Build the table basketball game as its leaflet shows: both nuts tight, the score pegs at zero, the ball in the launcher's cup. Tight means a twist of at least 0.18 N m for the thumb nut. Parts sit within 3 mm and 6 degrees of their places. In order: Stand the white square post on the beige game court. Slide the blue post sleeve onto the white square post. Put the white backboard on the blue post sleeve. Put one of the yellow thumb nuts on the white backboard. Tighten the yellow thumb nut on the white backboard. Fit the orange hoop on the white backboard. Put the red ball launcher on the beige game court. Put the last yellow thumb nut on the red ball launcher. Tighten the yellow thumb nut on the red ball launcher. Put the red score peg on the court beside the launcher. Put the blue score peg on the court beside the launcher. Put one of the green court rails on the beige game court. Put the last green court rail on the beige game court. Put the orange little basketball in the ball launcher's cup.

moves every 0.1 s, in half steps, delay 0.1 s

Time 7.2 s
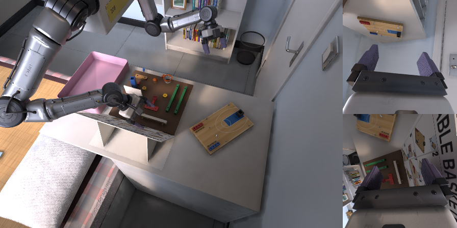C559 R469692362560580494458524412094e365641341 L555693463525577441589505545094e472689515

hold
R500494500 L500496500
R500482500e500482500 L500482500e500482500
R500466500e500466502 L500466500e500464500
R500454500e500454500 L500452500e500454500
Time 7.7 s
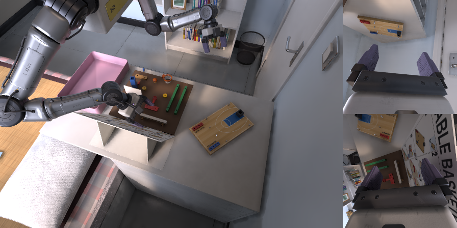C559 R469689362560580494459524412094e365640340 L554690463525577441589505545094e472688515

R500446500e501450496 L500446500e504456499
R500450500e501452496 L500450500e504458499
R500458500e500458498 L500458500e500460500
R500462500e500460500 L500462500e500460500
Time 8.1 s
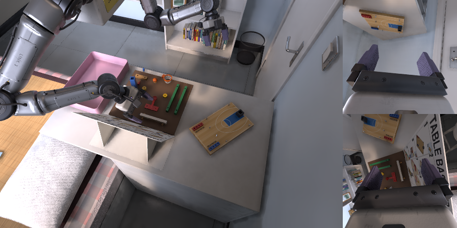C559 R470678362560580494459524412094e365629340 L555679463525577441589505545094e473678514

R500462500e500460502 L500462500e500458500
R502470500e499466506 L500470500e496458501
R500484500e499480506 L500486500e494472501
hold
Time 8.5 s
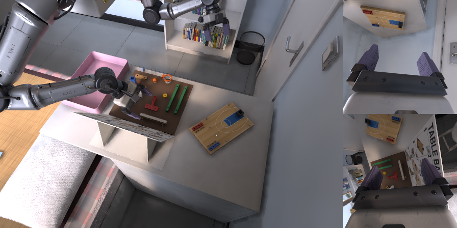C559 R470671362560580494459524412094e365621340 L555672463525577441589505545094e472669515

hold
hold
hold
R500500500 L500498500
hold
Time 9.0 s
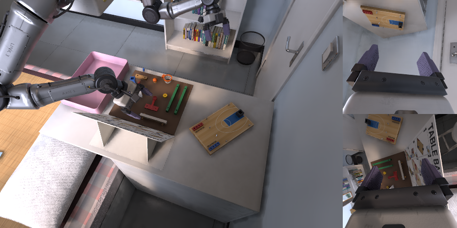C559 R469671362560580494458524412094e365620341 L555672463525577441589505545094e472668515

B500499499
B500497497
B500496496
B500495495
B500495494
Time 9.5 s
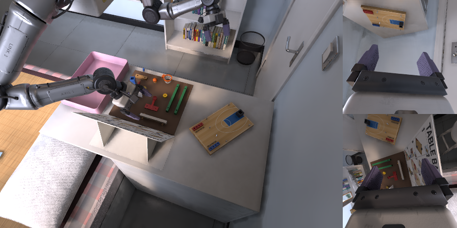C559 R468671361560580493458524413094e364620340 L554672461525577441590505544094e472668513

B500494493
B500493492
B500492492
B500491491
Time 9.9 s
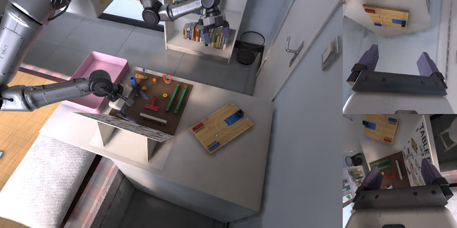C559 R465671357560580492456524413094e360620339 L553672456523577441591505542094e472668510

B501490490
B501490490
B500490490
B500490489
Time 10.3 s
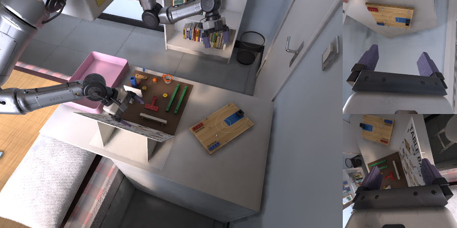C559 R461671352559580490454524415094e356620337 L552672448522577440592505540094e472668505

B501490489
B501490489
B501490489
B501490490
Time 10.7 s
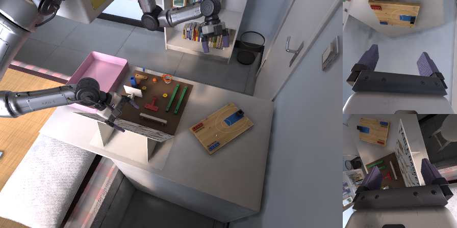C559 R456671347559580488451524416094e350620335 L550672440520577439593505537094e472668499

B501490490
B501490490
B501491491
B501492492
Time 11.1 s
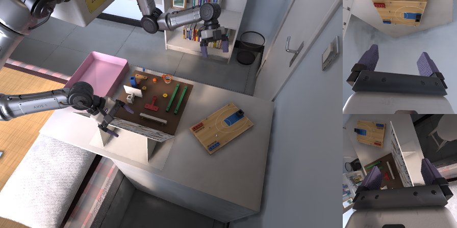C559 R451671342559580487448524418094e345620333 L548672432518577439594505534094e472668493

B501493493
B501494494
B500495494
B500496495
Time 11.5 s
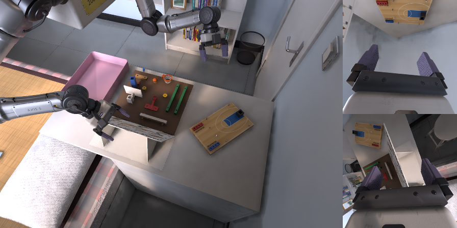C559 R448671338558580485447524419094e342620332 L546672426516577438595505532094e472668489

B501497496
B501498498
hold
hold
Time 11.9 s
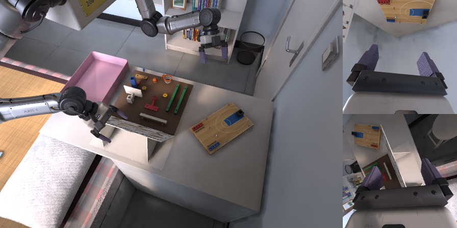C559 R446671337558580485446524420094e340620332 L546672423516577438595505531094e472668487

hold
hold
hold
hold
hold
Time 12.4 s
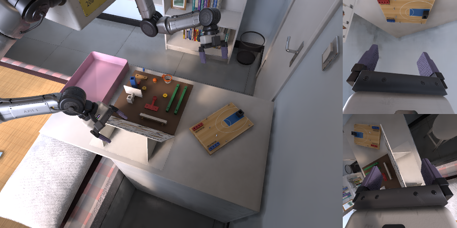C559 R446671337558580485446524420094e340620332 L546672423516577438595505531094e472668487

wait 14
B500498499
B500497499
hold
hold
hold
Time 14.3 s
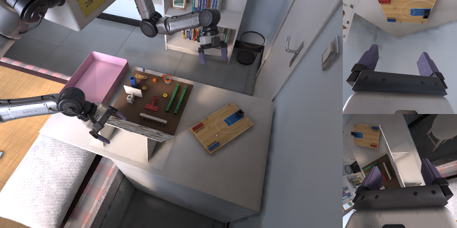C559 R446671336558580485446524420094e339620331 L545672422516577438595505530094e471668486

hold
hold
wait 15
R500502500 L500502500
R500510500e500510500 L500510500e500510500
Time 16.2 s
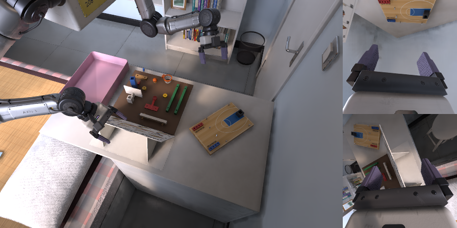C559 R446671336558580485446524420094e339620331 L545672422516577438595505530094e472668486

R500526500e500526500 L500526500e500528500
R500542500e500542500 L500542500e500540500
R500552500e500548502 L500552500e496544501
R500550500e500546502 L500550500e496542501
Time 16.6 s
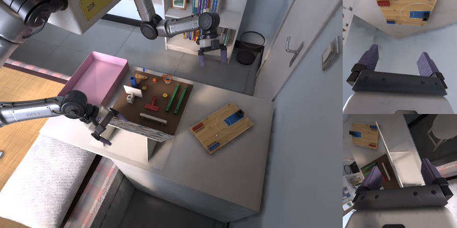C559 R446676336558580485445524420094e339626331 L545677422516577438595505530094e471673487

R500544500e500542500 L500544500e498542500
R500540500e500542500 L500540500e500542500
R500536500e500540498 L500536500e502542500
R500526500e499532496 L500526500e506538499
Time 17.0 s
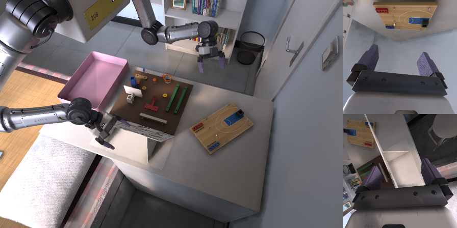C559 R446686336558580485446524420094e339635332 L545688422516577438595505530094e471682487

hold
hold
hold
hold
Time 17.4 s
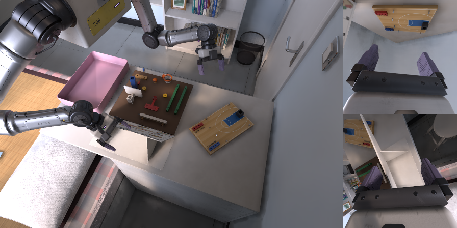C559 R446689336558580485446524420094e339639331 L545690422516577438595505530094e472687486

hold
L487502495502512500460
L473506488503528497460
L464518483505542495460
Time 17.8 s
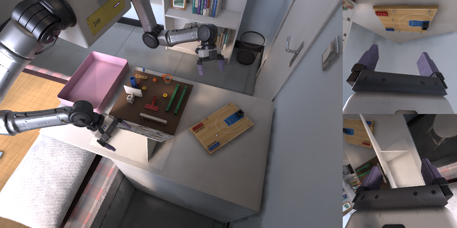C559 R446690336558580485446524420094e339639331 L544691422514577438596505527094e472687487

L459528482508554492500
L460534484514558489460
L464534485517558484460
L464532487516558480500
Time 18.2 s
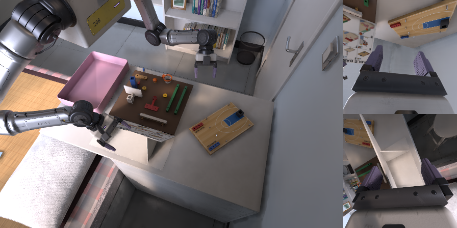C559 R446690336558580485446524420094e339639331 L536696418496581442600498491071e476686492

L467528489515556476500
L469526488516554472500
L473524488516552470500
L473520488515552468500
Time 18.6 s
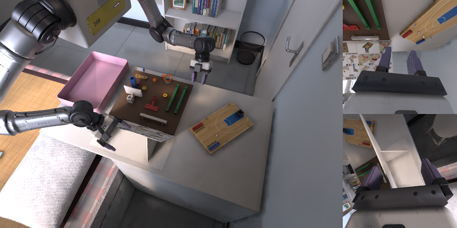C559 R446690336558580485446524420094e339639331 L529703416490589456585485450040e482684496

L475520489513552466500
L477518491511552465500
L479516490510550463500
L479516488508550463500e525490519
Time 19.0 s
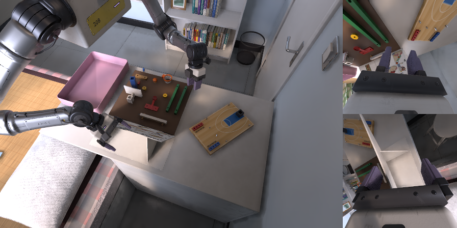C559 R446690336558580485446524420094e339639331 L523707413499594467554473420040e487683499

L477514487507552466500
L479512488507552466500
L479514488507552468500
L479514488505554468500
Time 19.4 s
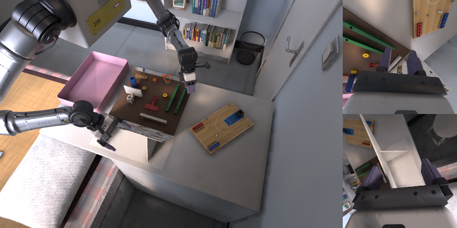C559 R446690336558580485446524420094e339639331 L519710411513595470512469406040e491681502

L481512488506556470500
L479512488506556472500
L479512486508556474500
L479512488509556475500e531482501
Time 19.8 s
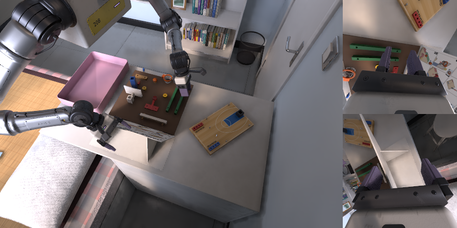C559 R446690336558580485446524420094e339639331 L514713408521592467466476409040e496678504

L479512488509558477500e534480499
L477512489512558481500e534482495
L475512489515558482500
L477512489515558482500
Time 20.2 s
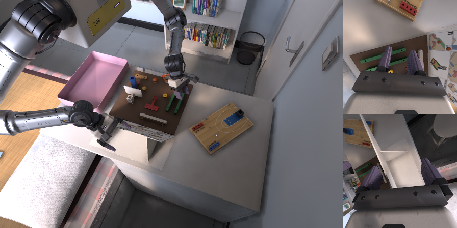C559 R446690336558580485446524420094e339639331 L509716406523591465428491431040e502675504

L479512488517558484500
L477514489521558485500
L477512489524558487500
L477514491526556486500
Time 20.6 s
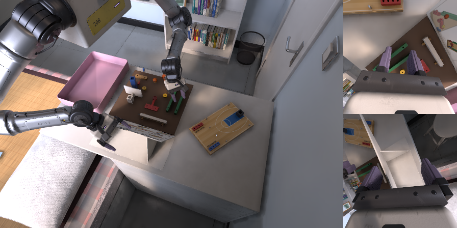C559 R446690336558580485446524420094e339639331 L504718403520593467406509468040e509671499

L478514493526554486500
L476514493528554488500e526480449
L478514493530554487500
L479512490531552485500
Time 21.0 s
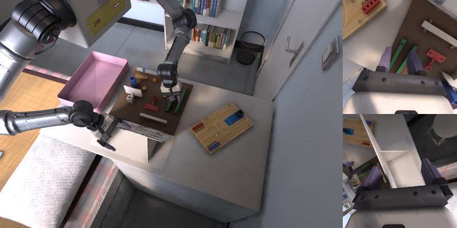C559 R446690336558580485446524420094e339639331 L499722402518596478403521512040e514667490

L478514493533552482500
L478514493533550482500
L480514492533550481500
L481514490532550479500
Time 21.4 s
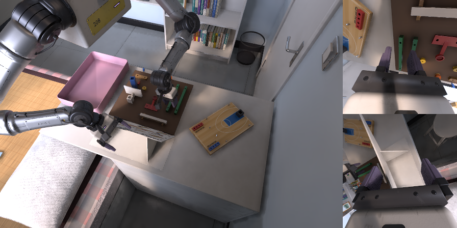C559 R446690336558580485445524420094e339639331 L495725400525597493419525553040e516664476

L479514490532550479500
L477514489532548477500
L477516487531548475500
L476520485527550474500
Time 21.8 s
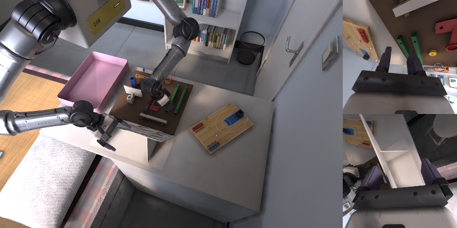C559 R446690336558580485445524420094e339639331 L490728398540591504449519584040e514662462

L476520483525552474500e474490438
L476524483521554475500e471490441
L473526479517554474500
L469530478513556477500
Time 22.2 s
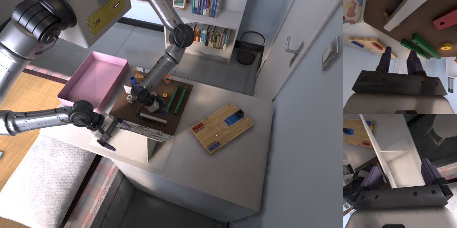C559 R446690336558580485445524420094e339639331 L485732394559581500488509599040e507660449

L464528475510554481500e462518484
L467518479505544487500e470524505
L470508484502532491500e480520511
L484502491499518496500e492510508
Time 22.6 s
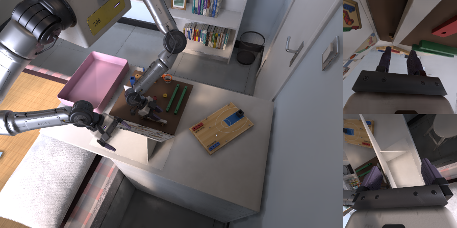C559 R446690336558580485445524420094e339639331 L478738390567572482526500597040e500663445

hold
hold
L500500500
hold
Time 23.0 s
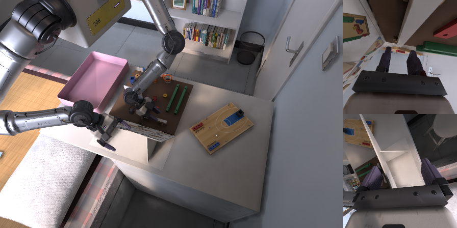C559 R446690336558580485446524420094e339639331 L476738388567571476534500594040e498664446

hold
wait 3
L502514498e490514510
L502528498e480524519
L498534502e479522515
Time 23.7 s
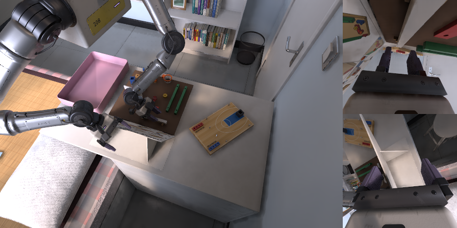C559 R446690336558580485446524420094e339639331 L476739388567571476534500594040e498665446

L498530500e481514506
L500522498
L500514500
L500508500
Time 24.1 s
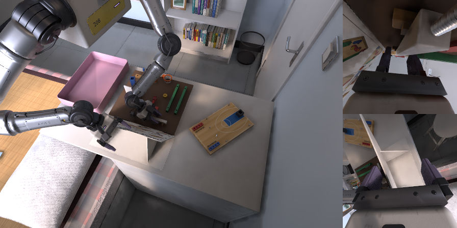C559 R446690336558580485446524420094e339639331 L476745388567571476534500594040e493669448

hold
L500500500
L500500500500500500460
hold
hold
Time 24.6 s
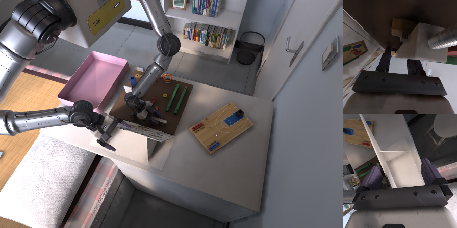C559 R446690336558580485446524420094e339639331 L476746388567571476534500594040e493669448

hold
hold
hold
hold
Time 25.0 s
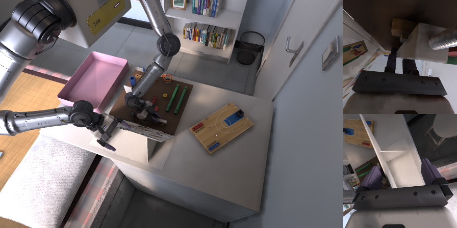C559 R446690336558580485446524420094e339639331 L476746388567571476534500594016e493669448

hold
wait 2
L500476502501498504500
L503454503502492510500
L520440506500480527500
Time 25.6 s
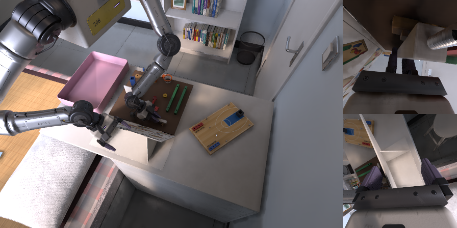C559 R446690336558580485446524420094e339639331 L476745388566571477533500594015e494668448

L537438508497470542500
L560448511490466547500
L570466511484466549500
L572480511477466544500
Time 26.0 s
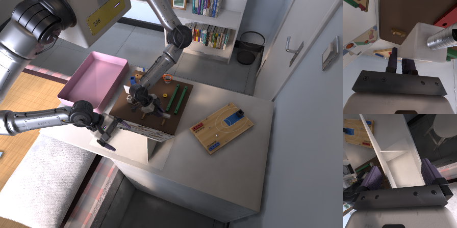C559 R446690336558580485446524420094e339639331 L483732390549586485514509599015e508664457

L574486510472462541500
L572492511469460536500
L572494509465458528500
L574494508466452522500
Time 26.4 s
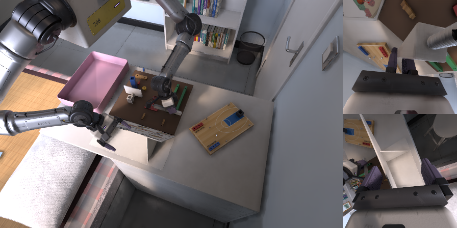C559 R446690336558580485446524420094e339639331 L499729392525594478481527594015e518662474

L575496508469450519500
L575496508472448514500e500504545
L576498510476444513500
L578498511483442514500
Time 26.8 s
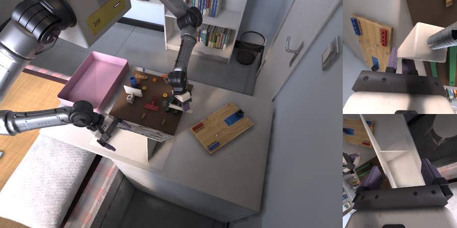C559 R446690336558580485446524420094e339639331 L515728393522591465445541572015e519663486

L577500514487442515500
L577500514487442517500
L577500514488442521500
L579500513487446525500
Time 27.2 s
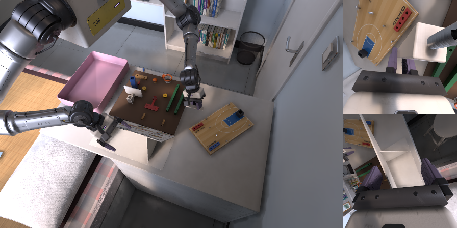C559 R446690336558580485446524420094e339639331 L531728396526590465415539537015e518664491

L580498511486448528500
L583498512480450529500
L586498510473452526500
L593498512465454520500
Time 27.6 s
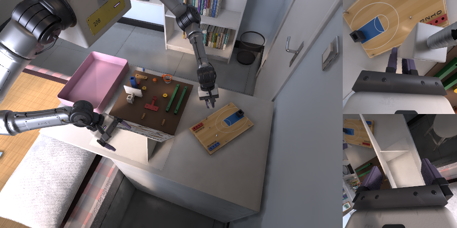C559 R446690336558580485446524420094e339639331 L549727398521591464402521496015e518664491

L597496511460456513500
L601496512458456503500
L601496511460458495500
L584496508469468490500
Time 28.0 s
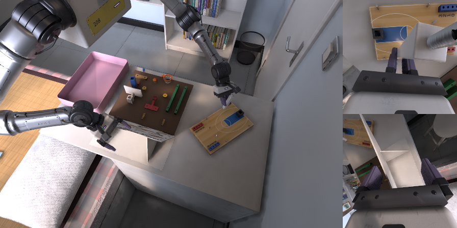C559 R446690336558580485446524420094e339639331 L570727400526581448408504460015e518664491

L561496507482478492500
L531498503490490494500
hold
L500500500
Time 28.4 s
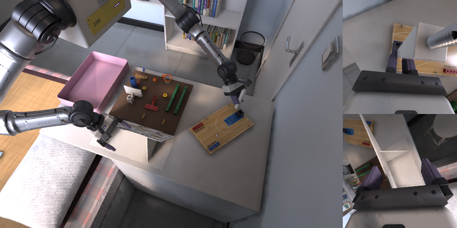C559 R446690336558580485446524420094e339639331 L583726402539571441417500445015e517665489

hold
hold
L515500482502498502500
L525502466
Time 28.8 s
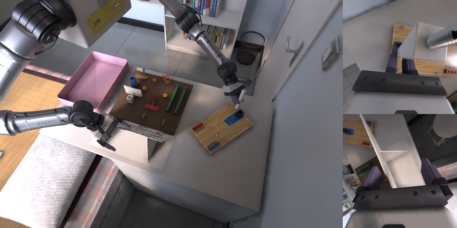C559 R446690336558580485446524420094e339639331 L584727402539571441417500445015e517665489

L526500461
L518502478
R498502502 L507504494
L502506498
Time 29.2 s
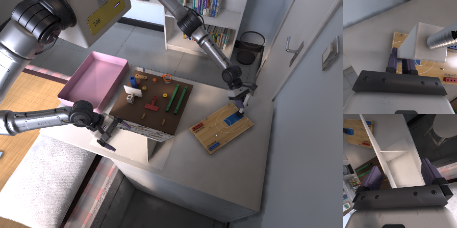C559 R446690336558580485446524420094e339639331 L588727395539571442417500444015e519662478

L500508500
L500508500
L500510500
L500512500
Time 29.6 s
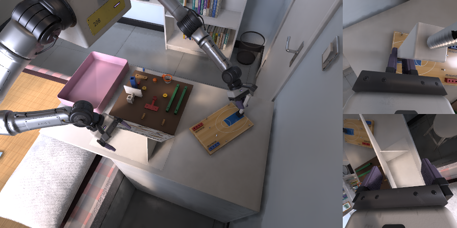C559 R446690336558580485446524420094e339639331 L588728395540571442417500444015e519661477

hold
hold
L497502503
L497494503
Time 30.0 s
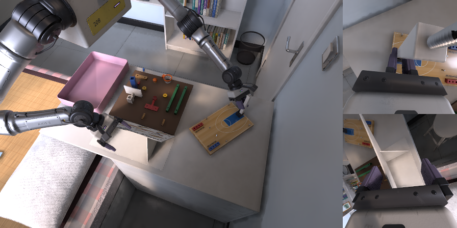C559 R446690336558580485446524420094e339639331 L589728395540570441417500444015e519661476

L498492500
L503494495
L503500495
L500504498
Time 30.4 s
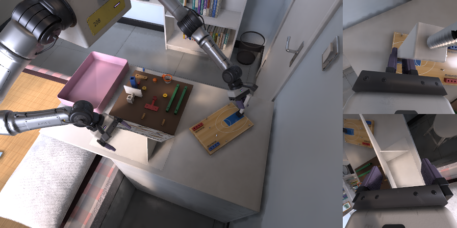C559 R446690336558580485446524420094e339639331 L589727395539571442417500444015e519661477

L498506500
L500508500
L502508500
L500512502
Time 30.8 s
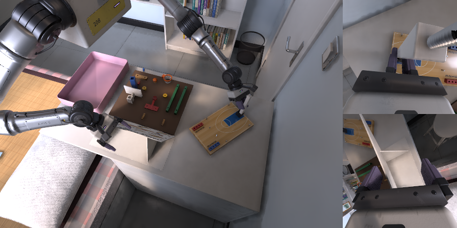C559 R446690336558580485446524420094e339639331 L589728395540571442417500444015e519661476

hold
L497512503
hold
hold
L497502503
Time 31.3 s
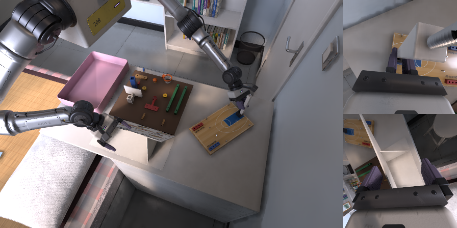C559 R446690336558580485446524420094e339639331 L589728395540570441417500444015e519661475

L497494503e507496513
L495492505
L497492507
L497502507
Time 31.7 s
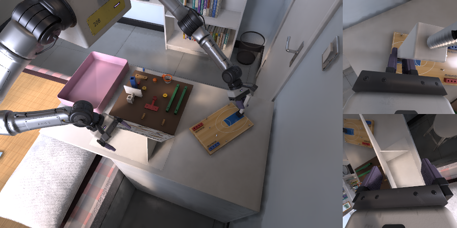C559 R446690336558580485446524420094e339639331 L588727395540571442417500444015e520661477

L498506502
L500506498
L500506498
L500508500
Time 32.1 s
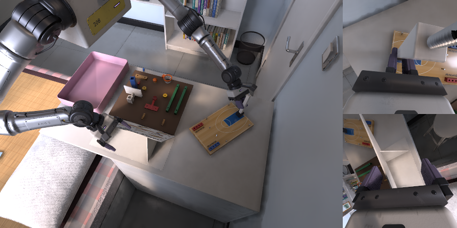C559 R446690336558580485446524420094e339639331 L588728396539571442417500444015e520661478

L500510502
hold
hold
L500498502
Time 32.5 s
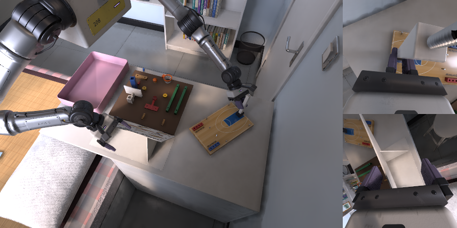C559 R446690336558580485446524420094e339639331 L588729396539571441417500444015e520661477

L502484500
L506484499
L506494499
L504502499
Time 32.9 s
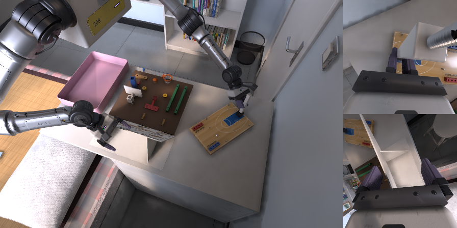C559 R446690336558580485446524420094e339639331 L589727396539571442417500444015e520661478

L500506500
L500506500
L500508500
L500510500
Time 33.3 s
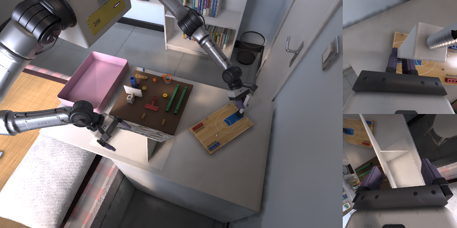C559 R446690336558580485446524420094e339639331 L589728396540571442417500444015e520661477

L498512500
hold
L497512503
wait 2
L497502503
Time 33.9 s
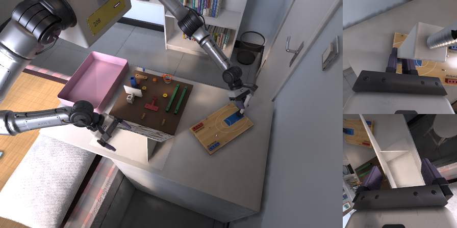C559 R446690336558580485446524420094e339639331 L589728395540571441417500444015e520661476

L496494501
L494492499
L495494497
L497500497
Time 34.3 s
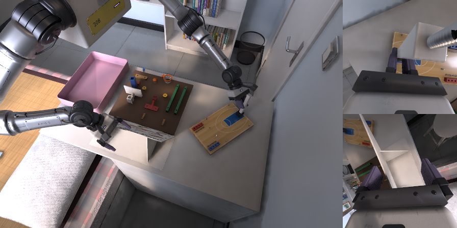C559 R446690336558580485446524420094e339639331 L588727395539571442417500444015e520661478

L498506498
L500506498
L500506500
L500508500
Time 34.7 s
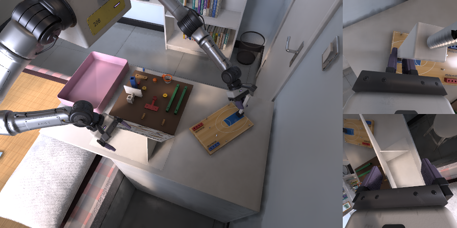C559 R446690336558580485446524420094e339639331 L588728395539571442417500444015e520661477

L500512500
hold
hold
hold
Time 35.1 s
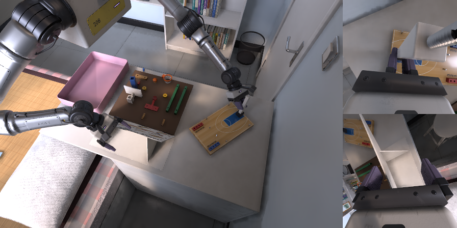C559 R446690336558580485446524420094e339639331 L588730396539571442417500444015e519661476

hold
L502506498
L502514498
L502520498
L502520498
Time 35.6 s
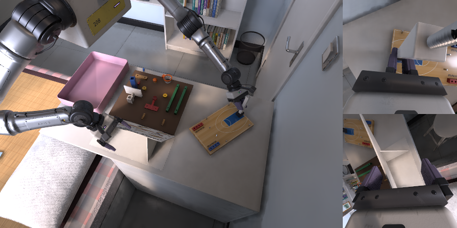C559 R446690336558580485446524420094e339639331 L588732396539571442417500444015e519661474

L502516498
L502512498
L502506498
hold
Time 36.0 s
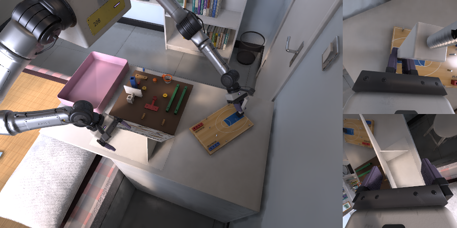C559 R446690336558580485446524420094e339639331 L588735396539571442417500444015e518661470

hold
hold
hold
hold
hold
hold
R502498498
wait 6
L502502498500500500515
L502502498500500500509
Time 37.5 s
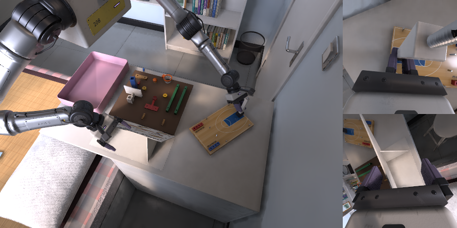C559 R446690336558580485446524420094e339639331 L588735396539571442417500444015e518661470

hold
hold
hold
hold
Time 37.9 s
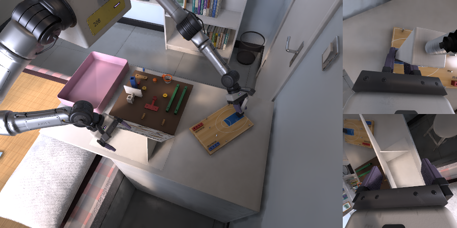C559 R446690336558580485446524420094e339639331 L588735395539571442417500444024e518660470

R504494499 L500488500
R512482497 L500464500
R523468495 L500434500500500500524
R535456490 L500404502
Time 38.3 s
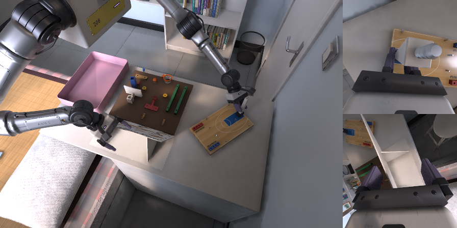C559 R447688336558580485446524420094e340639330 L588732395539571442417500444024e519661473

R548446485e547504463 L500384500
R557438481e559510462 L500376500
R569436479e573516459 L477400509505492503500
R576440475e584522463 L436446526514482509500
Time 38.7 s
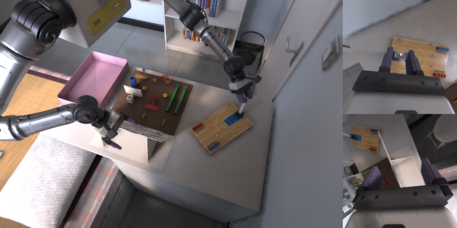C559 R456677333558580485445524420094e350640322 L588709395540571442417500444037e523659487

R579444470e592530470 L400488540520472514500
R583450469e598532478 L388508547520468518500
R583458469e595530485 L384514548517466521500
R576468473 L384512548511466522500
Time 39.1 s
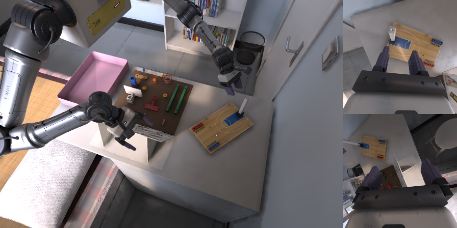C559 R473665326558580485445524420094e369645315 L570702403542581459429501430048e518664497

R559478479 L380512549506466525500
R541486483 L377510548500466527500e447534536
R524492489 L379508545493464526500e439532540
L379508545487464525500e428534545
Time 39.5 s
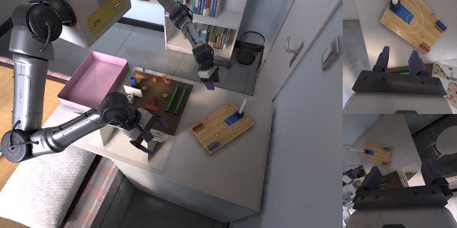C559 R486660321558580485446524420094e384649313 L545704414536589472449494414048e507671505

L377508544483462524500
L378506543483460524500
R500500500 L380504543483458524500
L382504542485456526500
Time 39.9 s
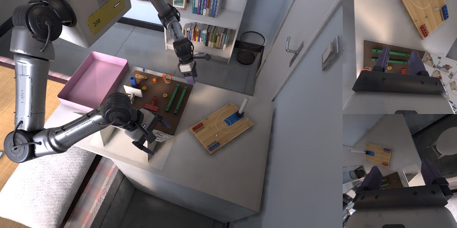C559 R488659321558580485446524420094e385649313 L520705424528592471478477405048e490678515

L378504543490454529500e393516534
L380504543495454532500e395510527
L381506545500456537500e392506522
L379508545505458542500e389500518
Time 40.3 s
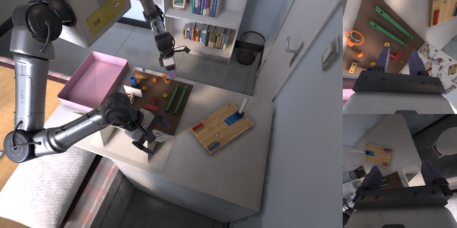C559 R488659321558580485446524420094e385649313 L494705434519594472516469406048e467682523

L377508546508460543500e390490520
L377510544506462546500e391480526
L378516543504466544500
L382522542501468541500
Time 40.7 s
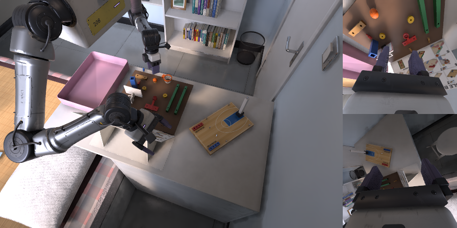C559 R488659321558580485446524420094e385649313 L468707444495597478552484416048e443680529

L382528540498472535500
L388532539494474528500e413430562
L403524534492478518500
L428510526492484510500
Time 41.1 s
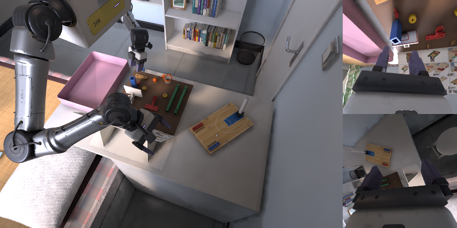C559 R488659321558580485446524420094e385649313 L443713453475593473571499430048e422668540

L456502516493490506500
L481500506
hold
hold
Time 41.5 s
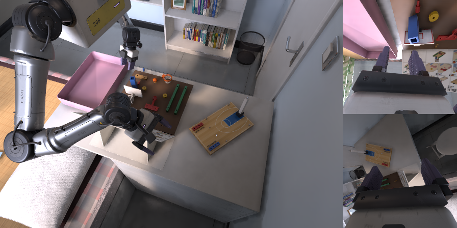C559 R488659321558580485446524420094e385649313 L432714457473590467577500436048e414659547

hold
hold
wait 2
R500500502
hold
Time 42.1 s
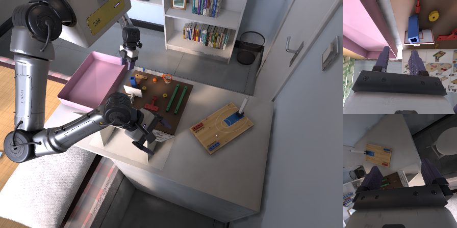C559 R488659321558580485446524420094e385649313 L432714457473590467577500436048e414659546

hold
hold
B500500497
B500500489
B500501478
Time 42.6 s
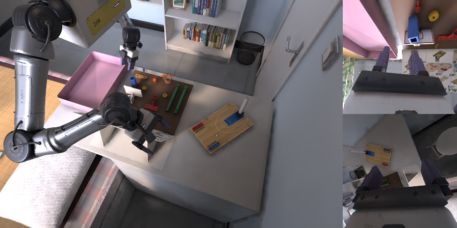C559 R487659320558580484445524420094e385649313 L433714457473590467576500436048e414659546

B500502466
B500502455
B499502445
B499502436
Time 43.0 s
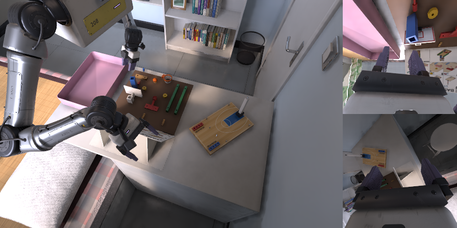C559 R473659314556580478437524427094e373649318 L434714456469590471569500427048e424659547

R498502500 B500503429
B499503425
B498502423
B499502422
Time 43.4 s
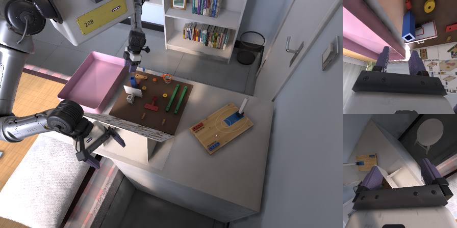C559 R444659307550580467422524442094e348649331 L436714453464590478552500414048e445659545

B499503422
B498503425
B498502430
B499502436
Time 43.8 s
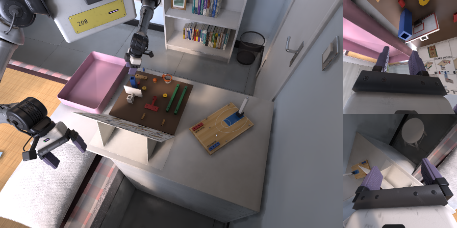C559 R412659306541580456411524461094e323649351 L438714450459590487531500405048e467659537

B499502444
B498501453
B499501463
B500501475
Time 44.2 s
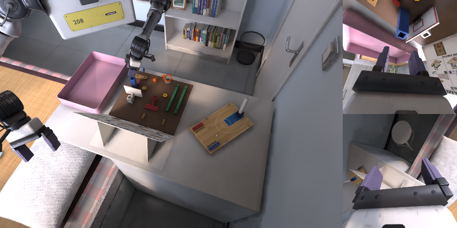C559 R390659310534580450406524476094e309649370 L438714448458590493515500401048e482659528

B499500488
hold
hold
hold
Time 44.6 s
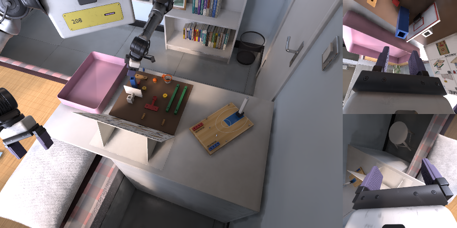C559 R385659311532580449405524479094e305649376 L438714448458590495512500401048e486659526

hold
hold
hold
L502502500
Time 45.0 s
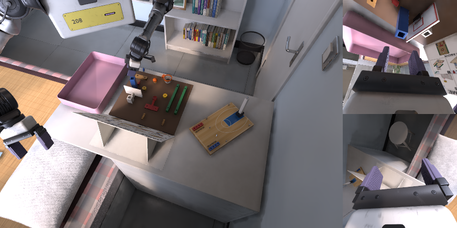C559 R385659311532580449405524479094e305649375 L438714448458590495512500401048e486659526

L506508501501504496500
L511518502502510489500
L510532500500516482500
L508540500501520477500
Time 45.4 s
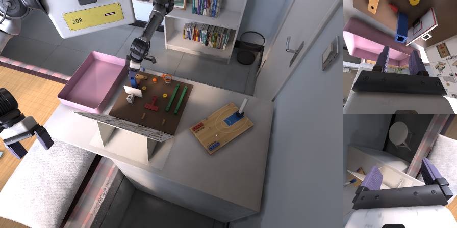C559 R385659311532580449405524479094e305649375 L440717448462593497507500400048e486660525

L504538501502518481500
L504528501501514487500
L502514502
L500504500500502498500
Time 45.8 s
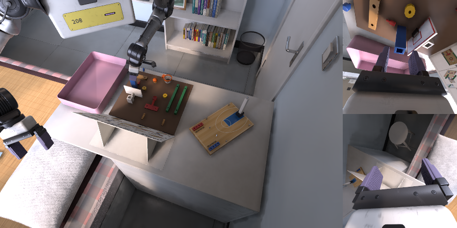C559 R385659311532580449405524479094e305649375 L441724448474596502495500400048e486664521

hold
hold
hold
L502512500
L502526498
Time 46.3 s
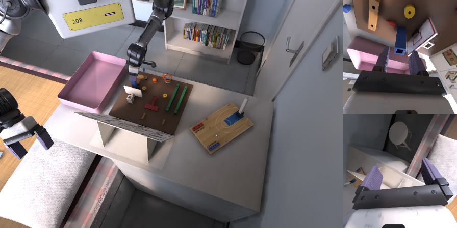C559 R385659311532580449405524479094e305649375 L441724448474597501495500400048e485664521

L502532498
L500528500
L500522502
L500514502
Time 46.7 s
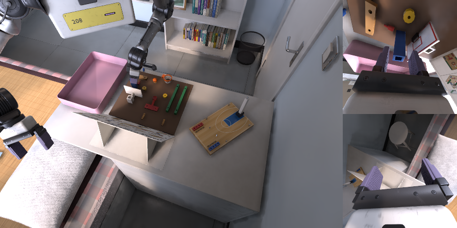C559 R385659311532580449405524479094e305649375 L441730448474597501495500400048e485665519

L500506500
hold
hold
L500500500500500500460
L500500500500500500460
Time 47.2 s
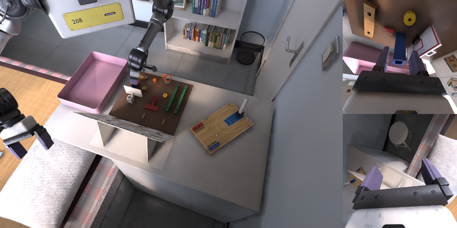C559 R385659311532580449405524479094e305649375 L441732448474597501495500400048e485665519

L500500500500500500460
L500500500500500500460
L500500500500500500464
hold
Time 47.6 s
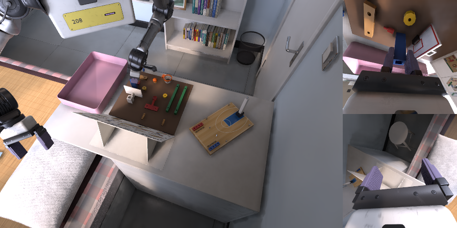C559 R385659311532580449405524479094e305649375 L441732448474597501495500400027e485665519

hold
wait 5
L500478500500504500500e512498499
L507456496498510500500e522498499
L541450483496520499500
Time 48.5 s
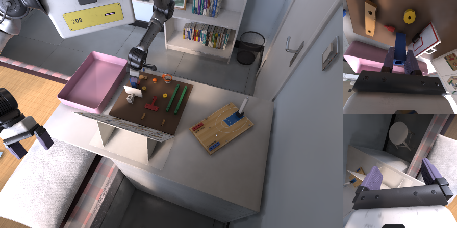C559 R385659311532580449405524479094e305649376 L441729448474597502493500400027e486665519

L577456469494532499500
L604466459489540494500
L611476455485542489500
L609478455480544482500
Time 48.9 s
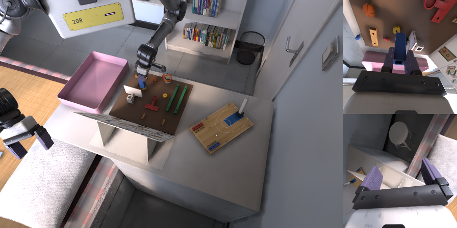C559 R386659311532580449405524479094e305649375 L458720441477597501469494405027e502666514

L607478456476546475500e607474464
L601478457473546469500
L593478459474544467500
L588478462478544464500
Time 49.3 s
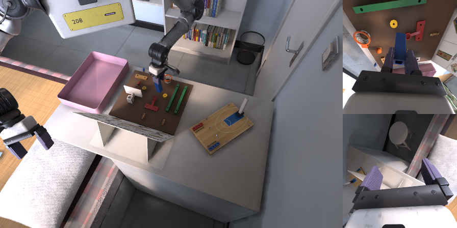C559 R386659311532580449405524479094e305649375 L480715431495599488438487423027e524661506

L588478464484546463500
L590476464490548463500
L590476464496550464500
L592476463503552467500
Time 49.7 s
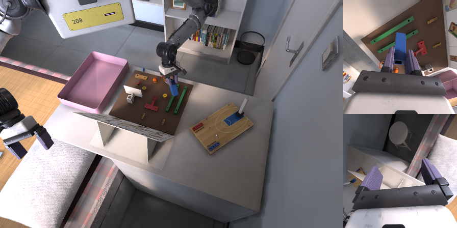C559 R385659311532580449405524479094e305649375 L499710423514596476413500451027e539653500

L594476463510552471500
L597474464517552476500
L595474465522552481500
L595472465528554486500
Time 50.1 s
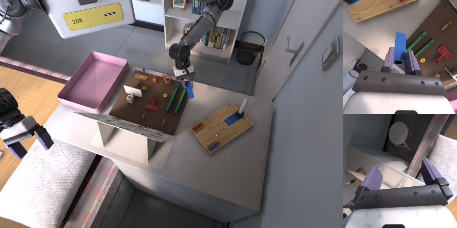C559 R385659311532580449405524479094e305649375 L519705415524594476403522489027e554640490

L595472465532552489500
L595472467536548494500
L595472467538548498500
L599468466537548500500
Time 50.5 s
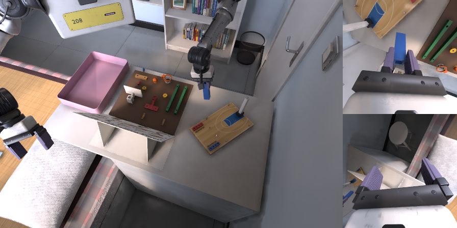C559 R385659311532580449405524479094e305649375 L540699407524597491408525531027e563627481

L600464463537548502500
L600460463534546505500
L600456462530544506500
L599456464524540505500
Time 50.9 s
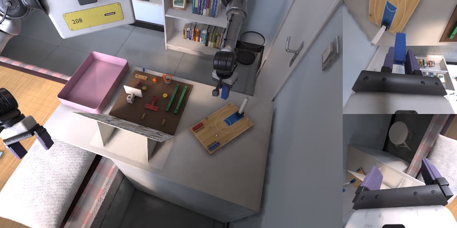C559 R385659311532580449405524479094e305649375 L561691399521597508425511565027e566623473

L595460465517536504500
L576474471511526502500
L554490478504518499500
L528500488502510500500
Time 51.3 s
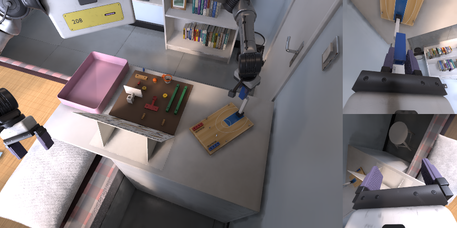C559 R386659311532580449405524479094e305649375 L579684392521597515442500581027e567624466

hold
L500500500
hold
hold
hold
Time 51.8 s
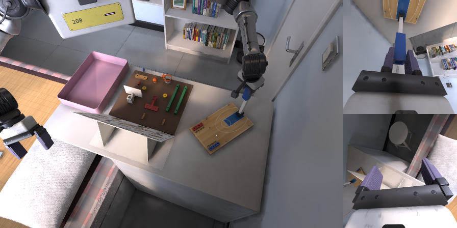C559 R385659311532580449405524479094e305649375 L582684391521597515444500583027e567625464

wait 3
L512502508
L521502514
L520502514
L514506509500500498500
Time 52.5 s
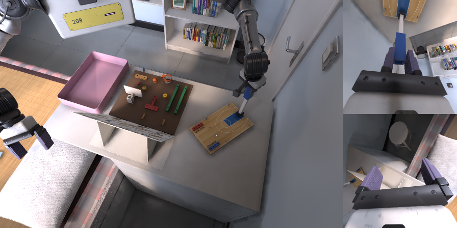C559 R385659311532580449405524479094e305649375 L584684393521597515444500583027e567624466

L507518505
L502526502
L498522500
L500514500
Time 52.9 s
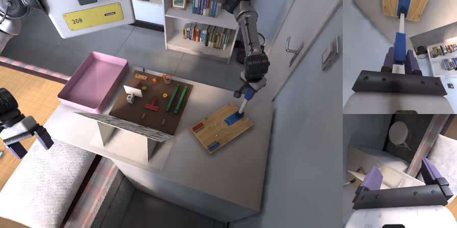C559 R385659311532580449405524479094e305649375 L586688394522596515444500583027e567624466

L500510500
L500510500
hold
hold
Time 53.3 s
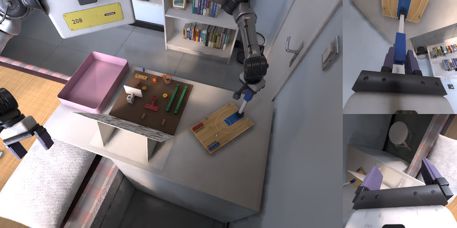C559 R385659311532580449405524479094e305649375 L586691394522596514444500583027e566626466

hold
L500528500
L500558500
L498570500
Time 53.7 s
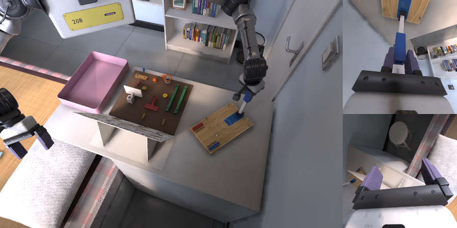C559 R386659311532580449405524479094e305649375 L586695394522597515444500583027e566627465

L498568500
L500568500
L500568500
L500568498
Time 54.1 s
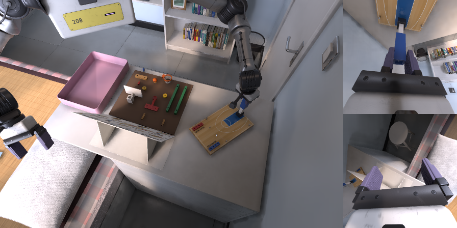C559 R385659311532580449405524479094e305649375 L586710394522597515444500583027e563635463

L500564500
L500544500
L502522500
hold
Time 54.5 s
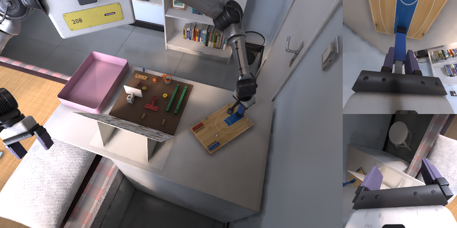C559 R385659311532580449405524479094e305649375 L585721394522597515444500583027e559642459

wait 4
L502498498
hold
hold
L502498498500500500515
L502498498500500500509
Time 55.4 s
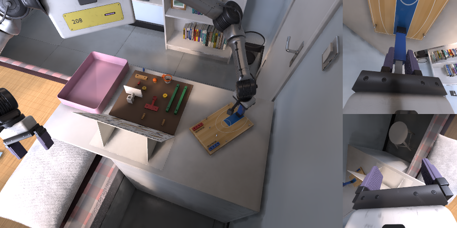C559 R385659311532580449405524479094e305649375 L586722394521597515444500583027e559642459

hold
L500500500498500498500
L500488502
L500468502
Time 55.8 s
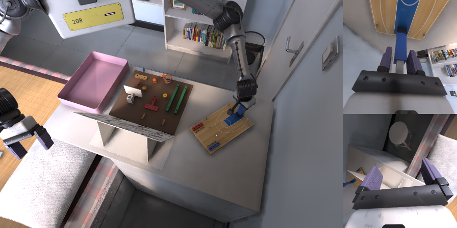C559 R385659311532580449405524479094e305649375 L586721394522597514444500583036e559642459

L481458490497502503510
L443468472492504508500
L409486459488506511500
L394502454484508512500
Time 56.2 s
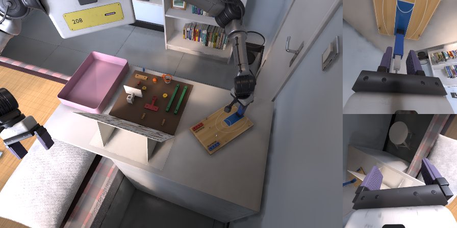C559 R386659311532580449405524479094e305649375 L578714390519598510446502584036e561639461

L387510460480510511500
L382510475478510511500
L379508492480510511500
L378506504482510510500
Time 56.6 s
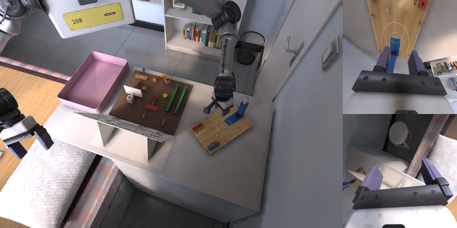C559 R385659311532580449405524479094e305649375 L553715383511599495451510587046e558644462

L380504514482510510500
L380502522484510512500
L382502530488508513500
L383502534491508514500
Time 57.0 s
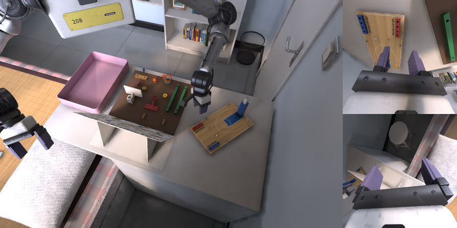C559 R385659311532580449405524479094e305649375 L527716387503598482457517588046e555647468

L382500538494510520500
L385500544497512525500
L386502548500512529500
L385504554501514534500
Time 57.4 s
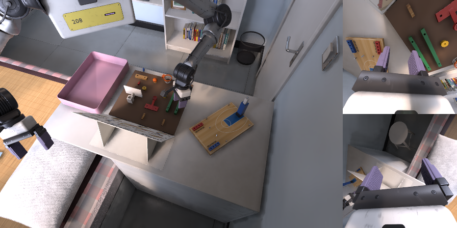C559 R385659311532580449405524479094e305649375 L503716396486597479461514591046e551652473

L389504561502516538500
L397506572505516540500
L408508584505516542500
L425512596505516540500
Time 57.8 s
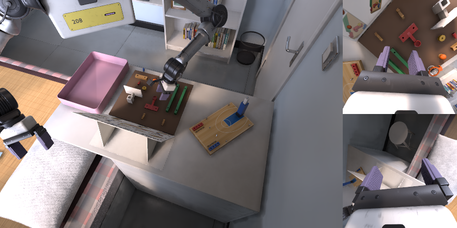C559 R385659311532580449405524479094e305649375 L479717410458589485469502595046e548654478

L441516605502516538500
L450518605501514534500
L453514586502510526500
L455506555502506518500
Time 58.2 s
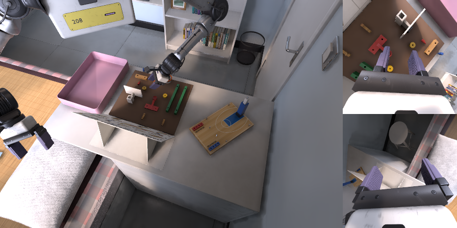C559 R385659311532580449405524479094e305649375 L466720432435575492480493598046e549649486

L465502526500504510500
L483500508
hold
hold
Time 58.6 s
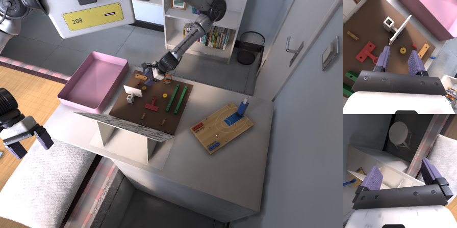C559 R385659311532580449405524479094e305649375 L461721437430571494483492598046e547650489

hold
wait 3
L500502502
hold
hold
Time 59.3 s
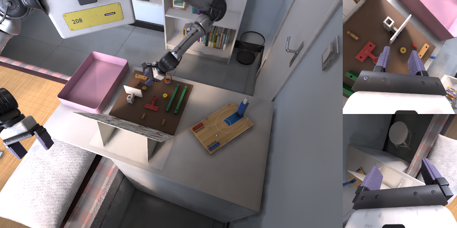C559 R385659311532580449405524479094e305649375 L461721438430571494483492598046e547650489

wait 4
L505506505496506501500
L512514510492510500500
L512524510494508499500
L508532507496506499500
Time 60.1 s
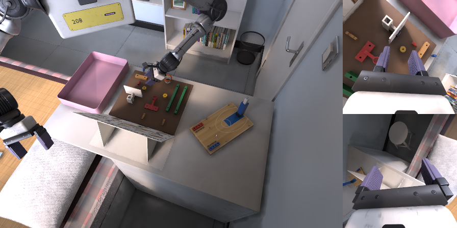C559 R385659311532580449405524479094e305649375 L462722439430571495487494599046e548649488

L502538502
L500538500
L500538500
L500536500
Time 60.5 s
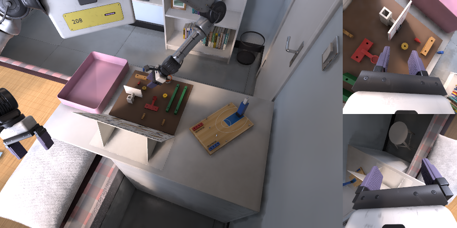C559 R385659311532580449405524479094e305649375 L463730439430571495489496599046e546652487

L500526500
L502516500
hold
hold
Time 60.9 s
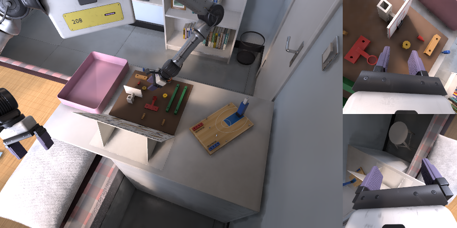C559 R385659311532580449405524479094e305649375 L463736439430571495489496599046e545655486

hold
L498500500500500500460
L500500500500500500460
L500500500500500500460
hold
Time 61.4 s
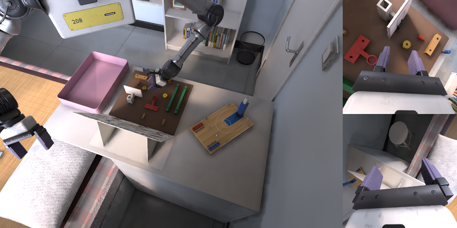C559 R385659311532580449405524479094e305649375 L463736439430571495489496599044e544655486

L500500500500500500460
hold
hold
hold
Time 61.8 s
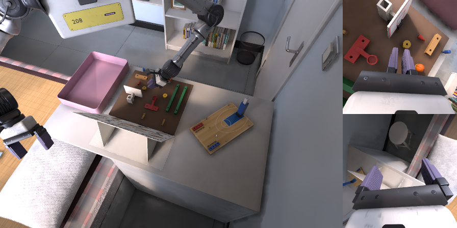C559 R385659311532580449405524479094e305649375 L463736439430571495489496599008e545655486

hold
hold
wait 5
L491496498501510494540
L485492495499520486540e485516497
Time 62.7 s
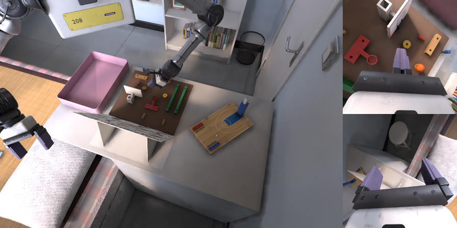C559 R385659311532580449405524479094e305649375 L463736439430571495489496599000e545655486

L479482490494532475540
L480474492493540467540
L481474488488544464540
L480478484482546465535
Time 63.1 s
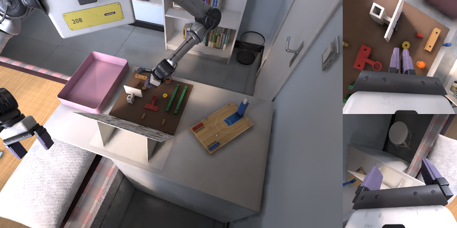C559 R385659311532580449405524479094e305649376 L459732438443582507511500599013e541659483

L476480485479550468500
L476482485476550473500
L476486483476552477500
L474488483477554480500
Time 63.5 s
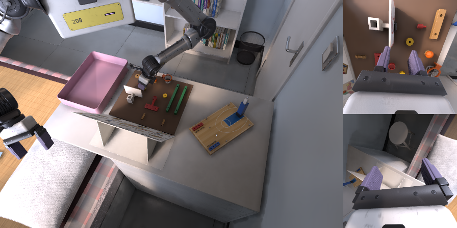C559 R385659311532580449405524479094e305649376 L454728435467594508546508588048e535666476

L471488482478556484500
L471490482480556486500
L472490484482556485500
L471488482482556485500
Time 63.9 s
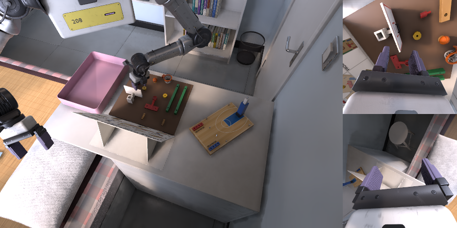C559 R385659311532580449405524479094e305649376 L449725431482598502579513560048e530672466

L471486482482558485500
L471486482484558485500
L469484480482556485500
L467480479481556488500
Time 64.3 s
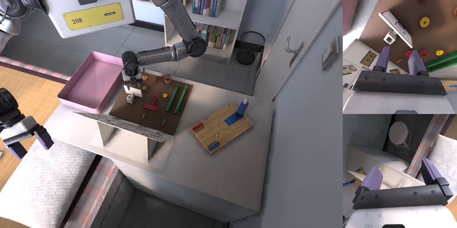C559 R385659311532580449405524479094e305649376 L442723427493600495598508520048e524676454

L465474479477556491500e476508448
L467476479476554495500e481504453
L472508484482542500500
L483544489488526501500
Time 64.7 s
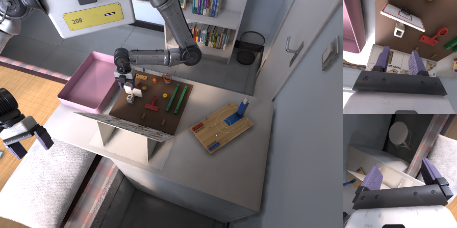C559 R385659311532580449405524479094e305649375 L435718423495598481598501478048e518678443

L493558495494512501500
L498550500
L500530500
hold
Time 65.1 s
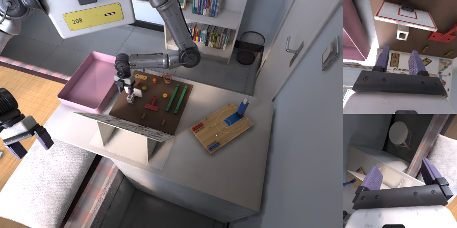C559 R385659311532580449405524479094e305649375 L433728421491597476594500466048e518678441

hold
hold
hold
L502518502
L505534503498502500500
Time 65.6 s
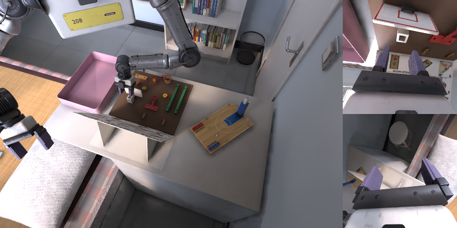C559 R385659311532580449405524479094e305649375 L433729421491597476594500466048e518678441

L505540503
L502540502500500500500
L500540500
L498538500
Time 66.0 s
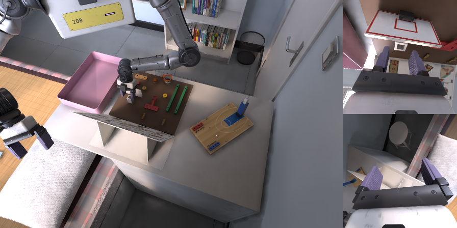C559 R385659311532580449405524479094e305649375 L434737422491597476594500466048e518678442

L500528500
L500516500
L500506500
hold
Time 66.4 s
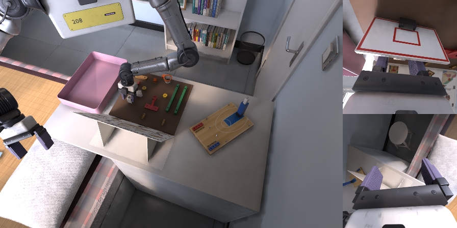C559 R385659311532580449405524479094e305649375 L433743422491597476594500466048e516679443

hold
L500500500500500500460
L500500500500500500460
L500500500500500500460
hold
L500500500500500500460
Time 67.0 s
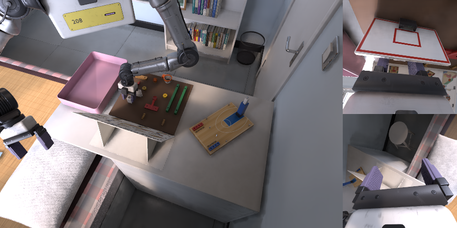C559 R385659311532580449405524479094e305649375 L433743422491597476594500466040e516679443

L500500500500500500464
hold
hold
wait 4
L502476500500496500500
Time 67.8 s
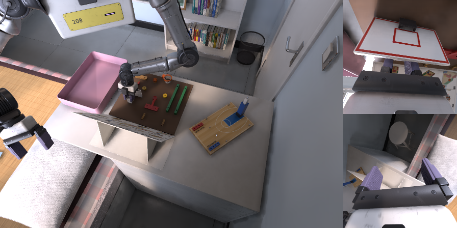C559 R385659311532580449405524479094e305649375 L433743422491597476594500466027e516679443

L506450499500490502500
L529430494501478504500
L559422489499468504500
L589432484499462506500
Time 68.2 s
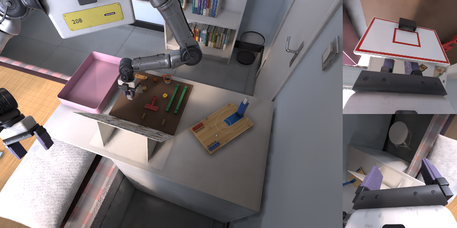C559 R385659311532580449405524479094e305649375 L437732421492596475597502477027e520678444

L606448481500456508500
L616460478497452507500
L620466478495448505500
L620474478495446505500
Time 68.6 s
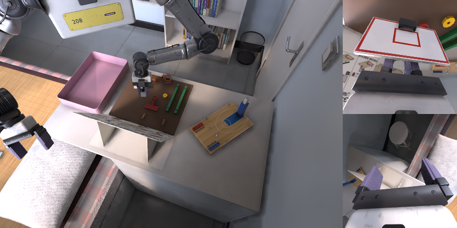C559 R385659311532580449405524479094e305649375 L460721416496596472599507510027e537667452

L622476477495444503500
L624478477494442499500
L624480477494440499500
L624482477494438499500
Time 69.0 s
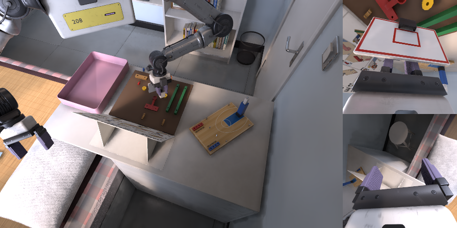C559 R385659311532580449405524479094e305649375 L487716411507595468586511550027e552653462

L624482479494438499500
L622484479494440499500
L622484479494440501500
L625484481495438503500
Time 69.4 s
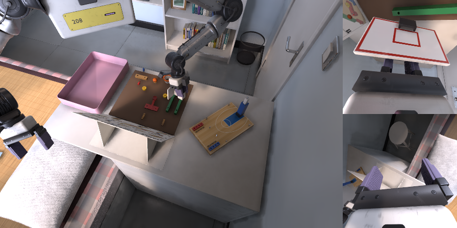C559 R385659311532580449405524479094e305649375 L513712406521593470555514582027e560639468

L623482481499440504500
L623480481501440506500
L621480481503440505500
L621478483508442507500
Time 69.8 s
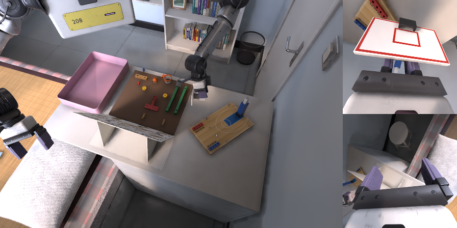C559 R385659311532580449405524479094e305649375 L539708402528594481513516598027e565628471

L617474484510444506500
L615466485511446506500
L613462483512448508500
L611458484512452508500
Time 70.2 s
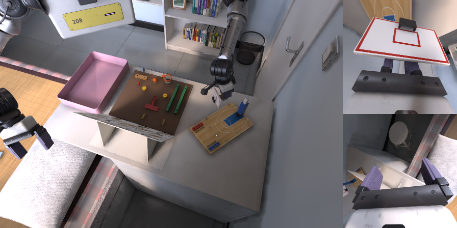C559 R385659311532580449405524479094e305649375 L565702398528596500471508595027e567621470

L603458485511458506500
L583472488507470503500
L559490489504480501500
L530500495
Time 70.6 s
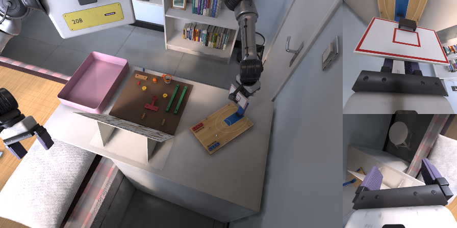C559 R386659311532580449405524479094e305649375 L585695395522597513446501584027e568621465

hold
hold
L500500500500500500500
hold
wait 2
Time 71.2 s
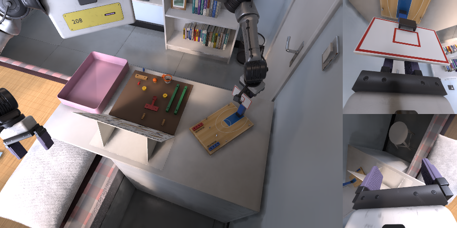C559 R385659311532580449405524479094e305649375 L587696395522597515444500583027e568622464

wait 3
L505500505
L510502510
L510504510
L506508507498502500500
L503518503
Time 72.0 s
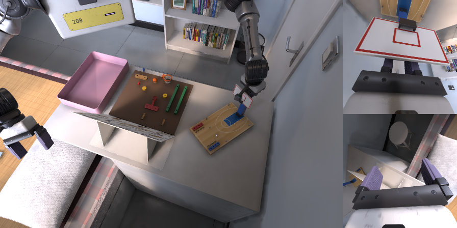C559 R385659311532580449405524479094e305649375 L589696396522597515444500583027e568621464

L500526502
L500522500
L500514498
L500510500
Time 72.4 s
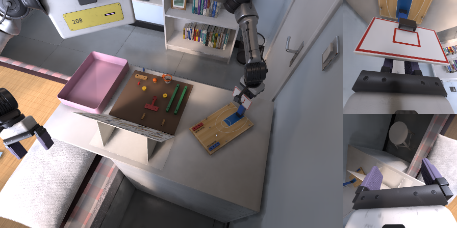C559 R385659311532580449405524479094e305649375 L589701396521597514445500583027e567623464

L500508500
L500506500
hold
hold
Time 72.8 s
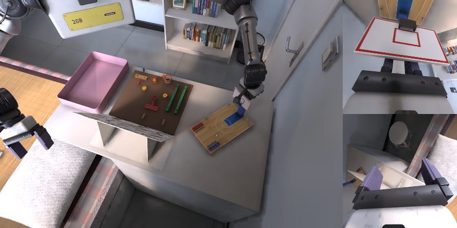C559 R385659311532580449405524479094e305649375 L589702396522597514445501583027e567624464

hold
L500512500
L500526500
L498534500
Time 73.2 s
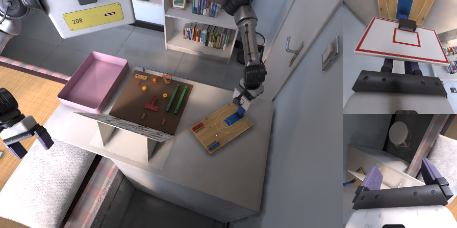C559 R385659311532580449405524479094e305649375 L589704396521597514445500583027e567625463

L500532498
L502522500
L500514500
hold
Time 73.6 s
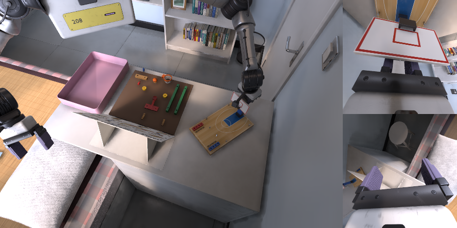C559 R385659311532580449405524479094e305649375 L589710396521597514445500583027e566628462

L500502500
hold
hold
L500500500500500500515
L500500500500500500508
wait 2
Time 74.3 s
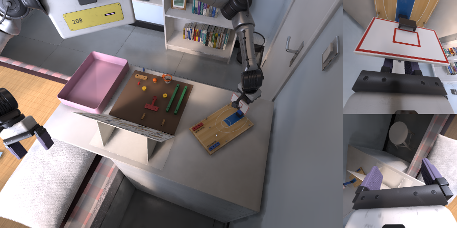C559 R385659311532580449405524479094e305649375 L589711396522597514445500583027e565629461

hold
hold
L500496500
L500478500
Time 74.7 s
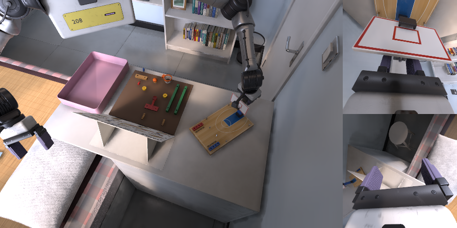C559 R385659311532580449405524479094e305649375 L589711396521597514445500583035e565629461

L498454500500498500505
L484430503500490500500
L464420512498482502500
L429440524499474504500
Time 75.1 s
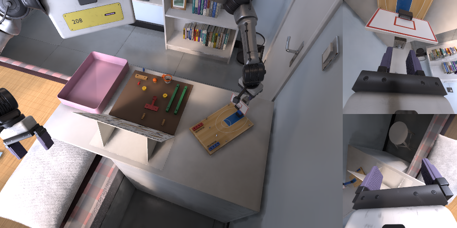C559 R385659311532580449405524479094e305649375 L587699397521597514441501581039e567624464

L401466534497470505500
L385486538497466505500
L383492538497462505500
L383496536495460505500
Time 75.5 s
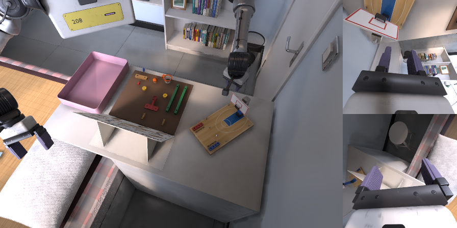C559 R385659311532580449405524479094e305649375 L566692404515598516424501565040e569616471

L383498538495458505500
L383500538495456505500
L382502538495456505500
L383508536493456506500
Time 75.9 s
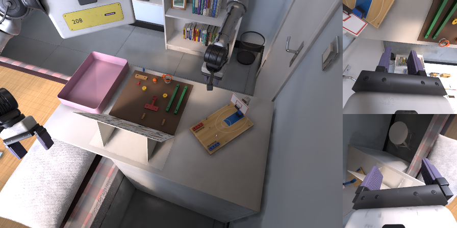C559 R385659311532580449405524479094e305649375 L542691412508599515408501538040e568614474

L383514536493454504500e493528497
L387526535492454502500
L392538532492456502500
L400556530494456501500
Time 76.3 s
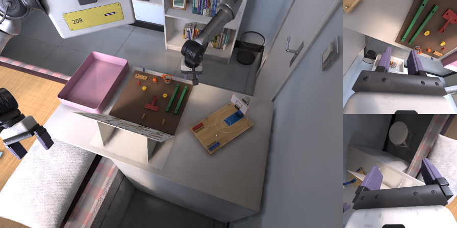C559 R385659311532580449405524479094e305649375 L518695420502599510400501506040e567621474

L410572528494456501500
L427588522494458499500
L443600519494460499500
L456608514494464499500
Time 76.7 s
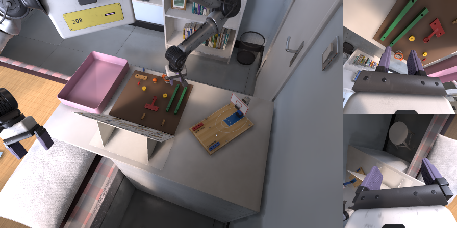C559 R385659311532580449405524479094e305649375 L500712425499600506403501474040e559639475

L462608513493466497500
L462606513495468497500
L458596513496472499500
L460566513496480499500e455544508
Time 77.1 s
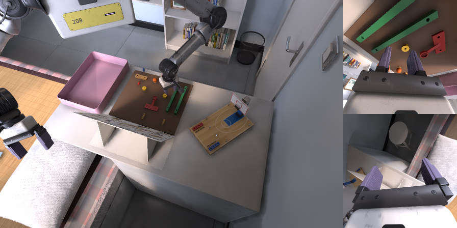C559 R385659311532580449405524479094e305649375 L491735428500600502413501451040e547655479

L464532512498488498500
L479510505
L492502502500498500500
hold
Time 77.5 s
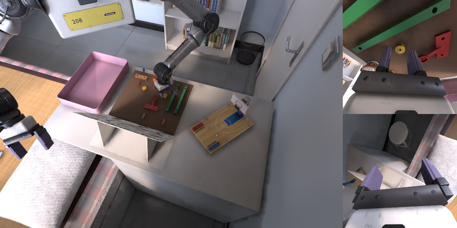C559 R385659311532580449405524479094e305649375 L485742430500600500417500444040e540662480

hold
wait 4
L500520500500512500500
L500540498500522500500
L498536498498518500500
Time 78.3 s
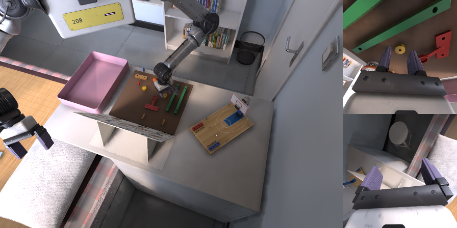C559 R385659311532580449405524479094e305649375 L485744430500600500415500447040e539662480

L498518500
L500506502
hold
L500500498
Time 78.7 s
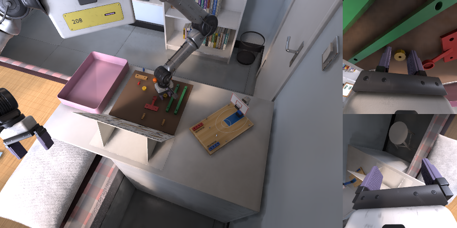C559 R385659311532580449405524479094e305649375 L485749430500600500411500454040e538664479

L500500498500500500460
hold
hold
hold
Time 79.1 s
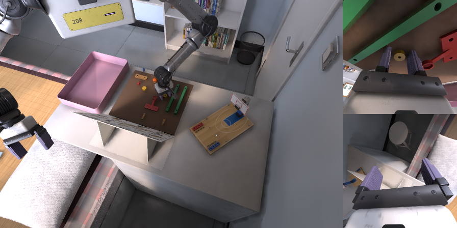C559 R385659311532580449405524479094e305649375 L485749430500600500411500454040e538664479

hold
hold
hold
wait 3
L500476500500494500500
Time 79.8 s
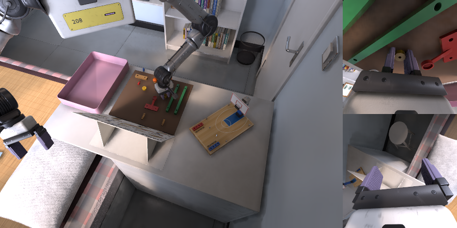C559 R385659311532580449405524479094e305649375 L485749430500600500411500454025e538664479

L500446500500488500500
L504414501502476500500
L510394500502462500500e530466516
L523384493500452500500e536456515
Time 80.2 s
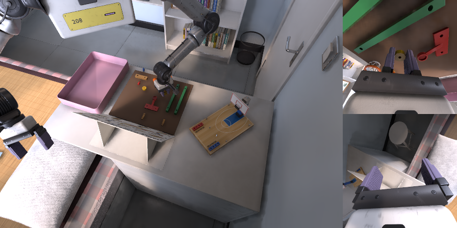C559 R385659311532580449405524479094e305649375 L485738430500600500416500445025e541661481

L540386487500448500500e542450513
L556390484500442500500e547440510
L570400483502438500500
L585414477502436500500
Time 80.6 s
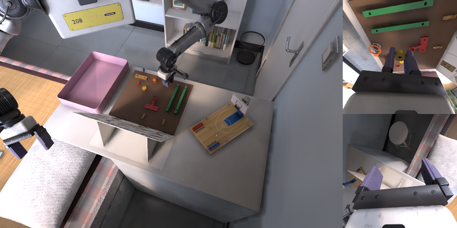C559 R385659311532580449405524479094e305649375 L492714428500600500443499418025e550650484

L596432473500434498500
L606450468500434498500
L608466468500436500500
L612478467500434500500
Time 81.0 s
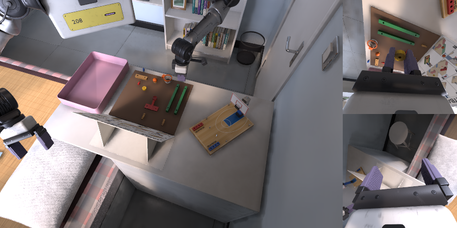C559 R385659311532580449405524479094e305649375 L512699422500600500488500401025e560631484

L613486467500434500500
L613492467500436500500
L615496466500436498500
L619496465500436498500
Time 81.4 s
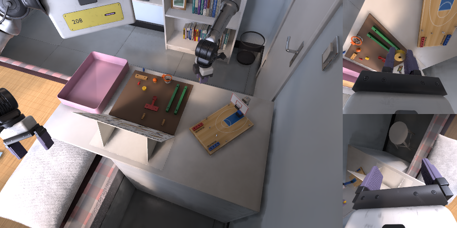C559 R385659311532580449405524479094e305649375 L536695415499600501536501407025e566617483

L619496463500438498500
L621492465500440498500
L617488466500444500500
L617480466500448500500
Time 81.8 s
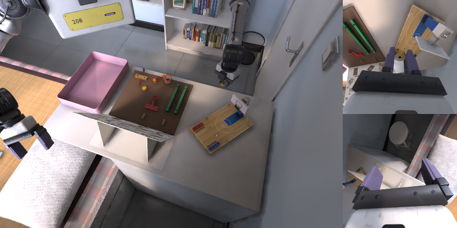C559 R385659311532580449405524479094e305649375 L562694407500600500574500433025e566616482

L612478467500454498500
L589504474500466498500
L558536483502478498500
L525556492502490498500
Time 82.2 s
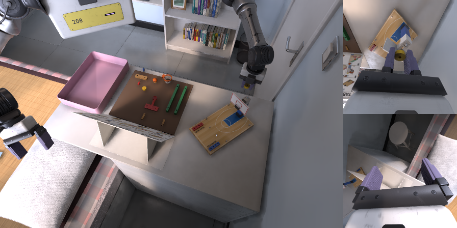C559 R386659311532580449405524479094e305649375 L585691400499600500592501462025e565624476

L507554496
L500536500
L498514498500502500500
hold
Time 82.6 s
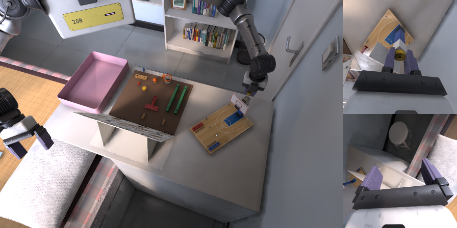C559 R385659311532580449405524479094e305649375 L588701399500600500594500466025e563632473

L500500500
hold
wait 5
L498502490500498500500
L494504481
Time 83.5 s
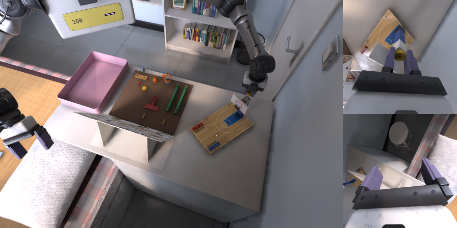C559 R385659311532580449405524479094e305649375 L588701398500600500594500466025e563633473

L494506481
L495506489
L499506496
L500508500
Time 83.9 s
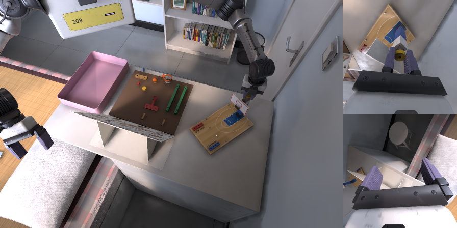C559 R385659311532580449405524479094e305649375 L587703395500600500594500466025e562635470

L500508500
L500508500
L500508500
L500508500
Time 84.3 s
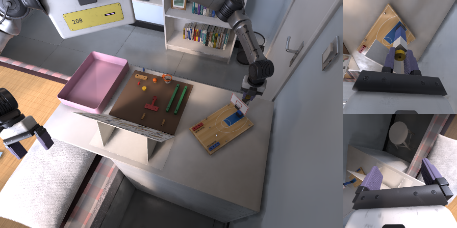C559 R385659311532580449405524479094e305649375 L587704395500600500594500466025e561636470

L500508500
L500506500
hold
hold
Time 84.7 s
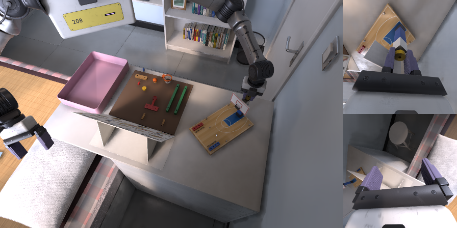C559 R386659311532580449405524479094e305649375 L587705395500600500594500467025e561637469

L498504500500548500500
L498502500500598500500
L500502500500620500500
L500502500500620500500e509480496
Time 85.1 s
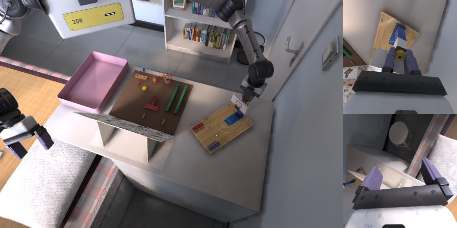C559 R385659311532580449405524479094e305649375 L587705395500600500570500428025e562636469

L500502500500620500500
L500502500500620500500
L500502500498620500500
L500502498498620500500
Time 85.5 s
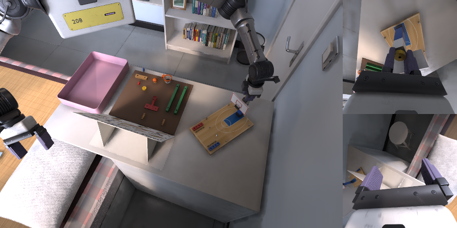C559 R385659311532580449405524479094e305649376 L587705395500600501488501401025e563632468

L498502498498620500500
L498502498500620500500
L498502498500620500500
L500502498498622502500
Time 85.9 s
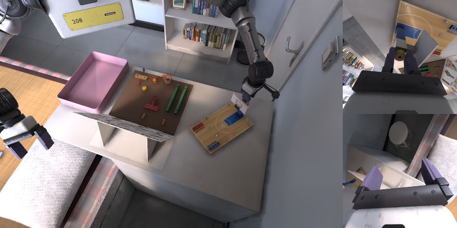C559 R385659311532580449405524479094e305649376 L587705395501600501415501447025e564630468

L500502500498620502500
L498500498498620500500
L498500498500620500500
L500500500500620500500
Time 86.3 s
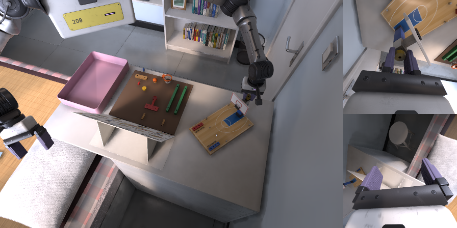C559 R385659311532580449405524479094e305649376 L587705395500600500406500533025e565628468

L500500500500620500500
L500500500500620500500
L500500500500620500500
L500500500498620500500
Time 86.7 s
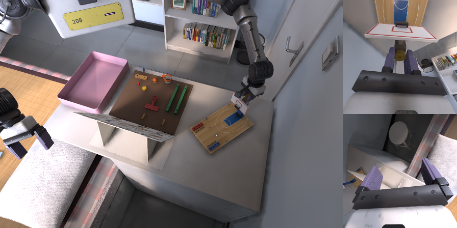C559 R385659311532580449405524479094e305649376 L587705395500600500466500594025e566627467

L500500498498620500500
L500500498498620500500
L500500498498618500500
L500500498498610500500
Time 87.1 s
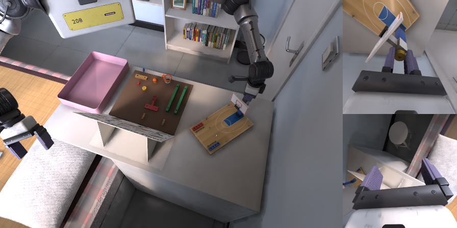C559 R385659311532580449405524479094e305649376 L587705395500600500551500586025e566626467

L500500498498570500500
L500500498498528500500
hold
hold
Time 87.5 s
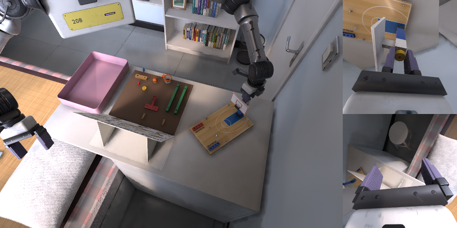C559 R385659311532580449405524479094e305649375 L587705395500600500582500557025e566625466

L500500498500500500514
L500500498500500500507
hold
L500500500
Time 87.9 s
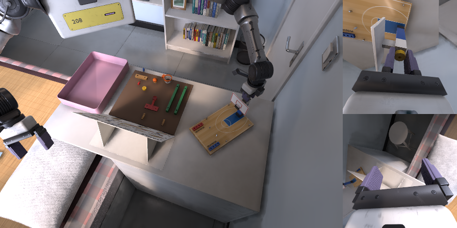C559 R385659311532580449405524479094e305649376 L587705395500600501582499557025e566625466

hold
hold
L500500500500492500500
L500500500500452500500
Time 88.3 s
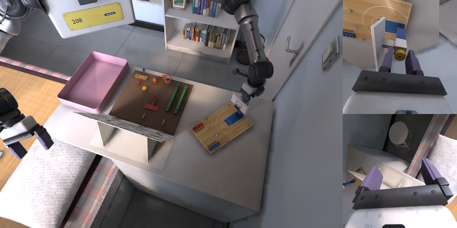C559 R385659311532580449405524479094e305649376 L587705395500600500582500557032e566625466

L500500500500410500500e500498500
L500500500500390500500
L500500500498386500500
L498502500500384500500
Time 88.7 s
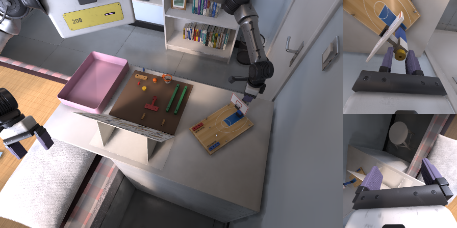C559 R385659311532580449405524479094e305649376 L587705395500600500531500595032e566625466

L500500500500386500500
L500500500500386500500
L500500500500386500500
L500500500500386500500
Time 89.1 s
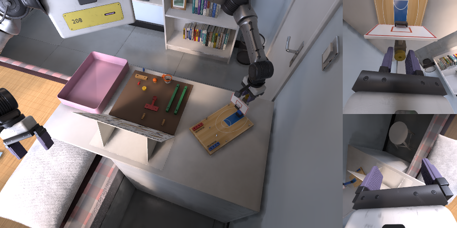C559 R385659311532580449405524479094e305649376 L587705395500600500449500586032e566627467

L500500500500386500500
L500498500500386500500
L500498500500386500500
L500500500500386500500
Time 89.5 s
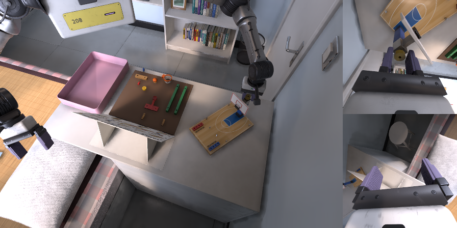C559 R385659311532580449405524479094e305649376 L587705395500600500402500518032e565628468

L500500500500386500500e500502500
L500500500500384500500
L500500500500386500500
L500500500500386500500
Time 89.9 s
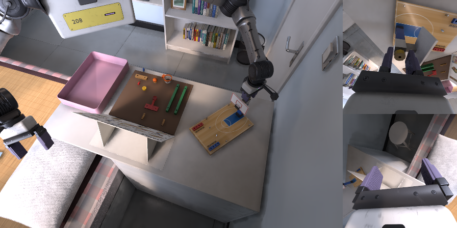C559 R385659311532580449405524479094e305649375 L587705395500600500422500438032e565629468

L498500500500386500500
L500500500500386500500
L500500500500386500500
L500500500500386500500
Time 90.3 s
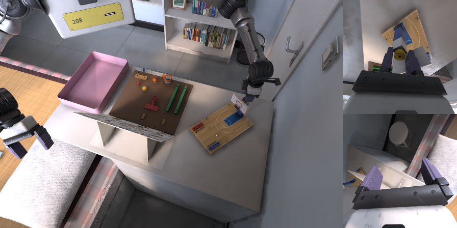C559 R385659311532580449405524479094e305649375 L587705395500600500495500400032e564632468

L500500500500386500500
L500500500500384500500
L500500500500392500488
L500500500500432500500
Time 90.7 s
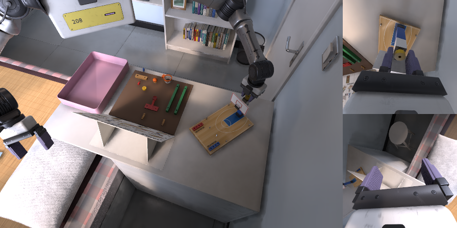C559 R385659311532580449405524479094e305649375 L587705395500600500572500430032e562635469

hold
hold
hold
hold
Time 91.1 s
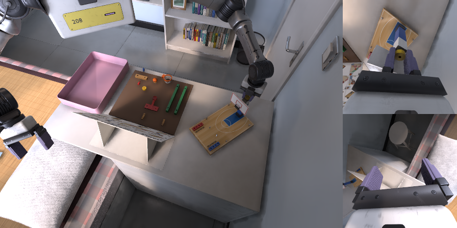C559 R385659311532580449405524479094e305649375 L587705395500600500584500446024e562636469

L500500500500508500494e504492499
L500500500500546500500
L500500500500590500500
L500500500500610500500
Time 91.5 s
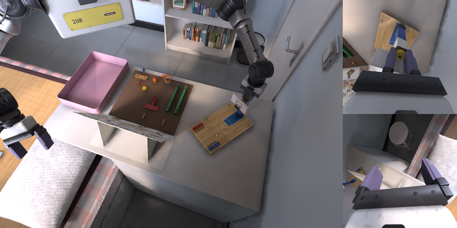C559 R385659311532580449405524479094e305649375 L587705395500600500569500428023e562635469

L500500500500614500500
L500500498500616500500
L500500498498616500500
L500500498498614500500
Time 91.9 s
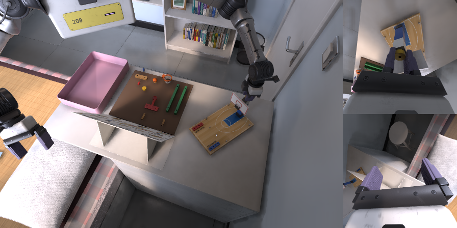C559 R385659311532580449405524479094e305649375 L587705395500600501491501400023e563632468

L500500498498614500500
L500500498498616500500
L500500498498616500500
L500500500500614500500
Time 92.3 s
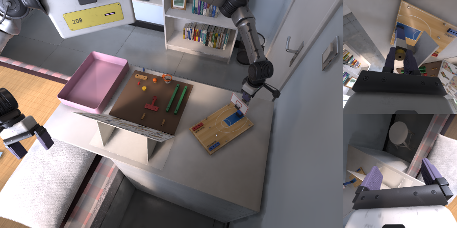C559 R385659311532580449405524479094e305649375 L587705395501600500419501441023e564630468

L500500500500614500500
L500500500500614502500
L500500500500616500500
L500500498500616500500
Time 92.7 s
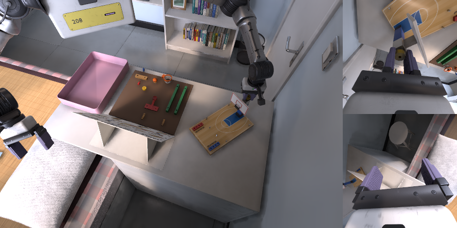C559 R385659311532580449405524479094e305649375 L587705395500600500402500521023e565629468

L500500498500614500500
L500500500498614500500
L500500500498616500500
L500500500498614500500
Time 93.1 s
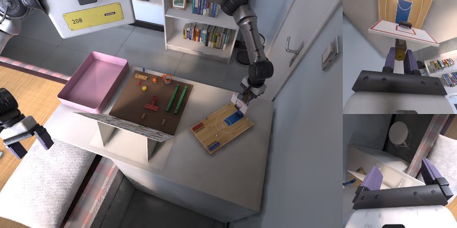C559 R385659311532580449405524479094e305649375 L587705395500600500452500588023e566627467

L500500498500614500500
L500500498500614500500
L500500498498614500500
L500500498498616500500
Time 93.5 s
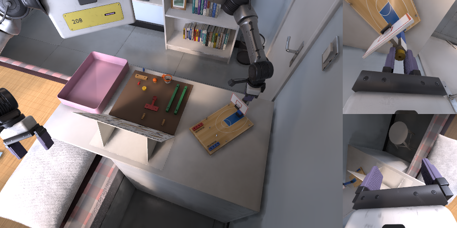C559 R385659311532580449405524479094e305649375 L587705395500600501534499594023e566626467

L500500498498608502500
L500500498498568502500
L500500500498524500500
hold
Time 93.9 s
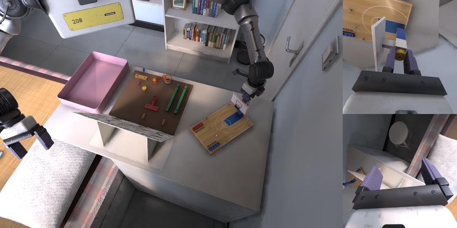C559 R385659311532580449405524479094e305649375 L587705395500600500582500557023e566625466

hold
L500500500500500500515
L500500498500500500509
hold
L500500500
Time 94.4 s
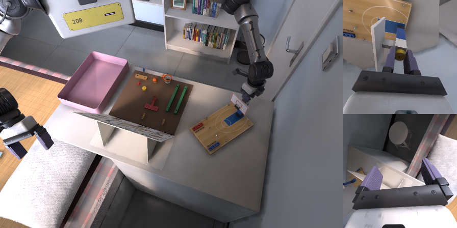C559 R385659311532580449405524479094e305649375 L587705395500600500582500557023e566625466

hold
hold
L500500500500492500500
L500500500500454500500
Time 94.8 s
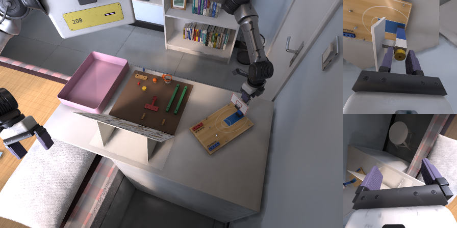C559 R385659311532580449405524479094e305649375 L587705395500600500582500557032e566625466

L500500500500412500500e500500500
L500500500500390500500
L500498500500386500500
L500500500500386500500
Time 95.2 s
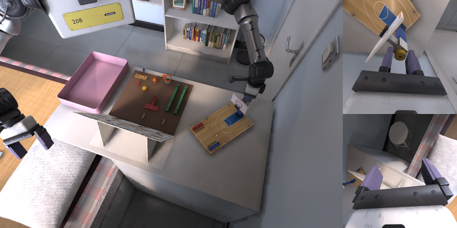C559 R385659311532580449405524479094e305649375 L587705395500600500531500595032e566625467

L500500500500386500500
L500500500500386500500
L500500500500386500500
L500500500500386500500
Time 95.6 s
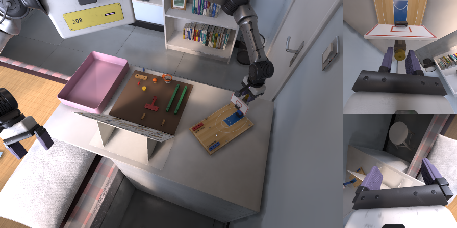C559 R385659311532580449405524479094e305649375 L587705395500600500449500586032e566627467

L498502500500386500500e500500500
L500500498500386500500
L502498498500388500500
L500500500500386500500
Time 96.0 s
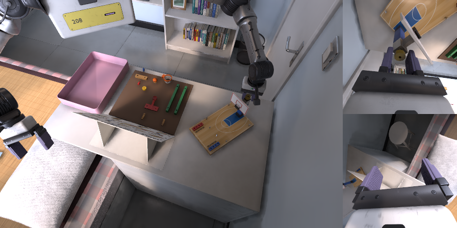C559 R385659311532580449405524479094e305649375 L587705395500600500402500520032e566627467

L498500502500386500500
L500500502500386500500
L500500500500386500500
L500500498500386500500
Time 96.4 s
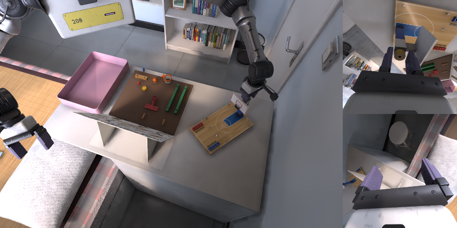C559 R385659311532580449405524479094e305649375 L587705395500600500420500439032e565629468

L498500500500386500500
L500500500500386500500
L502500500500386500500
L500500500500386500500
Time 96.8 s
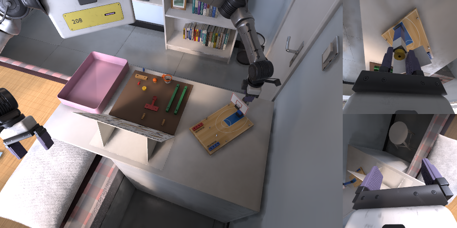C559 R385659311532580449405524479094e305649375 L587705395500600500493500400032e564631468

L498500500500386500500
L500500500500386500500
L500500500500386500500e496508501
L500500500500386500500
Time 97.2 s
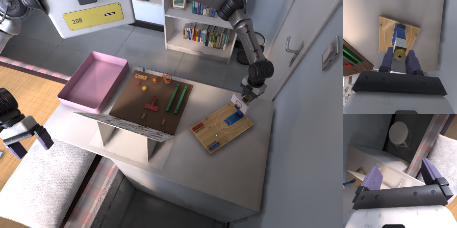C559 R385659311532580449405524479094e305649375 L587705395500600500570500428032e562635469

L500500500500394500487
L500500500500434500500
L500500500500476500500
hold
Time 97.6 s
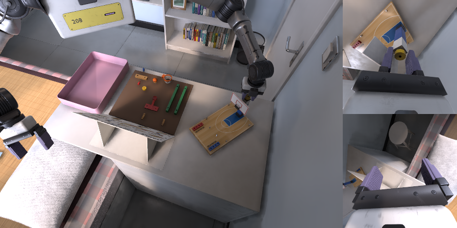C559 R385659311532580449405524479094e305649376 L587705395500600500598500481032e561637469

hold
hold
L500500500500508500500
L500500500500546500494
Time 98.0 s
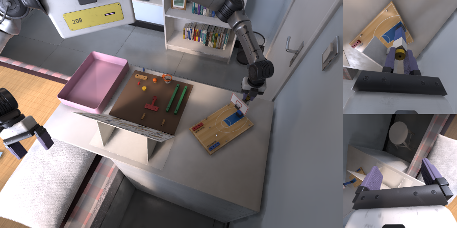C559 R385659311532580449405524479094e305649376 L587705395500600500598500481023e561637469

L500500500500588500500
L500500500500610500500
L500500500500614500500
L500500500500614500500
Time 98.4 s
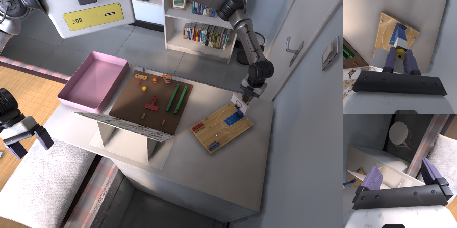C559 R385659311532580449405524479094e305649376 L587705395500600501567501426023e562635469

L500500500498614500500
L502500498498614500500
L502500498498614500500
L500500498498614500500
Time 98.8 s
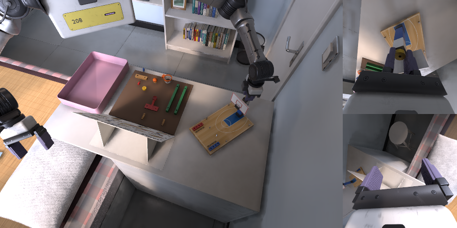C559 R385659311532580449405524479094e305649376 L587705395500600501489501401023e563632468

L500500498498614500500
L500500498498614500500
L500500498500614500500
L498500500500614500500
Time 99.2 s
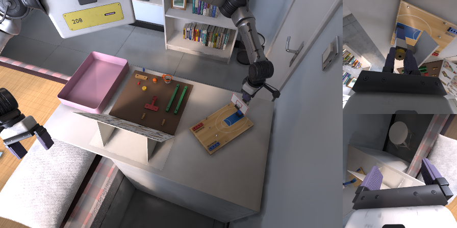C559 R385659311532580449405524479094e305649376 L588705395500600500418500442023e564630468

L500500500500614500500
L500500500498612500500
L500500498500614500500
L500500498500614500500
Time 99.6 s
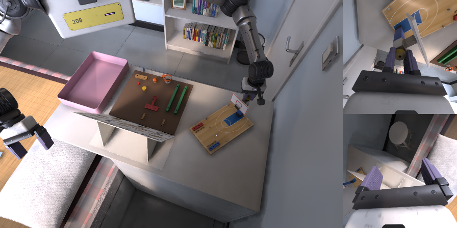C559 R385659311532580449405524479094e305649376 L587705395500600500403500523023e565628468

L500500500500614500500
L500500500498614500500
L500500500498614500500
L500500498500614500500
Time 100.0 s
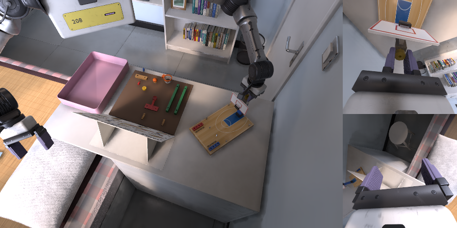C559 R385659311532580449405524479094e305649376 L587705395500600500453500588023e566627467

L500500498500614500500
L500500498498614500500
L500500500498614500500
L500500500498614500500e505488497
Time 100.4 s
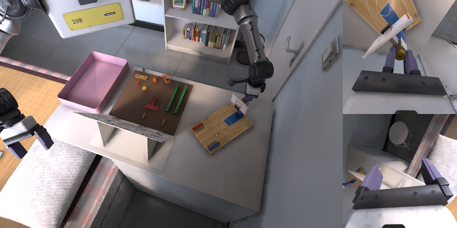C559 R385659311532580449405524479094e305649376 L587705395500600501534500594023e566626467

L500500498498606500500
L500500498498566500500
L500500500500526500500
hold
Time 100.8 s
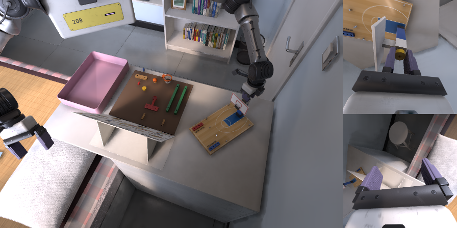C559 R385659311532580449405524479094e305649375 L587705395500600500582500557023e567624466

hold
L500500500500498500515
L500500500500498500509
hold
hold
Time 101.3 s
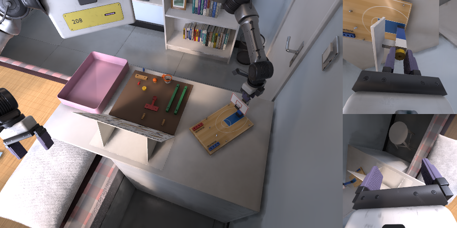C559 R385659311532580449405524479094e305649375 L587705395500600500582500557024e567624466

L500500500500494500500
L500500500500454500500
L500500500500410500500
L500500500498390500500
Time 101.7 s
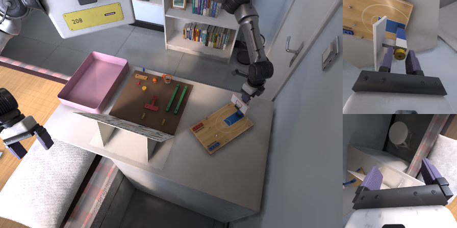C559 R385659311532580449405524479094e305649375 L587705395500600500574500568032e567625466

L500500500498388500500
L500500500500386500500
L500500500500386500500
L500500500500386500500
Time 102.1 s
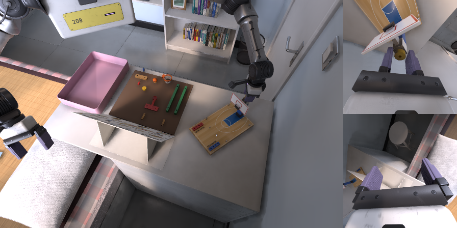C559 R385659311532580449405524479094e305649375 L587705395500600499500501600032e566626467

L500500500500386500500
L500500500500386500500
L498500500500386500500
L498500500500386500500
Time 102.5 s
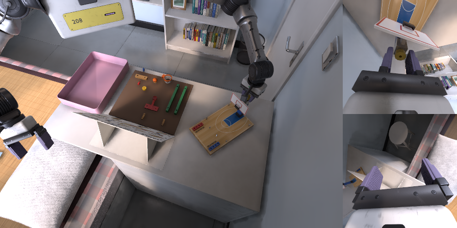C559 R385659311532580449405524479094e305649375 L588705395500600499425501566032e566627467

L500500500500386500500e500502498
L502500500500386500500
L502498500500388500500
L500500500500386500500
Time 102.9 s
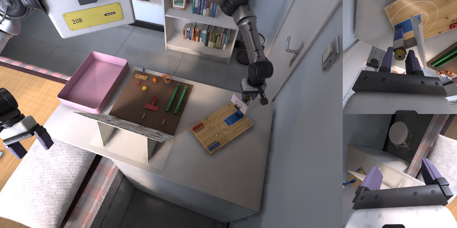C559 R385659311532580449405524479094e305649375 L587705395501600500401501488032e565628468

L500500500500386500500
L500500500500386500500
L498500500500388500500
L498500500500386500500
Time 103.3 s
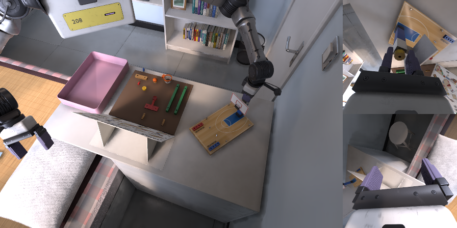C559 R385659311532580449405524479094e305649376 L587705395500600500443500418032e564630468

L500500500500386500500
L500500500500386500500
L500500500500386500500
L500500500500388500500e497506503
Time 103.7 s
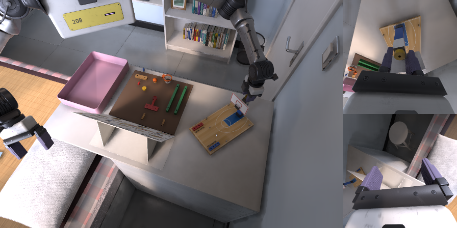C559 R385659311532580449405524479094e305649376 L587705395500600501525501403032e563633469

L500500500500386498500
L502498500500386498500
L500500500500394500487
L500502500500434500500
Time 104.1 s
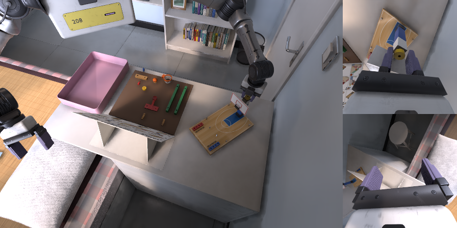C559 R385659311532580449405524479094e305649375 L587705395500600500589500454032e562635469

L500500500500476500500
hold
hold
hold
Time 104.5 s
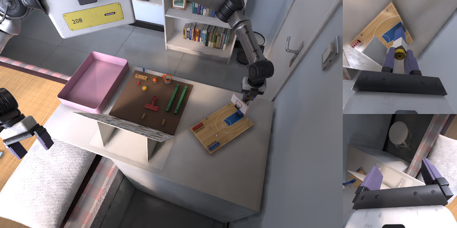C559 R385659311532580449405524479094e305649375 L587705395500600500598500482024e561637469

L500500500500508500500
L500500500500546500494
L500500500500590500500
L500500500500610500500
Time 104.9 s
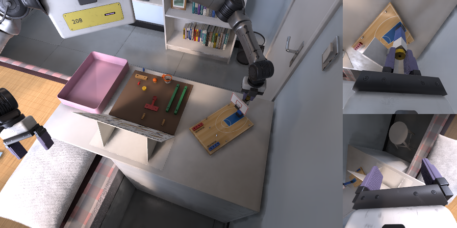C559 R385659311532580449405524479094e305649375 L587705395500600500595500468023e562636469

L500500500500614500500
L500500498500614500500
L500500498498614500500
L500500500498614500500
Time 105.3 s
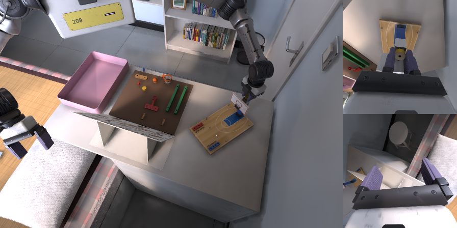C559 R385659311532580449405524479094e305649375 L587705395500600501540501409023e563633469

L500500500498614500500
L500500498500612500500
L500500498500614500500
L500500498498616500500
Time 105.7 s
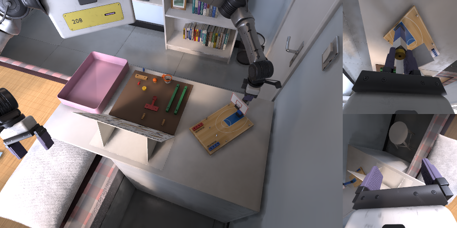C559 R385659311532580449405524479094e305649375 L587705395500600501459501409023e564631468

L500500498498614500500
L500500500500614502500
L500500500500614502500
L500500500500614500500
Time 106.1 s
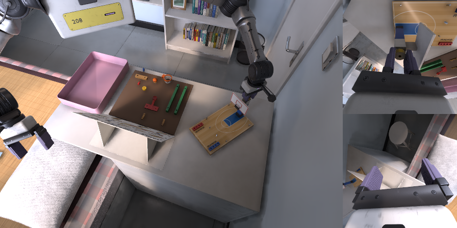C559 R385659311532580449405524479094e305649375 L587705395500600500404500471023e565629468

L500500500500614500500
L500500498500614500500
L500502498500614500500
L500502500498614500500
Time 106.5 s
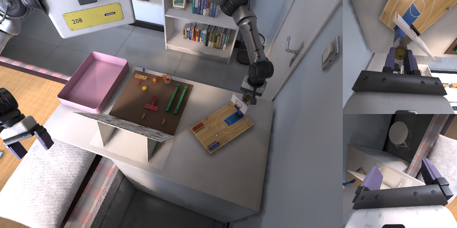C559 R385659311532580449405524479094e305649375 L587705395500600500415500552023e565628467

L500502500498614500500e505486497
L500502500500614500500
L500502498500614500500
L498502500498614500500
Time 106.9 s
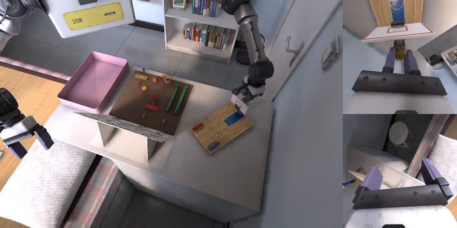C559 R385659311532580449405524479094e305649376 L587705395500600500483500598023e566626466

L500502500498614500500
L500502500498614500500
L500502498500606500500
L498500498500568500500
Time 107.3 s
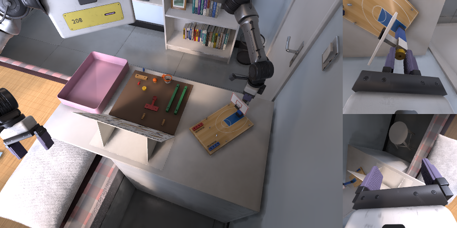C559 R385659311532580449405524479094e305649376 L588705395500600500562500578023e567625466

hold
hold
hold
L500500500498500500515
L500500500498500500509
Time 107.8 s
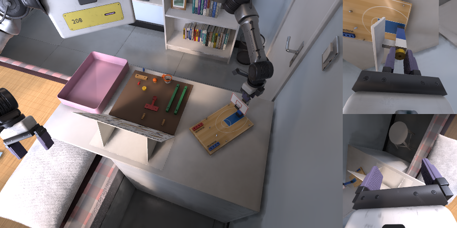C559 R385659311532580449405524479094e305649376 L587705395500600501582499557023e567624466

hold
hold
hold
hold
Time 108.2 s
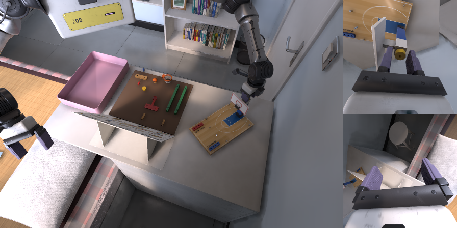C559 R385659311532580449405524479094e305649376 L587705395500600500582500557038e567624466

hold
hold
L500500500500476500500
L500500500500430500500
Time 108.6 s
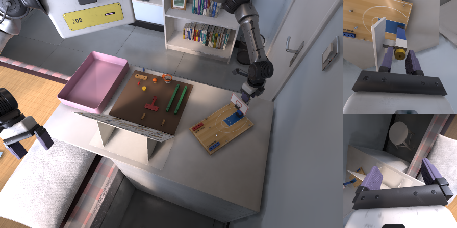C559 R385659311532580449405524479094e305649376 L587705395500600500581500558032e567624466

L500502500500398500500
L500500500500388500500
L500500500500386500500
L500500498500386500500
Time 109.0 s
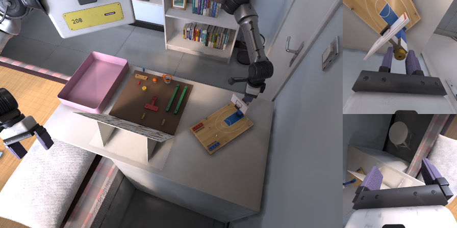C559 R385659311532580449405524479094e305649376 L587705395500600500521500598032e566625467

L500500500500386500500
L500500500500386500500
L500500500500386500500
L500500500500388500500
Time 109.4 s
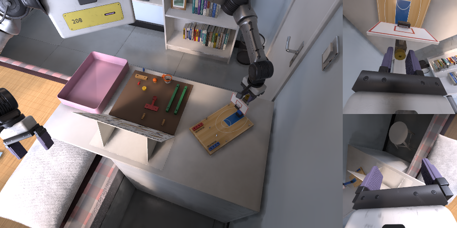C559 R385659311532580449405524479094e305649376 L587705395500600500440500580032e566627467

L498500500500386500500e500500500
L500500500500386500500
L502498500500386500500
L500500500500386500500
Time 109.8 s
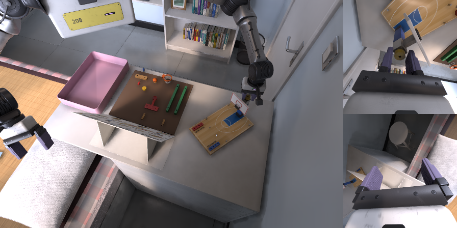C559 R385659311532580449405524479094e305649376 L587705395500600500400500509032e565627467

L500500500500386500500
L500500500500386500500
L500500500500386500500
L498500500500386500500
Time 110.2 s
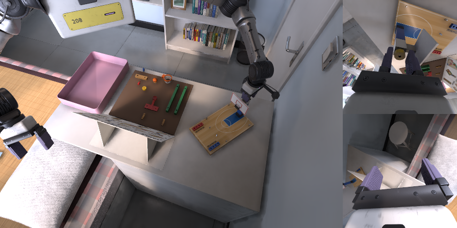C559 R385659311532580449405524479094e305649376 L588705395500600500427500431032e565629468

L498500500500386500500
L500500500500388500500
L502500500500386500500
L500500500500386500500e498506500
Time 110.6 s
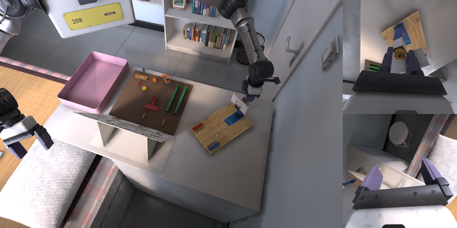C559 R385659311532580449405524479094e305649376 L587705395500600500503500400032e564632468

L500500500500386500500
L500498500500386498500
L500500500500386500500
L500500500500388500500
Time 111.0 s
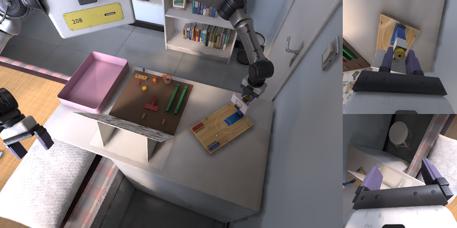C559 R385659311532580449405524479094e305649376 L587705395500600500577500436032e563634469

L500500500500412500487
L498502500500456500500
L500500500
hold
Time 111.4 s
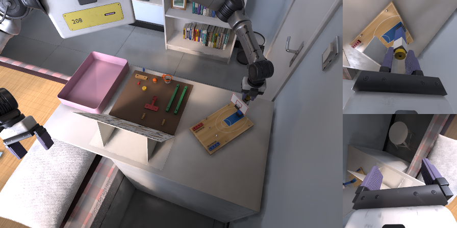C559 R385659311532580449405524479094e305649376 L587705395500600500598500482026e561636469

hold
hold
L500500500500526500494
L500500500500570500500
L500500500500602500500
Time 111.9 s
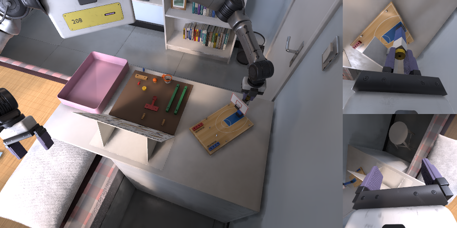C559 R385659311532580449405524479094e305649376 L587705395499600500597501475023e561636469

L502500500500612500500
L502500500500614500500
L502500500498614500500
L500500500498614500500
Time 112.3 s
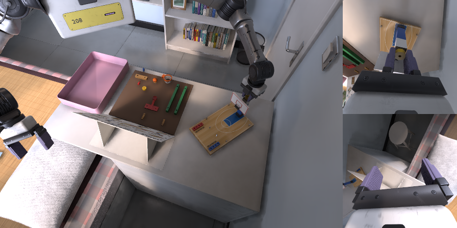C559 R385659311532580449405524479094e305649376 L587705395500600501550501414023e563634468

L500500500498614498500
L500500498498614500500
L500500498500614500500
L500500500500614500500
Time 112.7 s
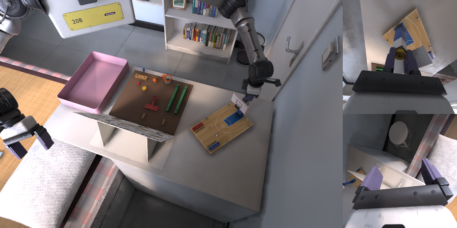C559 R385659311532580449405524479094e305649376 L588705395500600500468500405023e564631468

L500500500498614500500
L500500500498614500500
L500500500500614500500
L500500500500614500500
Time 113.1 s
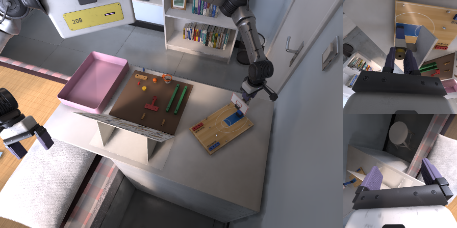C559 R385659311532580449405524479094e305649376 L588705395500600500408500461023e565629468

L500500500500614500500
L502500500500614500500
L502500500500614500500
L500500500500614500500
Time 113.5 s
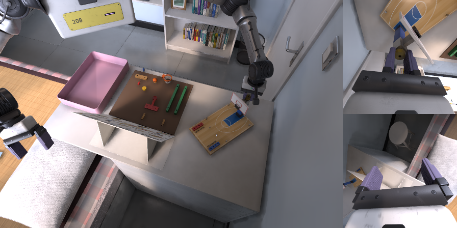C559 R385659311532580449405524479094e305649376 L588705395500600500410500543023e565628468

L500500500500616500500e505486497
L500500500500616500500
L500500502500616500490
L500500502500590500490
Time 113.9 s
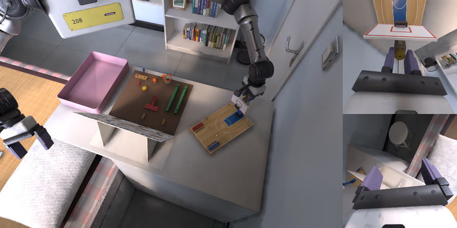C559 R385659311532580449405524479094e305649375 L588705395500600500471500596026e566626467

L500500500500544500494
hold
hold
L500500500500502500500
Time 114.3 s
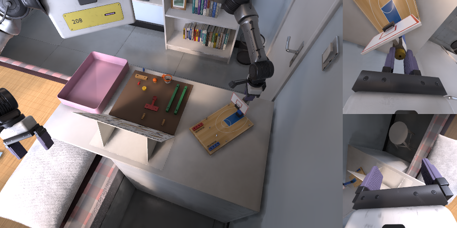C559 R385659311532580449405524479094e305649375 L588705396500600500511500599024e566625467

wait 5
L500500500500532500500
L500500500500556500500
L500500500500542500500
L500500500500516500500
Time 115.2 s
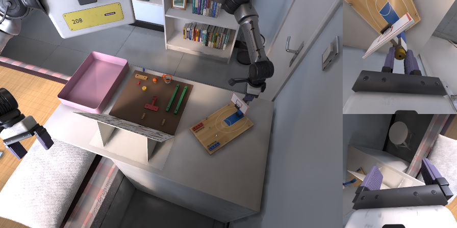C559 R385659311532580449405524479094e305649375 L588705395500600500530500595025e566625467

L500500500500504500490
hold
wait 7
L500500500500502500514
L500500500500502500508
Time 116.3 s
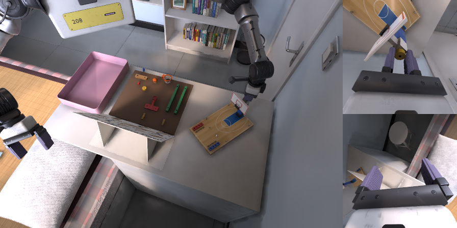C559 R385659311532580449405524479094e305649375 L588705395500600500537500593025e566625467

hold
hold
hold
hold
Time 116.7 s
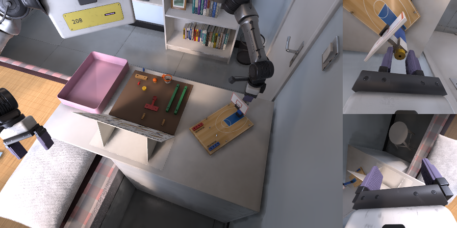C559 R385659311532580449405524479094e305649375 L588705395500600500537500593033e566625467

L500488500
L500466500
L503444516
L506432544500502500500
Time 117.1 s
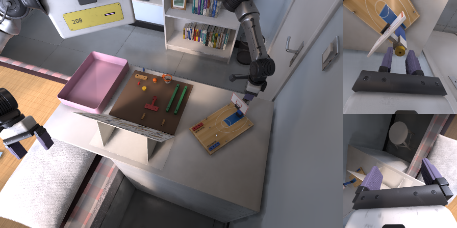C559 R385659311532580449405524479094e305649375 L588701396500600500537500593033e567623467

L511436576500502500539
L514454599500504502500
L512470612500504502500
L511476616
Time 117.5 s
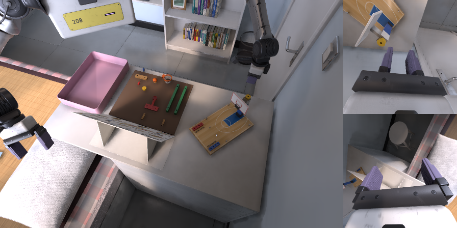C559 R385659311532580449405524479094e305649375 L590689413500600500540500592033e569604478

L505478618500504500500
L495482618
L478486615500504502500
L461488611500504502500
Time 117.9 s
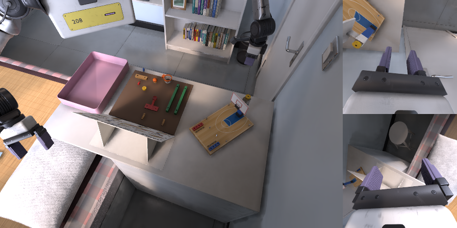C559 R385659311532580449405524479094e305649375 L591685438500600500542500591043e567579485

L445488604500504500500
L431492595500504500500
L420496585500506502500e479450507
L412498577e482460502
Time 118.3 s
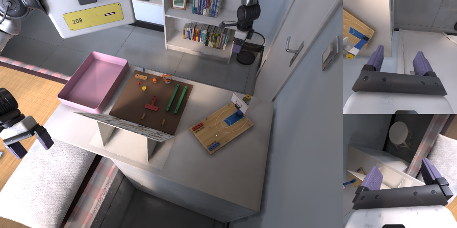C559 R385659311532580449405524479094e305649375 L578683460500600499545501589072e561563488

L407500570500504502500e480476521
L407504560500504502500e475494553
L404508550500504500500
L399520543502506500500
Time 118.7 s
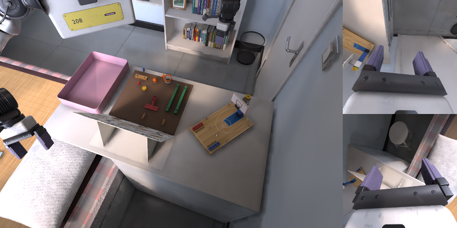C559 R385659311532580449405524479094e305649375 L559683474499600499548501588072e556557493

L395532533
L394544521500504500500e482570567
L397554508500506500500e496586548
L402566493500506502500e524602507
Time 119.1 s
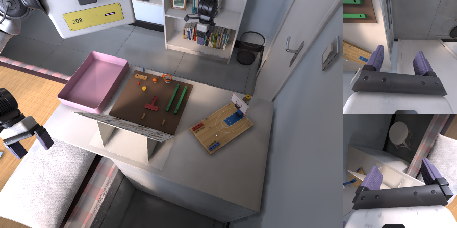C559 R385659311532580449405524479094e305649375 L537690481500600500550500586072e551567510

L411572479500504502500e558612448
L424574470500504500500e581620392
L433574464500504500500e578628354
L435580457500504500500e552640347
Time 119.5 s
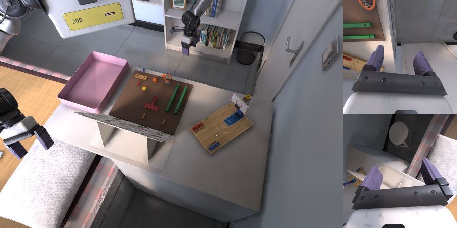C559 R385659311532580449405524479094e305649376 L519706476500600500554500584072e561591501

L432584452500504502500e518644375
L428586452500504502500e490638418
L430584452e473628442
L429582458500502500500e463620445
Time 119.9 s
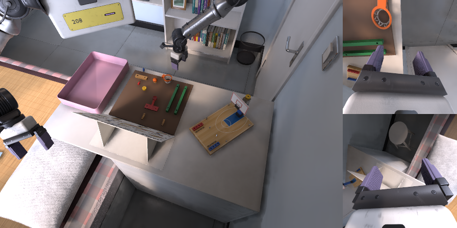C559 R385659311532580449405524479094e305649375 L504724466499600500556501583072e567621474

L432574462500502500500e459604444
L442550480500502500500
L455524502
L477508509
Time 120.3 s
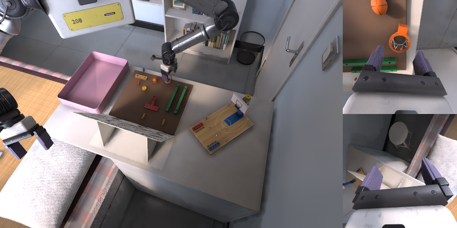C559 R385659311532580449405524479094e305649375 L490737460499600500557501582072e558643464

L493502504
hold
hold
hold
hold
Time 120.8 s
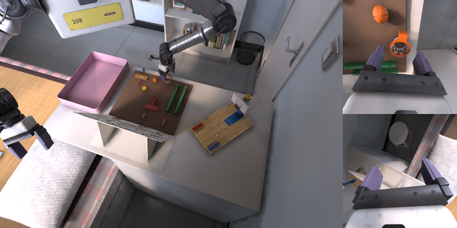C559 R385659311532580449405524479094e305649375 L488738461499600500557501582072e556646463

hold
hold
L500522500500504500500
L502542500502506500500
L500538500
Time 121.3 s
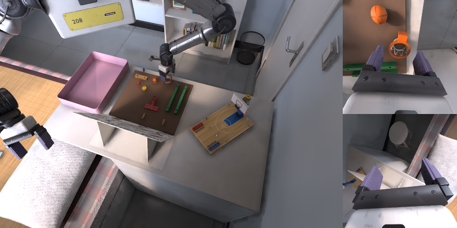C559 R386659311532580449405524479094e305649375 L488741461499600500558501581072e556647463

L500518502
L500506502
L500502500
hold
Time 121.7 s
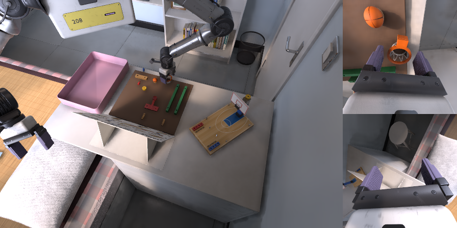C559 R385659311532580449405524479094e305649375 L488745461499600500559500581072e554650462

L500500500500500500460
L500500500500500500460
L500500500500500500460
L500500500500500500460
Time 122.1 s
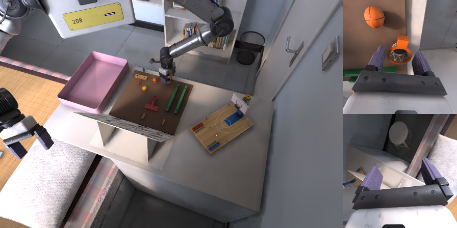C559 R385659311532580449405524479094e305649375 L488745461499600500559500581062e554650462

L500500500500500500460
L500500500500500500490
L500500500500500500490
L500500500500500500490
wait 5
L500476500500494500500
L500452500500484500500
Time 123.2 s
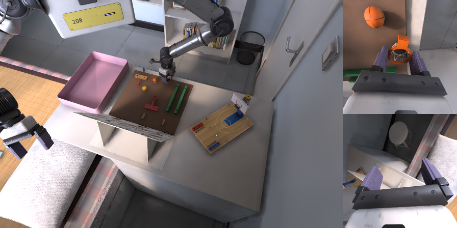C559 R385659311532580449405524479094e305649375 L488745461499600500559500581053e554650462

L504432499500466498500
L505420497499448496500
L514420489499440494500
L524430478499438494500
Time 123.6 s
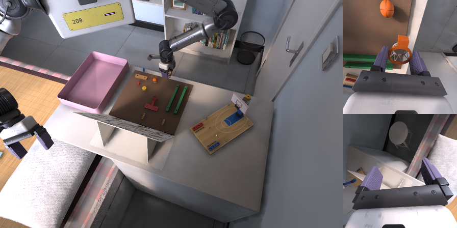C559 R385659311532580449405524479094e305649375 L489732461500600500539500592053e558643467

L532442468494436493500
L535450466492436490500e517462513
L537458465489438488500
L538464461487440488500
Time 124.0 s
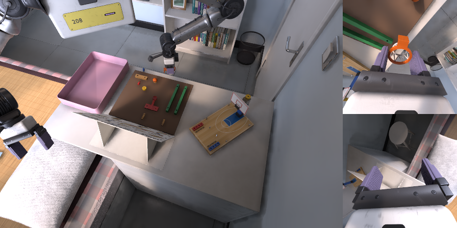C559 R385659311532580449405524479094e305649375 L495718455506600498493502600053e562634472

L541470462485440489500
L541476462481442488500
L542482460479442488500
L540486460478442493500
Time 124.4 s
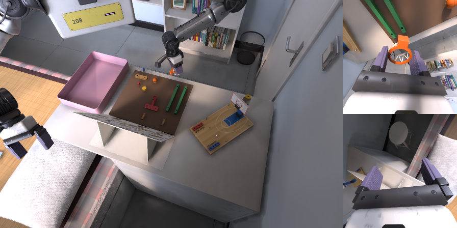C559 R385659311532580449405524479094e305649376 L504711447517598492451515586053e564628474

L542488460476440495500
L540488460477440499500
L540490460478442501500
L540492460476442503500
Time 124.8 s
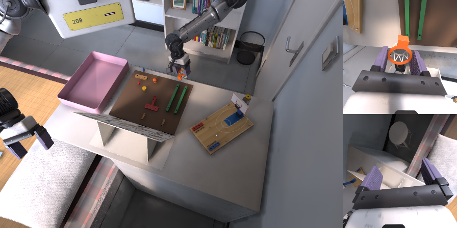C559 R385659311532580449405524479094e305649375 L512709438525596485420529552053e565625476

L540496460477442505500
L540496460477442507500
L540496460477442509500
L540498460478442511500
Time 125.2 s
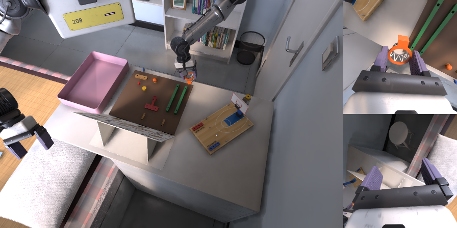C559 R385659311532580449405524479094e305649375 L521707429529594481405531508053e566622476

L540498460478442513500
L538498461481442515500
L538500461483442516500e506486490
L538500461485442518500
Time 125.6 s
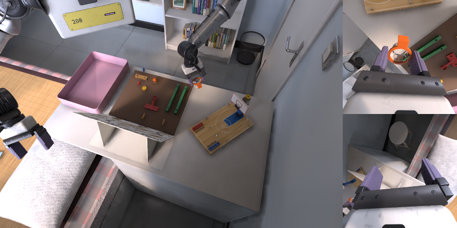C559 R385659311532580449405524479094e305649375 L529707421529594479409519463053e567619476

L540500460487442517500
L539500463490442519500
L538500461490440521500
L540500460492440520500
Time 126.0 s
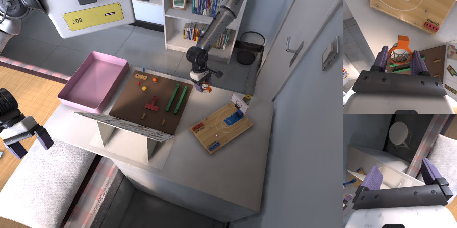C559 R385659311532580449405524479094e305649376 L538707412524595482433503426053e568617474

L542500460496442519500
L542500458498442519500
L543500456500440518500
L545500455500440518500
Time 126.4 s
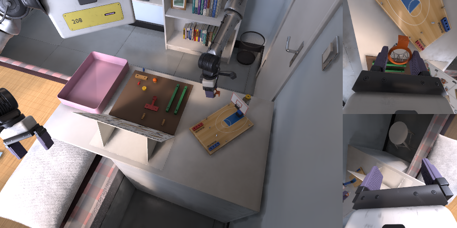C559 R385659311532580449405524479094e305649376 L547707403516598488472493404053e568618471

L547500455501440516500
L549500452505438513500
L552500450507440513500
L554500447506444511500e496522454
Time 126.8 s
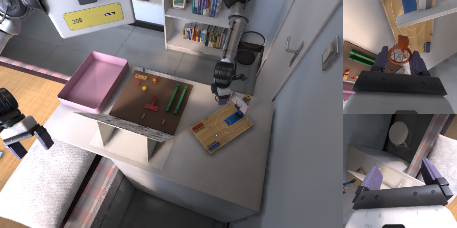C559 R385659311532580449405524479094e305649376 L557707393508600496518494402053e567622466

L547500455504454507500
L535498466503468503500
L517500482502484502500
L507500494500494500500
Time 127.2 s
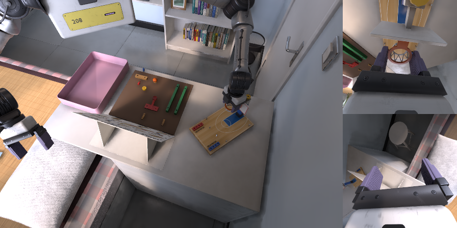C559 R385659311532580449405524479094e305649376 L566707384502600501551500414053e566626457

hold
hold
L498500500
hold
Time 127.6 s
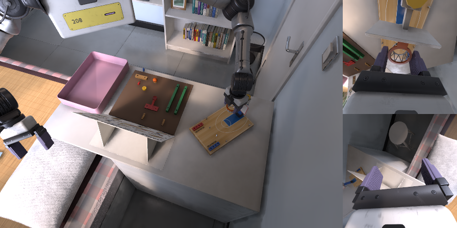C559 R385659311532580449405524479094e305649376 L567707383502600501553500415053e566627457

hold
hold
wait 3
L507504503500502500500
L511508506500504498500
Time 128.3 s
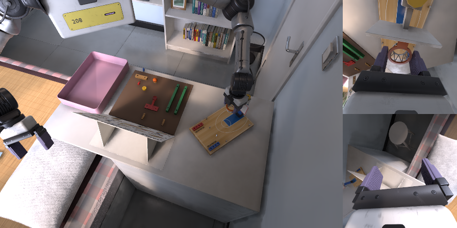C559 R385659311532580449405524479094e305649376 L567707383502600501553500415053e566627457

L507510505500504498500
L502508502
L500508500
L500508500
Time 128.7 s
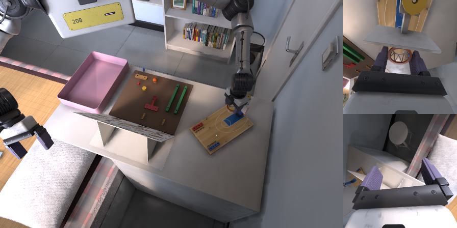C559 R385659311532580449405524479094e305649376 L568709384502600501551500414053e566627457

L500510500
L500508498
hold
L500502500
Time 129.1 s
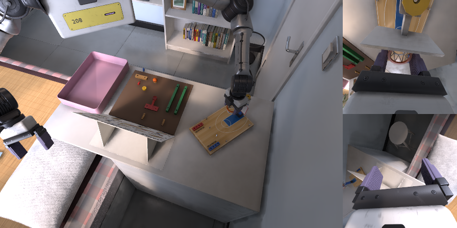C559 R385659311532580449405524479094e305649376 L568711384502600501551500414053e566628456

hold
hold
L502506500
L502514500
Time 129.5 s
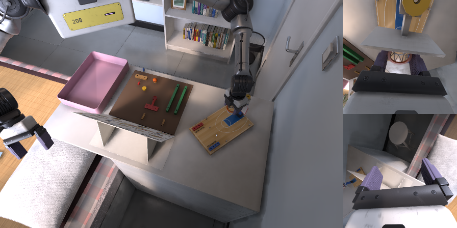C559 R385659311532580449405524479094e305649376 L568711384502600501551499414053e566628456

L500516500
L500510500
L500504500
hold
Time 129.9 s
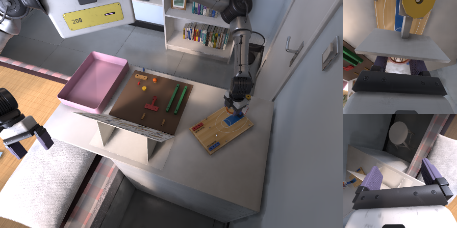C559 R385659311532580449405524479094e305649376 L569714384502600501551500414053e565630456

hold
L500500500500500500514
L500500500500500500509
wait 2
L498490500500502500500
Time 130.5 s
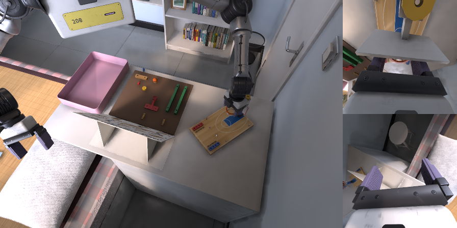C559 R385659311532580449405524479094e305649376 L569714384503600501551499414062e565630456

L494472501500506500500
L473470506497516497532
L434486515492534490500
L404504521488548484500
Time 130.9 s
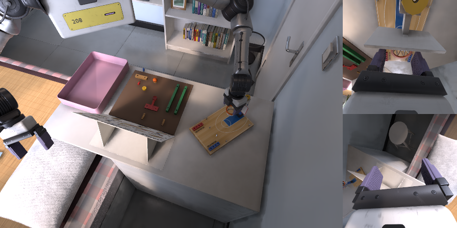C559 R386659311532580449405524479094e305649376 L566710384504600500546498411062e566627458

L400508522488552482500
L406506521487554480500
L412504519487556478500
L412502519489556478500
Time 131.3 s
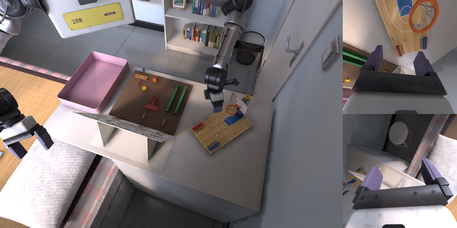C559 R385659311532580449405524479094e305649376 L546710389515598487509486401080e566628462

L412502517491556479500e493518497
L416500517496556480500
L416500517498558482500
L414502519503558485500
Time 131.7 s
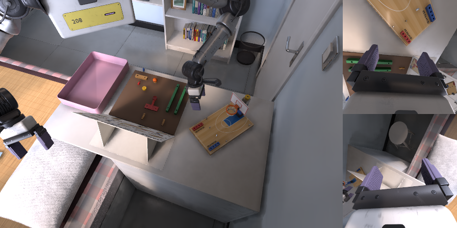C559 R385659311532580449405524479094e305649376 L527711393521594473465481408094e564632463

L412502519505558487500
L412504519508560490500
L413510521513560495500
L415516523518558496500e484532463
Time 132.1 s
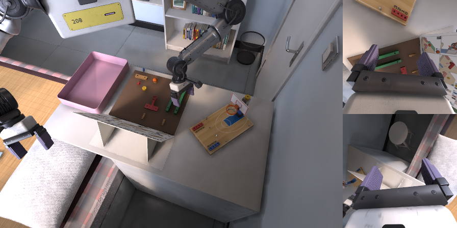C559 R385659311532580449405524479094e305649376 L509711397517593467427489432094e561639460

L415520523520556498500e480534455
L416528521520556500500e475536452
L419540522523556501500e470538449
L427554522525556501500
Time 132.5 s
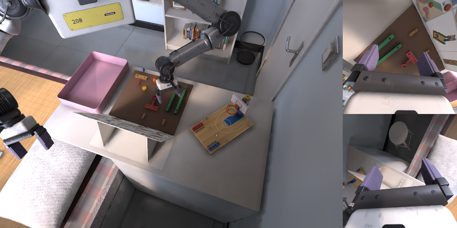C559 R385659311532580449405524479094e305649375 L490715402507597475405498468094e556646451

L437570520525556501500
L443580519524554499500
L443584519522552497500
L444570516516544499500
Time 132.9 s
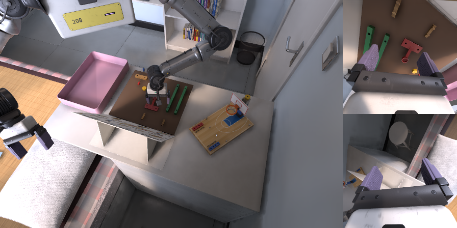C559 R385659311532580449405524479094e305649375 L476730407500600491400501509094e547655440

L450542513508530500500e459528462
L466516512504516499500
L487504505502506500500
L498500500
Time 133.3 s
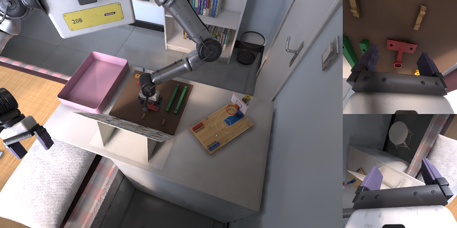C559 R385659311532580449405524479094e305649375 L466740410500600499406501533094e538662432

L502498500500500500500
hold
hold
hold
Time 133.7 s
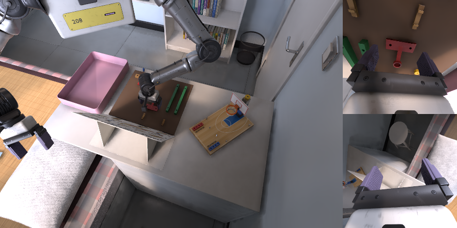C559 R385659311532580449405524479094e305649375 L466740410500600500406500534094e538662432

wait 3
L498518500
L496536501
L496542501
L498538502
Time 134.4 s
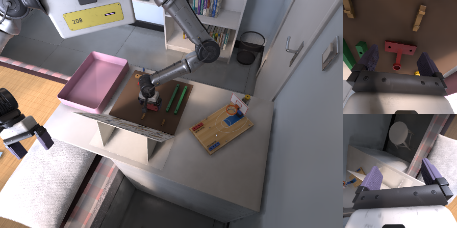C559 R385659311532580449405524479094e305649375 L465744410500600500406500533094e536664432

L500528500
L500516500
hold
L500502500
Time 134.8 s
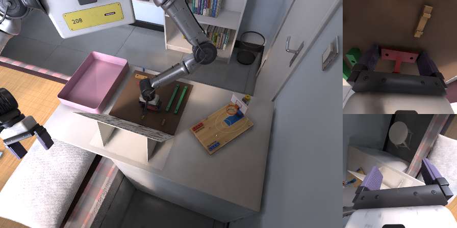C559 R385659311532580449405524479094e305649375 L465750410500600500406500534094e534666433

L500500500500500500460
L500500500500500500460
L500500500500500500460
hold
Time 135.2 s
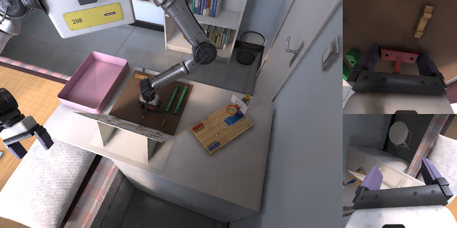C559 R385659311532580449405524479094e305649375 L465750410500600500406500534090e534666433

L500500500500500500460
L500500500500500500490
L500500500500500500490
L500500500500500500490
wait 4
L500476500500492500500
L505450497496482501500
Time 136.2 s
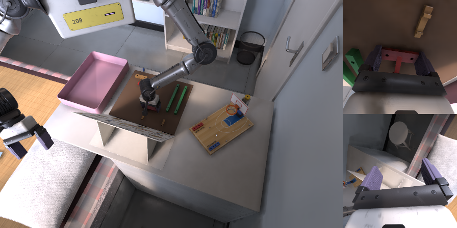C559 R385659311532580449405524479094e305649375 L465750410500600500406500534079e534666433

L533440482488464503500e543472527
L561444468482448504500e554462541
L577458460479440505500e552464552
L577474460474440504500e541472556
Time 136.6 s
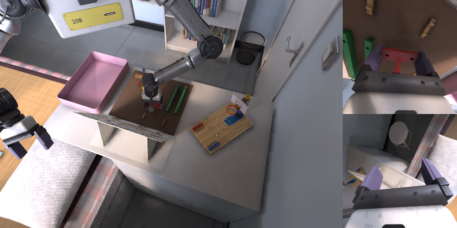C559 R385659311532580449405524479094e305649376 L472739407499600492400500509079e542661438

L575486461472440504500e530478553
L573490461474440504500
L575492461476438503500
L574494463477438505500
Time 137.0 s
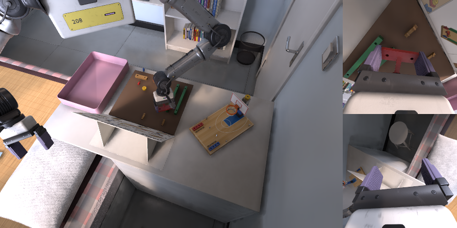C559 R385659311532580449405524479094e305649375 L488735398504597474407494465079e549656449

L572496466481438508500
L573498468486438509500e509490521
L573498468490436512500e508490510
L575500467493436516500e508490507
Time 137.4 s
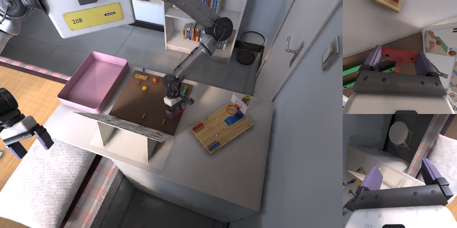C559 R385659311532580449405524479094e305649375 L503734390513593465433482428079e551654456

L571502468500438518500
L569502470505440521500
L569504470509440523500
L572504472513440522500
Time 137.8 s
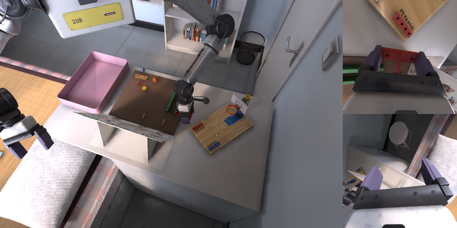C559 R385659311532580449405524479094e305649376 L519734383515595471476476406079e552652456

L571506470515440521500
L573512468517440521500e499500466
L575522467517442521500e492504457
L579526466516444519500
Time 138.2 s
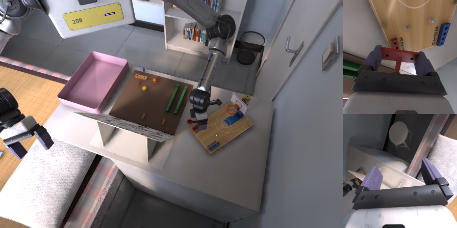C559 R385659311532580449405524479094e305649375 L534736377508599488523486404079e552652451

L567520471513456513500
L551510479508470507500
L526504490504484501500
L509500496
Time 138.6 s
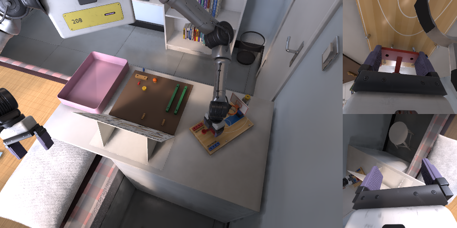C559 R385659311532580449405524479094e305649376 L548740370500600499554499416079e549654442

hold
hold
hold
L500508498
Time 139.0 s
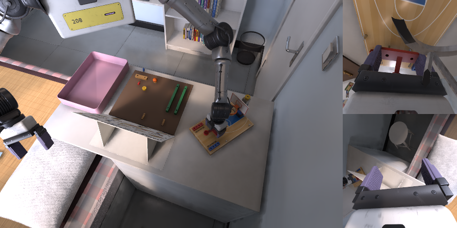C559 R385659311532580449405524479094e305649376 L550740370500600500556500417079e549654441

L499514496
L497514497
L498510500
L500510502
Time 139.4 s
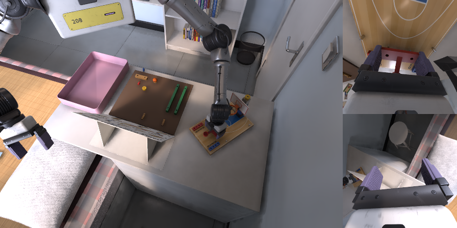C559 R385659311532580449405524479094e305649376 L549743369500600500556500417079e548655440

L502514502500500502500
hold
L499514504
hold
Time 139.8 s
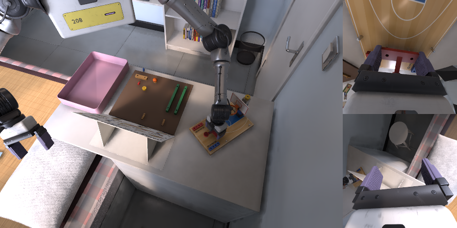C559 R386659311532580449405524479094e305649376 L550743369500600499556499417079e547655440

hold
L497502507
L497492507
L498490502
L503494495
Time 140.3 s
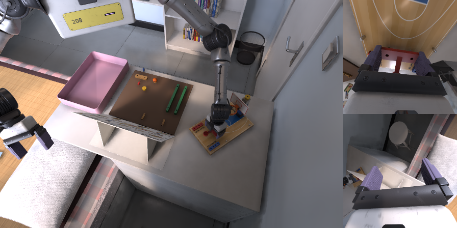C559 R385659311532580449405524479094e305649376 L549742370499600500556500417079e548655440

L503502495
L500506498
L500506500
L500506500
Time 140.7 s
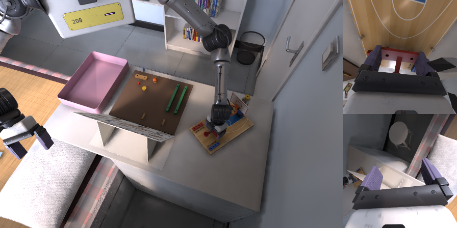C559 R385659311532580449405524479094e305649376 L550743369499600500556500417079e548655440

L500510500
L498514502
hold
L497514505
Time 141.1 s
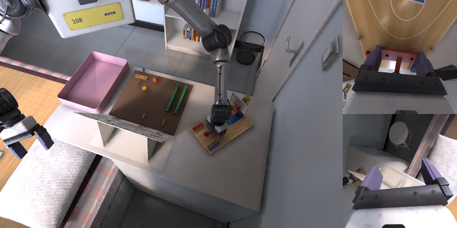C559 R386659311532580449405524479094e305649376 L550743369500600499556499417079e547655440

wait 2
L497502505
L497492505
L495490505
L497494505
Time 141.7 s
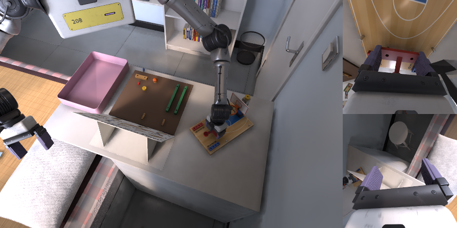C559 R385659311532580449405524479094e305649376 L549742369499600500556500417079e548655440

L497502505
L498506502
L500506500
L500506498
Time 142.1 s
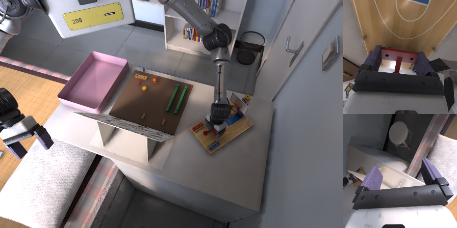C559 R385659311532580449405524479094e305649376 L549743370499600500556500417079e548655441

L500510500
L500512500
L500510500
hold
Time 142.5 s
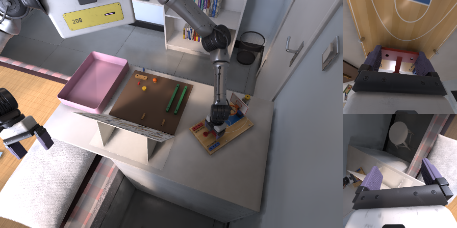C559 R385659311532580449405524479094e305649376 L549744370499600500556500417079e547656440

hold
hold
L500504500
L500510500
L500514500
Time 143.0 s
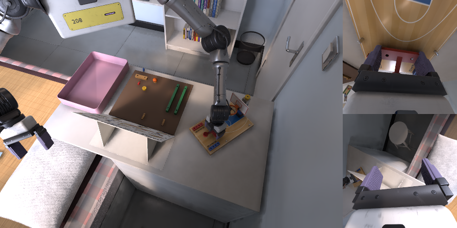C559 R385659311532580449405524479094e305649376 L549745370499600500556500417079e546656440

L500512500
L500508500
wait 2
L500502500500500500514
L500502500500500500509
hold
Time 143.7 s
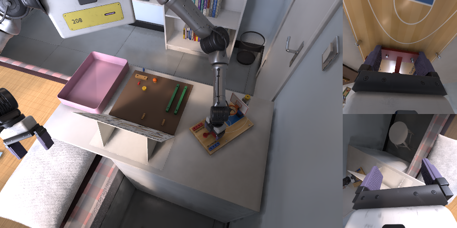C559 R385659311532580449405524479094e305649376 L549747370499600500556500417079e545657439

hold
hold
hold
L500488500
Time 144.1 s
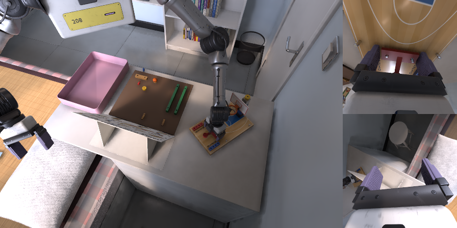C559 R385659311532580449405524479094e305649376 L549748370499600500556500417088e545658439

L500466500500502500500e521480512
L493444508497508497500e535468527
L478428519492520493500
L451436537490530490500
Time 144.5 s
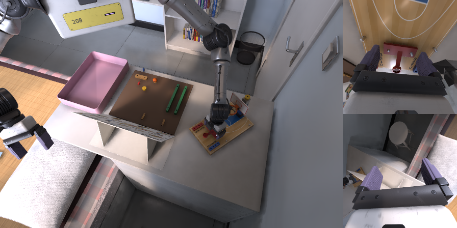C559 R385659311532580449405524479094e305649376 L549741370501600499554499416088e549654442

L426458553484538485500
L412480565484544481460
L406490568481548478460
L406494568483550477460
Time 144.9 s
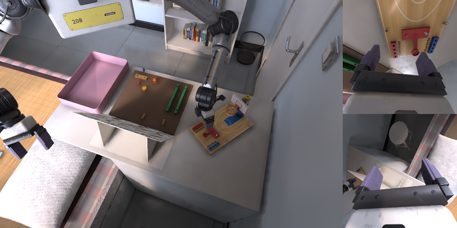C559 R385659311532580449405524479094e305649376 L535730381510599487529485406088e555648455

L406496568485550479500e495504540
L404496568489552480460e492508530
L405498570496554482465e489512525
L405500570502554489500e486516520
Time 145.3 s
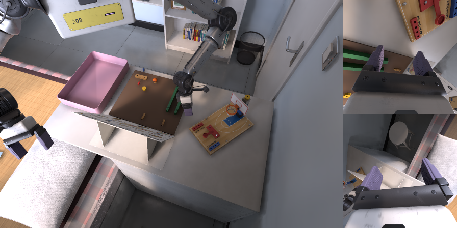C559 R385659311532580449405524479094e305649375 L515729396518594470489472405067e555649465

L403502571509554494500e486518511
L403504573516554497500e484520503
L401504573519554502500e483522496
L401508573524554505500
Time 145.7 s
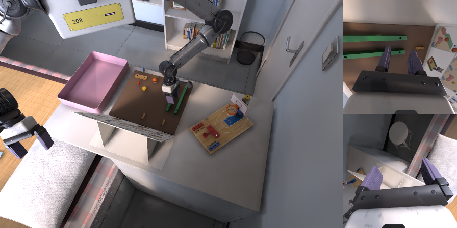C559 R385659311532580449405524479094e305649375 L495729411511595470450479416041e551652467

L404512575526552507500
L404520575526550507500
L408530574527546502500e456548475
L411540571524544499500e445554473
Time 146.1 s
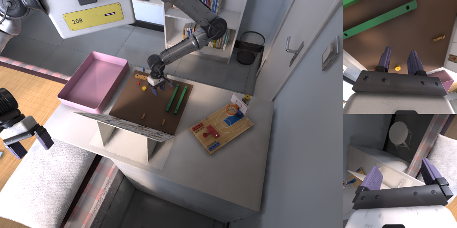C559 R385659311532580449405524479094e305649375 L474732427498599485422489438041e546659466

L420548563518538496500e438554481
L431542556511530495500e440546489
L448522542505522497500
L469506525502512498500
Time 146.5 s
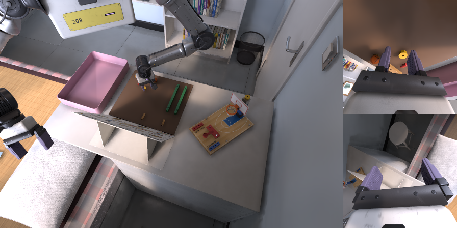C559 R385659311532580449405524479094e305649375 L457741442499600499407499462041e533671461

L488502509
L497500503
hold
hold
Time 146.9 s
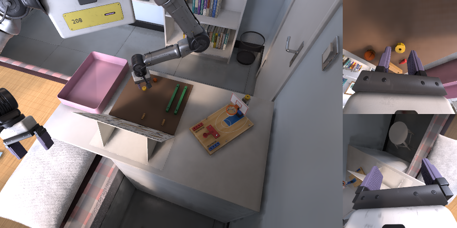C559 R385659311532580449405524479094e305649376 L453742445500600500405500467041e529673462

hold
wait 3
L500524498500498500500
L499542496502496500500
L500536498
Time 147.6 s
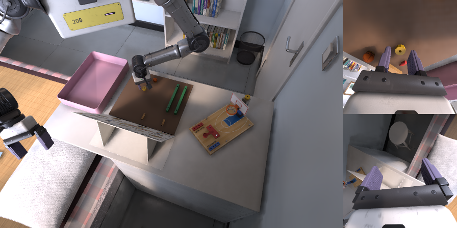C559 R385659311532580449405524479094e305649376 L453745445500600500406500466041e529673462

L500518498
hold
L500502498
L500502500498500500460
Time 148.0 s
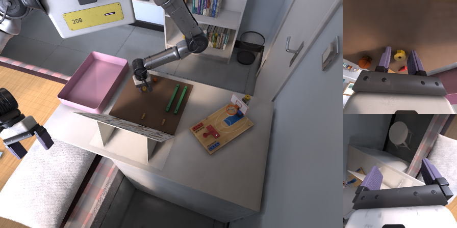C559 R385659311532580449405524479094e305649376 L453749445500600501406500466041e527674462

hold
hold
hold
hold
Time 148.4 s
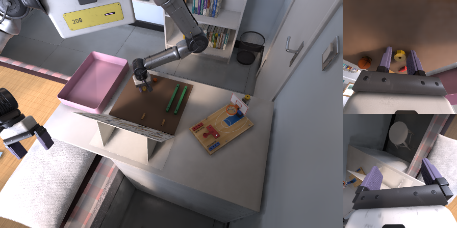C559 R385659311532580449405524479094e305649376 L453749445500600500406500466033e527674462

hold
hold
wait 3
L500476498500498502500
L505452495500496502500e520488498
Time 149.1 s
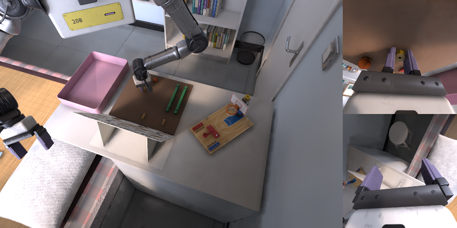C559 R385659311532580449405524479094e305649376 L453749445500600500406500466023e527674462

L531442475497492503500e544472494
L563446449491488506500e564454494
L585458432485486505500
L594472424480484500500
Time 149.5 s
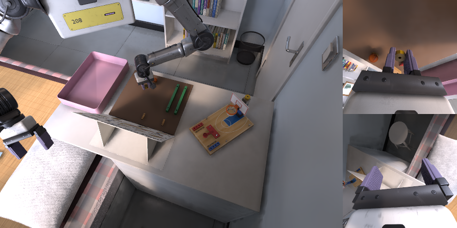C559 R385659311532580449405524479094e305649376 L459738439497600497408496460023e536668461

L595482422476482495500
L597486419474482492500e546452502
L599490421475480487500e536458498
L601492420479480486500e528466498
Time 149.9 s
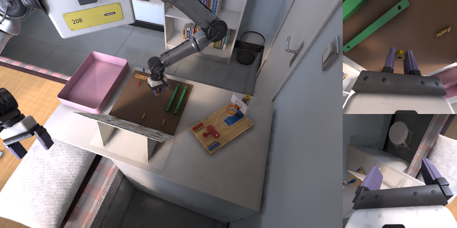C559 R385659311532580449405524479094e305649375 L479733422500598480414490450023e548657462

L600496423483480487500e525470494
L600496425485478489500e522472489
L600496423492478493500
L598496425500478498500
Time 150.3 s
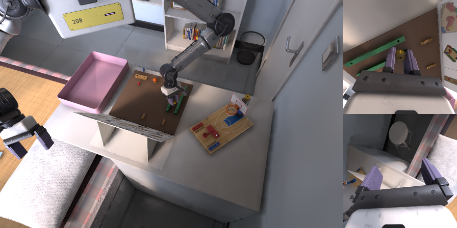C559 R385659311532580449405524479094e305649375 L501732405513594468422490439023e554650461

L597496427507480503500
L595496430512480508500
L595496430517480513500e517470455
L593494430520482516500
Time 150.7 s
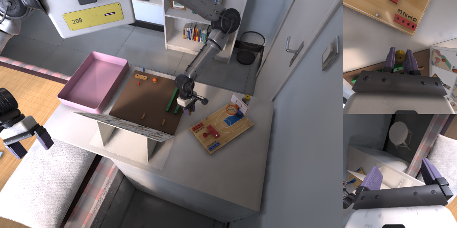C559 R385659311532580449405524479094e305649376 L521732389516595474432492427023e557645455

L593490428520482518500
L593486428520484518500
L591480431520486514500
L586480434517486513500
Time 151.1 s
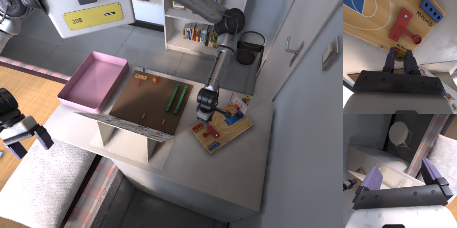C559 R385659311532580449405524479094e305649376 L542730373506599491443496418023e559640444

L564510449510488510500
L542546468505494505500
L518562488
L503554497
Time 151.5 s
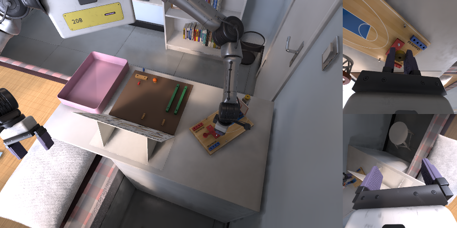C559 R386659311532580449405524479094e305649376 L556732362499600500450499413023e554643432

L500532502
L500512502
hold
hold
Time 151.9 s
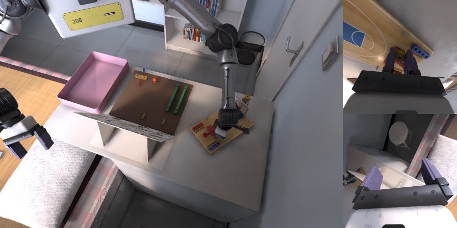C559 R385659311532580449405524479094e305649376 L557739362500600500450500413023e551647429

hold
L490504508
L481508515
L482510512
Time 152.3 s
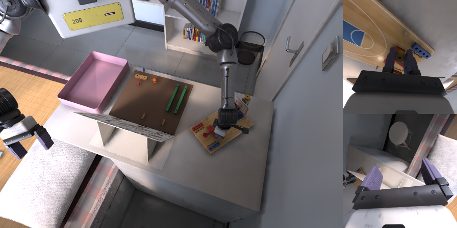C559 R385659311532580449405524479094e305649376 L555740363500600500450500413023e551647429

L489506506
L494506501
L498508502
L498510500
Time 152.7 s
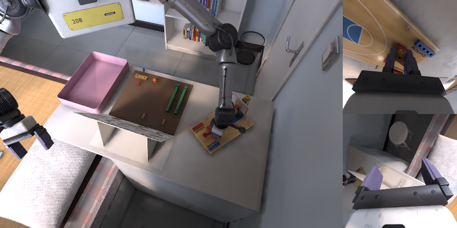C559 R385659311532580449405524479094e305649376 L553741364500600500450500413023e551648431

L500508500
L500508500
L500508500
L500508502
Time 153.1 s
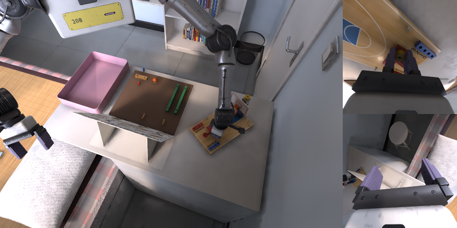C559 R385659311532580449405524479094e305649376 L553743364500600500450500413023e550649430

L500508500
hold
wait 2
L500506500500534500500e502494491
L500504500500568500500
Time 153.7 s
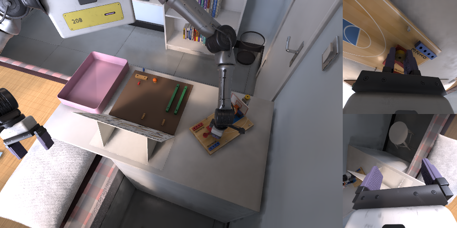C559 R385659311532580449405524479094e305649376 L553743364500600500448500415023e549649430

L500502500500582500500
L500502500500584500500
L500502500500584500500
L500502500500578500500
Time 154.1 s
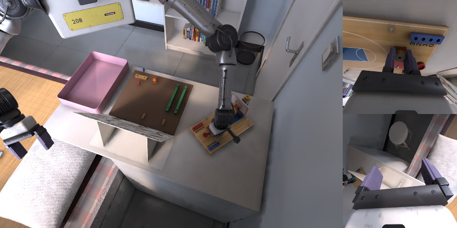C559 R385659311532580449405524479094e305649376 L553743364500600500409500459023e550647429

L500502500500550500500
hold
L500502500500504500500
hold
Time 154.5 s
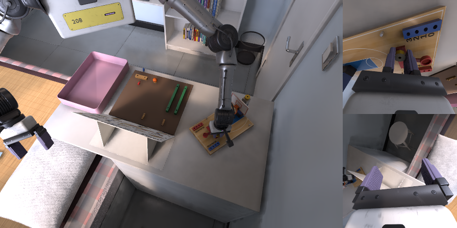C559 R385659311532580449405524479094e305649376 L553743364500600500401500487023e550647428

hold
L500502500500500500514
L500502500500500500509
hold
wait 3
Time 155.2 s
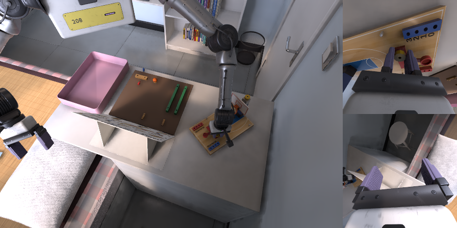C559 R385659311532580449405524479094e305649376 L553743364500600500401500487031e550647428

L500500500500494500500
L500500500500456500500e502498500
L500500500500416500500
L502498500500398500500
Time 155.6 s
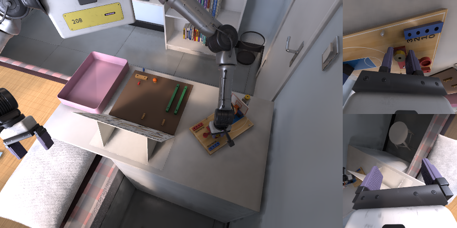C559 R385659311532580449405524479094e305649375 L553744364500600500403500475032e550647428

L500500502500396500500
L498500500500396500500
L498500500500394500500e497506503
L500500500500394500500
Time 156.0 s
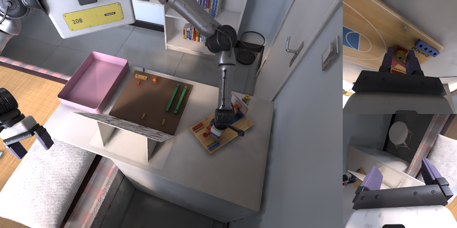C559 R385659311532580449405524479094e305649375 L553743364500600500448500415032e550649430

L502500500500394500500
L500500500500394500500
L498500500500396500500
L498500500500394500500e497508505
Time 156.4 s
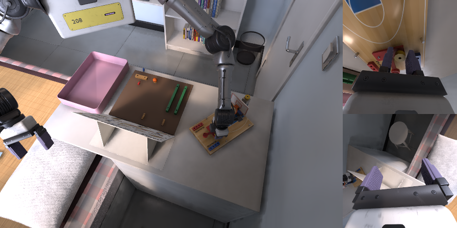C559 R385659311532580449405524479094e305649376 L553743364500600500524500403032e549651431

L500500500500402500488
L502500500500438500500
L500500500500478500500
hold
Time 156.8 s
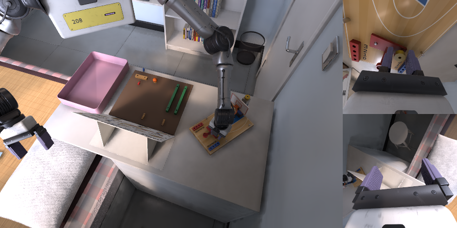C559 R385659311532580449405524479094e305649375 L553743364499600500578501438032e548652432

hold
L500500500500500500493
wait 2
L500500500500508500500
L500500500500544500500
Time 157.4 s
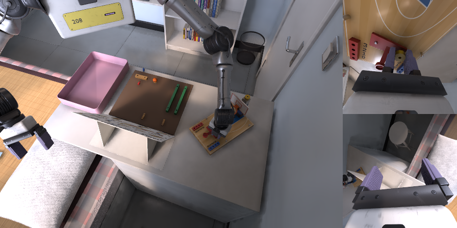C559 R385659311532580449405524479094e305649375 L553743364499600500579500439023e548652432

L500500500500582500500
L500500500500602500500
L500500500500606500500e508486490
L500500500500604500500
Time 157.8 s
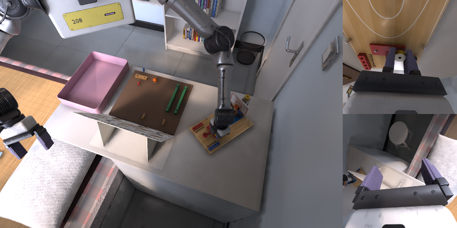C559 R385659311532580449405524479094e305649375 L553743364499600500539500408023e548651432

L500500500500606500500
L500500500500606500500
L500500500500606500500
L500500500500604500500e506488490
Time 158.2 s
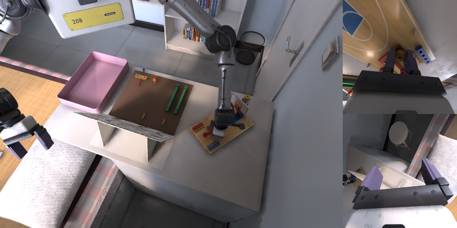C559 R385659311532580449405524479094e305649375 L553743364500600500463500407023e549649430

L500500500500606500500
L500500500500606500500
L500500500500598500500
L500500500500562500500
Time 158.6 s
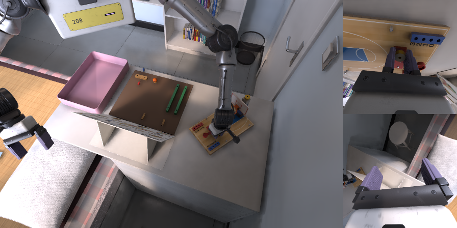C559 R385659311532580449405524479094e305649375 L553743364500600500408500461023e550647428

hold
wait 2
L500500500500500500514
L500500500500500500509
hold
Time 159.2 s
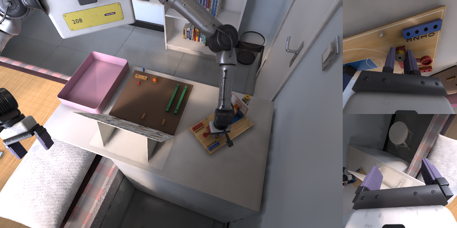C559 R385659311532580449405524479094e305649375 L553743364500600500401500487023e551647428

hold
hold
hold
L500500500500476500500
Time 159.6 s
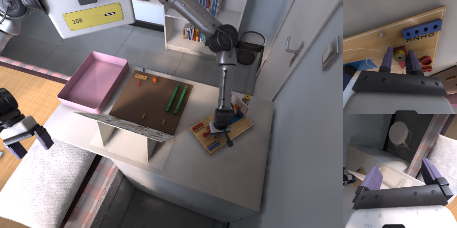C559 R385659311532580449405524479094e305649375 L553743364500600500401500487032e551647428

L500500500500436500500e498500500
L500500500500406500500
L502500500500396500500
L500500500500394500500
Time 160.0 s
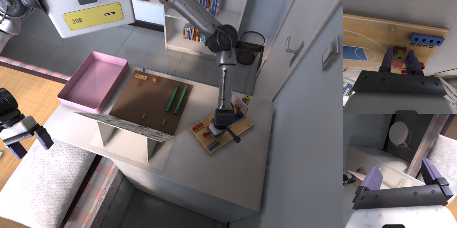C559 R385659311532580449405524479094e305649376 L553743364500600500419500441032e550647428

L498500500500394500500
L498500498500394500500e499506504
L500500500500394500500
L502500500500394500500
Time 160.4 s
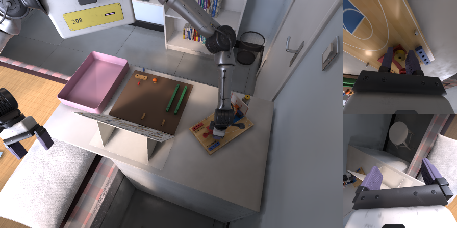C559 R385659311532580449405524479094e305649375 L553743364500600500485500401032e549649430

L500500502500394500500
L498500500500396498500
L500500500500394498500e495506505
L500500500500418500487
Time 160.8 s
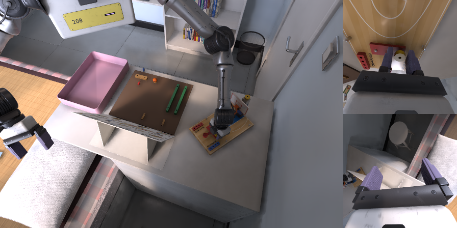C559 R385659311532580449405524479094e305649375 L553743364500600500559500419032e548652432

L500500500500460500500
L500500500500490500500
L500500500
hold
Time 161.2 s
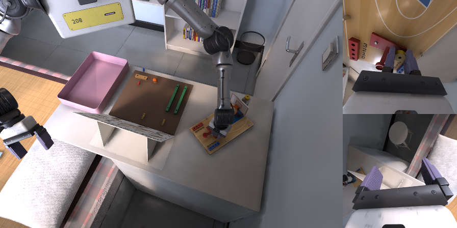C559 R385659311532580449405524479094e305649376 L553743364500600500579500439024e548652432

hold
L500500500500524500494
L500500500500566500500
L500500500500596500500
L500500500500604500500
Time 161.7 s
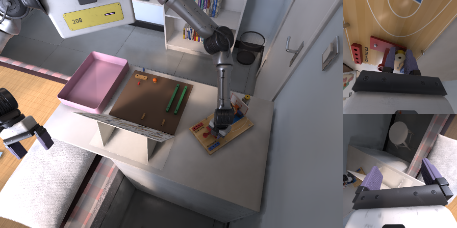C559 R385659311532580449405524479094e305649376 L553743364500600500564500423023e548652432

L500500500500604500500e508486490
L500500500500606500500
L500500500500606500500
L500500500500606500500
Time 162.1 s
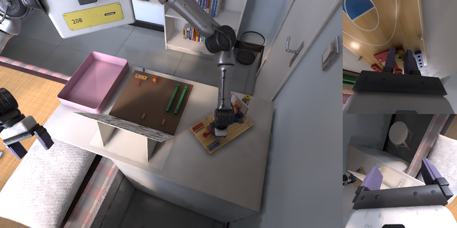C559 R385659311532580449405524479094e305649376 L553743364500600500492500400023e549649430

L500500500500606500500
L500500500500606500500e506488490
L500500500500606500500
L500500500500606500500
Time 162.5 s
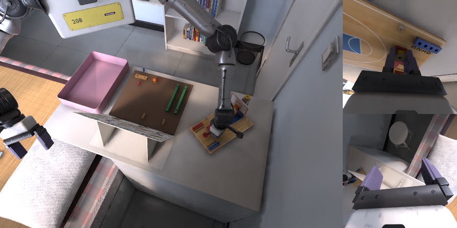C559 R385659311532580449405524479094e305649376 L553743364500600500423500436023e550648429

L500500500500582500500
L500500500500540500500
hold
hold
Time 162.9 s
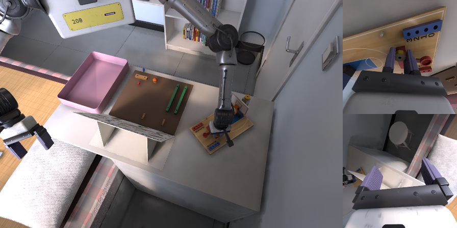C559 R385659311532580449405524479094e305649376 L553743364500600500401500487023e551646428

L500500500500500500515
L500500500500500500509
hold
hold
hold
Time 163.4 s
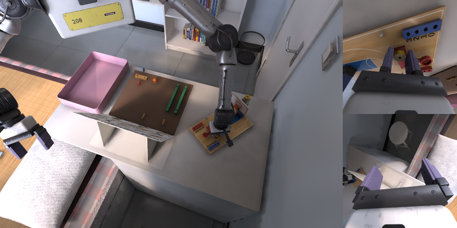C559 R385659311532580449405524479094e305649376 L553743364500600500401500487032e551646428

hold
L500500500500494500500
L500500500500456500500
L500500500500416500500e498504500
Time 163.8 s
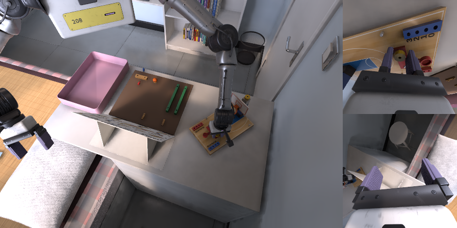C559 R385659311532580449405524479094e305649376 L553743364500600500402500482032e551646428

L500500500500398500500
L502500498500394500500
L500500500500394500500
L498500502500396500500
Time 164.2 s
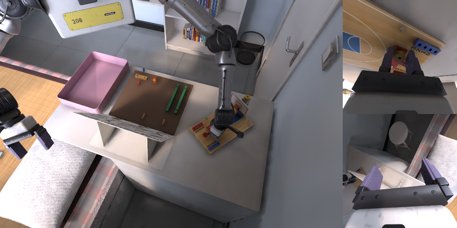C559 R385659311532580449405524479094e305649376 L553743364500600500441500420032e550648429

L500500500500396500500e499506504
L500500500500394500500
L500498498500394500500
L500500500500394500500
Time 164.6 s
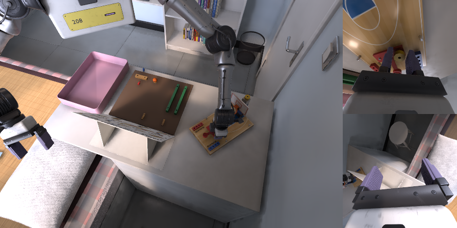C559 R385659311532580449405524479094e305649375 L553743364500600500515500401032e549650430

L500502500500394500500e493508506
L500500500500402500487
L500498500500438500500
hold
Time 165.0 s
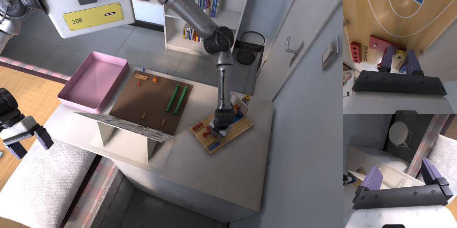C559 R385659311532580449405524479094e305649375 L553743364499600500577501436032e548652432

hold
hold
hold
L500500500500508500500
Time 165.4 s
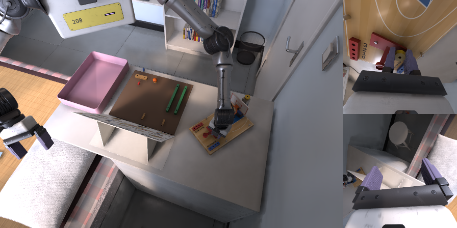C559 R385659311532580449405524479094e305649375 L553743364499600500579501439023e548652432

L500500500500544500494
L500500500500582500500
L500500500500602500500e508486492
L500500500500606500500
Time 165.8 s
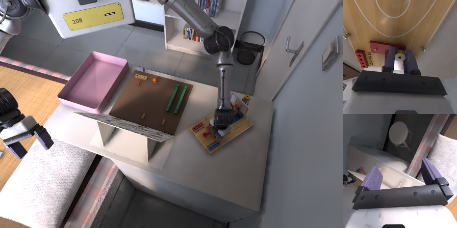C559 R385659311532580449405524479094e305649375 L553743364500600500548500412023e548652432

L500500500500606500500
L500500500500606500500
L500502500500606500500
L500502500500604500500e504488491
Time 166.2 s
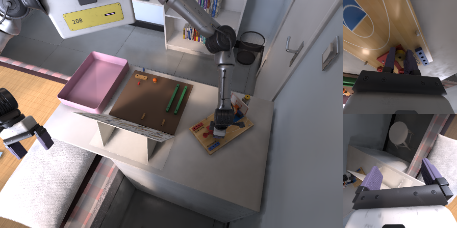C559 R385659311532580449405524479094e305649375 L553743364500600500472500404023e549649430

L500502500500604500500
L500502500500606500500
L500502500500606500500
L500502500500598500500
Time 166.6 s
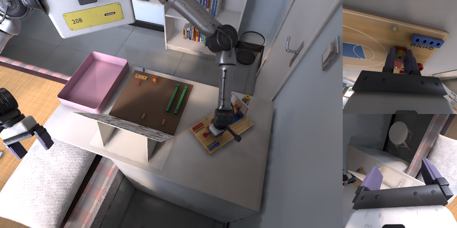C559 R385659311532580449405524479094e305649376 L553743364500600500413500452023e550647429

L500502500500564500500
hold
hold
hold
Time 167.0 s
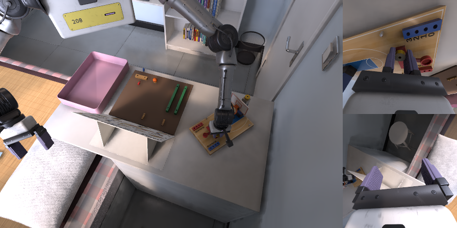C559 R385659311532580449405524479094e305649376 L553743364500600500401500488023e550647428

L500502500500500500514
L500502500500500500509
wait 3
L500500500
L502498500500476500500e502496498
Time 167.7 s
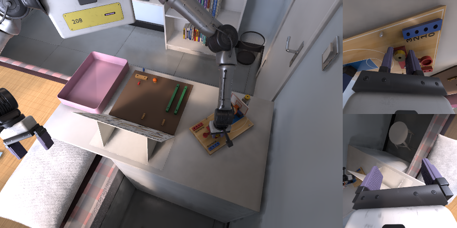C559 R385659311532580449405524479094e305649376 L553744364500600500401500488032e550647428

L502498500500434500500
L500500500500404500500
L498502502500394500500
L498500500500394500500e499506504
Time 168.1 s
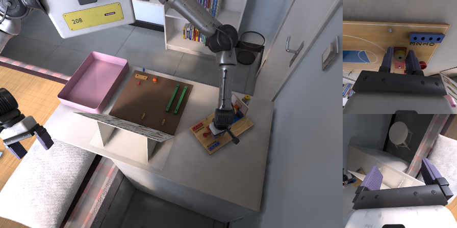C559 R385659311532580449405524479094e305649376 L553743364500600500414500449032e550647429

L500500500500394500500
L502498498500394500500
L500500500500396500500
L498500500500394500500
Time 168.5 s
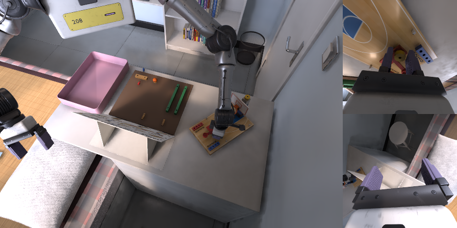C559 R385659311532580449405524479094e305649375 L553743364500600500476500403032e549649430

L500500500500394500500e497506505
L500500500500396500500
L500500500500394498500
L498502500500418500487
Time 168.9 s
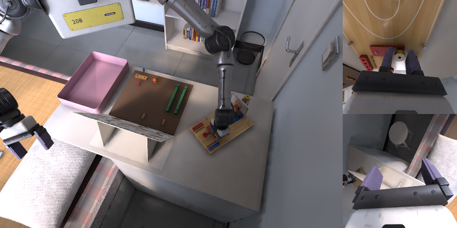C559 R385659311532580449405524479094e305649375 L553743364499600500551501414032e549651431

L498500500500460500500
hold
hold
L502500500500500500500
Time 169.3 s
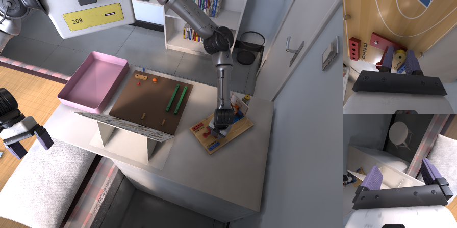C559 R385659311532580449405524479094e305649375 L553743364500600500579500439026e548652432

hold
L500500500500524500500
L500500500500564500494
L500500500500594500500e506486490
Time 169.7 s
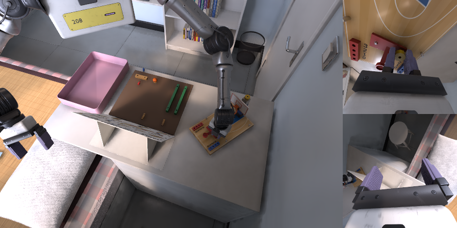C559 R385659311532580449405524479094e305649375 L553743364500600500575501434023e548652432

L500500500500604500500
L500502500500606500500
L500502500500606500500
L500502500500606500500
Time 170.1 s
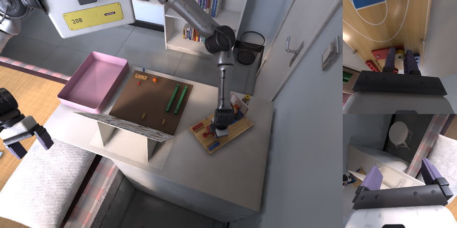C559 R385659311532580449405524479094e305649376 L553743364500600500511500401023e549650431

L500502500500606500500e506488490
L500502500500606500500
L500502500500606500500
L500502500500606500500
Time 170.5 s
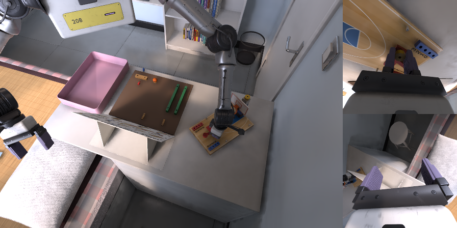C559 R385659311532580449405524479094e305649376 L553743364500600500438500422023e550648429

L500502500500606500500
L500502500500582500500
L500502500500540500500e503492493
hold
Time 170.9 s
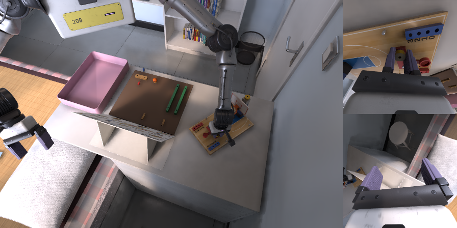C559 R385659311532580449405524479094e305649376 L553743364500600500401500483023e551647428

hold
hold
L500502500500498500515
L500502500500498500509
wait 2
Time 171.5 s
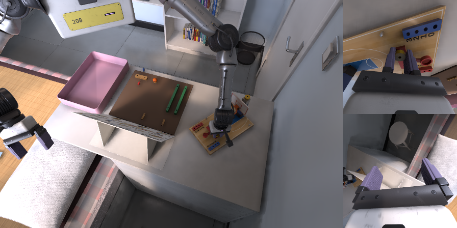C559 R385659311532580449405524479094e305649376 L553743364500600500401500488023e551646428

hold
L500500500
L500498500500476500500
L500498500500436500500
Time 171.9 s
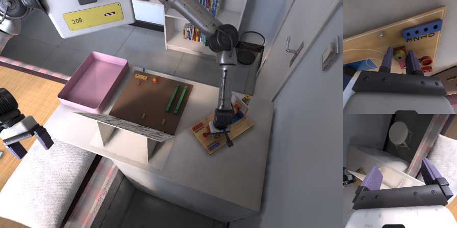C559 R385659311532580449405524479094e305649376 L553744364500600500401500487032e551646428

L500500500500406500500
L500502500500394500500
L500500500500394500500
L500500500500394500500e499506504
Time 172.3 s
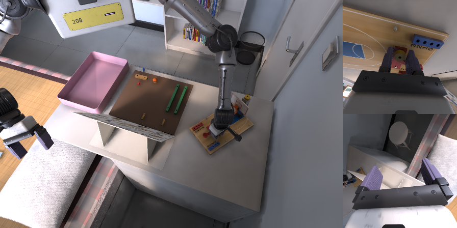C559 R385659311532580449405524479094e305649376 L553743364500600500426500433032e550648429

L500500500500394500500
L500500500500394500500
L500500500500394500500
L500500500500394500500e495506505
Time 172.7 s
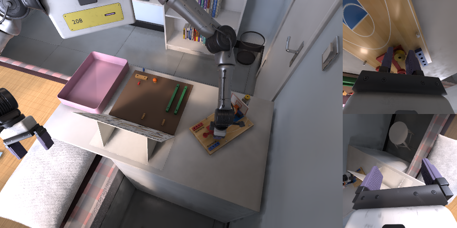C559 R385659311532580449405524479094e305649375 L553743364500600500495500400032e549650430

L500500498500394500500
L500500500500394500500
L498500502500418500487
L500500500500460500500
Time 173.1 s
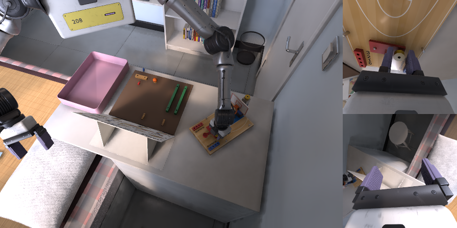C559 R385659311532580449405524479094e305649375 L553743364499600500567501426032e548652432

hold
hold
hold
hold
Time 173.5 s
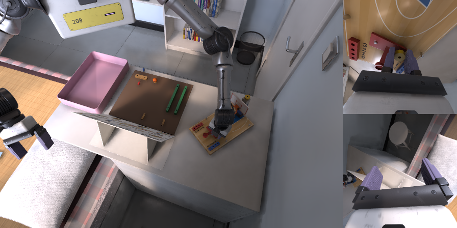C559 R385659311532580449405524479094e305649375 L553743364499600501579501439024e547653432

hold
L500498500500500498494
L500498500500524498500
L500500500500566500500e507488494
L502500500500594500500
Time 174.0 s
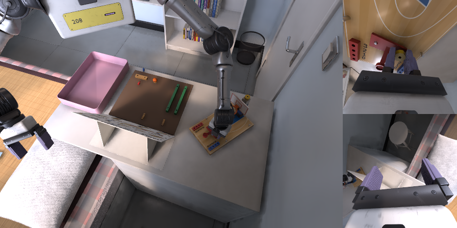C559 R385659311532580449405524479094e305649375 L553743364500600500575500434023e548652432

L502500500500604500500
L502500500498606500500
L502500500500606500500
L502500500500606500500e506486490
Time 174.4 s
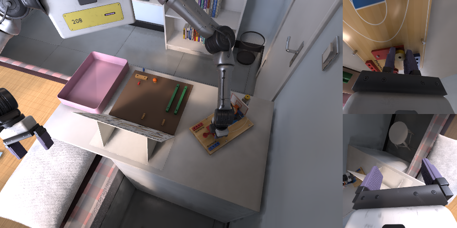C559 R385659311532580449405524479094e305649375 L553743364500600500511500401023e549650431

L502500500500606500500
L502500500500606500500
L502500500500604500500
L502500500500604500500
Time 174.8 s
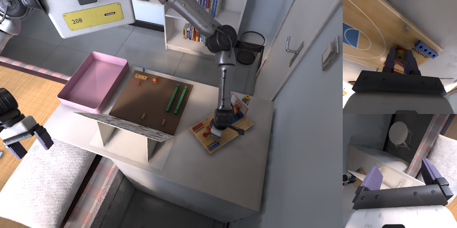C559 R385659311532580449405524479094e305649375 L553744364500600500437500422023e550648429

L502500500500606500500e504488491
L502500500500584500500
L502500500500540500500
hold
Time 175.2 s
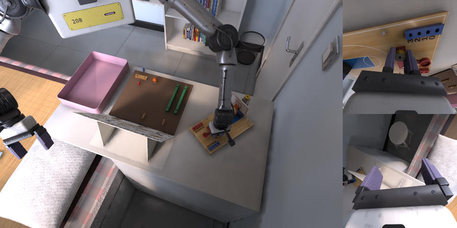C559 R385659311532580449405524479094e305649376 L553744364500600500401500483023e551646428

hold
L502500500500500500515
L502500500500500500509
hold
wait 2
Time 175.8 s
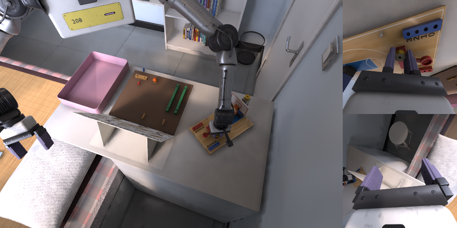C559 R385659311532580449405524479094e305649376 L553744364500600500401500488023e551646428

hold
L498500500500492500500
L498500500500456500500
L500500500500418500500
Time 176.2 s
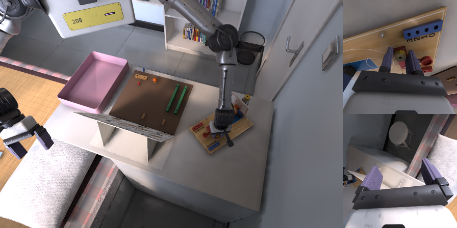C559 R385659311532580449405524479094e305649376 L553743364500600500401500485032e551646428

L498500500500398500500
L500500500500394500500e499506504
L500500500500394500500
L502498500500394500500
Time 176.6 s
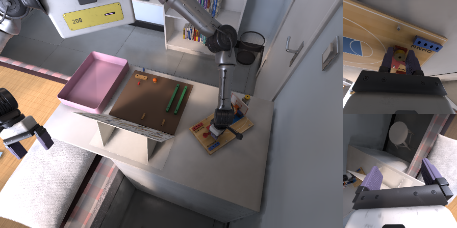C559 R385659311532580449405524479094e305649376 L553744364500600500432500426032e550648429

L498500500500394500500
L498500500500394500500
L500500500500394500500e497506505
L500500500500394500500
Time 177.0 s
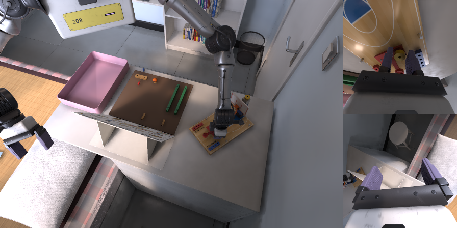C559 R385659311532580449405524479094e305649375 L553743364500600500505500400032e549650431

L500500498500396500500
L498500500500402500487
L500500500500438500500
L502500500500476500500
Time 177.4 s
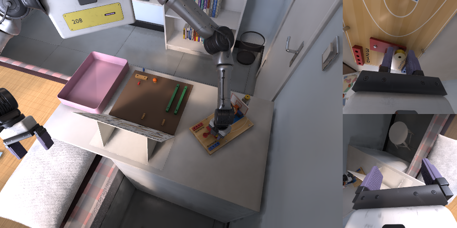C559 R385659311532580449405524479094e305649375 L553743364499600500572501431032e548652432

hold
L500500500
hold
L500500500500508498500
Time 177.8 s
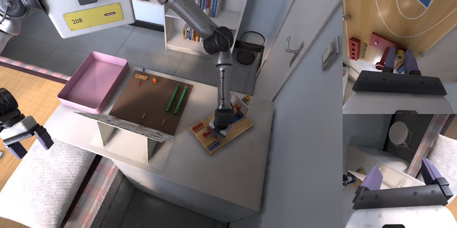C559 R385659311532580449405524479094e305649375 L553743364499600500579501439023e548652432

L500500500500544498494
L500500500500584500500e507486492
L500500500500602500500
L500500500500606500500
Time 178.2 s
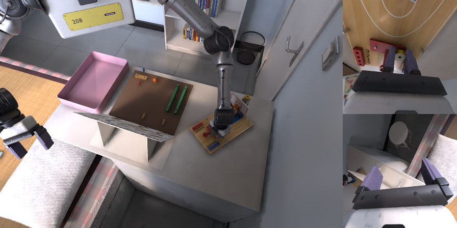C559 R385659311532580449405524479094e305649375 L553743364500600500556500417023e548651431

L500500500500606500500
L500500500500606500500
L500500500500606500500e508486490
L500500500500606500500
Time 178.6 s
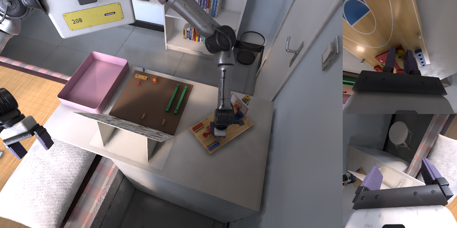C559 R385659311532580449405524479094e305649376 L553743364500600500482500402023e549649430

L500500500500606500500
L500500500500604500500
L500500500500604500500
L500500500500598500500
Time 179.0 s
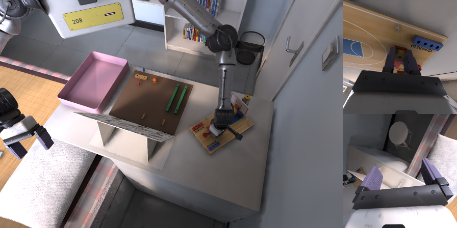C559 R385659311532580449405524479094e305649375 L553743364500600500418500443023e550647429

L500500500500562500500
L500500500500524500500
hold
hold
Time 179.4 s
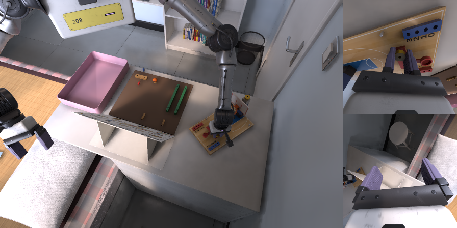C559 R385659311532580449405524479094e305649375 L553743364500600500401500487023e551647428

L500500500500500500515
L500500500500500500509
hold
hold
hold
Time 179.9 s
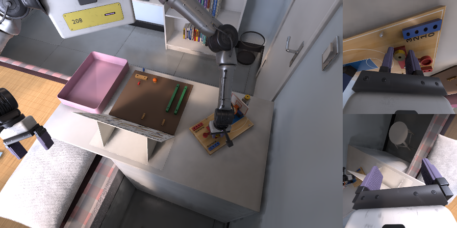C559 R385659311532580449405524479094e305649375 L553743364500600500401500488032e551647428

hold
L500500500500492500500e503494493
L500500500500456500500
L502500500500416500500
L500500502500398500500
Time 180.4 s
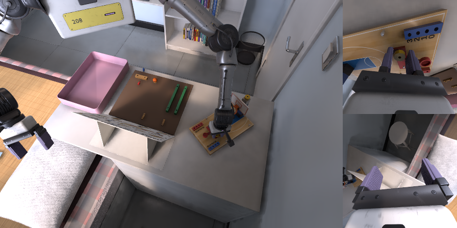C559 R385659311532580449405524479094e305649375 L553743364500600500403500474032e551646428

L500500500500394500500
L500500498500394500500
L500500500500396500500e497506503
L498500500500396500500
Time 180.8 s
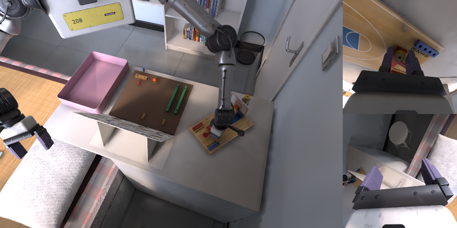C559 R385659311532580449405524479094e305649375 L553743364500600500449500414032e550649429

L500500500500394500500
L500500500500394500500
L500500500500396500500e497508507
L500500500500396500500
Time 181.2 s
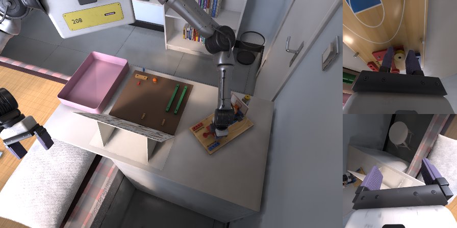C559 R385659311532580449405524479094e305649376 L553743364500600501525501403032e549650431

L500500500500400500487
L498500500500438500500
L498500500500478500500
hold
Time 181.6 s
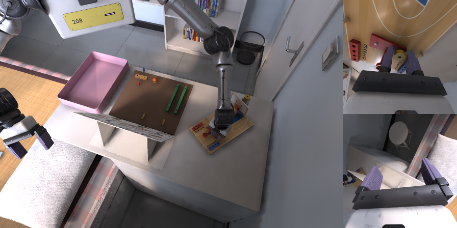C559 R385659311532580449405524479094e305649375 L553743364499600500578501438028e548652432

hold
hold
L502500500500506498494
L502500500500544500500
L502500500500584500500e507486492
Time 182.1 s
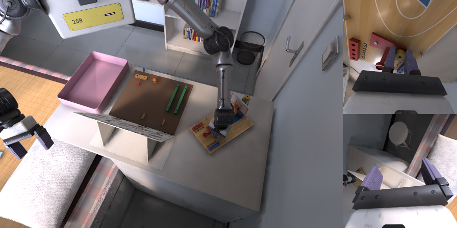C559 R385659311532580449405524479094e305649375 L553743364500600500578501438023e548652432

L502500500500602500500
L502500500500606500500
L502500500498606500500
L502500500500606500500
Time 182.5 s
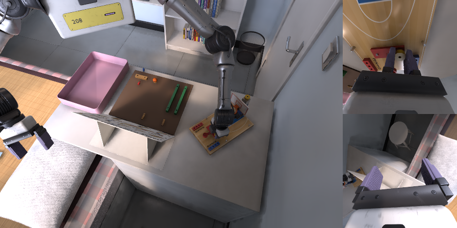C559 R385659311532580449405524479094e305649375 L553743364500600500521500402023e549650431

L502500500500606500500e506486490
L502500500500606500500
L502500500500604500500
L502500500500606500500
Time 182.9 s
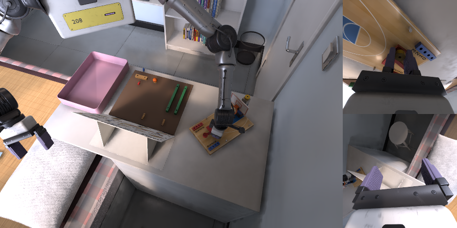C559 R385659311532580449405524479094e305649375 L553743364500600500445500416023e550648429

L502500500500606500500
L502500500500598500500e504488491
L502500500500562500500
hold
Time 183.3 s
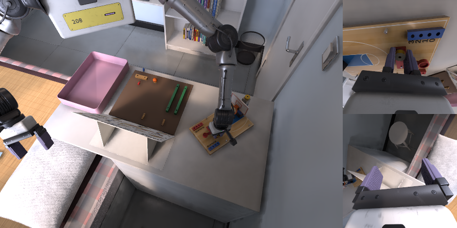C559 R385659311532580449405524479094e305649375 L553743364500600500403500477023e551646428

hold
L502500500500500500500
hold
L502500500500500500515
L502500500500500500509
hold
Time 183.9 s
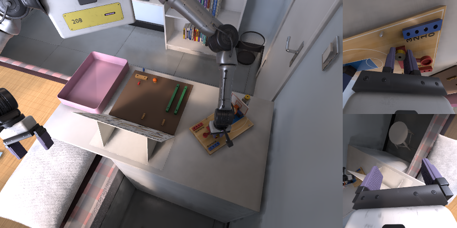C559 R385659311532580449405524479094e305649376 L553743364500600500401500488023e551646427

hold
L498500500500492500500
L498500500500456500500
L500500500500418500500
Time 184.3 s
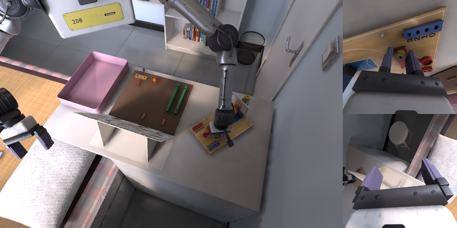C559 R385659311532580449405524479094e305649376 L553743364500600500401500485032e551646427

L500500500500398500500
L498500500500394500500
L498500500500394500500e499506504
L500500500500394500500
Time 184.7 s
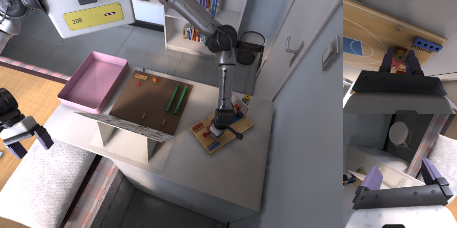C559 R385659311532580449405524479094e305649376 L553743364500600500433500426032e550648429

L502500498500396498500
L500500500500394500500
L498500500500394500500e495508505
L500500500500394500500
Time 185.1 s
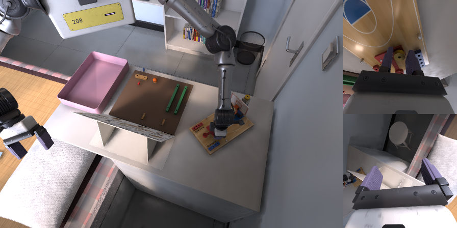C559 R385659311532580449405524479094e305649375 L553743364500600500505500400032e549650430

L500500500500396500500
L498502500500402500487
L500500500500438500500
L500500500500478500500
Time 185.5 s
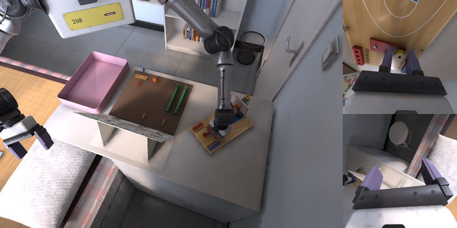C559 R385659311532580449405524479094e305649375 L553743364499600500573501431032e548652432

L502498500500496498500
hold
hold
L500500500500508500500
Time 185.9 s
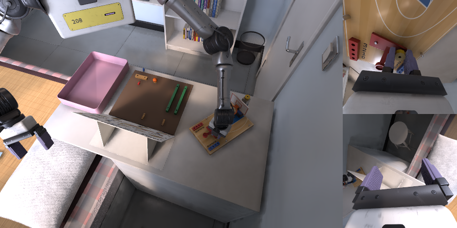C559 R385659311532580449405524479094e305649376 L553743364500600500579500439024e548652432

L500500500500544500494e507490494
L500500500500582500500
L500500500500602500500
L500500500500606500500
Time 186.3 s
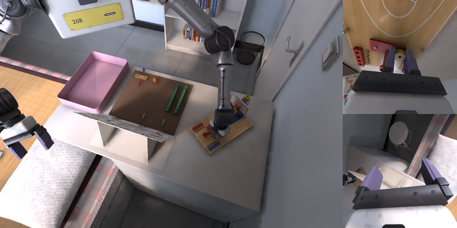C559 R385659311532580449405524479094e305649375 L553743364500600500557500418023e548651431

L500500500500606500500
L500500500500606500500e506486490
L502500500500606500500
L502500500500606500500
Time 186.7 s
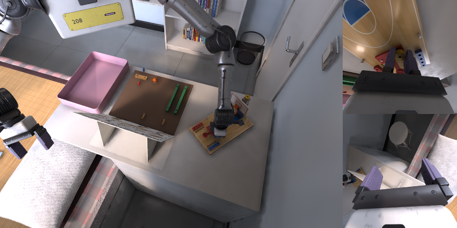C559 R385659311532580449405524479094e305649375 L553743364500600500482500402023e549649430

L502500500500606500500
L502500500500606500500
L502500500500606500500e504488491
L502500500500598500500
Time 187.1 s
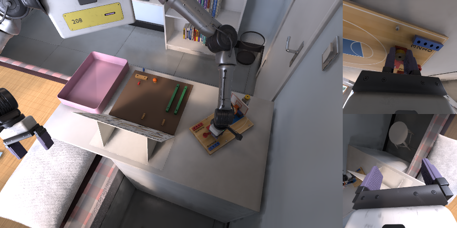C559 R385659311532580449405524479094e305649376 L553743364500600500417500444023e550647429

L502500500500562500500
L502500500500522500500
hold
hold
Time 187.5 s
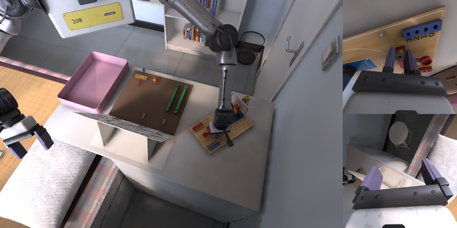C559 R385659311532580449405524479094e305649376 L553743364500600500401500487023e551646428

L502500500500500500515
L502500500500500500509
hold
hold
L498500500500492500500
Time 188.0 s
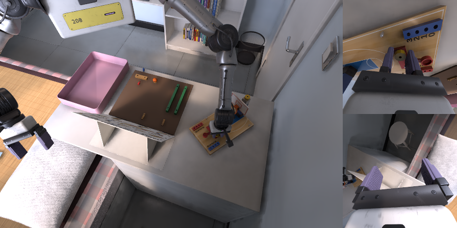C559 R385659311532580449405524479094e305649376 L553743364500600500401500488035e551646428

L498500500500456500500
L500500500500416500500
L500500500500396500500
L500500500500394500500e498506502
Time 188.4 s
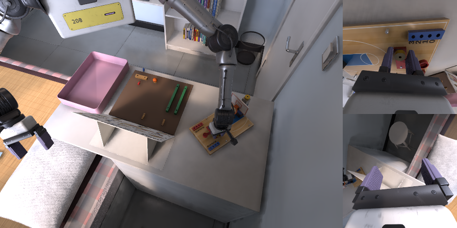C559 R385659311532580449405524479094e305649376 L553743364500600500409500458032e550647428

L498500500500394500500
L500500500500394500500
L498500500500394500500
L500500500500396500500e497506505
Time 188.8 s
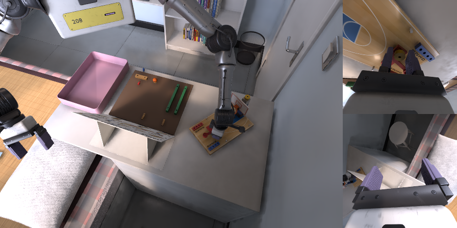C559 R385659311532580449405524479094e305649376 L553743364500600500466500406032e550649430

L500500500500394500500
L502500500500394500500
L498500500500394500500
L498500500500402500487
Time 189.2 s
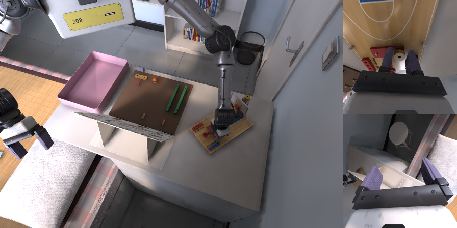C559 R385659311532580449405524479094e305649375 L553743364500600500543500410032e549651431

L500500498500438500500e498502502
hold
hold
hold
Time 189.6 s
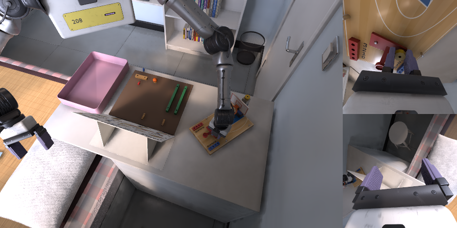C559 R385659311532580449405524479094e305649375 L553743364499600500579501439024e548652432

hold
L502498500500506500494
L502498500500544500500
L502498500500584500500
L502498500500602500500
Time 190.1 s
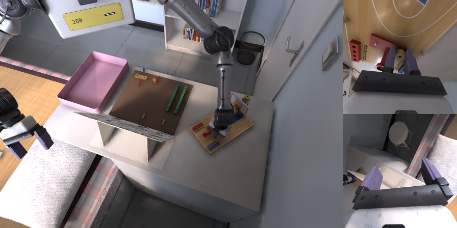C559 R385659311532580449405524479094e305649375 L553743364499600500570501429023e548652432

L502500500500604500500e507486492
L502500500500606500500
L502500500500606500500
L502500500500606500500
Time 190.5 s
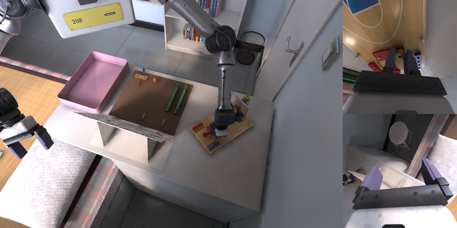C559 R385659311532580449405524479094e305649375 L553743364500600500501500400023e549649430

L502500500500606500500
L502500500500604500500e506486490
L502500500500606500500
L502500500500606500500
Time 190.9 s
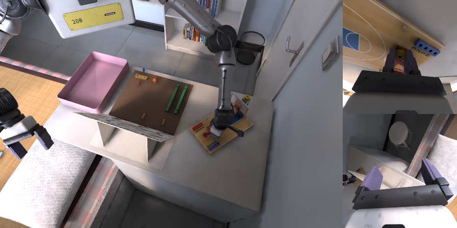C559 R385659311532580449405524479094e305649375 L553744364500600500431500428023e550648429

L502500500500600500500
L502500500500562500500
L502500500500524500500
hold
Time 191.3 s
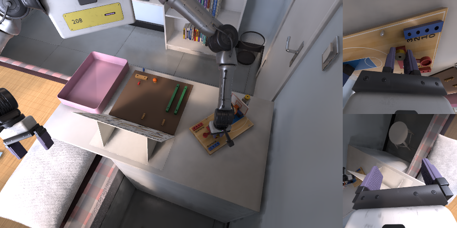C559 R385659311532580449405524479094e305649375 L553744364500600500401500486023e551646428

hold
L502500498500498500514
L502500498500498500509
hold
hold
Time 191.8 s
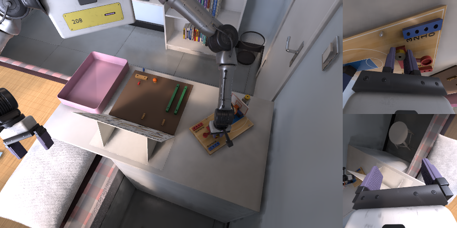C559 R385659311532580449405524479094e305649375 L553744364500600500401500488026e551646428

hold
L498500502500500500500
L498500502500494500500
L500500500500456500500
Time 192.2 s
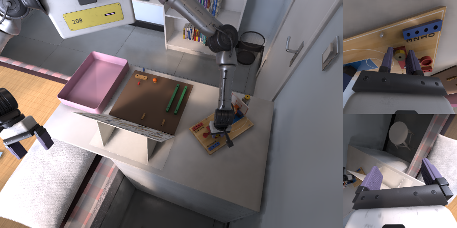C559 R385659311532580449405524479094e305649375 L553743364500600500401500487032e551646428

L500500500500416500500e498502502
L500500500500398500500
L500500500500394500500
L500500500500394500500
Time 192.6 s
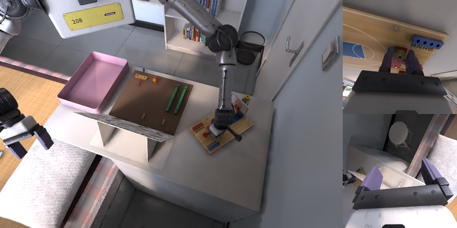C559 R385659311532580449405524479094e305649375 L553743364500600500426500433032e550647428

L498500500500396500500
L500500500500394500500e497506505
L500500500500394500500
L500500500500394498500
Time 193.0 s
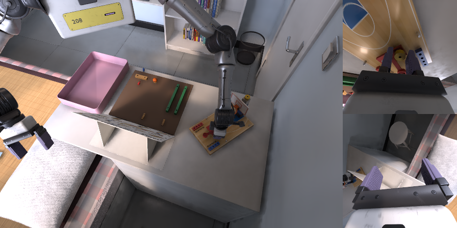C559 R385659311532580449405524479094e305649375 L553743364499600500495500400032e549649430

L498500500500394500500
L498500498500394500500e497508505
L500500500500402500487
L502498500500438500500
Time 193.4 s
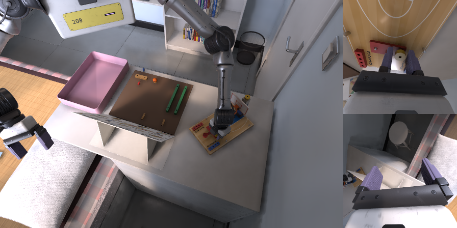C559 R385659311532580449405524479094e305649375 L553744364500600500567500426032e548651431

L500500502500478500500
L500500500
hold
hold
L500500498500508500494
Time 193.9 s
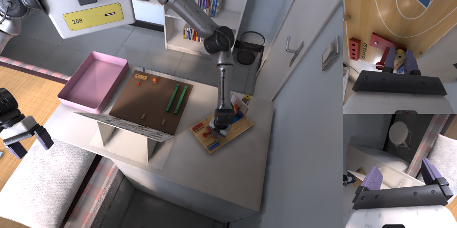C559 R385659311532580449405524479094e305649375 L553743364499600500579500439023e548652432

L500500498500544500500
L500500500500582500500
L500500500500602500500
L500500500500606500500e506486489
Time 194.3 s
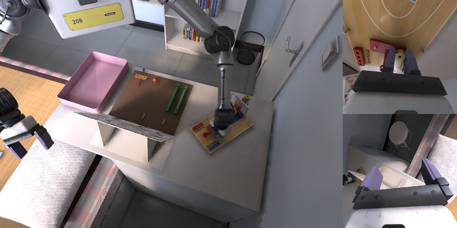C559 R385659311532580449405524479094e305649375 L553743364500600500557500418023e548651432

L500500500500606500500
L500500500500606500500
L500500500500604500500
L500502500500604500500
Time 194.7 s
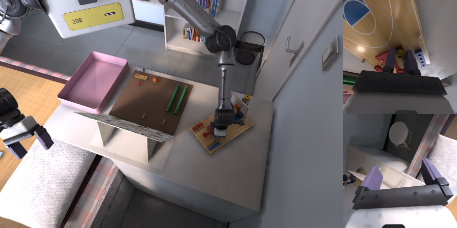C559 R385659311532580449405524479094e305649376 L553743364500600500481500402023e549649430

L500502500500606500500e506488490
L500502500500606500500
L500502500500606500500
L500502500500598500500
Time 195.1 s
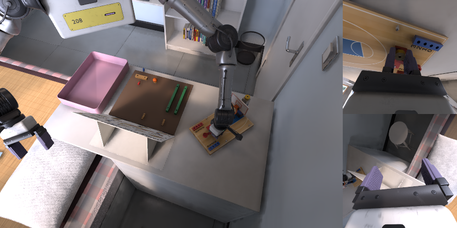C559 R386659311532580449405524479094e305649375 L553743364500600500417500444023e550647428

L500502502500562500500
L500502502500522500500
hold
hold
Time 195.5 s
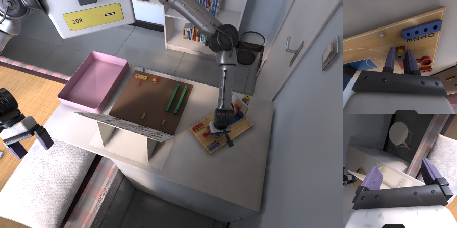C559 R385659311532580449405524479094e305649375 L553743364500600500401500487023e551646428

L500502500500500500514
L500502500500500500509
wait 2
L500500500
hold
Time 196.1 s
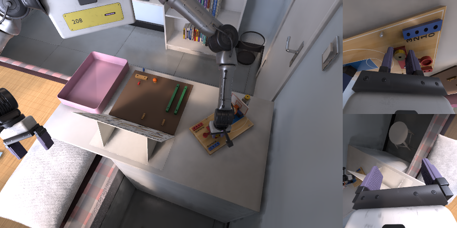C559 R385659311532580449405524479094e305649375 L553744364500600500401500488032e551646428

L502500500500492500500
L500500500500456500500
L500500500500418500500e498502502
L500500500500400500500
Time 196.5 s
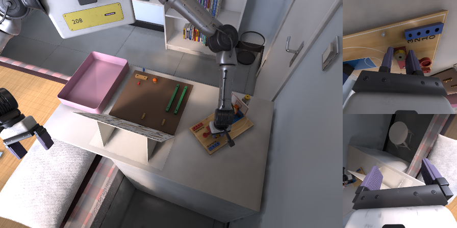C559 R385659311532580449405524479094e305649375 L553743364500600500403500474032e550647428

L500498500500396500500
L498500500500394500500
L500500500500394500500e497506505
L500500500500394500500
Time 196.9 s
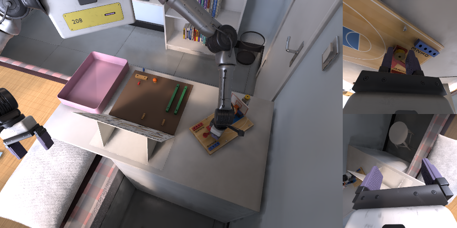C559 R385659311532580449405524479094e305649375 L553743364500600500448500415032e550648429

L502498500500394500500
L498500500500394500500
L498502500500394500500e495508505
L500500498500394500500
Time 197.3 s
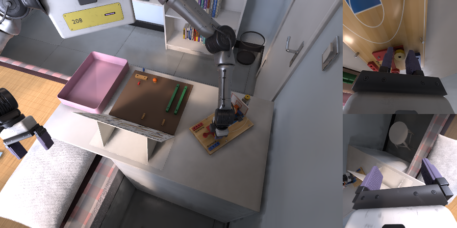C559 R385659311532580449405524479094e305649375 L553743364500600500524500403032e549650431

L502500500500402500487
L500500502500438500500
hold
L500500500
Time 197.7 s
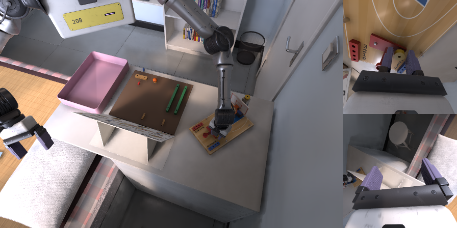C559 R385659311532580449405524479094e305649376 L553743364499600500578501438032e548652432

L500500500500500498500
hold
L500500500500508500500
L500500500500544500494
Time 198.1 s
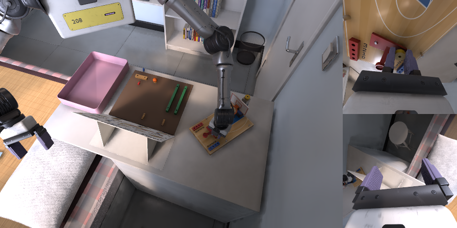C559 R385659311532580449405524479094e305649376 L553743364500600500579500439023e548652432

L500500500500584500500e506488490
L500500500500604500500
L500500500500608500500
L500500500500608500500
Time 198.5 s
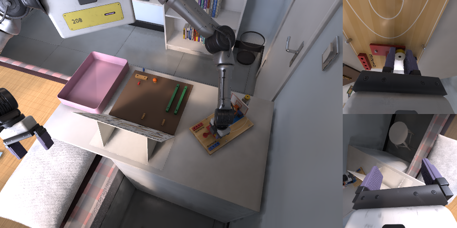C559 R385659311532580449405524479094e305649376 L553743364500600500539500408023e549650431

L500502500500608500500
L500502500500610500500e506488489
L500502500500602500500
L500500500500566500500
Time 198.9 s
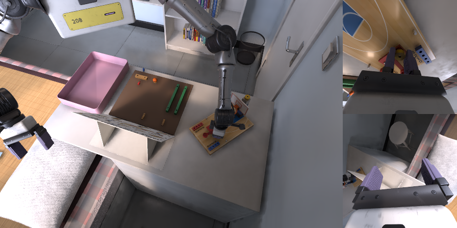C559 R385659311532580449405524479094e305649376 L553743364500600500461500408024e550648429

L498500500500526500490
L500500502500506500490
hold
hold
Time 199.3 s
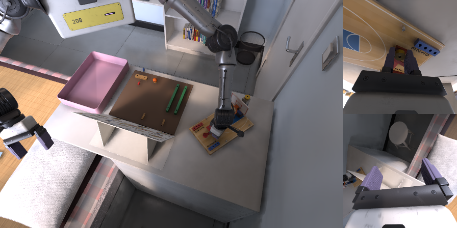C559 R385659311532580449405524479094e305649376 L553743364500600500436500423025e550647429

L500500500
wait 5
L500500500500500500514
L500500500500500500508
hold
hold
hold
hold
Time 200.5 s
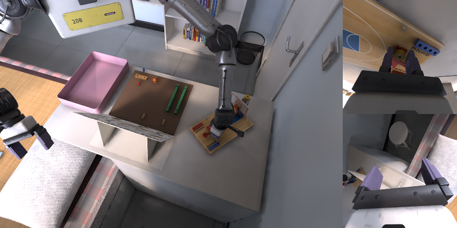C559 R385659311532580449405524479094e305649376 L553743364500600500436500423033e550647429

L500488502500502500500
L498466502502504500500
L481454516500508500500
L446462541498514500500
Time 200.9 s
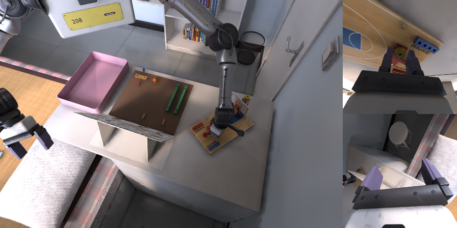C559 R385659311532580449405524479094e305649376 L553740364500600501435500424033e552646430

L418480565496520499497
L404492575493524495500
L403496573487526488500e513494550
L405498572482528483500e506502546
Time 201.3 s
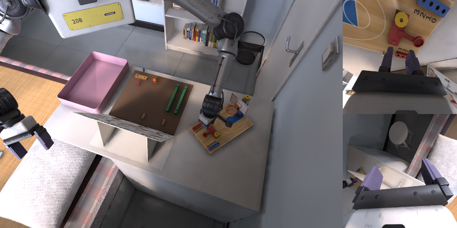C559 R385659311532580449405524479094e305649376 L538734376502600497425499433033e558642442

L405500572480530482500e498512546
L405500572477530480500e491522543
L404500568478532482500
L404500568480534486500
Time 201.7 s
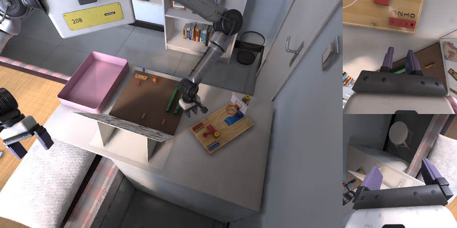C559 R385659311532580449405524479094e305649376 L518734392513597480413502451030e558644451

L403500571490534492500
L400500575502534498500
L400502575515534505500e481526498
L403504579531532512500e481524480
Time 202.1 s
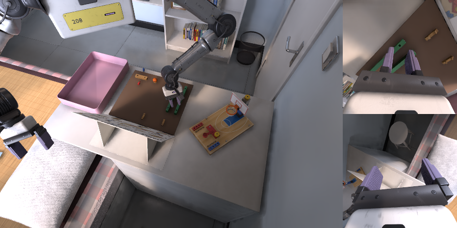C559 R385659311532580449405524479094e305649375 L497734408512594469404504474030e553651458

L408504576546528514500
L416504574556524514500
L425506568560522511500
L436504561563518509500
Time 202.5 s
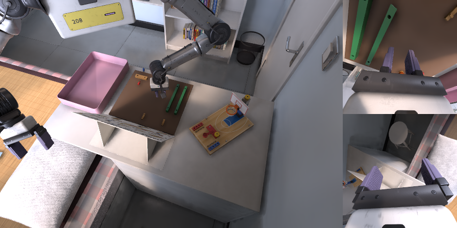C559 R385659311532580449405524479094e305649375 L478735424500600498400500496030e548657452

L441504556564516504500
L441504556563516498500e440544440
L441506558562518494500
L443510556564518492500
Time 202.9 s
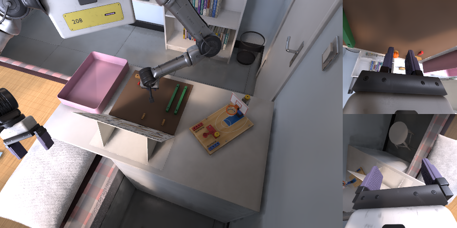C559 R385659311532580449405524479094e305649375 L464736438500591542400497508030e537666441

L439514558563520488500
L432516562558522485500
L435514557546520486500
L448506544530516489500
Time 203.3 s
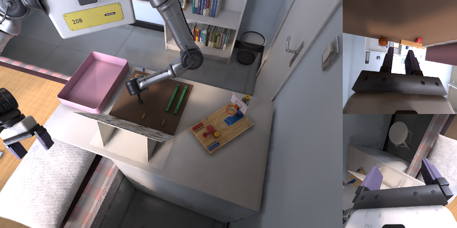C559 R385659311532580449405524479094e305649375 L451738451516563576402499522030e517677434

L469500527517510492500
hold
L498500502
L502500500
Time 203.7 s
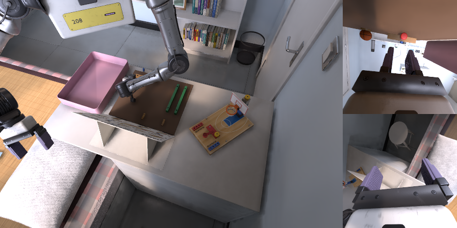C559 R385659311532580449405524479094e305649375 L444739457526550583405501530030e504682434

hold
hold
hold
hold
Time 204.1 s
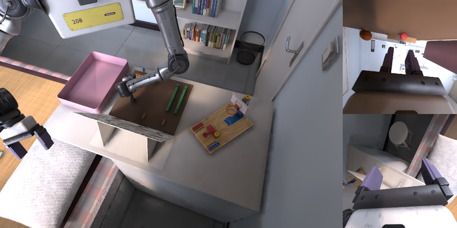C559 R385659311532580449405524479094e305649375 L444739457526550583404501530030e504682434

hold
L499522496500506502500
L499542494500510502500
L497536497500508502500
L498520498
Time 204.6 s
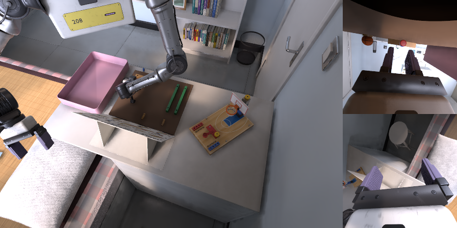C559 R385659311532580449405524479094e305649375 L444744457529550582406500533030e501682433

L500508500
hold
L500500500
L500500500500500500470
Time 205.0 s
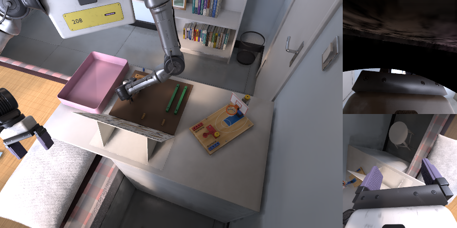C559 R385659311532580449405524479094e305649375 L443746457530550581406499534030e499683433

hold
hold
hold
hold
hold
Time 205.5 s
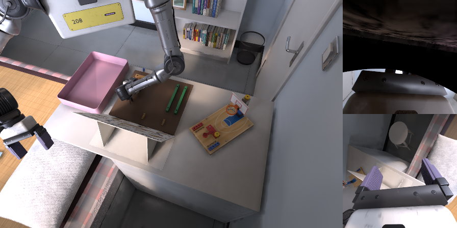C559 R385659311532580449405524479094e305649375 L443746457530550581406499534012e499683433

hold
hold
L500478500496498501500
L502456498491496504500
L511448485475490510500
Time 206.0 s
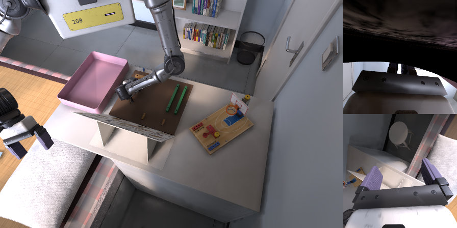C559 R385659311532580449405524479094e305649375 L443745457529551581406500534011e501683433

L521452473461482517500
L533468462451478519500e596460509
L540484456447480520500
L541494452445480518500
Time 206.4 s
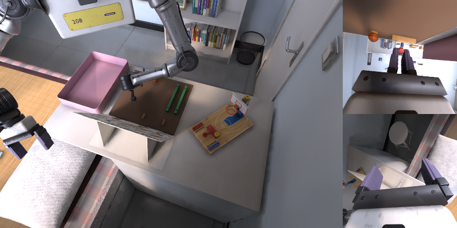C559 R385659311532580449405524479094e305649375 L447735451514573567403497524011e517677434

L540498450444482516500
L540500450444482514500
L542500448441482511500
L544500447440482507500
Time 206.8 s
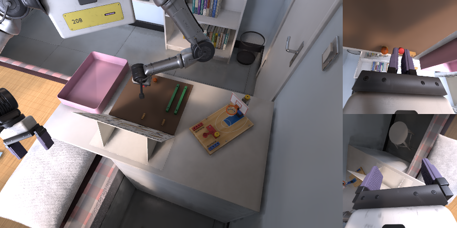C559 R385659311532580449405524479094e305649376 L456734441496594533401492512011e535668441

L549500444441482503500
L560500436442480498500
L570498429445478494500e534470542
L581498423459474489500e528472525
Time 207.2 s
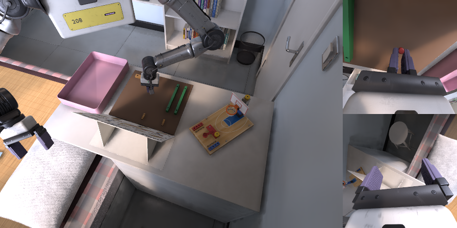C559 R385659311532580449405524479094e305649376 L466734428491599489400492502011e545661453

L591500419475468487500e524474507
L593502418492466490500e523472491
L593502422503468493500e522472479
L591504422506468499500e521472475
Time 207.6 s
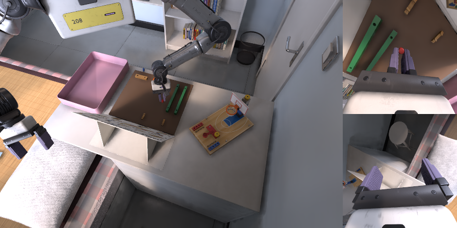C559 R385659311532580449405524479094e305649375 L485734411504595469402498482011e550654455

L591506422504468499500e518476478
L589508421495470497500e510482481
L587512421487472495500e505492485
L588520423479476488500e497504486
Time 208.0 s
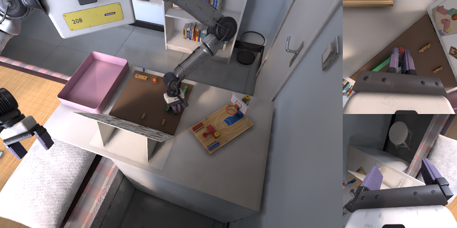C559 R385659311532580449405524479094e305649376 L504735394512595472409500460011e554649450

L583524429476480485500
L565518443480484486500
L545508461488490490500
L520502481493496495500
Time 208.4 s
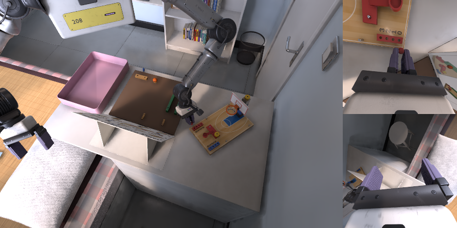C559 R385659311532580449405524479094e305649375 L521739379525589461416500446011e553651448

hold
hold
L500500500
hold
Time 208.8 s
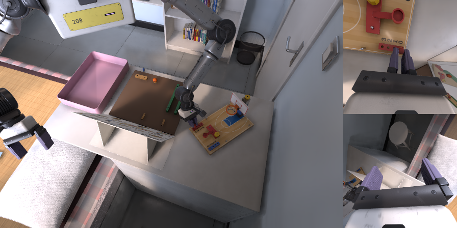C559 R385659311532580449405524479094e305649375 L523739376528587459417500444011e552652447

hold
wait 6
L498508500
L496514501500498498500
L496514501
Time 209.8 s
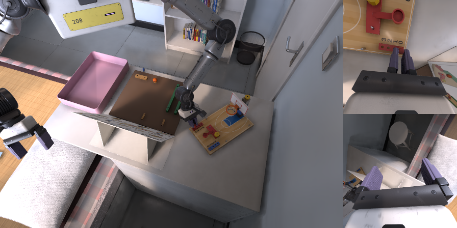C559 R385659311532580449405524479094e305649375 L524740376528587459417500444011e552652447

L500510500
L502508500
L500506500
hold
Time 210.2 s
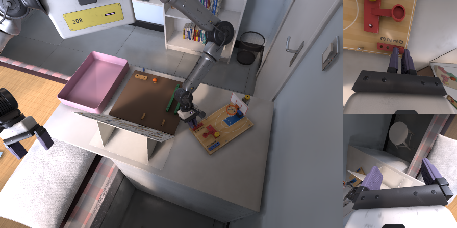C559 R385659311532580449405524479094e305649375 L523742376529586459418501443011e550654447

hold
L500502500
L498506500
L498508500
L500510500
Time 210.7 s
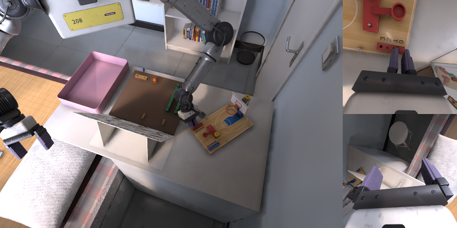C559 R385659311532580449405524479094e305649375 L523743376529586459418501443011e550654447

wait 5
L500504500500500500514
L500504500500500500509
hold
hold
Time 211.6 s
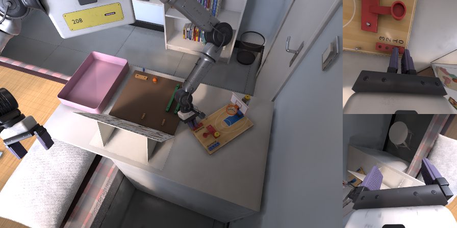C559 R385659311532580449405524479094e305649375 L523744376529586458418500443011e549655447

hold
hold
L500486502
L500466502
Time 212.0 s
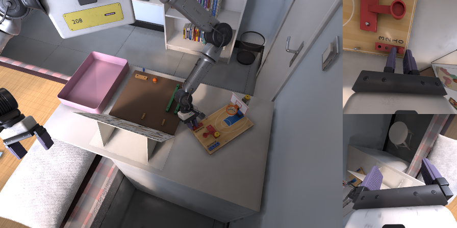C559 R385659311532580449405524479094e305649375 L523745376529586458418500443020e549655447

L491452514505502503512e524470507
L472446539510502508500e528466514
L453458566513502512500e520474526
L435482588515502513500e510490535
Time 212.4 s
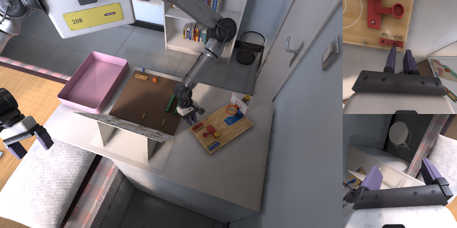C559 R385659311532580449405524479094e305649375 L520735380526588461417500444023e554650449

L427500598513502512500e500502537
L426504600511502512500e496508538
L430502599506504511500e495508540
L429500598504504507500e491512541
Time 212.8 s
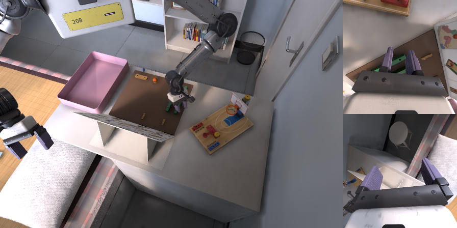C559 R385659311532580449405524479094e305649375 L506733400518594469416498445032e555649457

L429500596502502508500e485516542
L427502596500502508500e481518543
L428502600506502511500e482516539
L428502600518502517500e484514530
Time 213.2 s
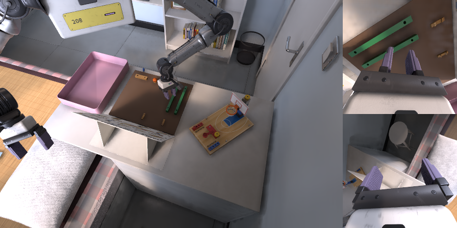C559 R385659311532580449405524479094e305649375 L491733421511595470415494447032e552652466

L428502602529504520500e486514521
L426502602535504521500e485516514
L427504604542502522500e479520509
L425506605544502521500e475526506
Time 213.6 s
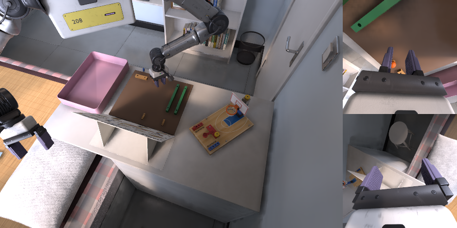C559 R385659311532580449405524479094e305649375 L476734443498599489415492448032e548655471

L427510604541504520500e471530506
L429514604538504516500e465534508
L430520601536504513500e459536509
L433528597529504512500e454538512
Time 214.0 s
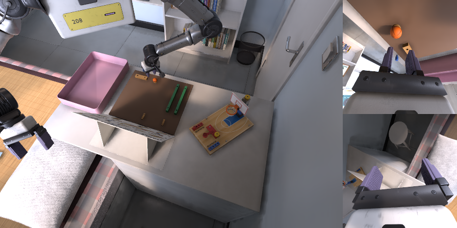C559 R385659311532580449405524479094e305649375 L461736466485597519415497448032e542661473

L444524580523502509500
L458512560513502505500
L475504536507502503500
L491502514
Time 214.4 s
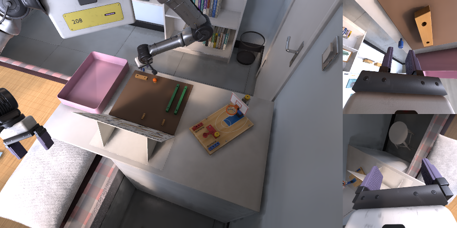C559 R385659311532580449405524479094e305649375 L449740484480591535414500449032e534668476

L498500502
hold
hold
hold
hold
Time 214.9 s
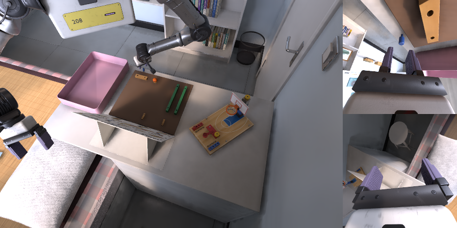C559 R385659311532580449405524479094e305649375 L447740486479591536413500450032e532669477

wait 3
L502522500
L502542500502500502500
L500536498
L500518498
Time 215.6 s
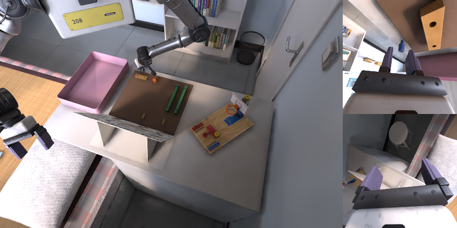C559 R385659311532580449405524479094e305649375 L448746486479590537413500450032e531670477

L500506500
hold
L500500500
L500500500500500500468
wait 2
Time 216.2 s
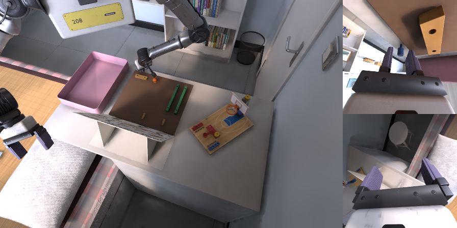C559 R385659311532580449405524479094e305649375 L447747485479590537413500450032e531670476

hold
hold
hold
hold
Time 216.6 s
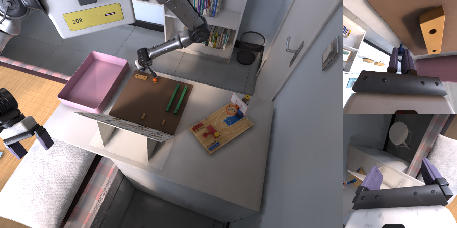C559 R385659311532580449405524479094e305649375 L447747485479590537413500450012e531670476

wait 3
L500476500500502500500e509494496
L503448497498506500500e517488494
L518428480496520501500
L534422458494534501500
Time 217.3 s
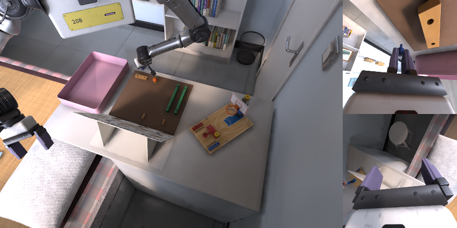C559 R385659311532580449405524479094e305649375 L448742485479591537413500452011e533669476

L552436427490542502500
L566458408484548501500
L572476400475552499500e545466435
L572484400467554499500e544462441
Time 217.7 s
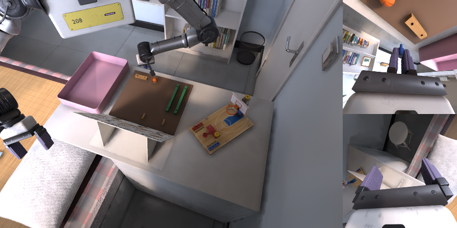C559 R385659311532580449405524479094e305649375 L457728471488593534402496479011e541664466

L567490403465554498500e539462453
L562494410464554496500e533464466
L557496416462552494500e529464473
L554496420463552490500e527466476
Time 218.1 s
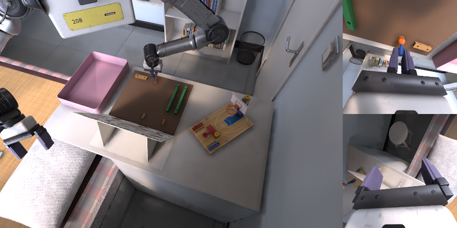C559 R385659311532580449405524479094e305649376 L472726451499599512402497520011e549656456

L551496423464552487500e522470479
L549498424466554485500e522470479
L551498423471556482500
L555496422479556478500
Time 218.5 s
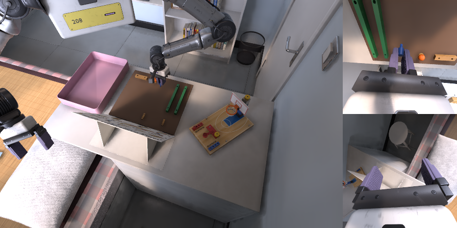C559 R385659311532580449405524479094e305649375 L483725434507599484418514555011e555649451

L558498420487558478500
L560498417495558477500e521456454
L563498414503558475500e514454444
L563500412508558472500e511454440
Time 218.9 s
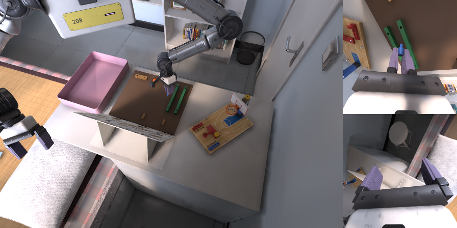C559 R385659311532580449405524479094e305649375 L495725416512594469452532581011e559640443

L565500412514556470500e507460447
L566500412518554469500e502468452
L570500409520554469500
L571498404520554469500e495472450
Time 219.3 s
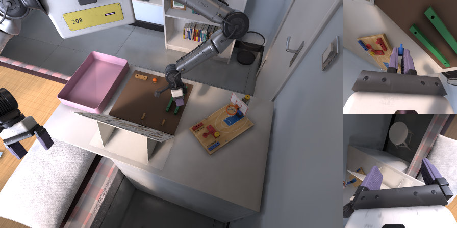C559 R385659311532580449405524479094e305649375 L508725397520594471497530595011e561632432

L572498400518552471500e494472452
L572500400517552474500e490478455
L574500400515552476500e489482461
L572500398512550481500e490482463
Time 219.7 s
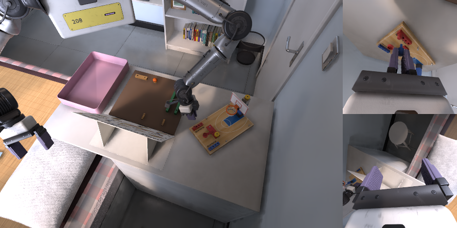C559 R385659311532580449405524479094e305649375 L524725376529592474539513591011e559626421

L572500398507550486500e489490470
L570504399504548491500e487494468
L562522410503544493500e477504462
L549540424501540496500e471528470
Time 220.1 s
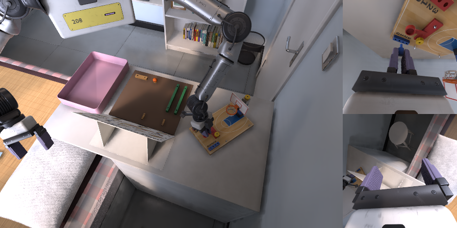C559 R385659311532580449405524479094e305649375 L539725354529591470570502572011e556623414

L526554459502526498500e471542482
L508556490500512500500
L498536502
hold
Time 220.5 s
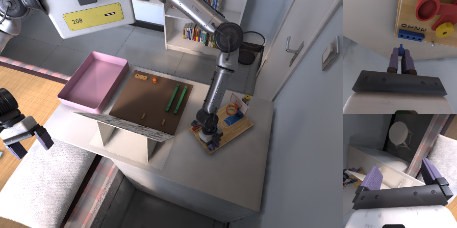C559 R385659311532580449405524479094e305649375 L545735343524590465583500556011e550630409

hold
hold
hold
hold
hold
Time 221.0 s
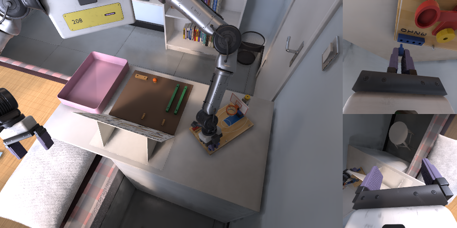C559 R385659311532580449405524479094e305649375 L545737343524590465583500556011e550631409

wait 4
L498508500
L498514500
L498516500
L500510500
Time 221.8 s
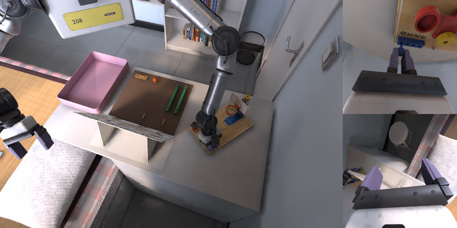C559 R385659311532580449405524479094e305649375 L545739344524590465583500556011e549632408

L500508500
L500506500
L500504500
hold
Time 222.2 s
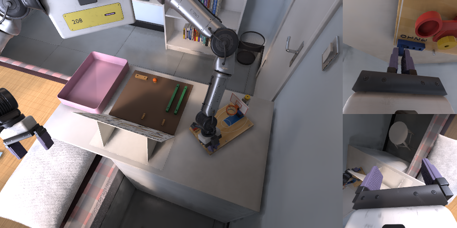C559 R385659311532580449405524479094e305649375 L545740344524590465583500556011e548634408

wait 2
L500502500
L500506500
L500510500
L500510500
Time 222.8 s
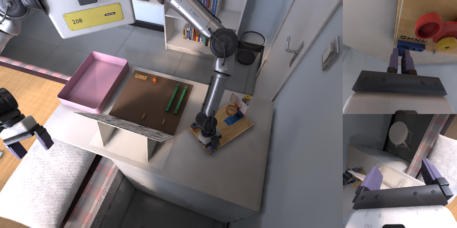C559 R385659311532580449405524479094e305649375 L545741344524590465583500556011e547634408

L500506500
hold
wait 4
L500504500500502500514
L500504500500502500509
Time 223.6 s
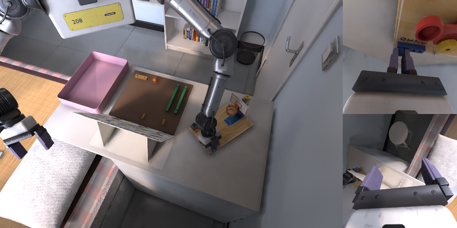C559 R385659311532580449405524479094e305649375 L545742344524590465583500556011e547635408

L500504500500500500500
hold
hold
hold
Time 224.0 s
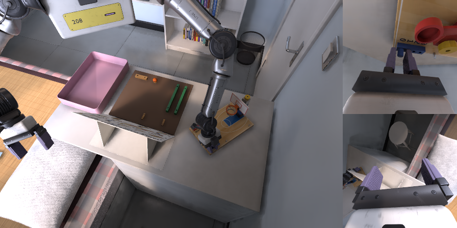C559 R385659311532580449405524479094e305649375 L545743344524590465583500556020e546635408

L502488500
L500466500
L495450515500488502513
L483446545501470506500
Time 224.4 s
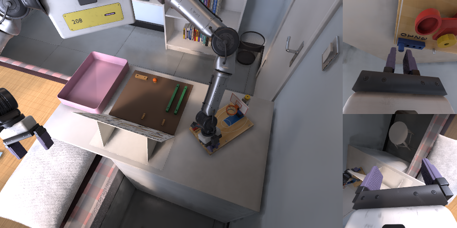C559 R385659311532580449405524479094e305649375 L545738344524590465583500556020e548633408

L467458575500458510500
L458482595497450515500
L453498603492446518500
L453502601484444522500
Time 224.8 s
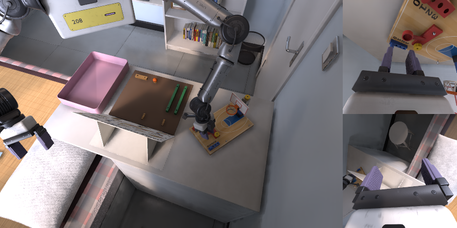C559 R385659311532580449405524479094e305649375 L538731360526592472560507580033e557629419

L455502594480444523500e519518578
L458502587478446523500e512518573
L459502583480446523500e508518572
L461502582482444520500e505518569
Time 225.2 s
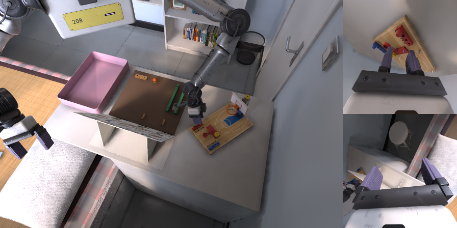C559 R385659311532580449405524479094e305649375 L529731380523592468521527594033e561633436

L463502582486444520500
L464502580492444520500
L464504580498442521500
L464504580505442521500
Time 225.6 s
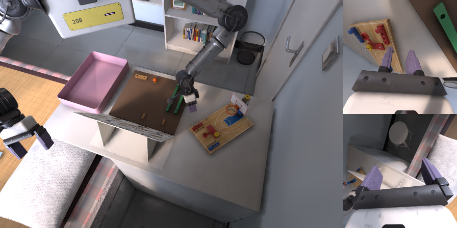C559 R385659311532580449405524479094e305649376 L521731398522593470476535591033e562637449

L462506580511442520500
L462510580513444522500
L461516582515444523500e497506525
L459520585515444523500
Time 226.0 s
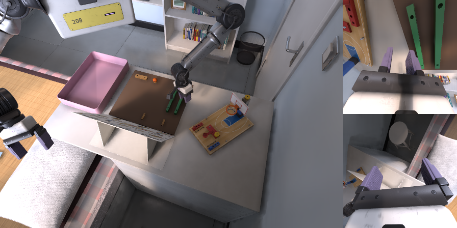C559 R385659311532580449405524479094e305649376 L513733415516598486436521574033e561639457

L458530587513446522500
L458544587511448520500
L462544578508456517500
L470526560503470512500
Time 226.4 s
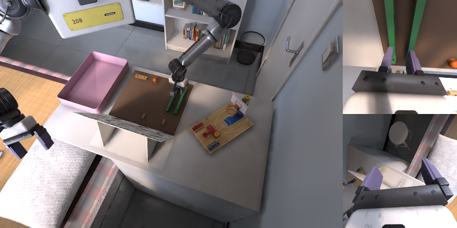C559 R385659311532580449405524479094e305649375 L505740434504600499410503544033e559642464

L482508537499482506500
L493502516
hold
hold
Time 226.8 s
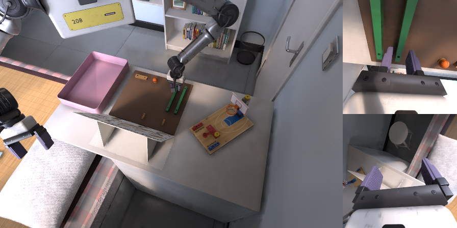C559 R385659311532580449405524479094e305649375 L501742440500600500406500533033e557643469

hold
hold
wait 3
L500522500
L500542500500502498500
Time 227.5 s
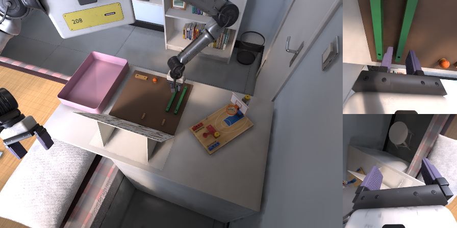C559 R385659311532580449405524479094e305649375 L502743440500600500406500533033e557643469

L498536498
L498518498
L502506500
hold
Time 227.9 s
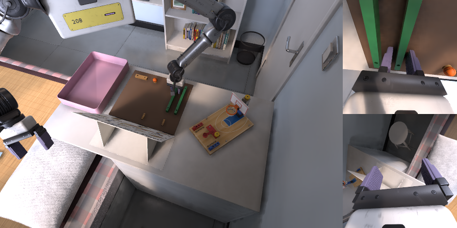C559 R385659311532580449405524479094e305649375 L501749440500600500406500534033e555648468

L500500500
L500500500502500500466
hold
hold
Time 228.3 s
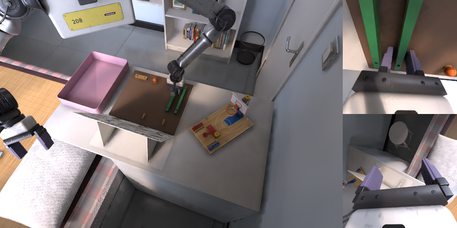C559 R385659311532580449405524479094e305649375 L501749440500600500406500534033e555648468

hold
hold
hold
hold
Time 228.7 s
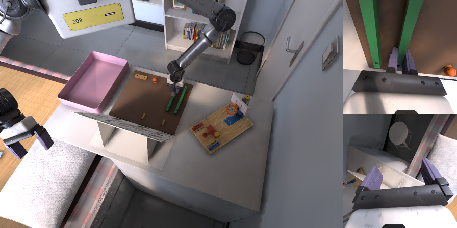C559 R385659311532580449405524479094e305649375 L501749440501600501406500534013e555648468

hold
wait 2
L500476500498494500500e508486500
L499452494498486500500
L495436466498472498500
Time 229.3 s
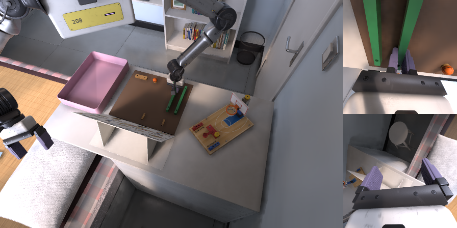C559 R385659311532580449405524479094e305649375 L501746440501600500405501531013e556647468

L489432433495458497500
L485442403491448498500
L488456388487442499500
L502470387485440499500
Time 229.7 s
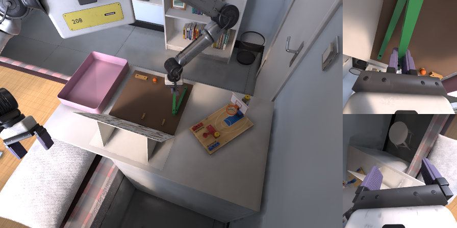C559 R385659311532580449405524479094e305649376 L499733424503600496400503499013e557644466

L519478389484438500500e492516465
L536484396484438501500
L546488402484438503500
L552492409484438503500
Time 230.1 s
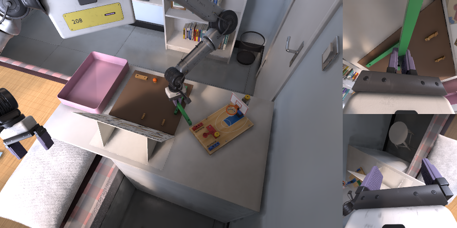C559 R385659311532580449405524479094e305649375 L504728401506599487411499454013e555648459

L555496414487438505500
L562498419491438506500
L565498422493438508500e494506473
L570498425494438510500e495504468
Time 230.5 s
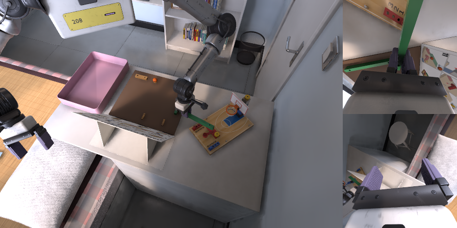C559 R385659311532580449405524479094e305649375 L516728383509598483442491419013e553651455

L572498427496438511500
L575500432501438512500
L580500435505438511500
L590500445506438511500
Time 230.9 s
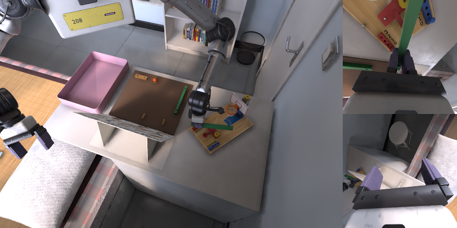C559 R385659311532580449405524479094e305649375 L531728367508599486486487402013e551652448

L600500453509438512500
L611502473508440510500
L616506489508442508500
L606526499508448507500
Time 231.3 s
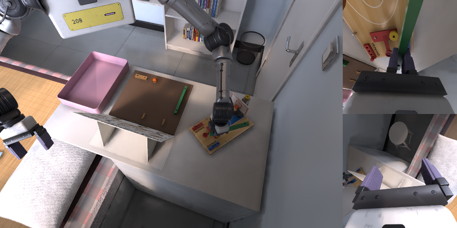C559 R385659311532580449405524479094e305649375 L554728359503600495532495405013e549653438

L584544502508456507500
L545554500505474503500
L515550501
L500532502499500496500
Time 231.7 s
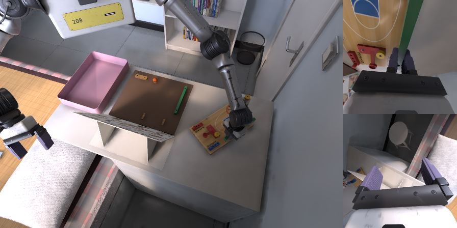C559 R385659311532580449405524479094e305649375 L568737359499600500556501417013e544654428

L500512502
hold
hold
hold
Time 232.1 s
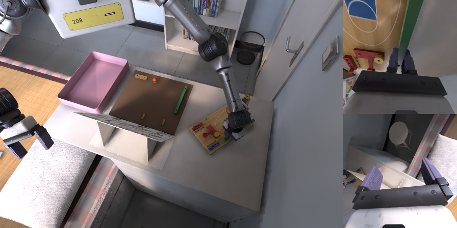C559 R385659311532580449405524479094e305649375 L568740359500600500556500417013e542656427

hold
hold
L500500500
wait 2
L500506498500500502500
L500512498
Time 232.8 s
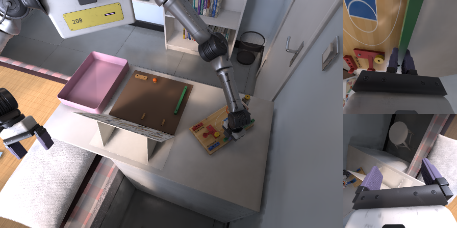C559 R385659311532580449405524479094e305649375 L568740359500600500556500417013e542656427

L500512498
L500510500
L502508500
L500508500
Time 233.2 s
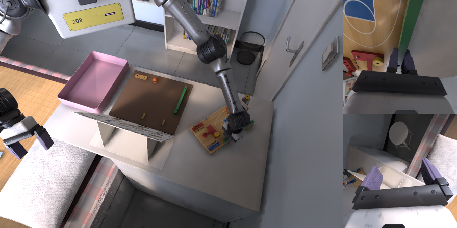C559 R385659311532580449405524479094e305649375 L568743359499600500556500417013e540657425

hold
hold
hold
L500506500
L500512500
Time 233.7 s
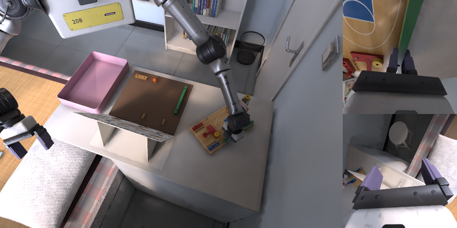C559 R385659311532580449405524479094e305649375 L568744359499600500556500417013e540657424

L498512498
L500510500
L500508500
hold
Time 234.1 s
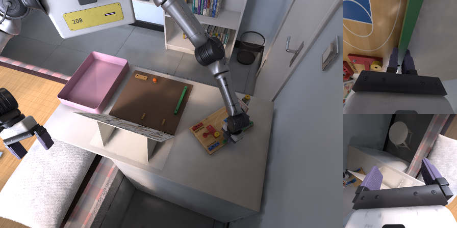C559 R385659311532580449405524479094e305649375 L568746359499600500556500417013e538657422

hold
L498500500500500500514
L498500500500500500509
hold
hold
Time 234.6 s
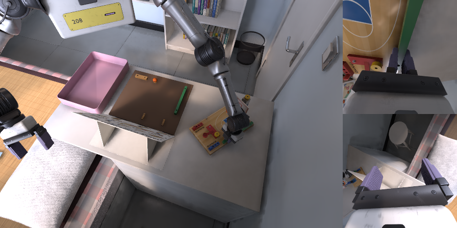C559 R385659311532580449405524479094e305649375 L568746359499600500556500417013e538657422

L500498500
L502478500e520488514
L502452500500502500512
L504420499495516497500
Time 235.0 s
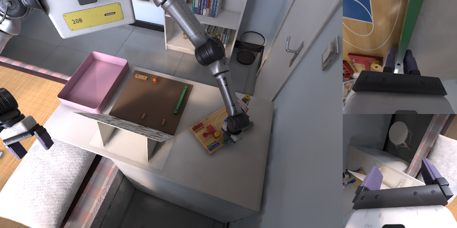C559 R385659311532580449405524479094e305649375 L568745358499600500556500417022e539657423

L500398500490532494500
L491388506487546487500
L481390515484552481500
L466402524485554477500
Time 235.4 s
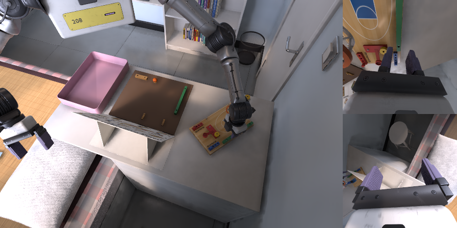C559 R385659311532580449405524479094e305649376 L568724359504600493537492407034e551649437

L456414532486556474500
L447434538490556472500e535450564
L440448542494554471500e526454554
L433464548496556472500
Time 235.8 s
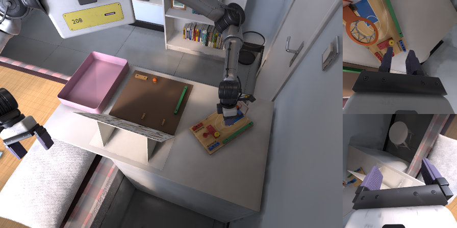C559 R385659311532580449405524479094e305649376 L559706365518596478495479402034e561639453

L429474550500556473500
L426486553505556474500
L426492553510558479500
L424500556517558484500
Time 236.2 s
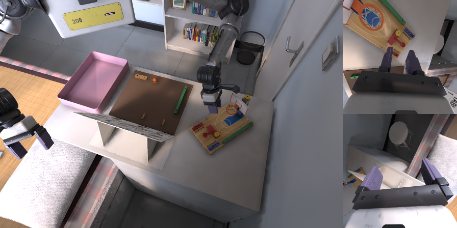C559 R385659311532580449405524479094e305649376 L544699376526591468452484414034e564633462

L424506554520558489500
L426518553525556494500
L430528552528554498500
L435540549531554503500
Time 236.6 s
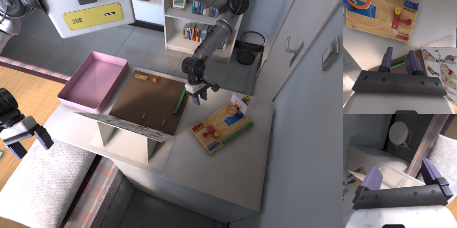C559 R385659311532580449405524479094e305649376 L528701388521593471419500441034e564632464

L441550546534552507500
L451562539536550506500e487530470
L458572534538550506500e483536461
L468582530539548508500
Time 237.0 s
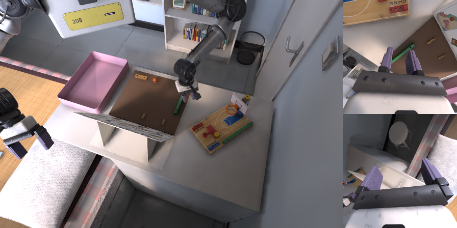C559 R385659311532580449405524479094e305649376 L515712398510599489403508478034e562637461

L473590526539548508500
L473598526536546506500
L471594527531544503500
L469568527521534502500
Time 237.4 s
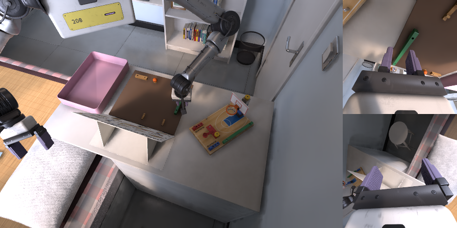C559 R385659311532580449405524479094e305649376 L509731404506599515401504516034e555648451

L472538523513522501500
L485516514506510501500
hold
hold
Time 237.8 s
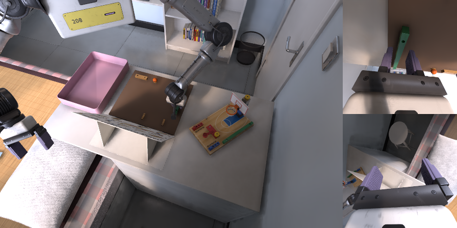C559 R385659311532580449405524479094e305649376 L503741409509597524406500534034e549655447

hold
hold
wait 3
L498522500
L498542500500502500500
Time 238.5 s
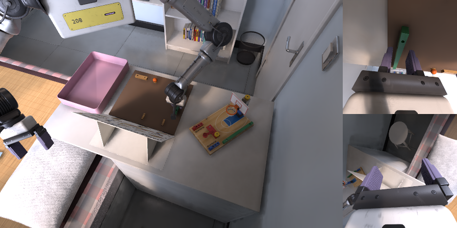C559 R385659311532580449405524479094e305649376 L504741409509597524406500533034e549655447

L498536500
L500518498
L502506498
L500502500
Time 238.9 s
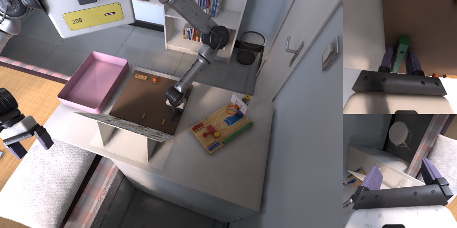C559 R385659311532580449405524479094e305649376 L503748409509597524406500534034e547658446

hold
L500500500500500500466
hold
hold
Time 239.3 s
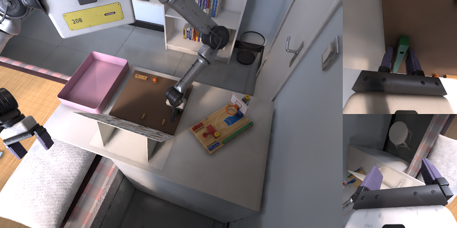C559 R385659311532580449405524479094e305649376 L503748409509597524406500534034e546658446

hold
hold
hold
hold
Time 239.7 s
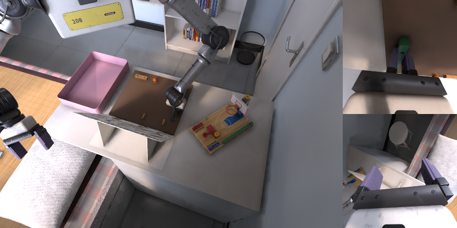C559 R385659311532580449405524479094e305649376 L503748409509597524406500534013e546658446

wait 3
L500478500496502501500
L505456497492508500500
L528438488478520495500e541456518
L552434476465532491500e549440528
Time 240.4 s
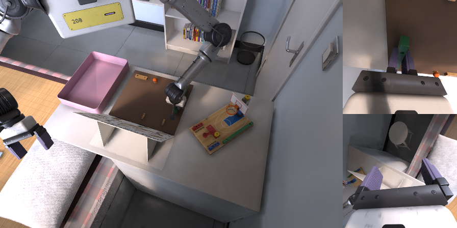C559 R385659311532580449405524479094e305649376 L504742408510598519408502538013e549655448

L579450466462540488500
L596472462470544486500
L604488463495544489500
L611498463519540492500
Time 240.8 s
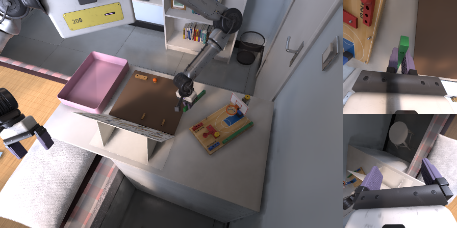C559 R385659311532580449405524479094e305649376 L522733401520598492424521562013e558643454

L607514466534534497500
L596528473541526501500
L571528480531518503500
L546520486517512502500
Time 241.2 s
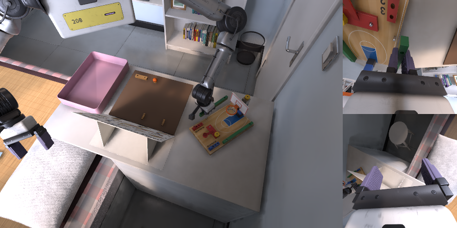C559 R385659311532580449405524479094e305649376 L543737394521597511441504580013e560638447

L523510495
L508502498502502500500
hold
hold
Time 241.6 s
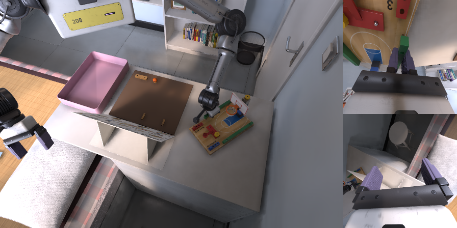C559 R385659311532580449405524479094e305649376 L548738393521597515444500583013e559639443

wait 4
L498506500500502498500
L498510500501502496500
L498510500
L500508500
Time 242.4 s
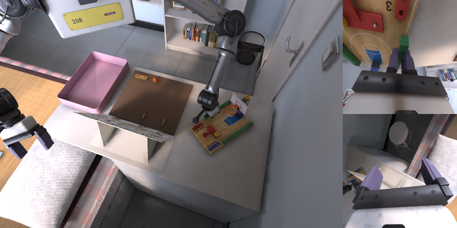C559 R385659311532580449405524479094e305649376 L547740393523596515445500583013e559640442

L502508500
L500508500
L498508500
L500508500
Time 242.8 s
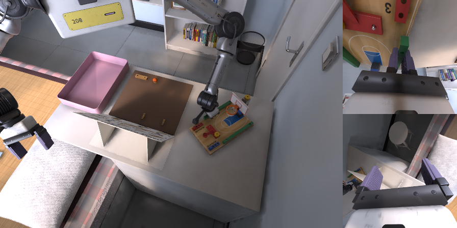C559 R385659311532580449405524479094e305649376 L548741393523596515445500583013e558641442

hold
L500502500
hold
hold
L500506500
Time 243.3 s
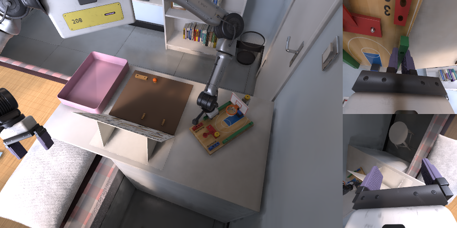C559 R385659311532580449405524479094e305649376 L547743393523596515445500583013e558642442

L500510500
L498512500
L500512500
L500508500
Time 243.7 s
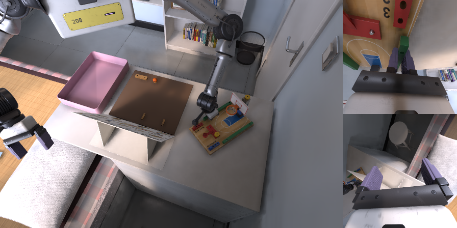C559 R385659311532580449405524479094e305649376 L547744393523596515445500583013e557643441

hold
hold
L500504502500500500514
L500504502500500500509
hold
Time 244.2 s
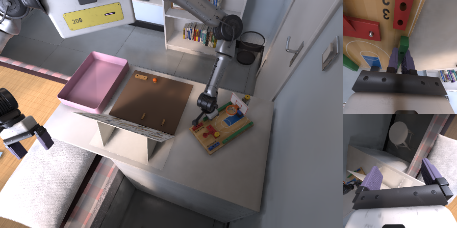C559 R385659311532580449405524479094e305649376 L547745393522596514445500583013e557643441

hold
L498502500
hold
L500486498
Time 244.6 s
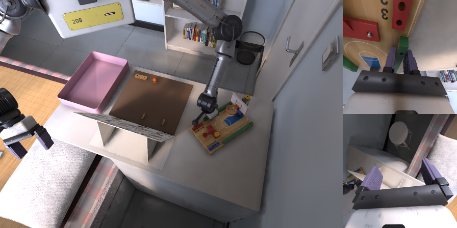C559 R385659311532580449405524479094e305649376 L547746393522596515445500583022e556643441

L500466500e515476503
L488456511498508498526
L464462531491524498500
L437480551483538496500
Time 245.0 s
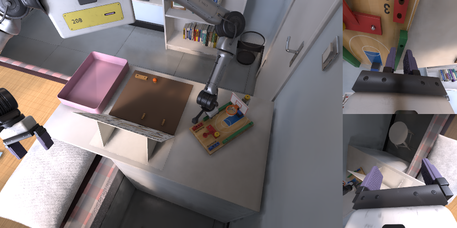C559 R386659311532580449405524479094e305649376 L547740393523596513447501585022e559639443

L422500562478548495500
L414508566478554495500
L411508569480558494500
L409506571489560494500
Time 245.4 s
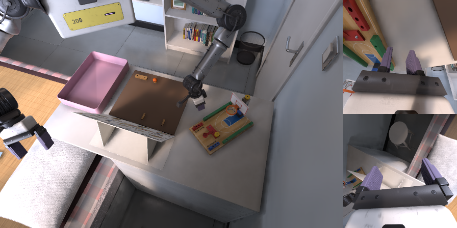C559 R385659311532580449405524479094e305649376 L531738406528596491478516596040e561638453

L410504573497562495500
L409502571505560493500
L406500576513558493500e483530496
L407502578520556496500
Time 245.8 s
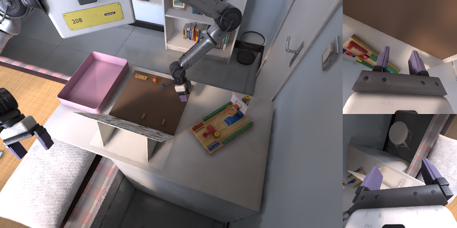C559 R385659311532580449405524479094e305649376 L512738422524594475523519595048e558643459

L409502578522556499500
L407502578523556501500
L407502580518554500500
L410504575510548498500e455554490
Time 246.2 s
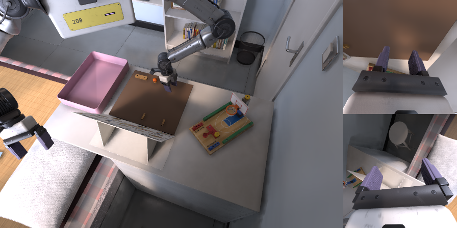C559 R385659311532580449405524479094e305649375 L492739439516597481561505579048e553651457

L410506575501544496500e445562494
L424504562497536495500
L442502545497524495500
L469500525498512498500
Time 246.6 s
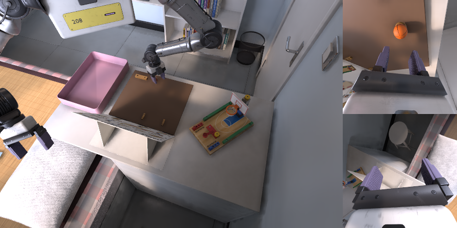C559 R385659311532580449405524479094e305649375 L474740455513597479583501555048e543663456

L488500511500506500500
hold
hold
hold
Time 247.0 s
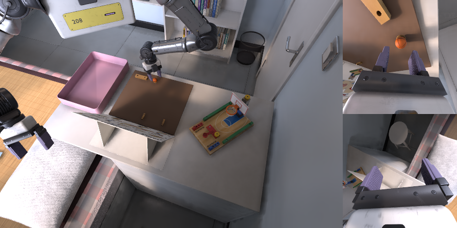C559 R385659311532580449405524479094e305649375 L470740458513597478587500550048e539666457

L500500500
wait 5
L500516500
L500530498500498500500
L500534498
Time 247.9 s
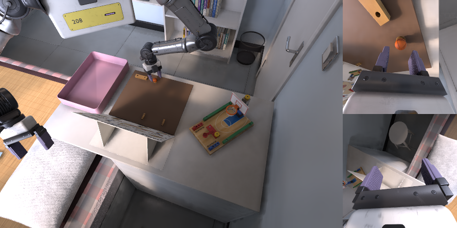C559 R385659311532580449405524479094e305649375 L470742458513597478587500550048e539666457

L498532500
L500526502
L500516500
hold
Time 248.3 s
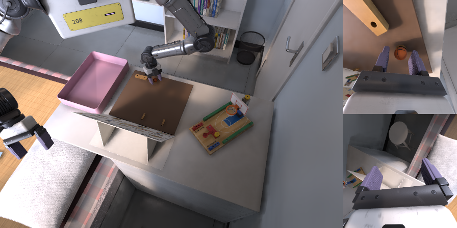C559 R385659311532580449405524479094e305649375 L470748458513597478586500551048e537668456

hold
L500500500500500500460
L500500500500500498460
L500500500500500500460
hold
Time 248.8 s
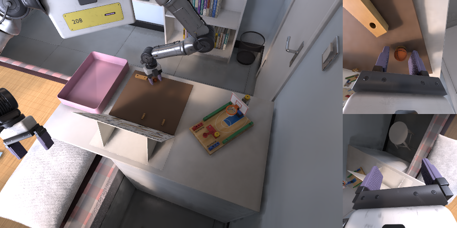C559 R385659311532580449405524479094e305649375 L470748458513597478586500551044e536668456

L500500500500500500460
L500500500
hold
hold
hold
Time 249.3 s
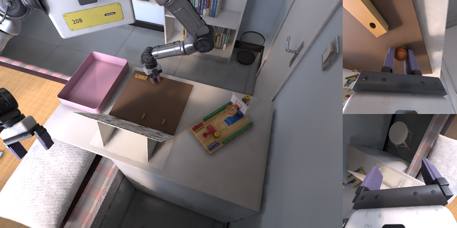C559 R385659311532580449405524479094e305649375 L470748458513597478586500551026e536668456

hold
L500476498
L505452493500500502500
L529446463503500503500e543462480
L552452431503500503500e558444467
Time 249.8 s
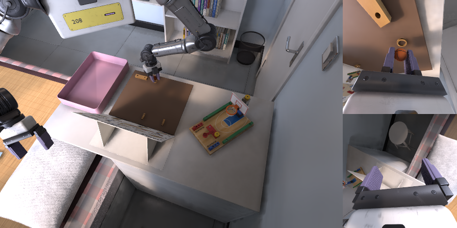C559 R385659311532580449405524479094e305649375 L470742457512597478586501551026e539667457

L569464405499500504500e562434466
L572478400494500501500e555434471
L574488398489498496500e546442476
L576490397486498493500e534450478
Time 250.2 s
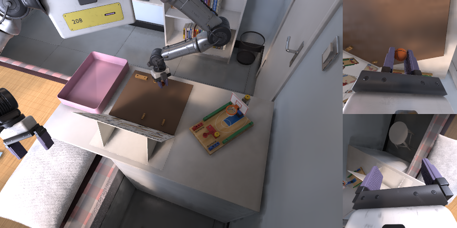C559 R385659311532580449405524479094e305649375 L484735437511597476586503551026e551654450

L575494395488498492500
L575496395490498494500
L576496397493498495500
L576496397495498495500
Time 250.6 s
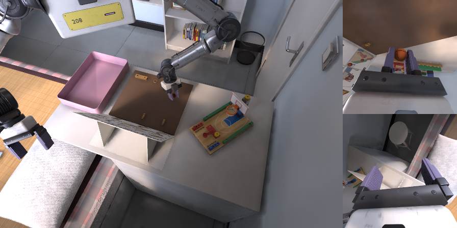C559 R385659311532580449405524479094e305649376 L500734414516594469586503552026e557644445

L576496397497496495500
L576496397497496495500e510468461
L574494398497498495500
L576490397497498497500
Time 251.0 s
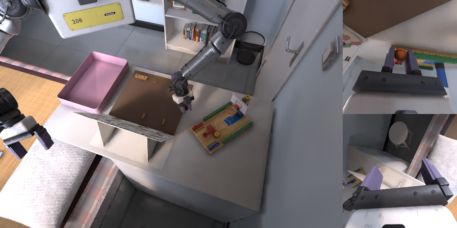C559 R385659311532580449405524479094e305649376 L516733392520592467584501554026e560636438

L574486400497498497500
L574482400497498497500
L571480402497498497500
L563484412
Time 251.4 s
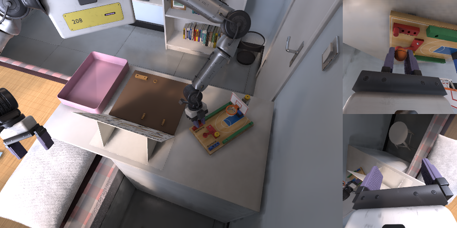C559 R385659311532580449405524479094e305649375 L532730370522591465584500555026e560631430

L539510446498500498500
L514534480
L500532502
L498512502
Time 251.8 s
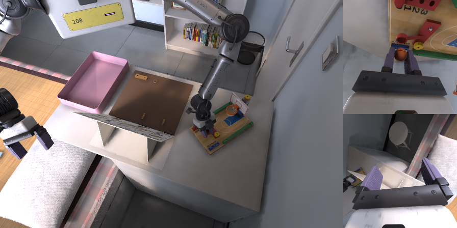C559 R385659311532580449405524479094e305649375 L539733360523591465584500555026e558631424

hold
hold
hold
hold
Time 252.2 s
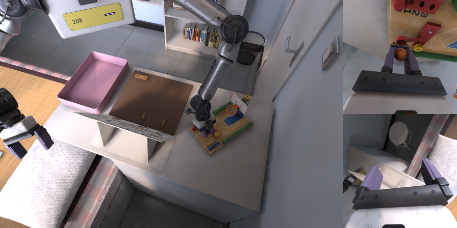C559 R385659311532580449405524479094e305649375 L539734360523590464583500555026e557632424

L500500500
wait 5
L500504500500498500500
L500510500
L500518500502498500500
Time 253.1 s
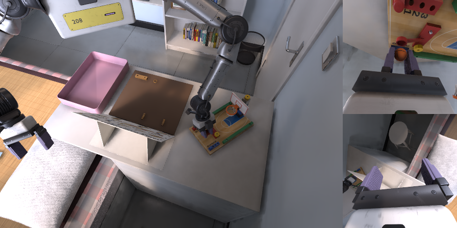C559 R385659311532580449405524479094e305649375 L539734360524590465583500556026e557632424

L500520500
L500518500
L500512500
hold
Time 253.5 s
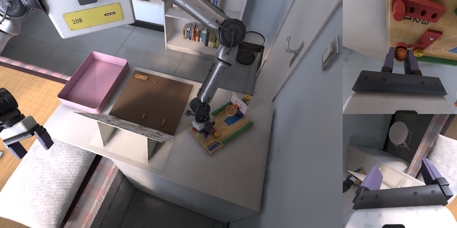C559 R385659311532580449405524479094e305649375 L539738360524591465583500556026e555635423

hold
hold
L500500500500500500515
L500500500500500500510
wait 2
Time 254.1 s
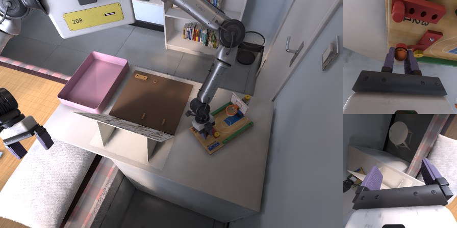C559 R385659311532580449405524479094e305649375 L539739360524591465583500556026e555635422

hold
hold
hold
hold
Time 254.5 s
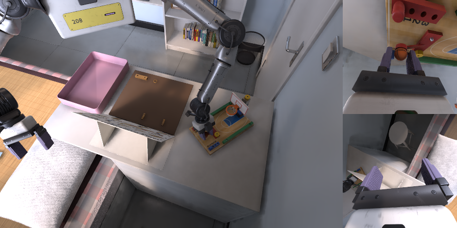C559 R385659311532580449405524479094e305649375 L539739360524591465583500556036e555635422

L500488500
L500468500e513474501
L498442500
L490416502498500502500
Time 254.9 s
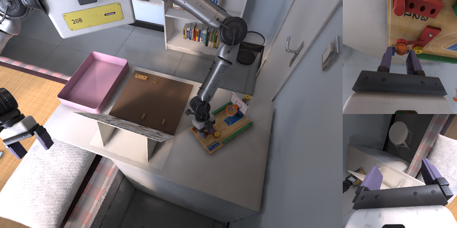C559 R385659311532580449405524479094e305649375 L539734360524591465583500556036e556633423

L479402507498502502500
L470398511497502503500
L469410509
L479434507498500502500
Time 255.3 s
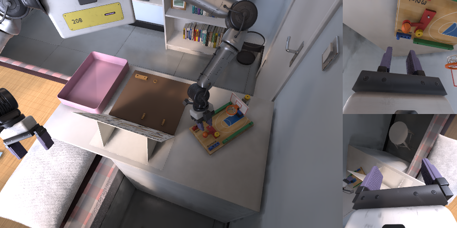C559 R385659311532580449405524479094e305649376 L534713362522590463583502555036e563622428

L490462502
hold
L498498500
hold
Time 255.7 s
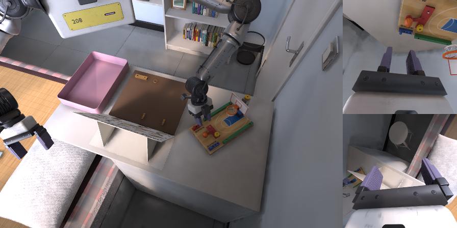C559 R385659311532580449405524479094e305649376 L532706362521590463583503555036e565617431

hold
hold
hold
hold
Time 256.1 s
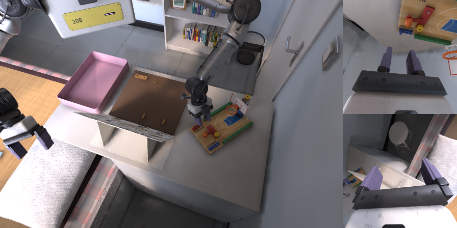C559 R385659311532580449405524479094e305649376 L532706362521590463583503555036e565617431

hold
hold
hold
hold
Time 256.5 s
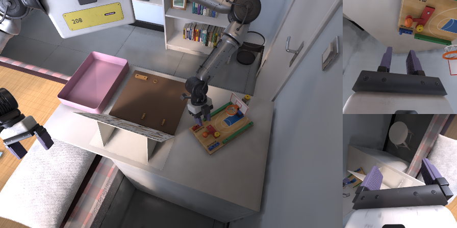C559 R385659311532580449405524479094e305649376 L532706362521590463583503555036e565617431

done
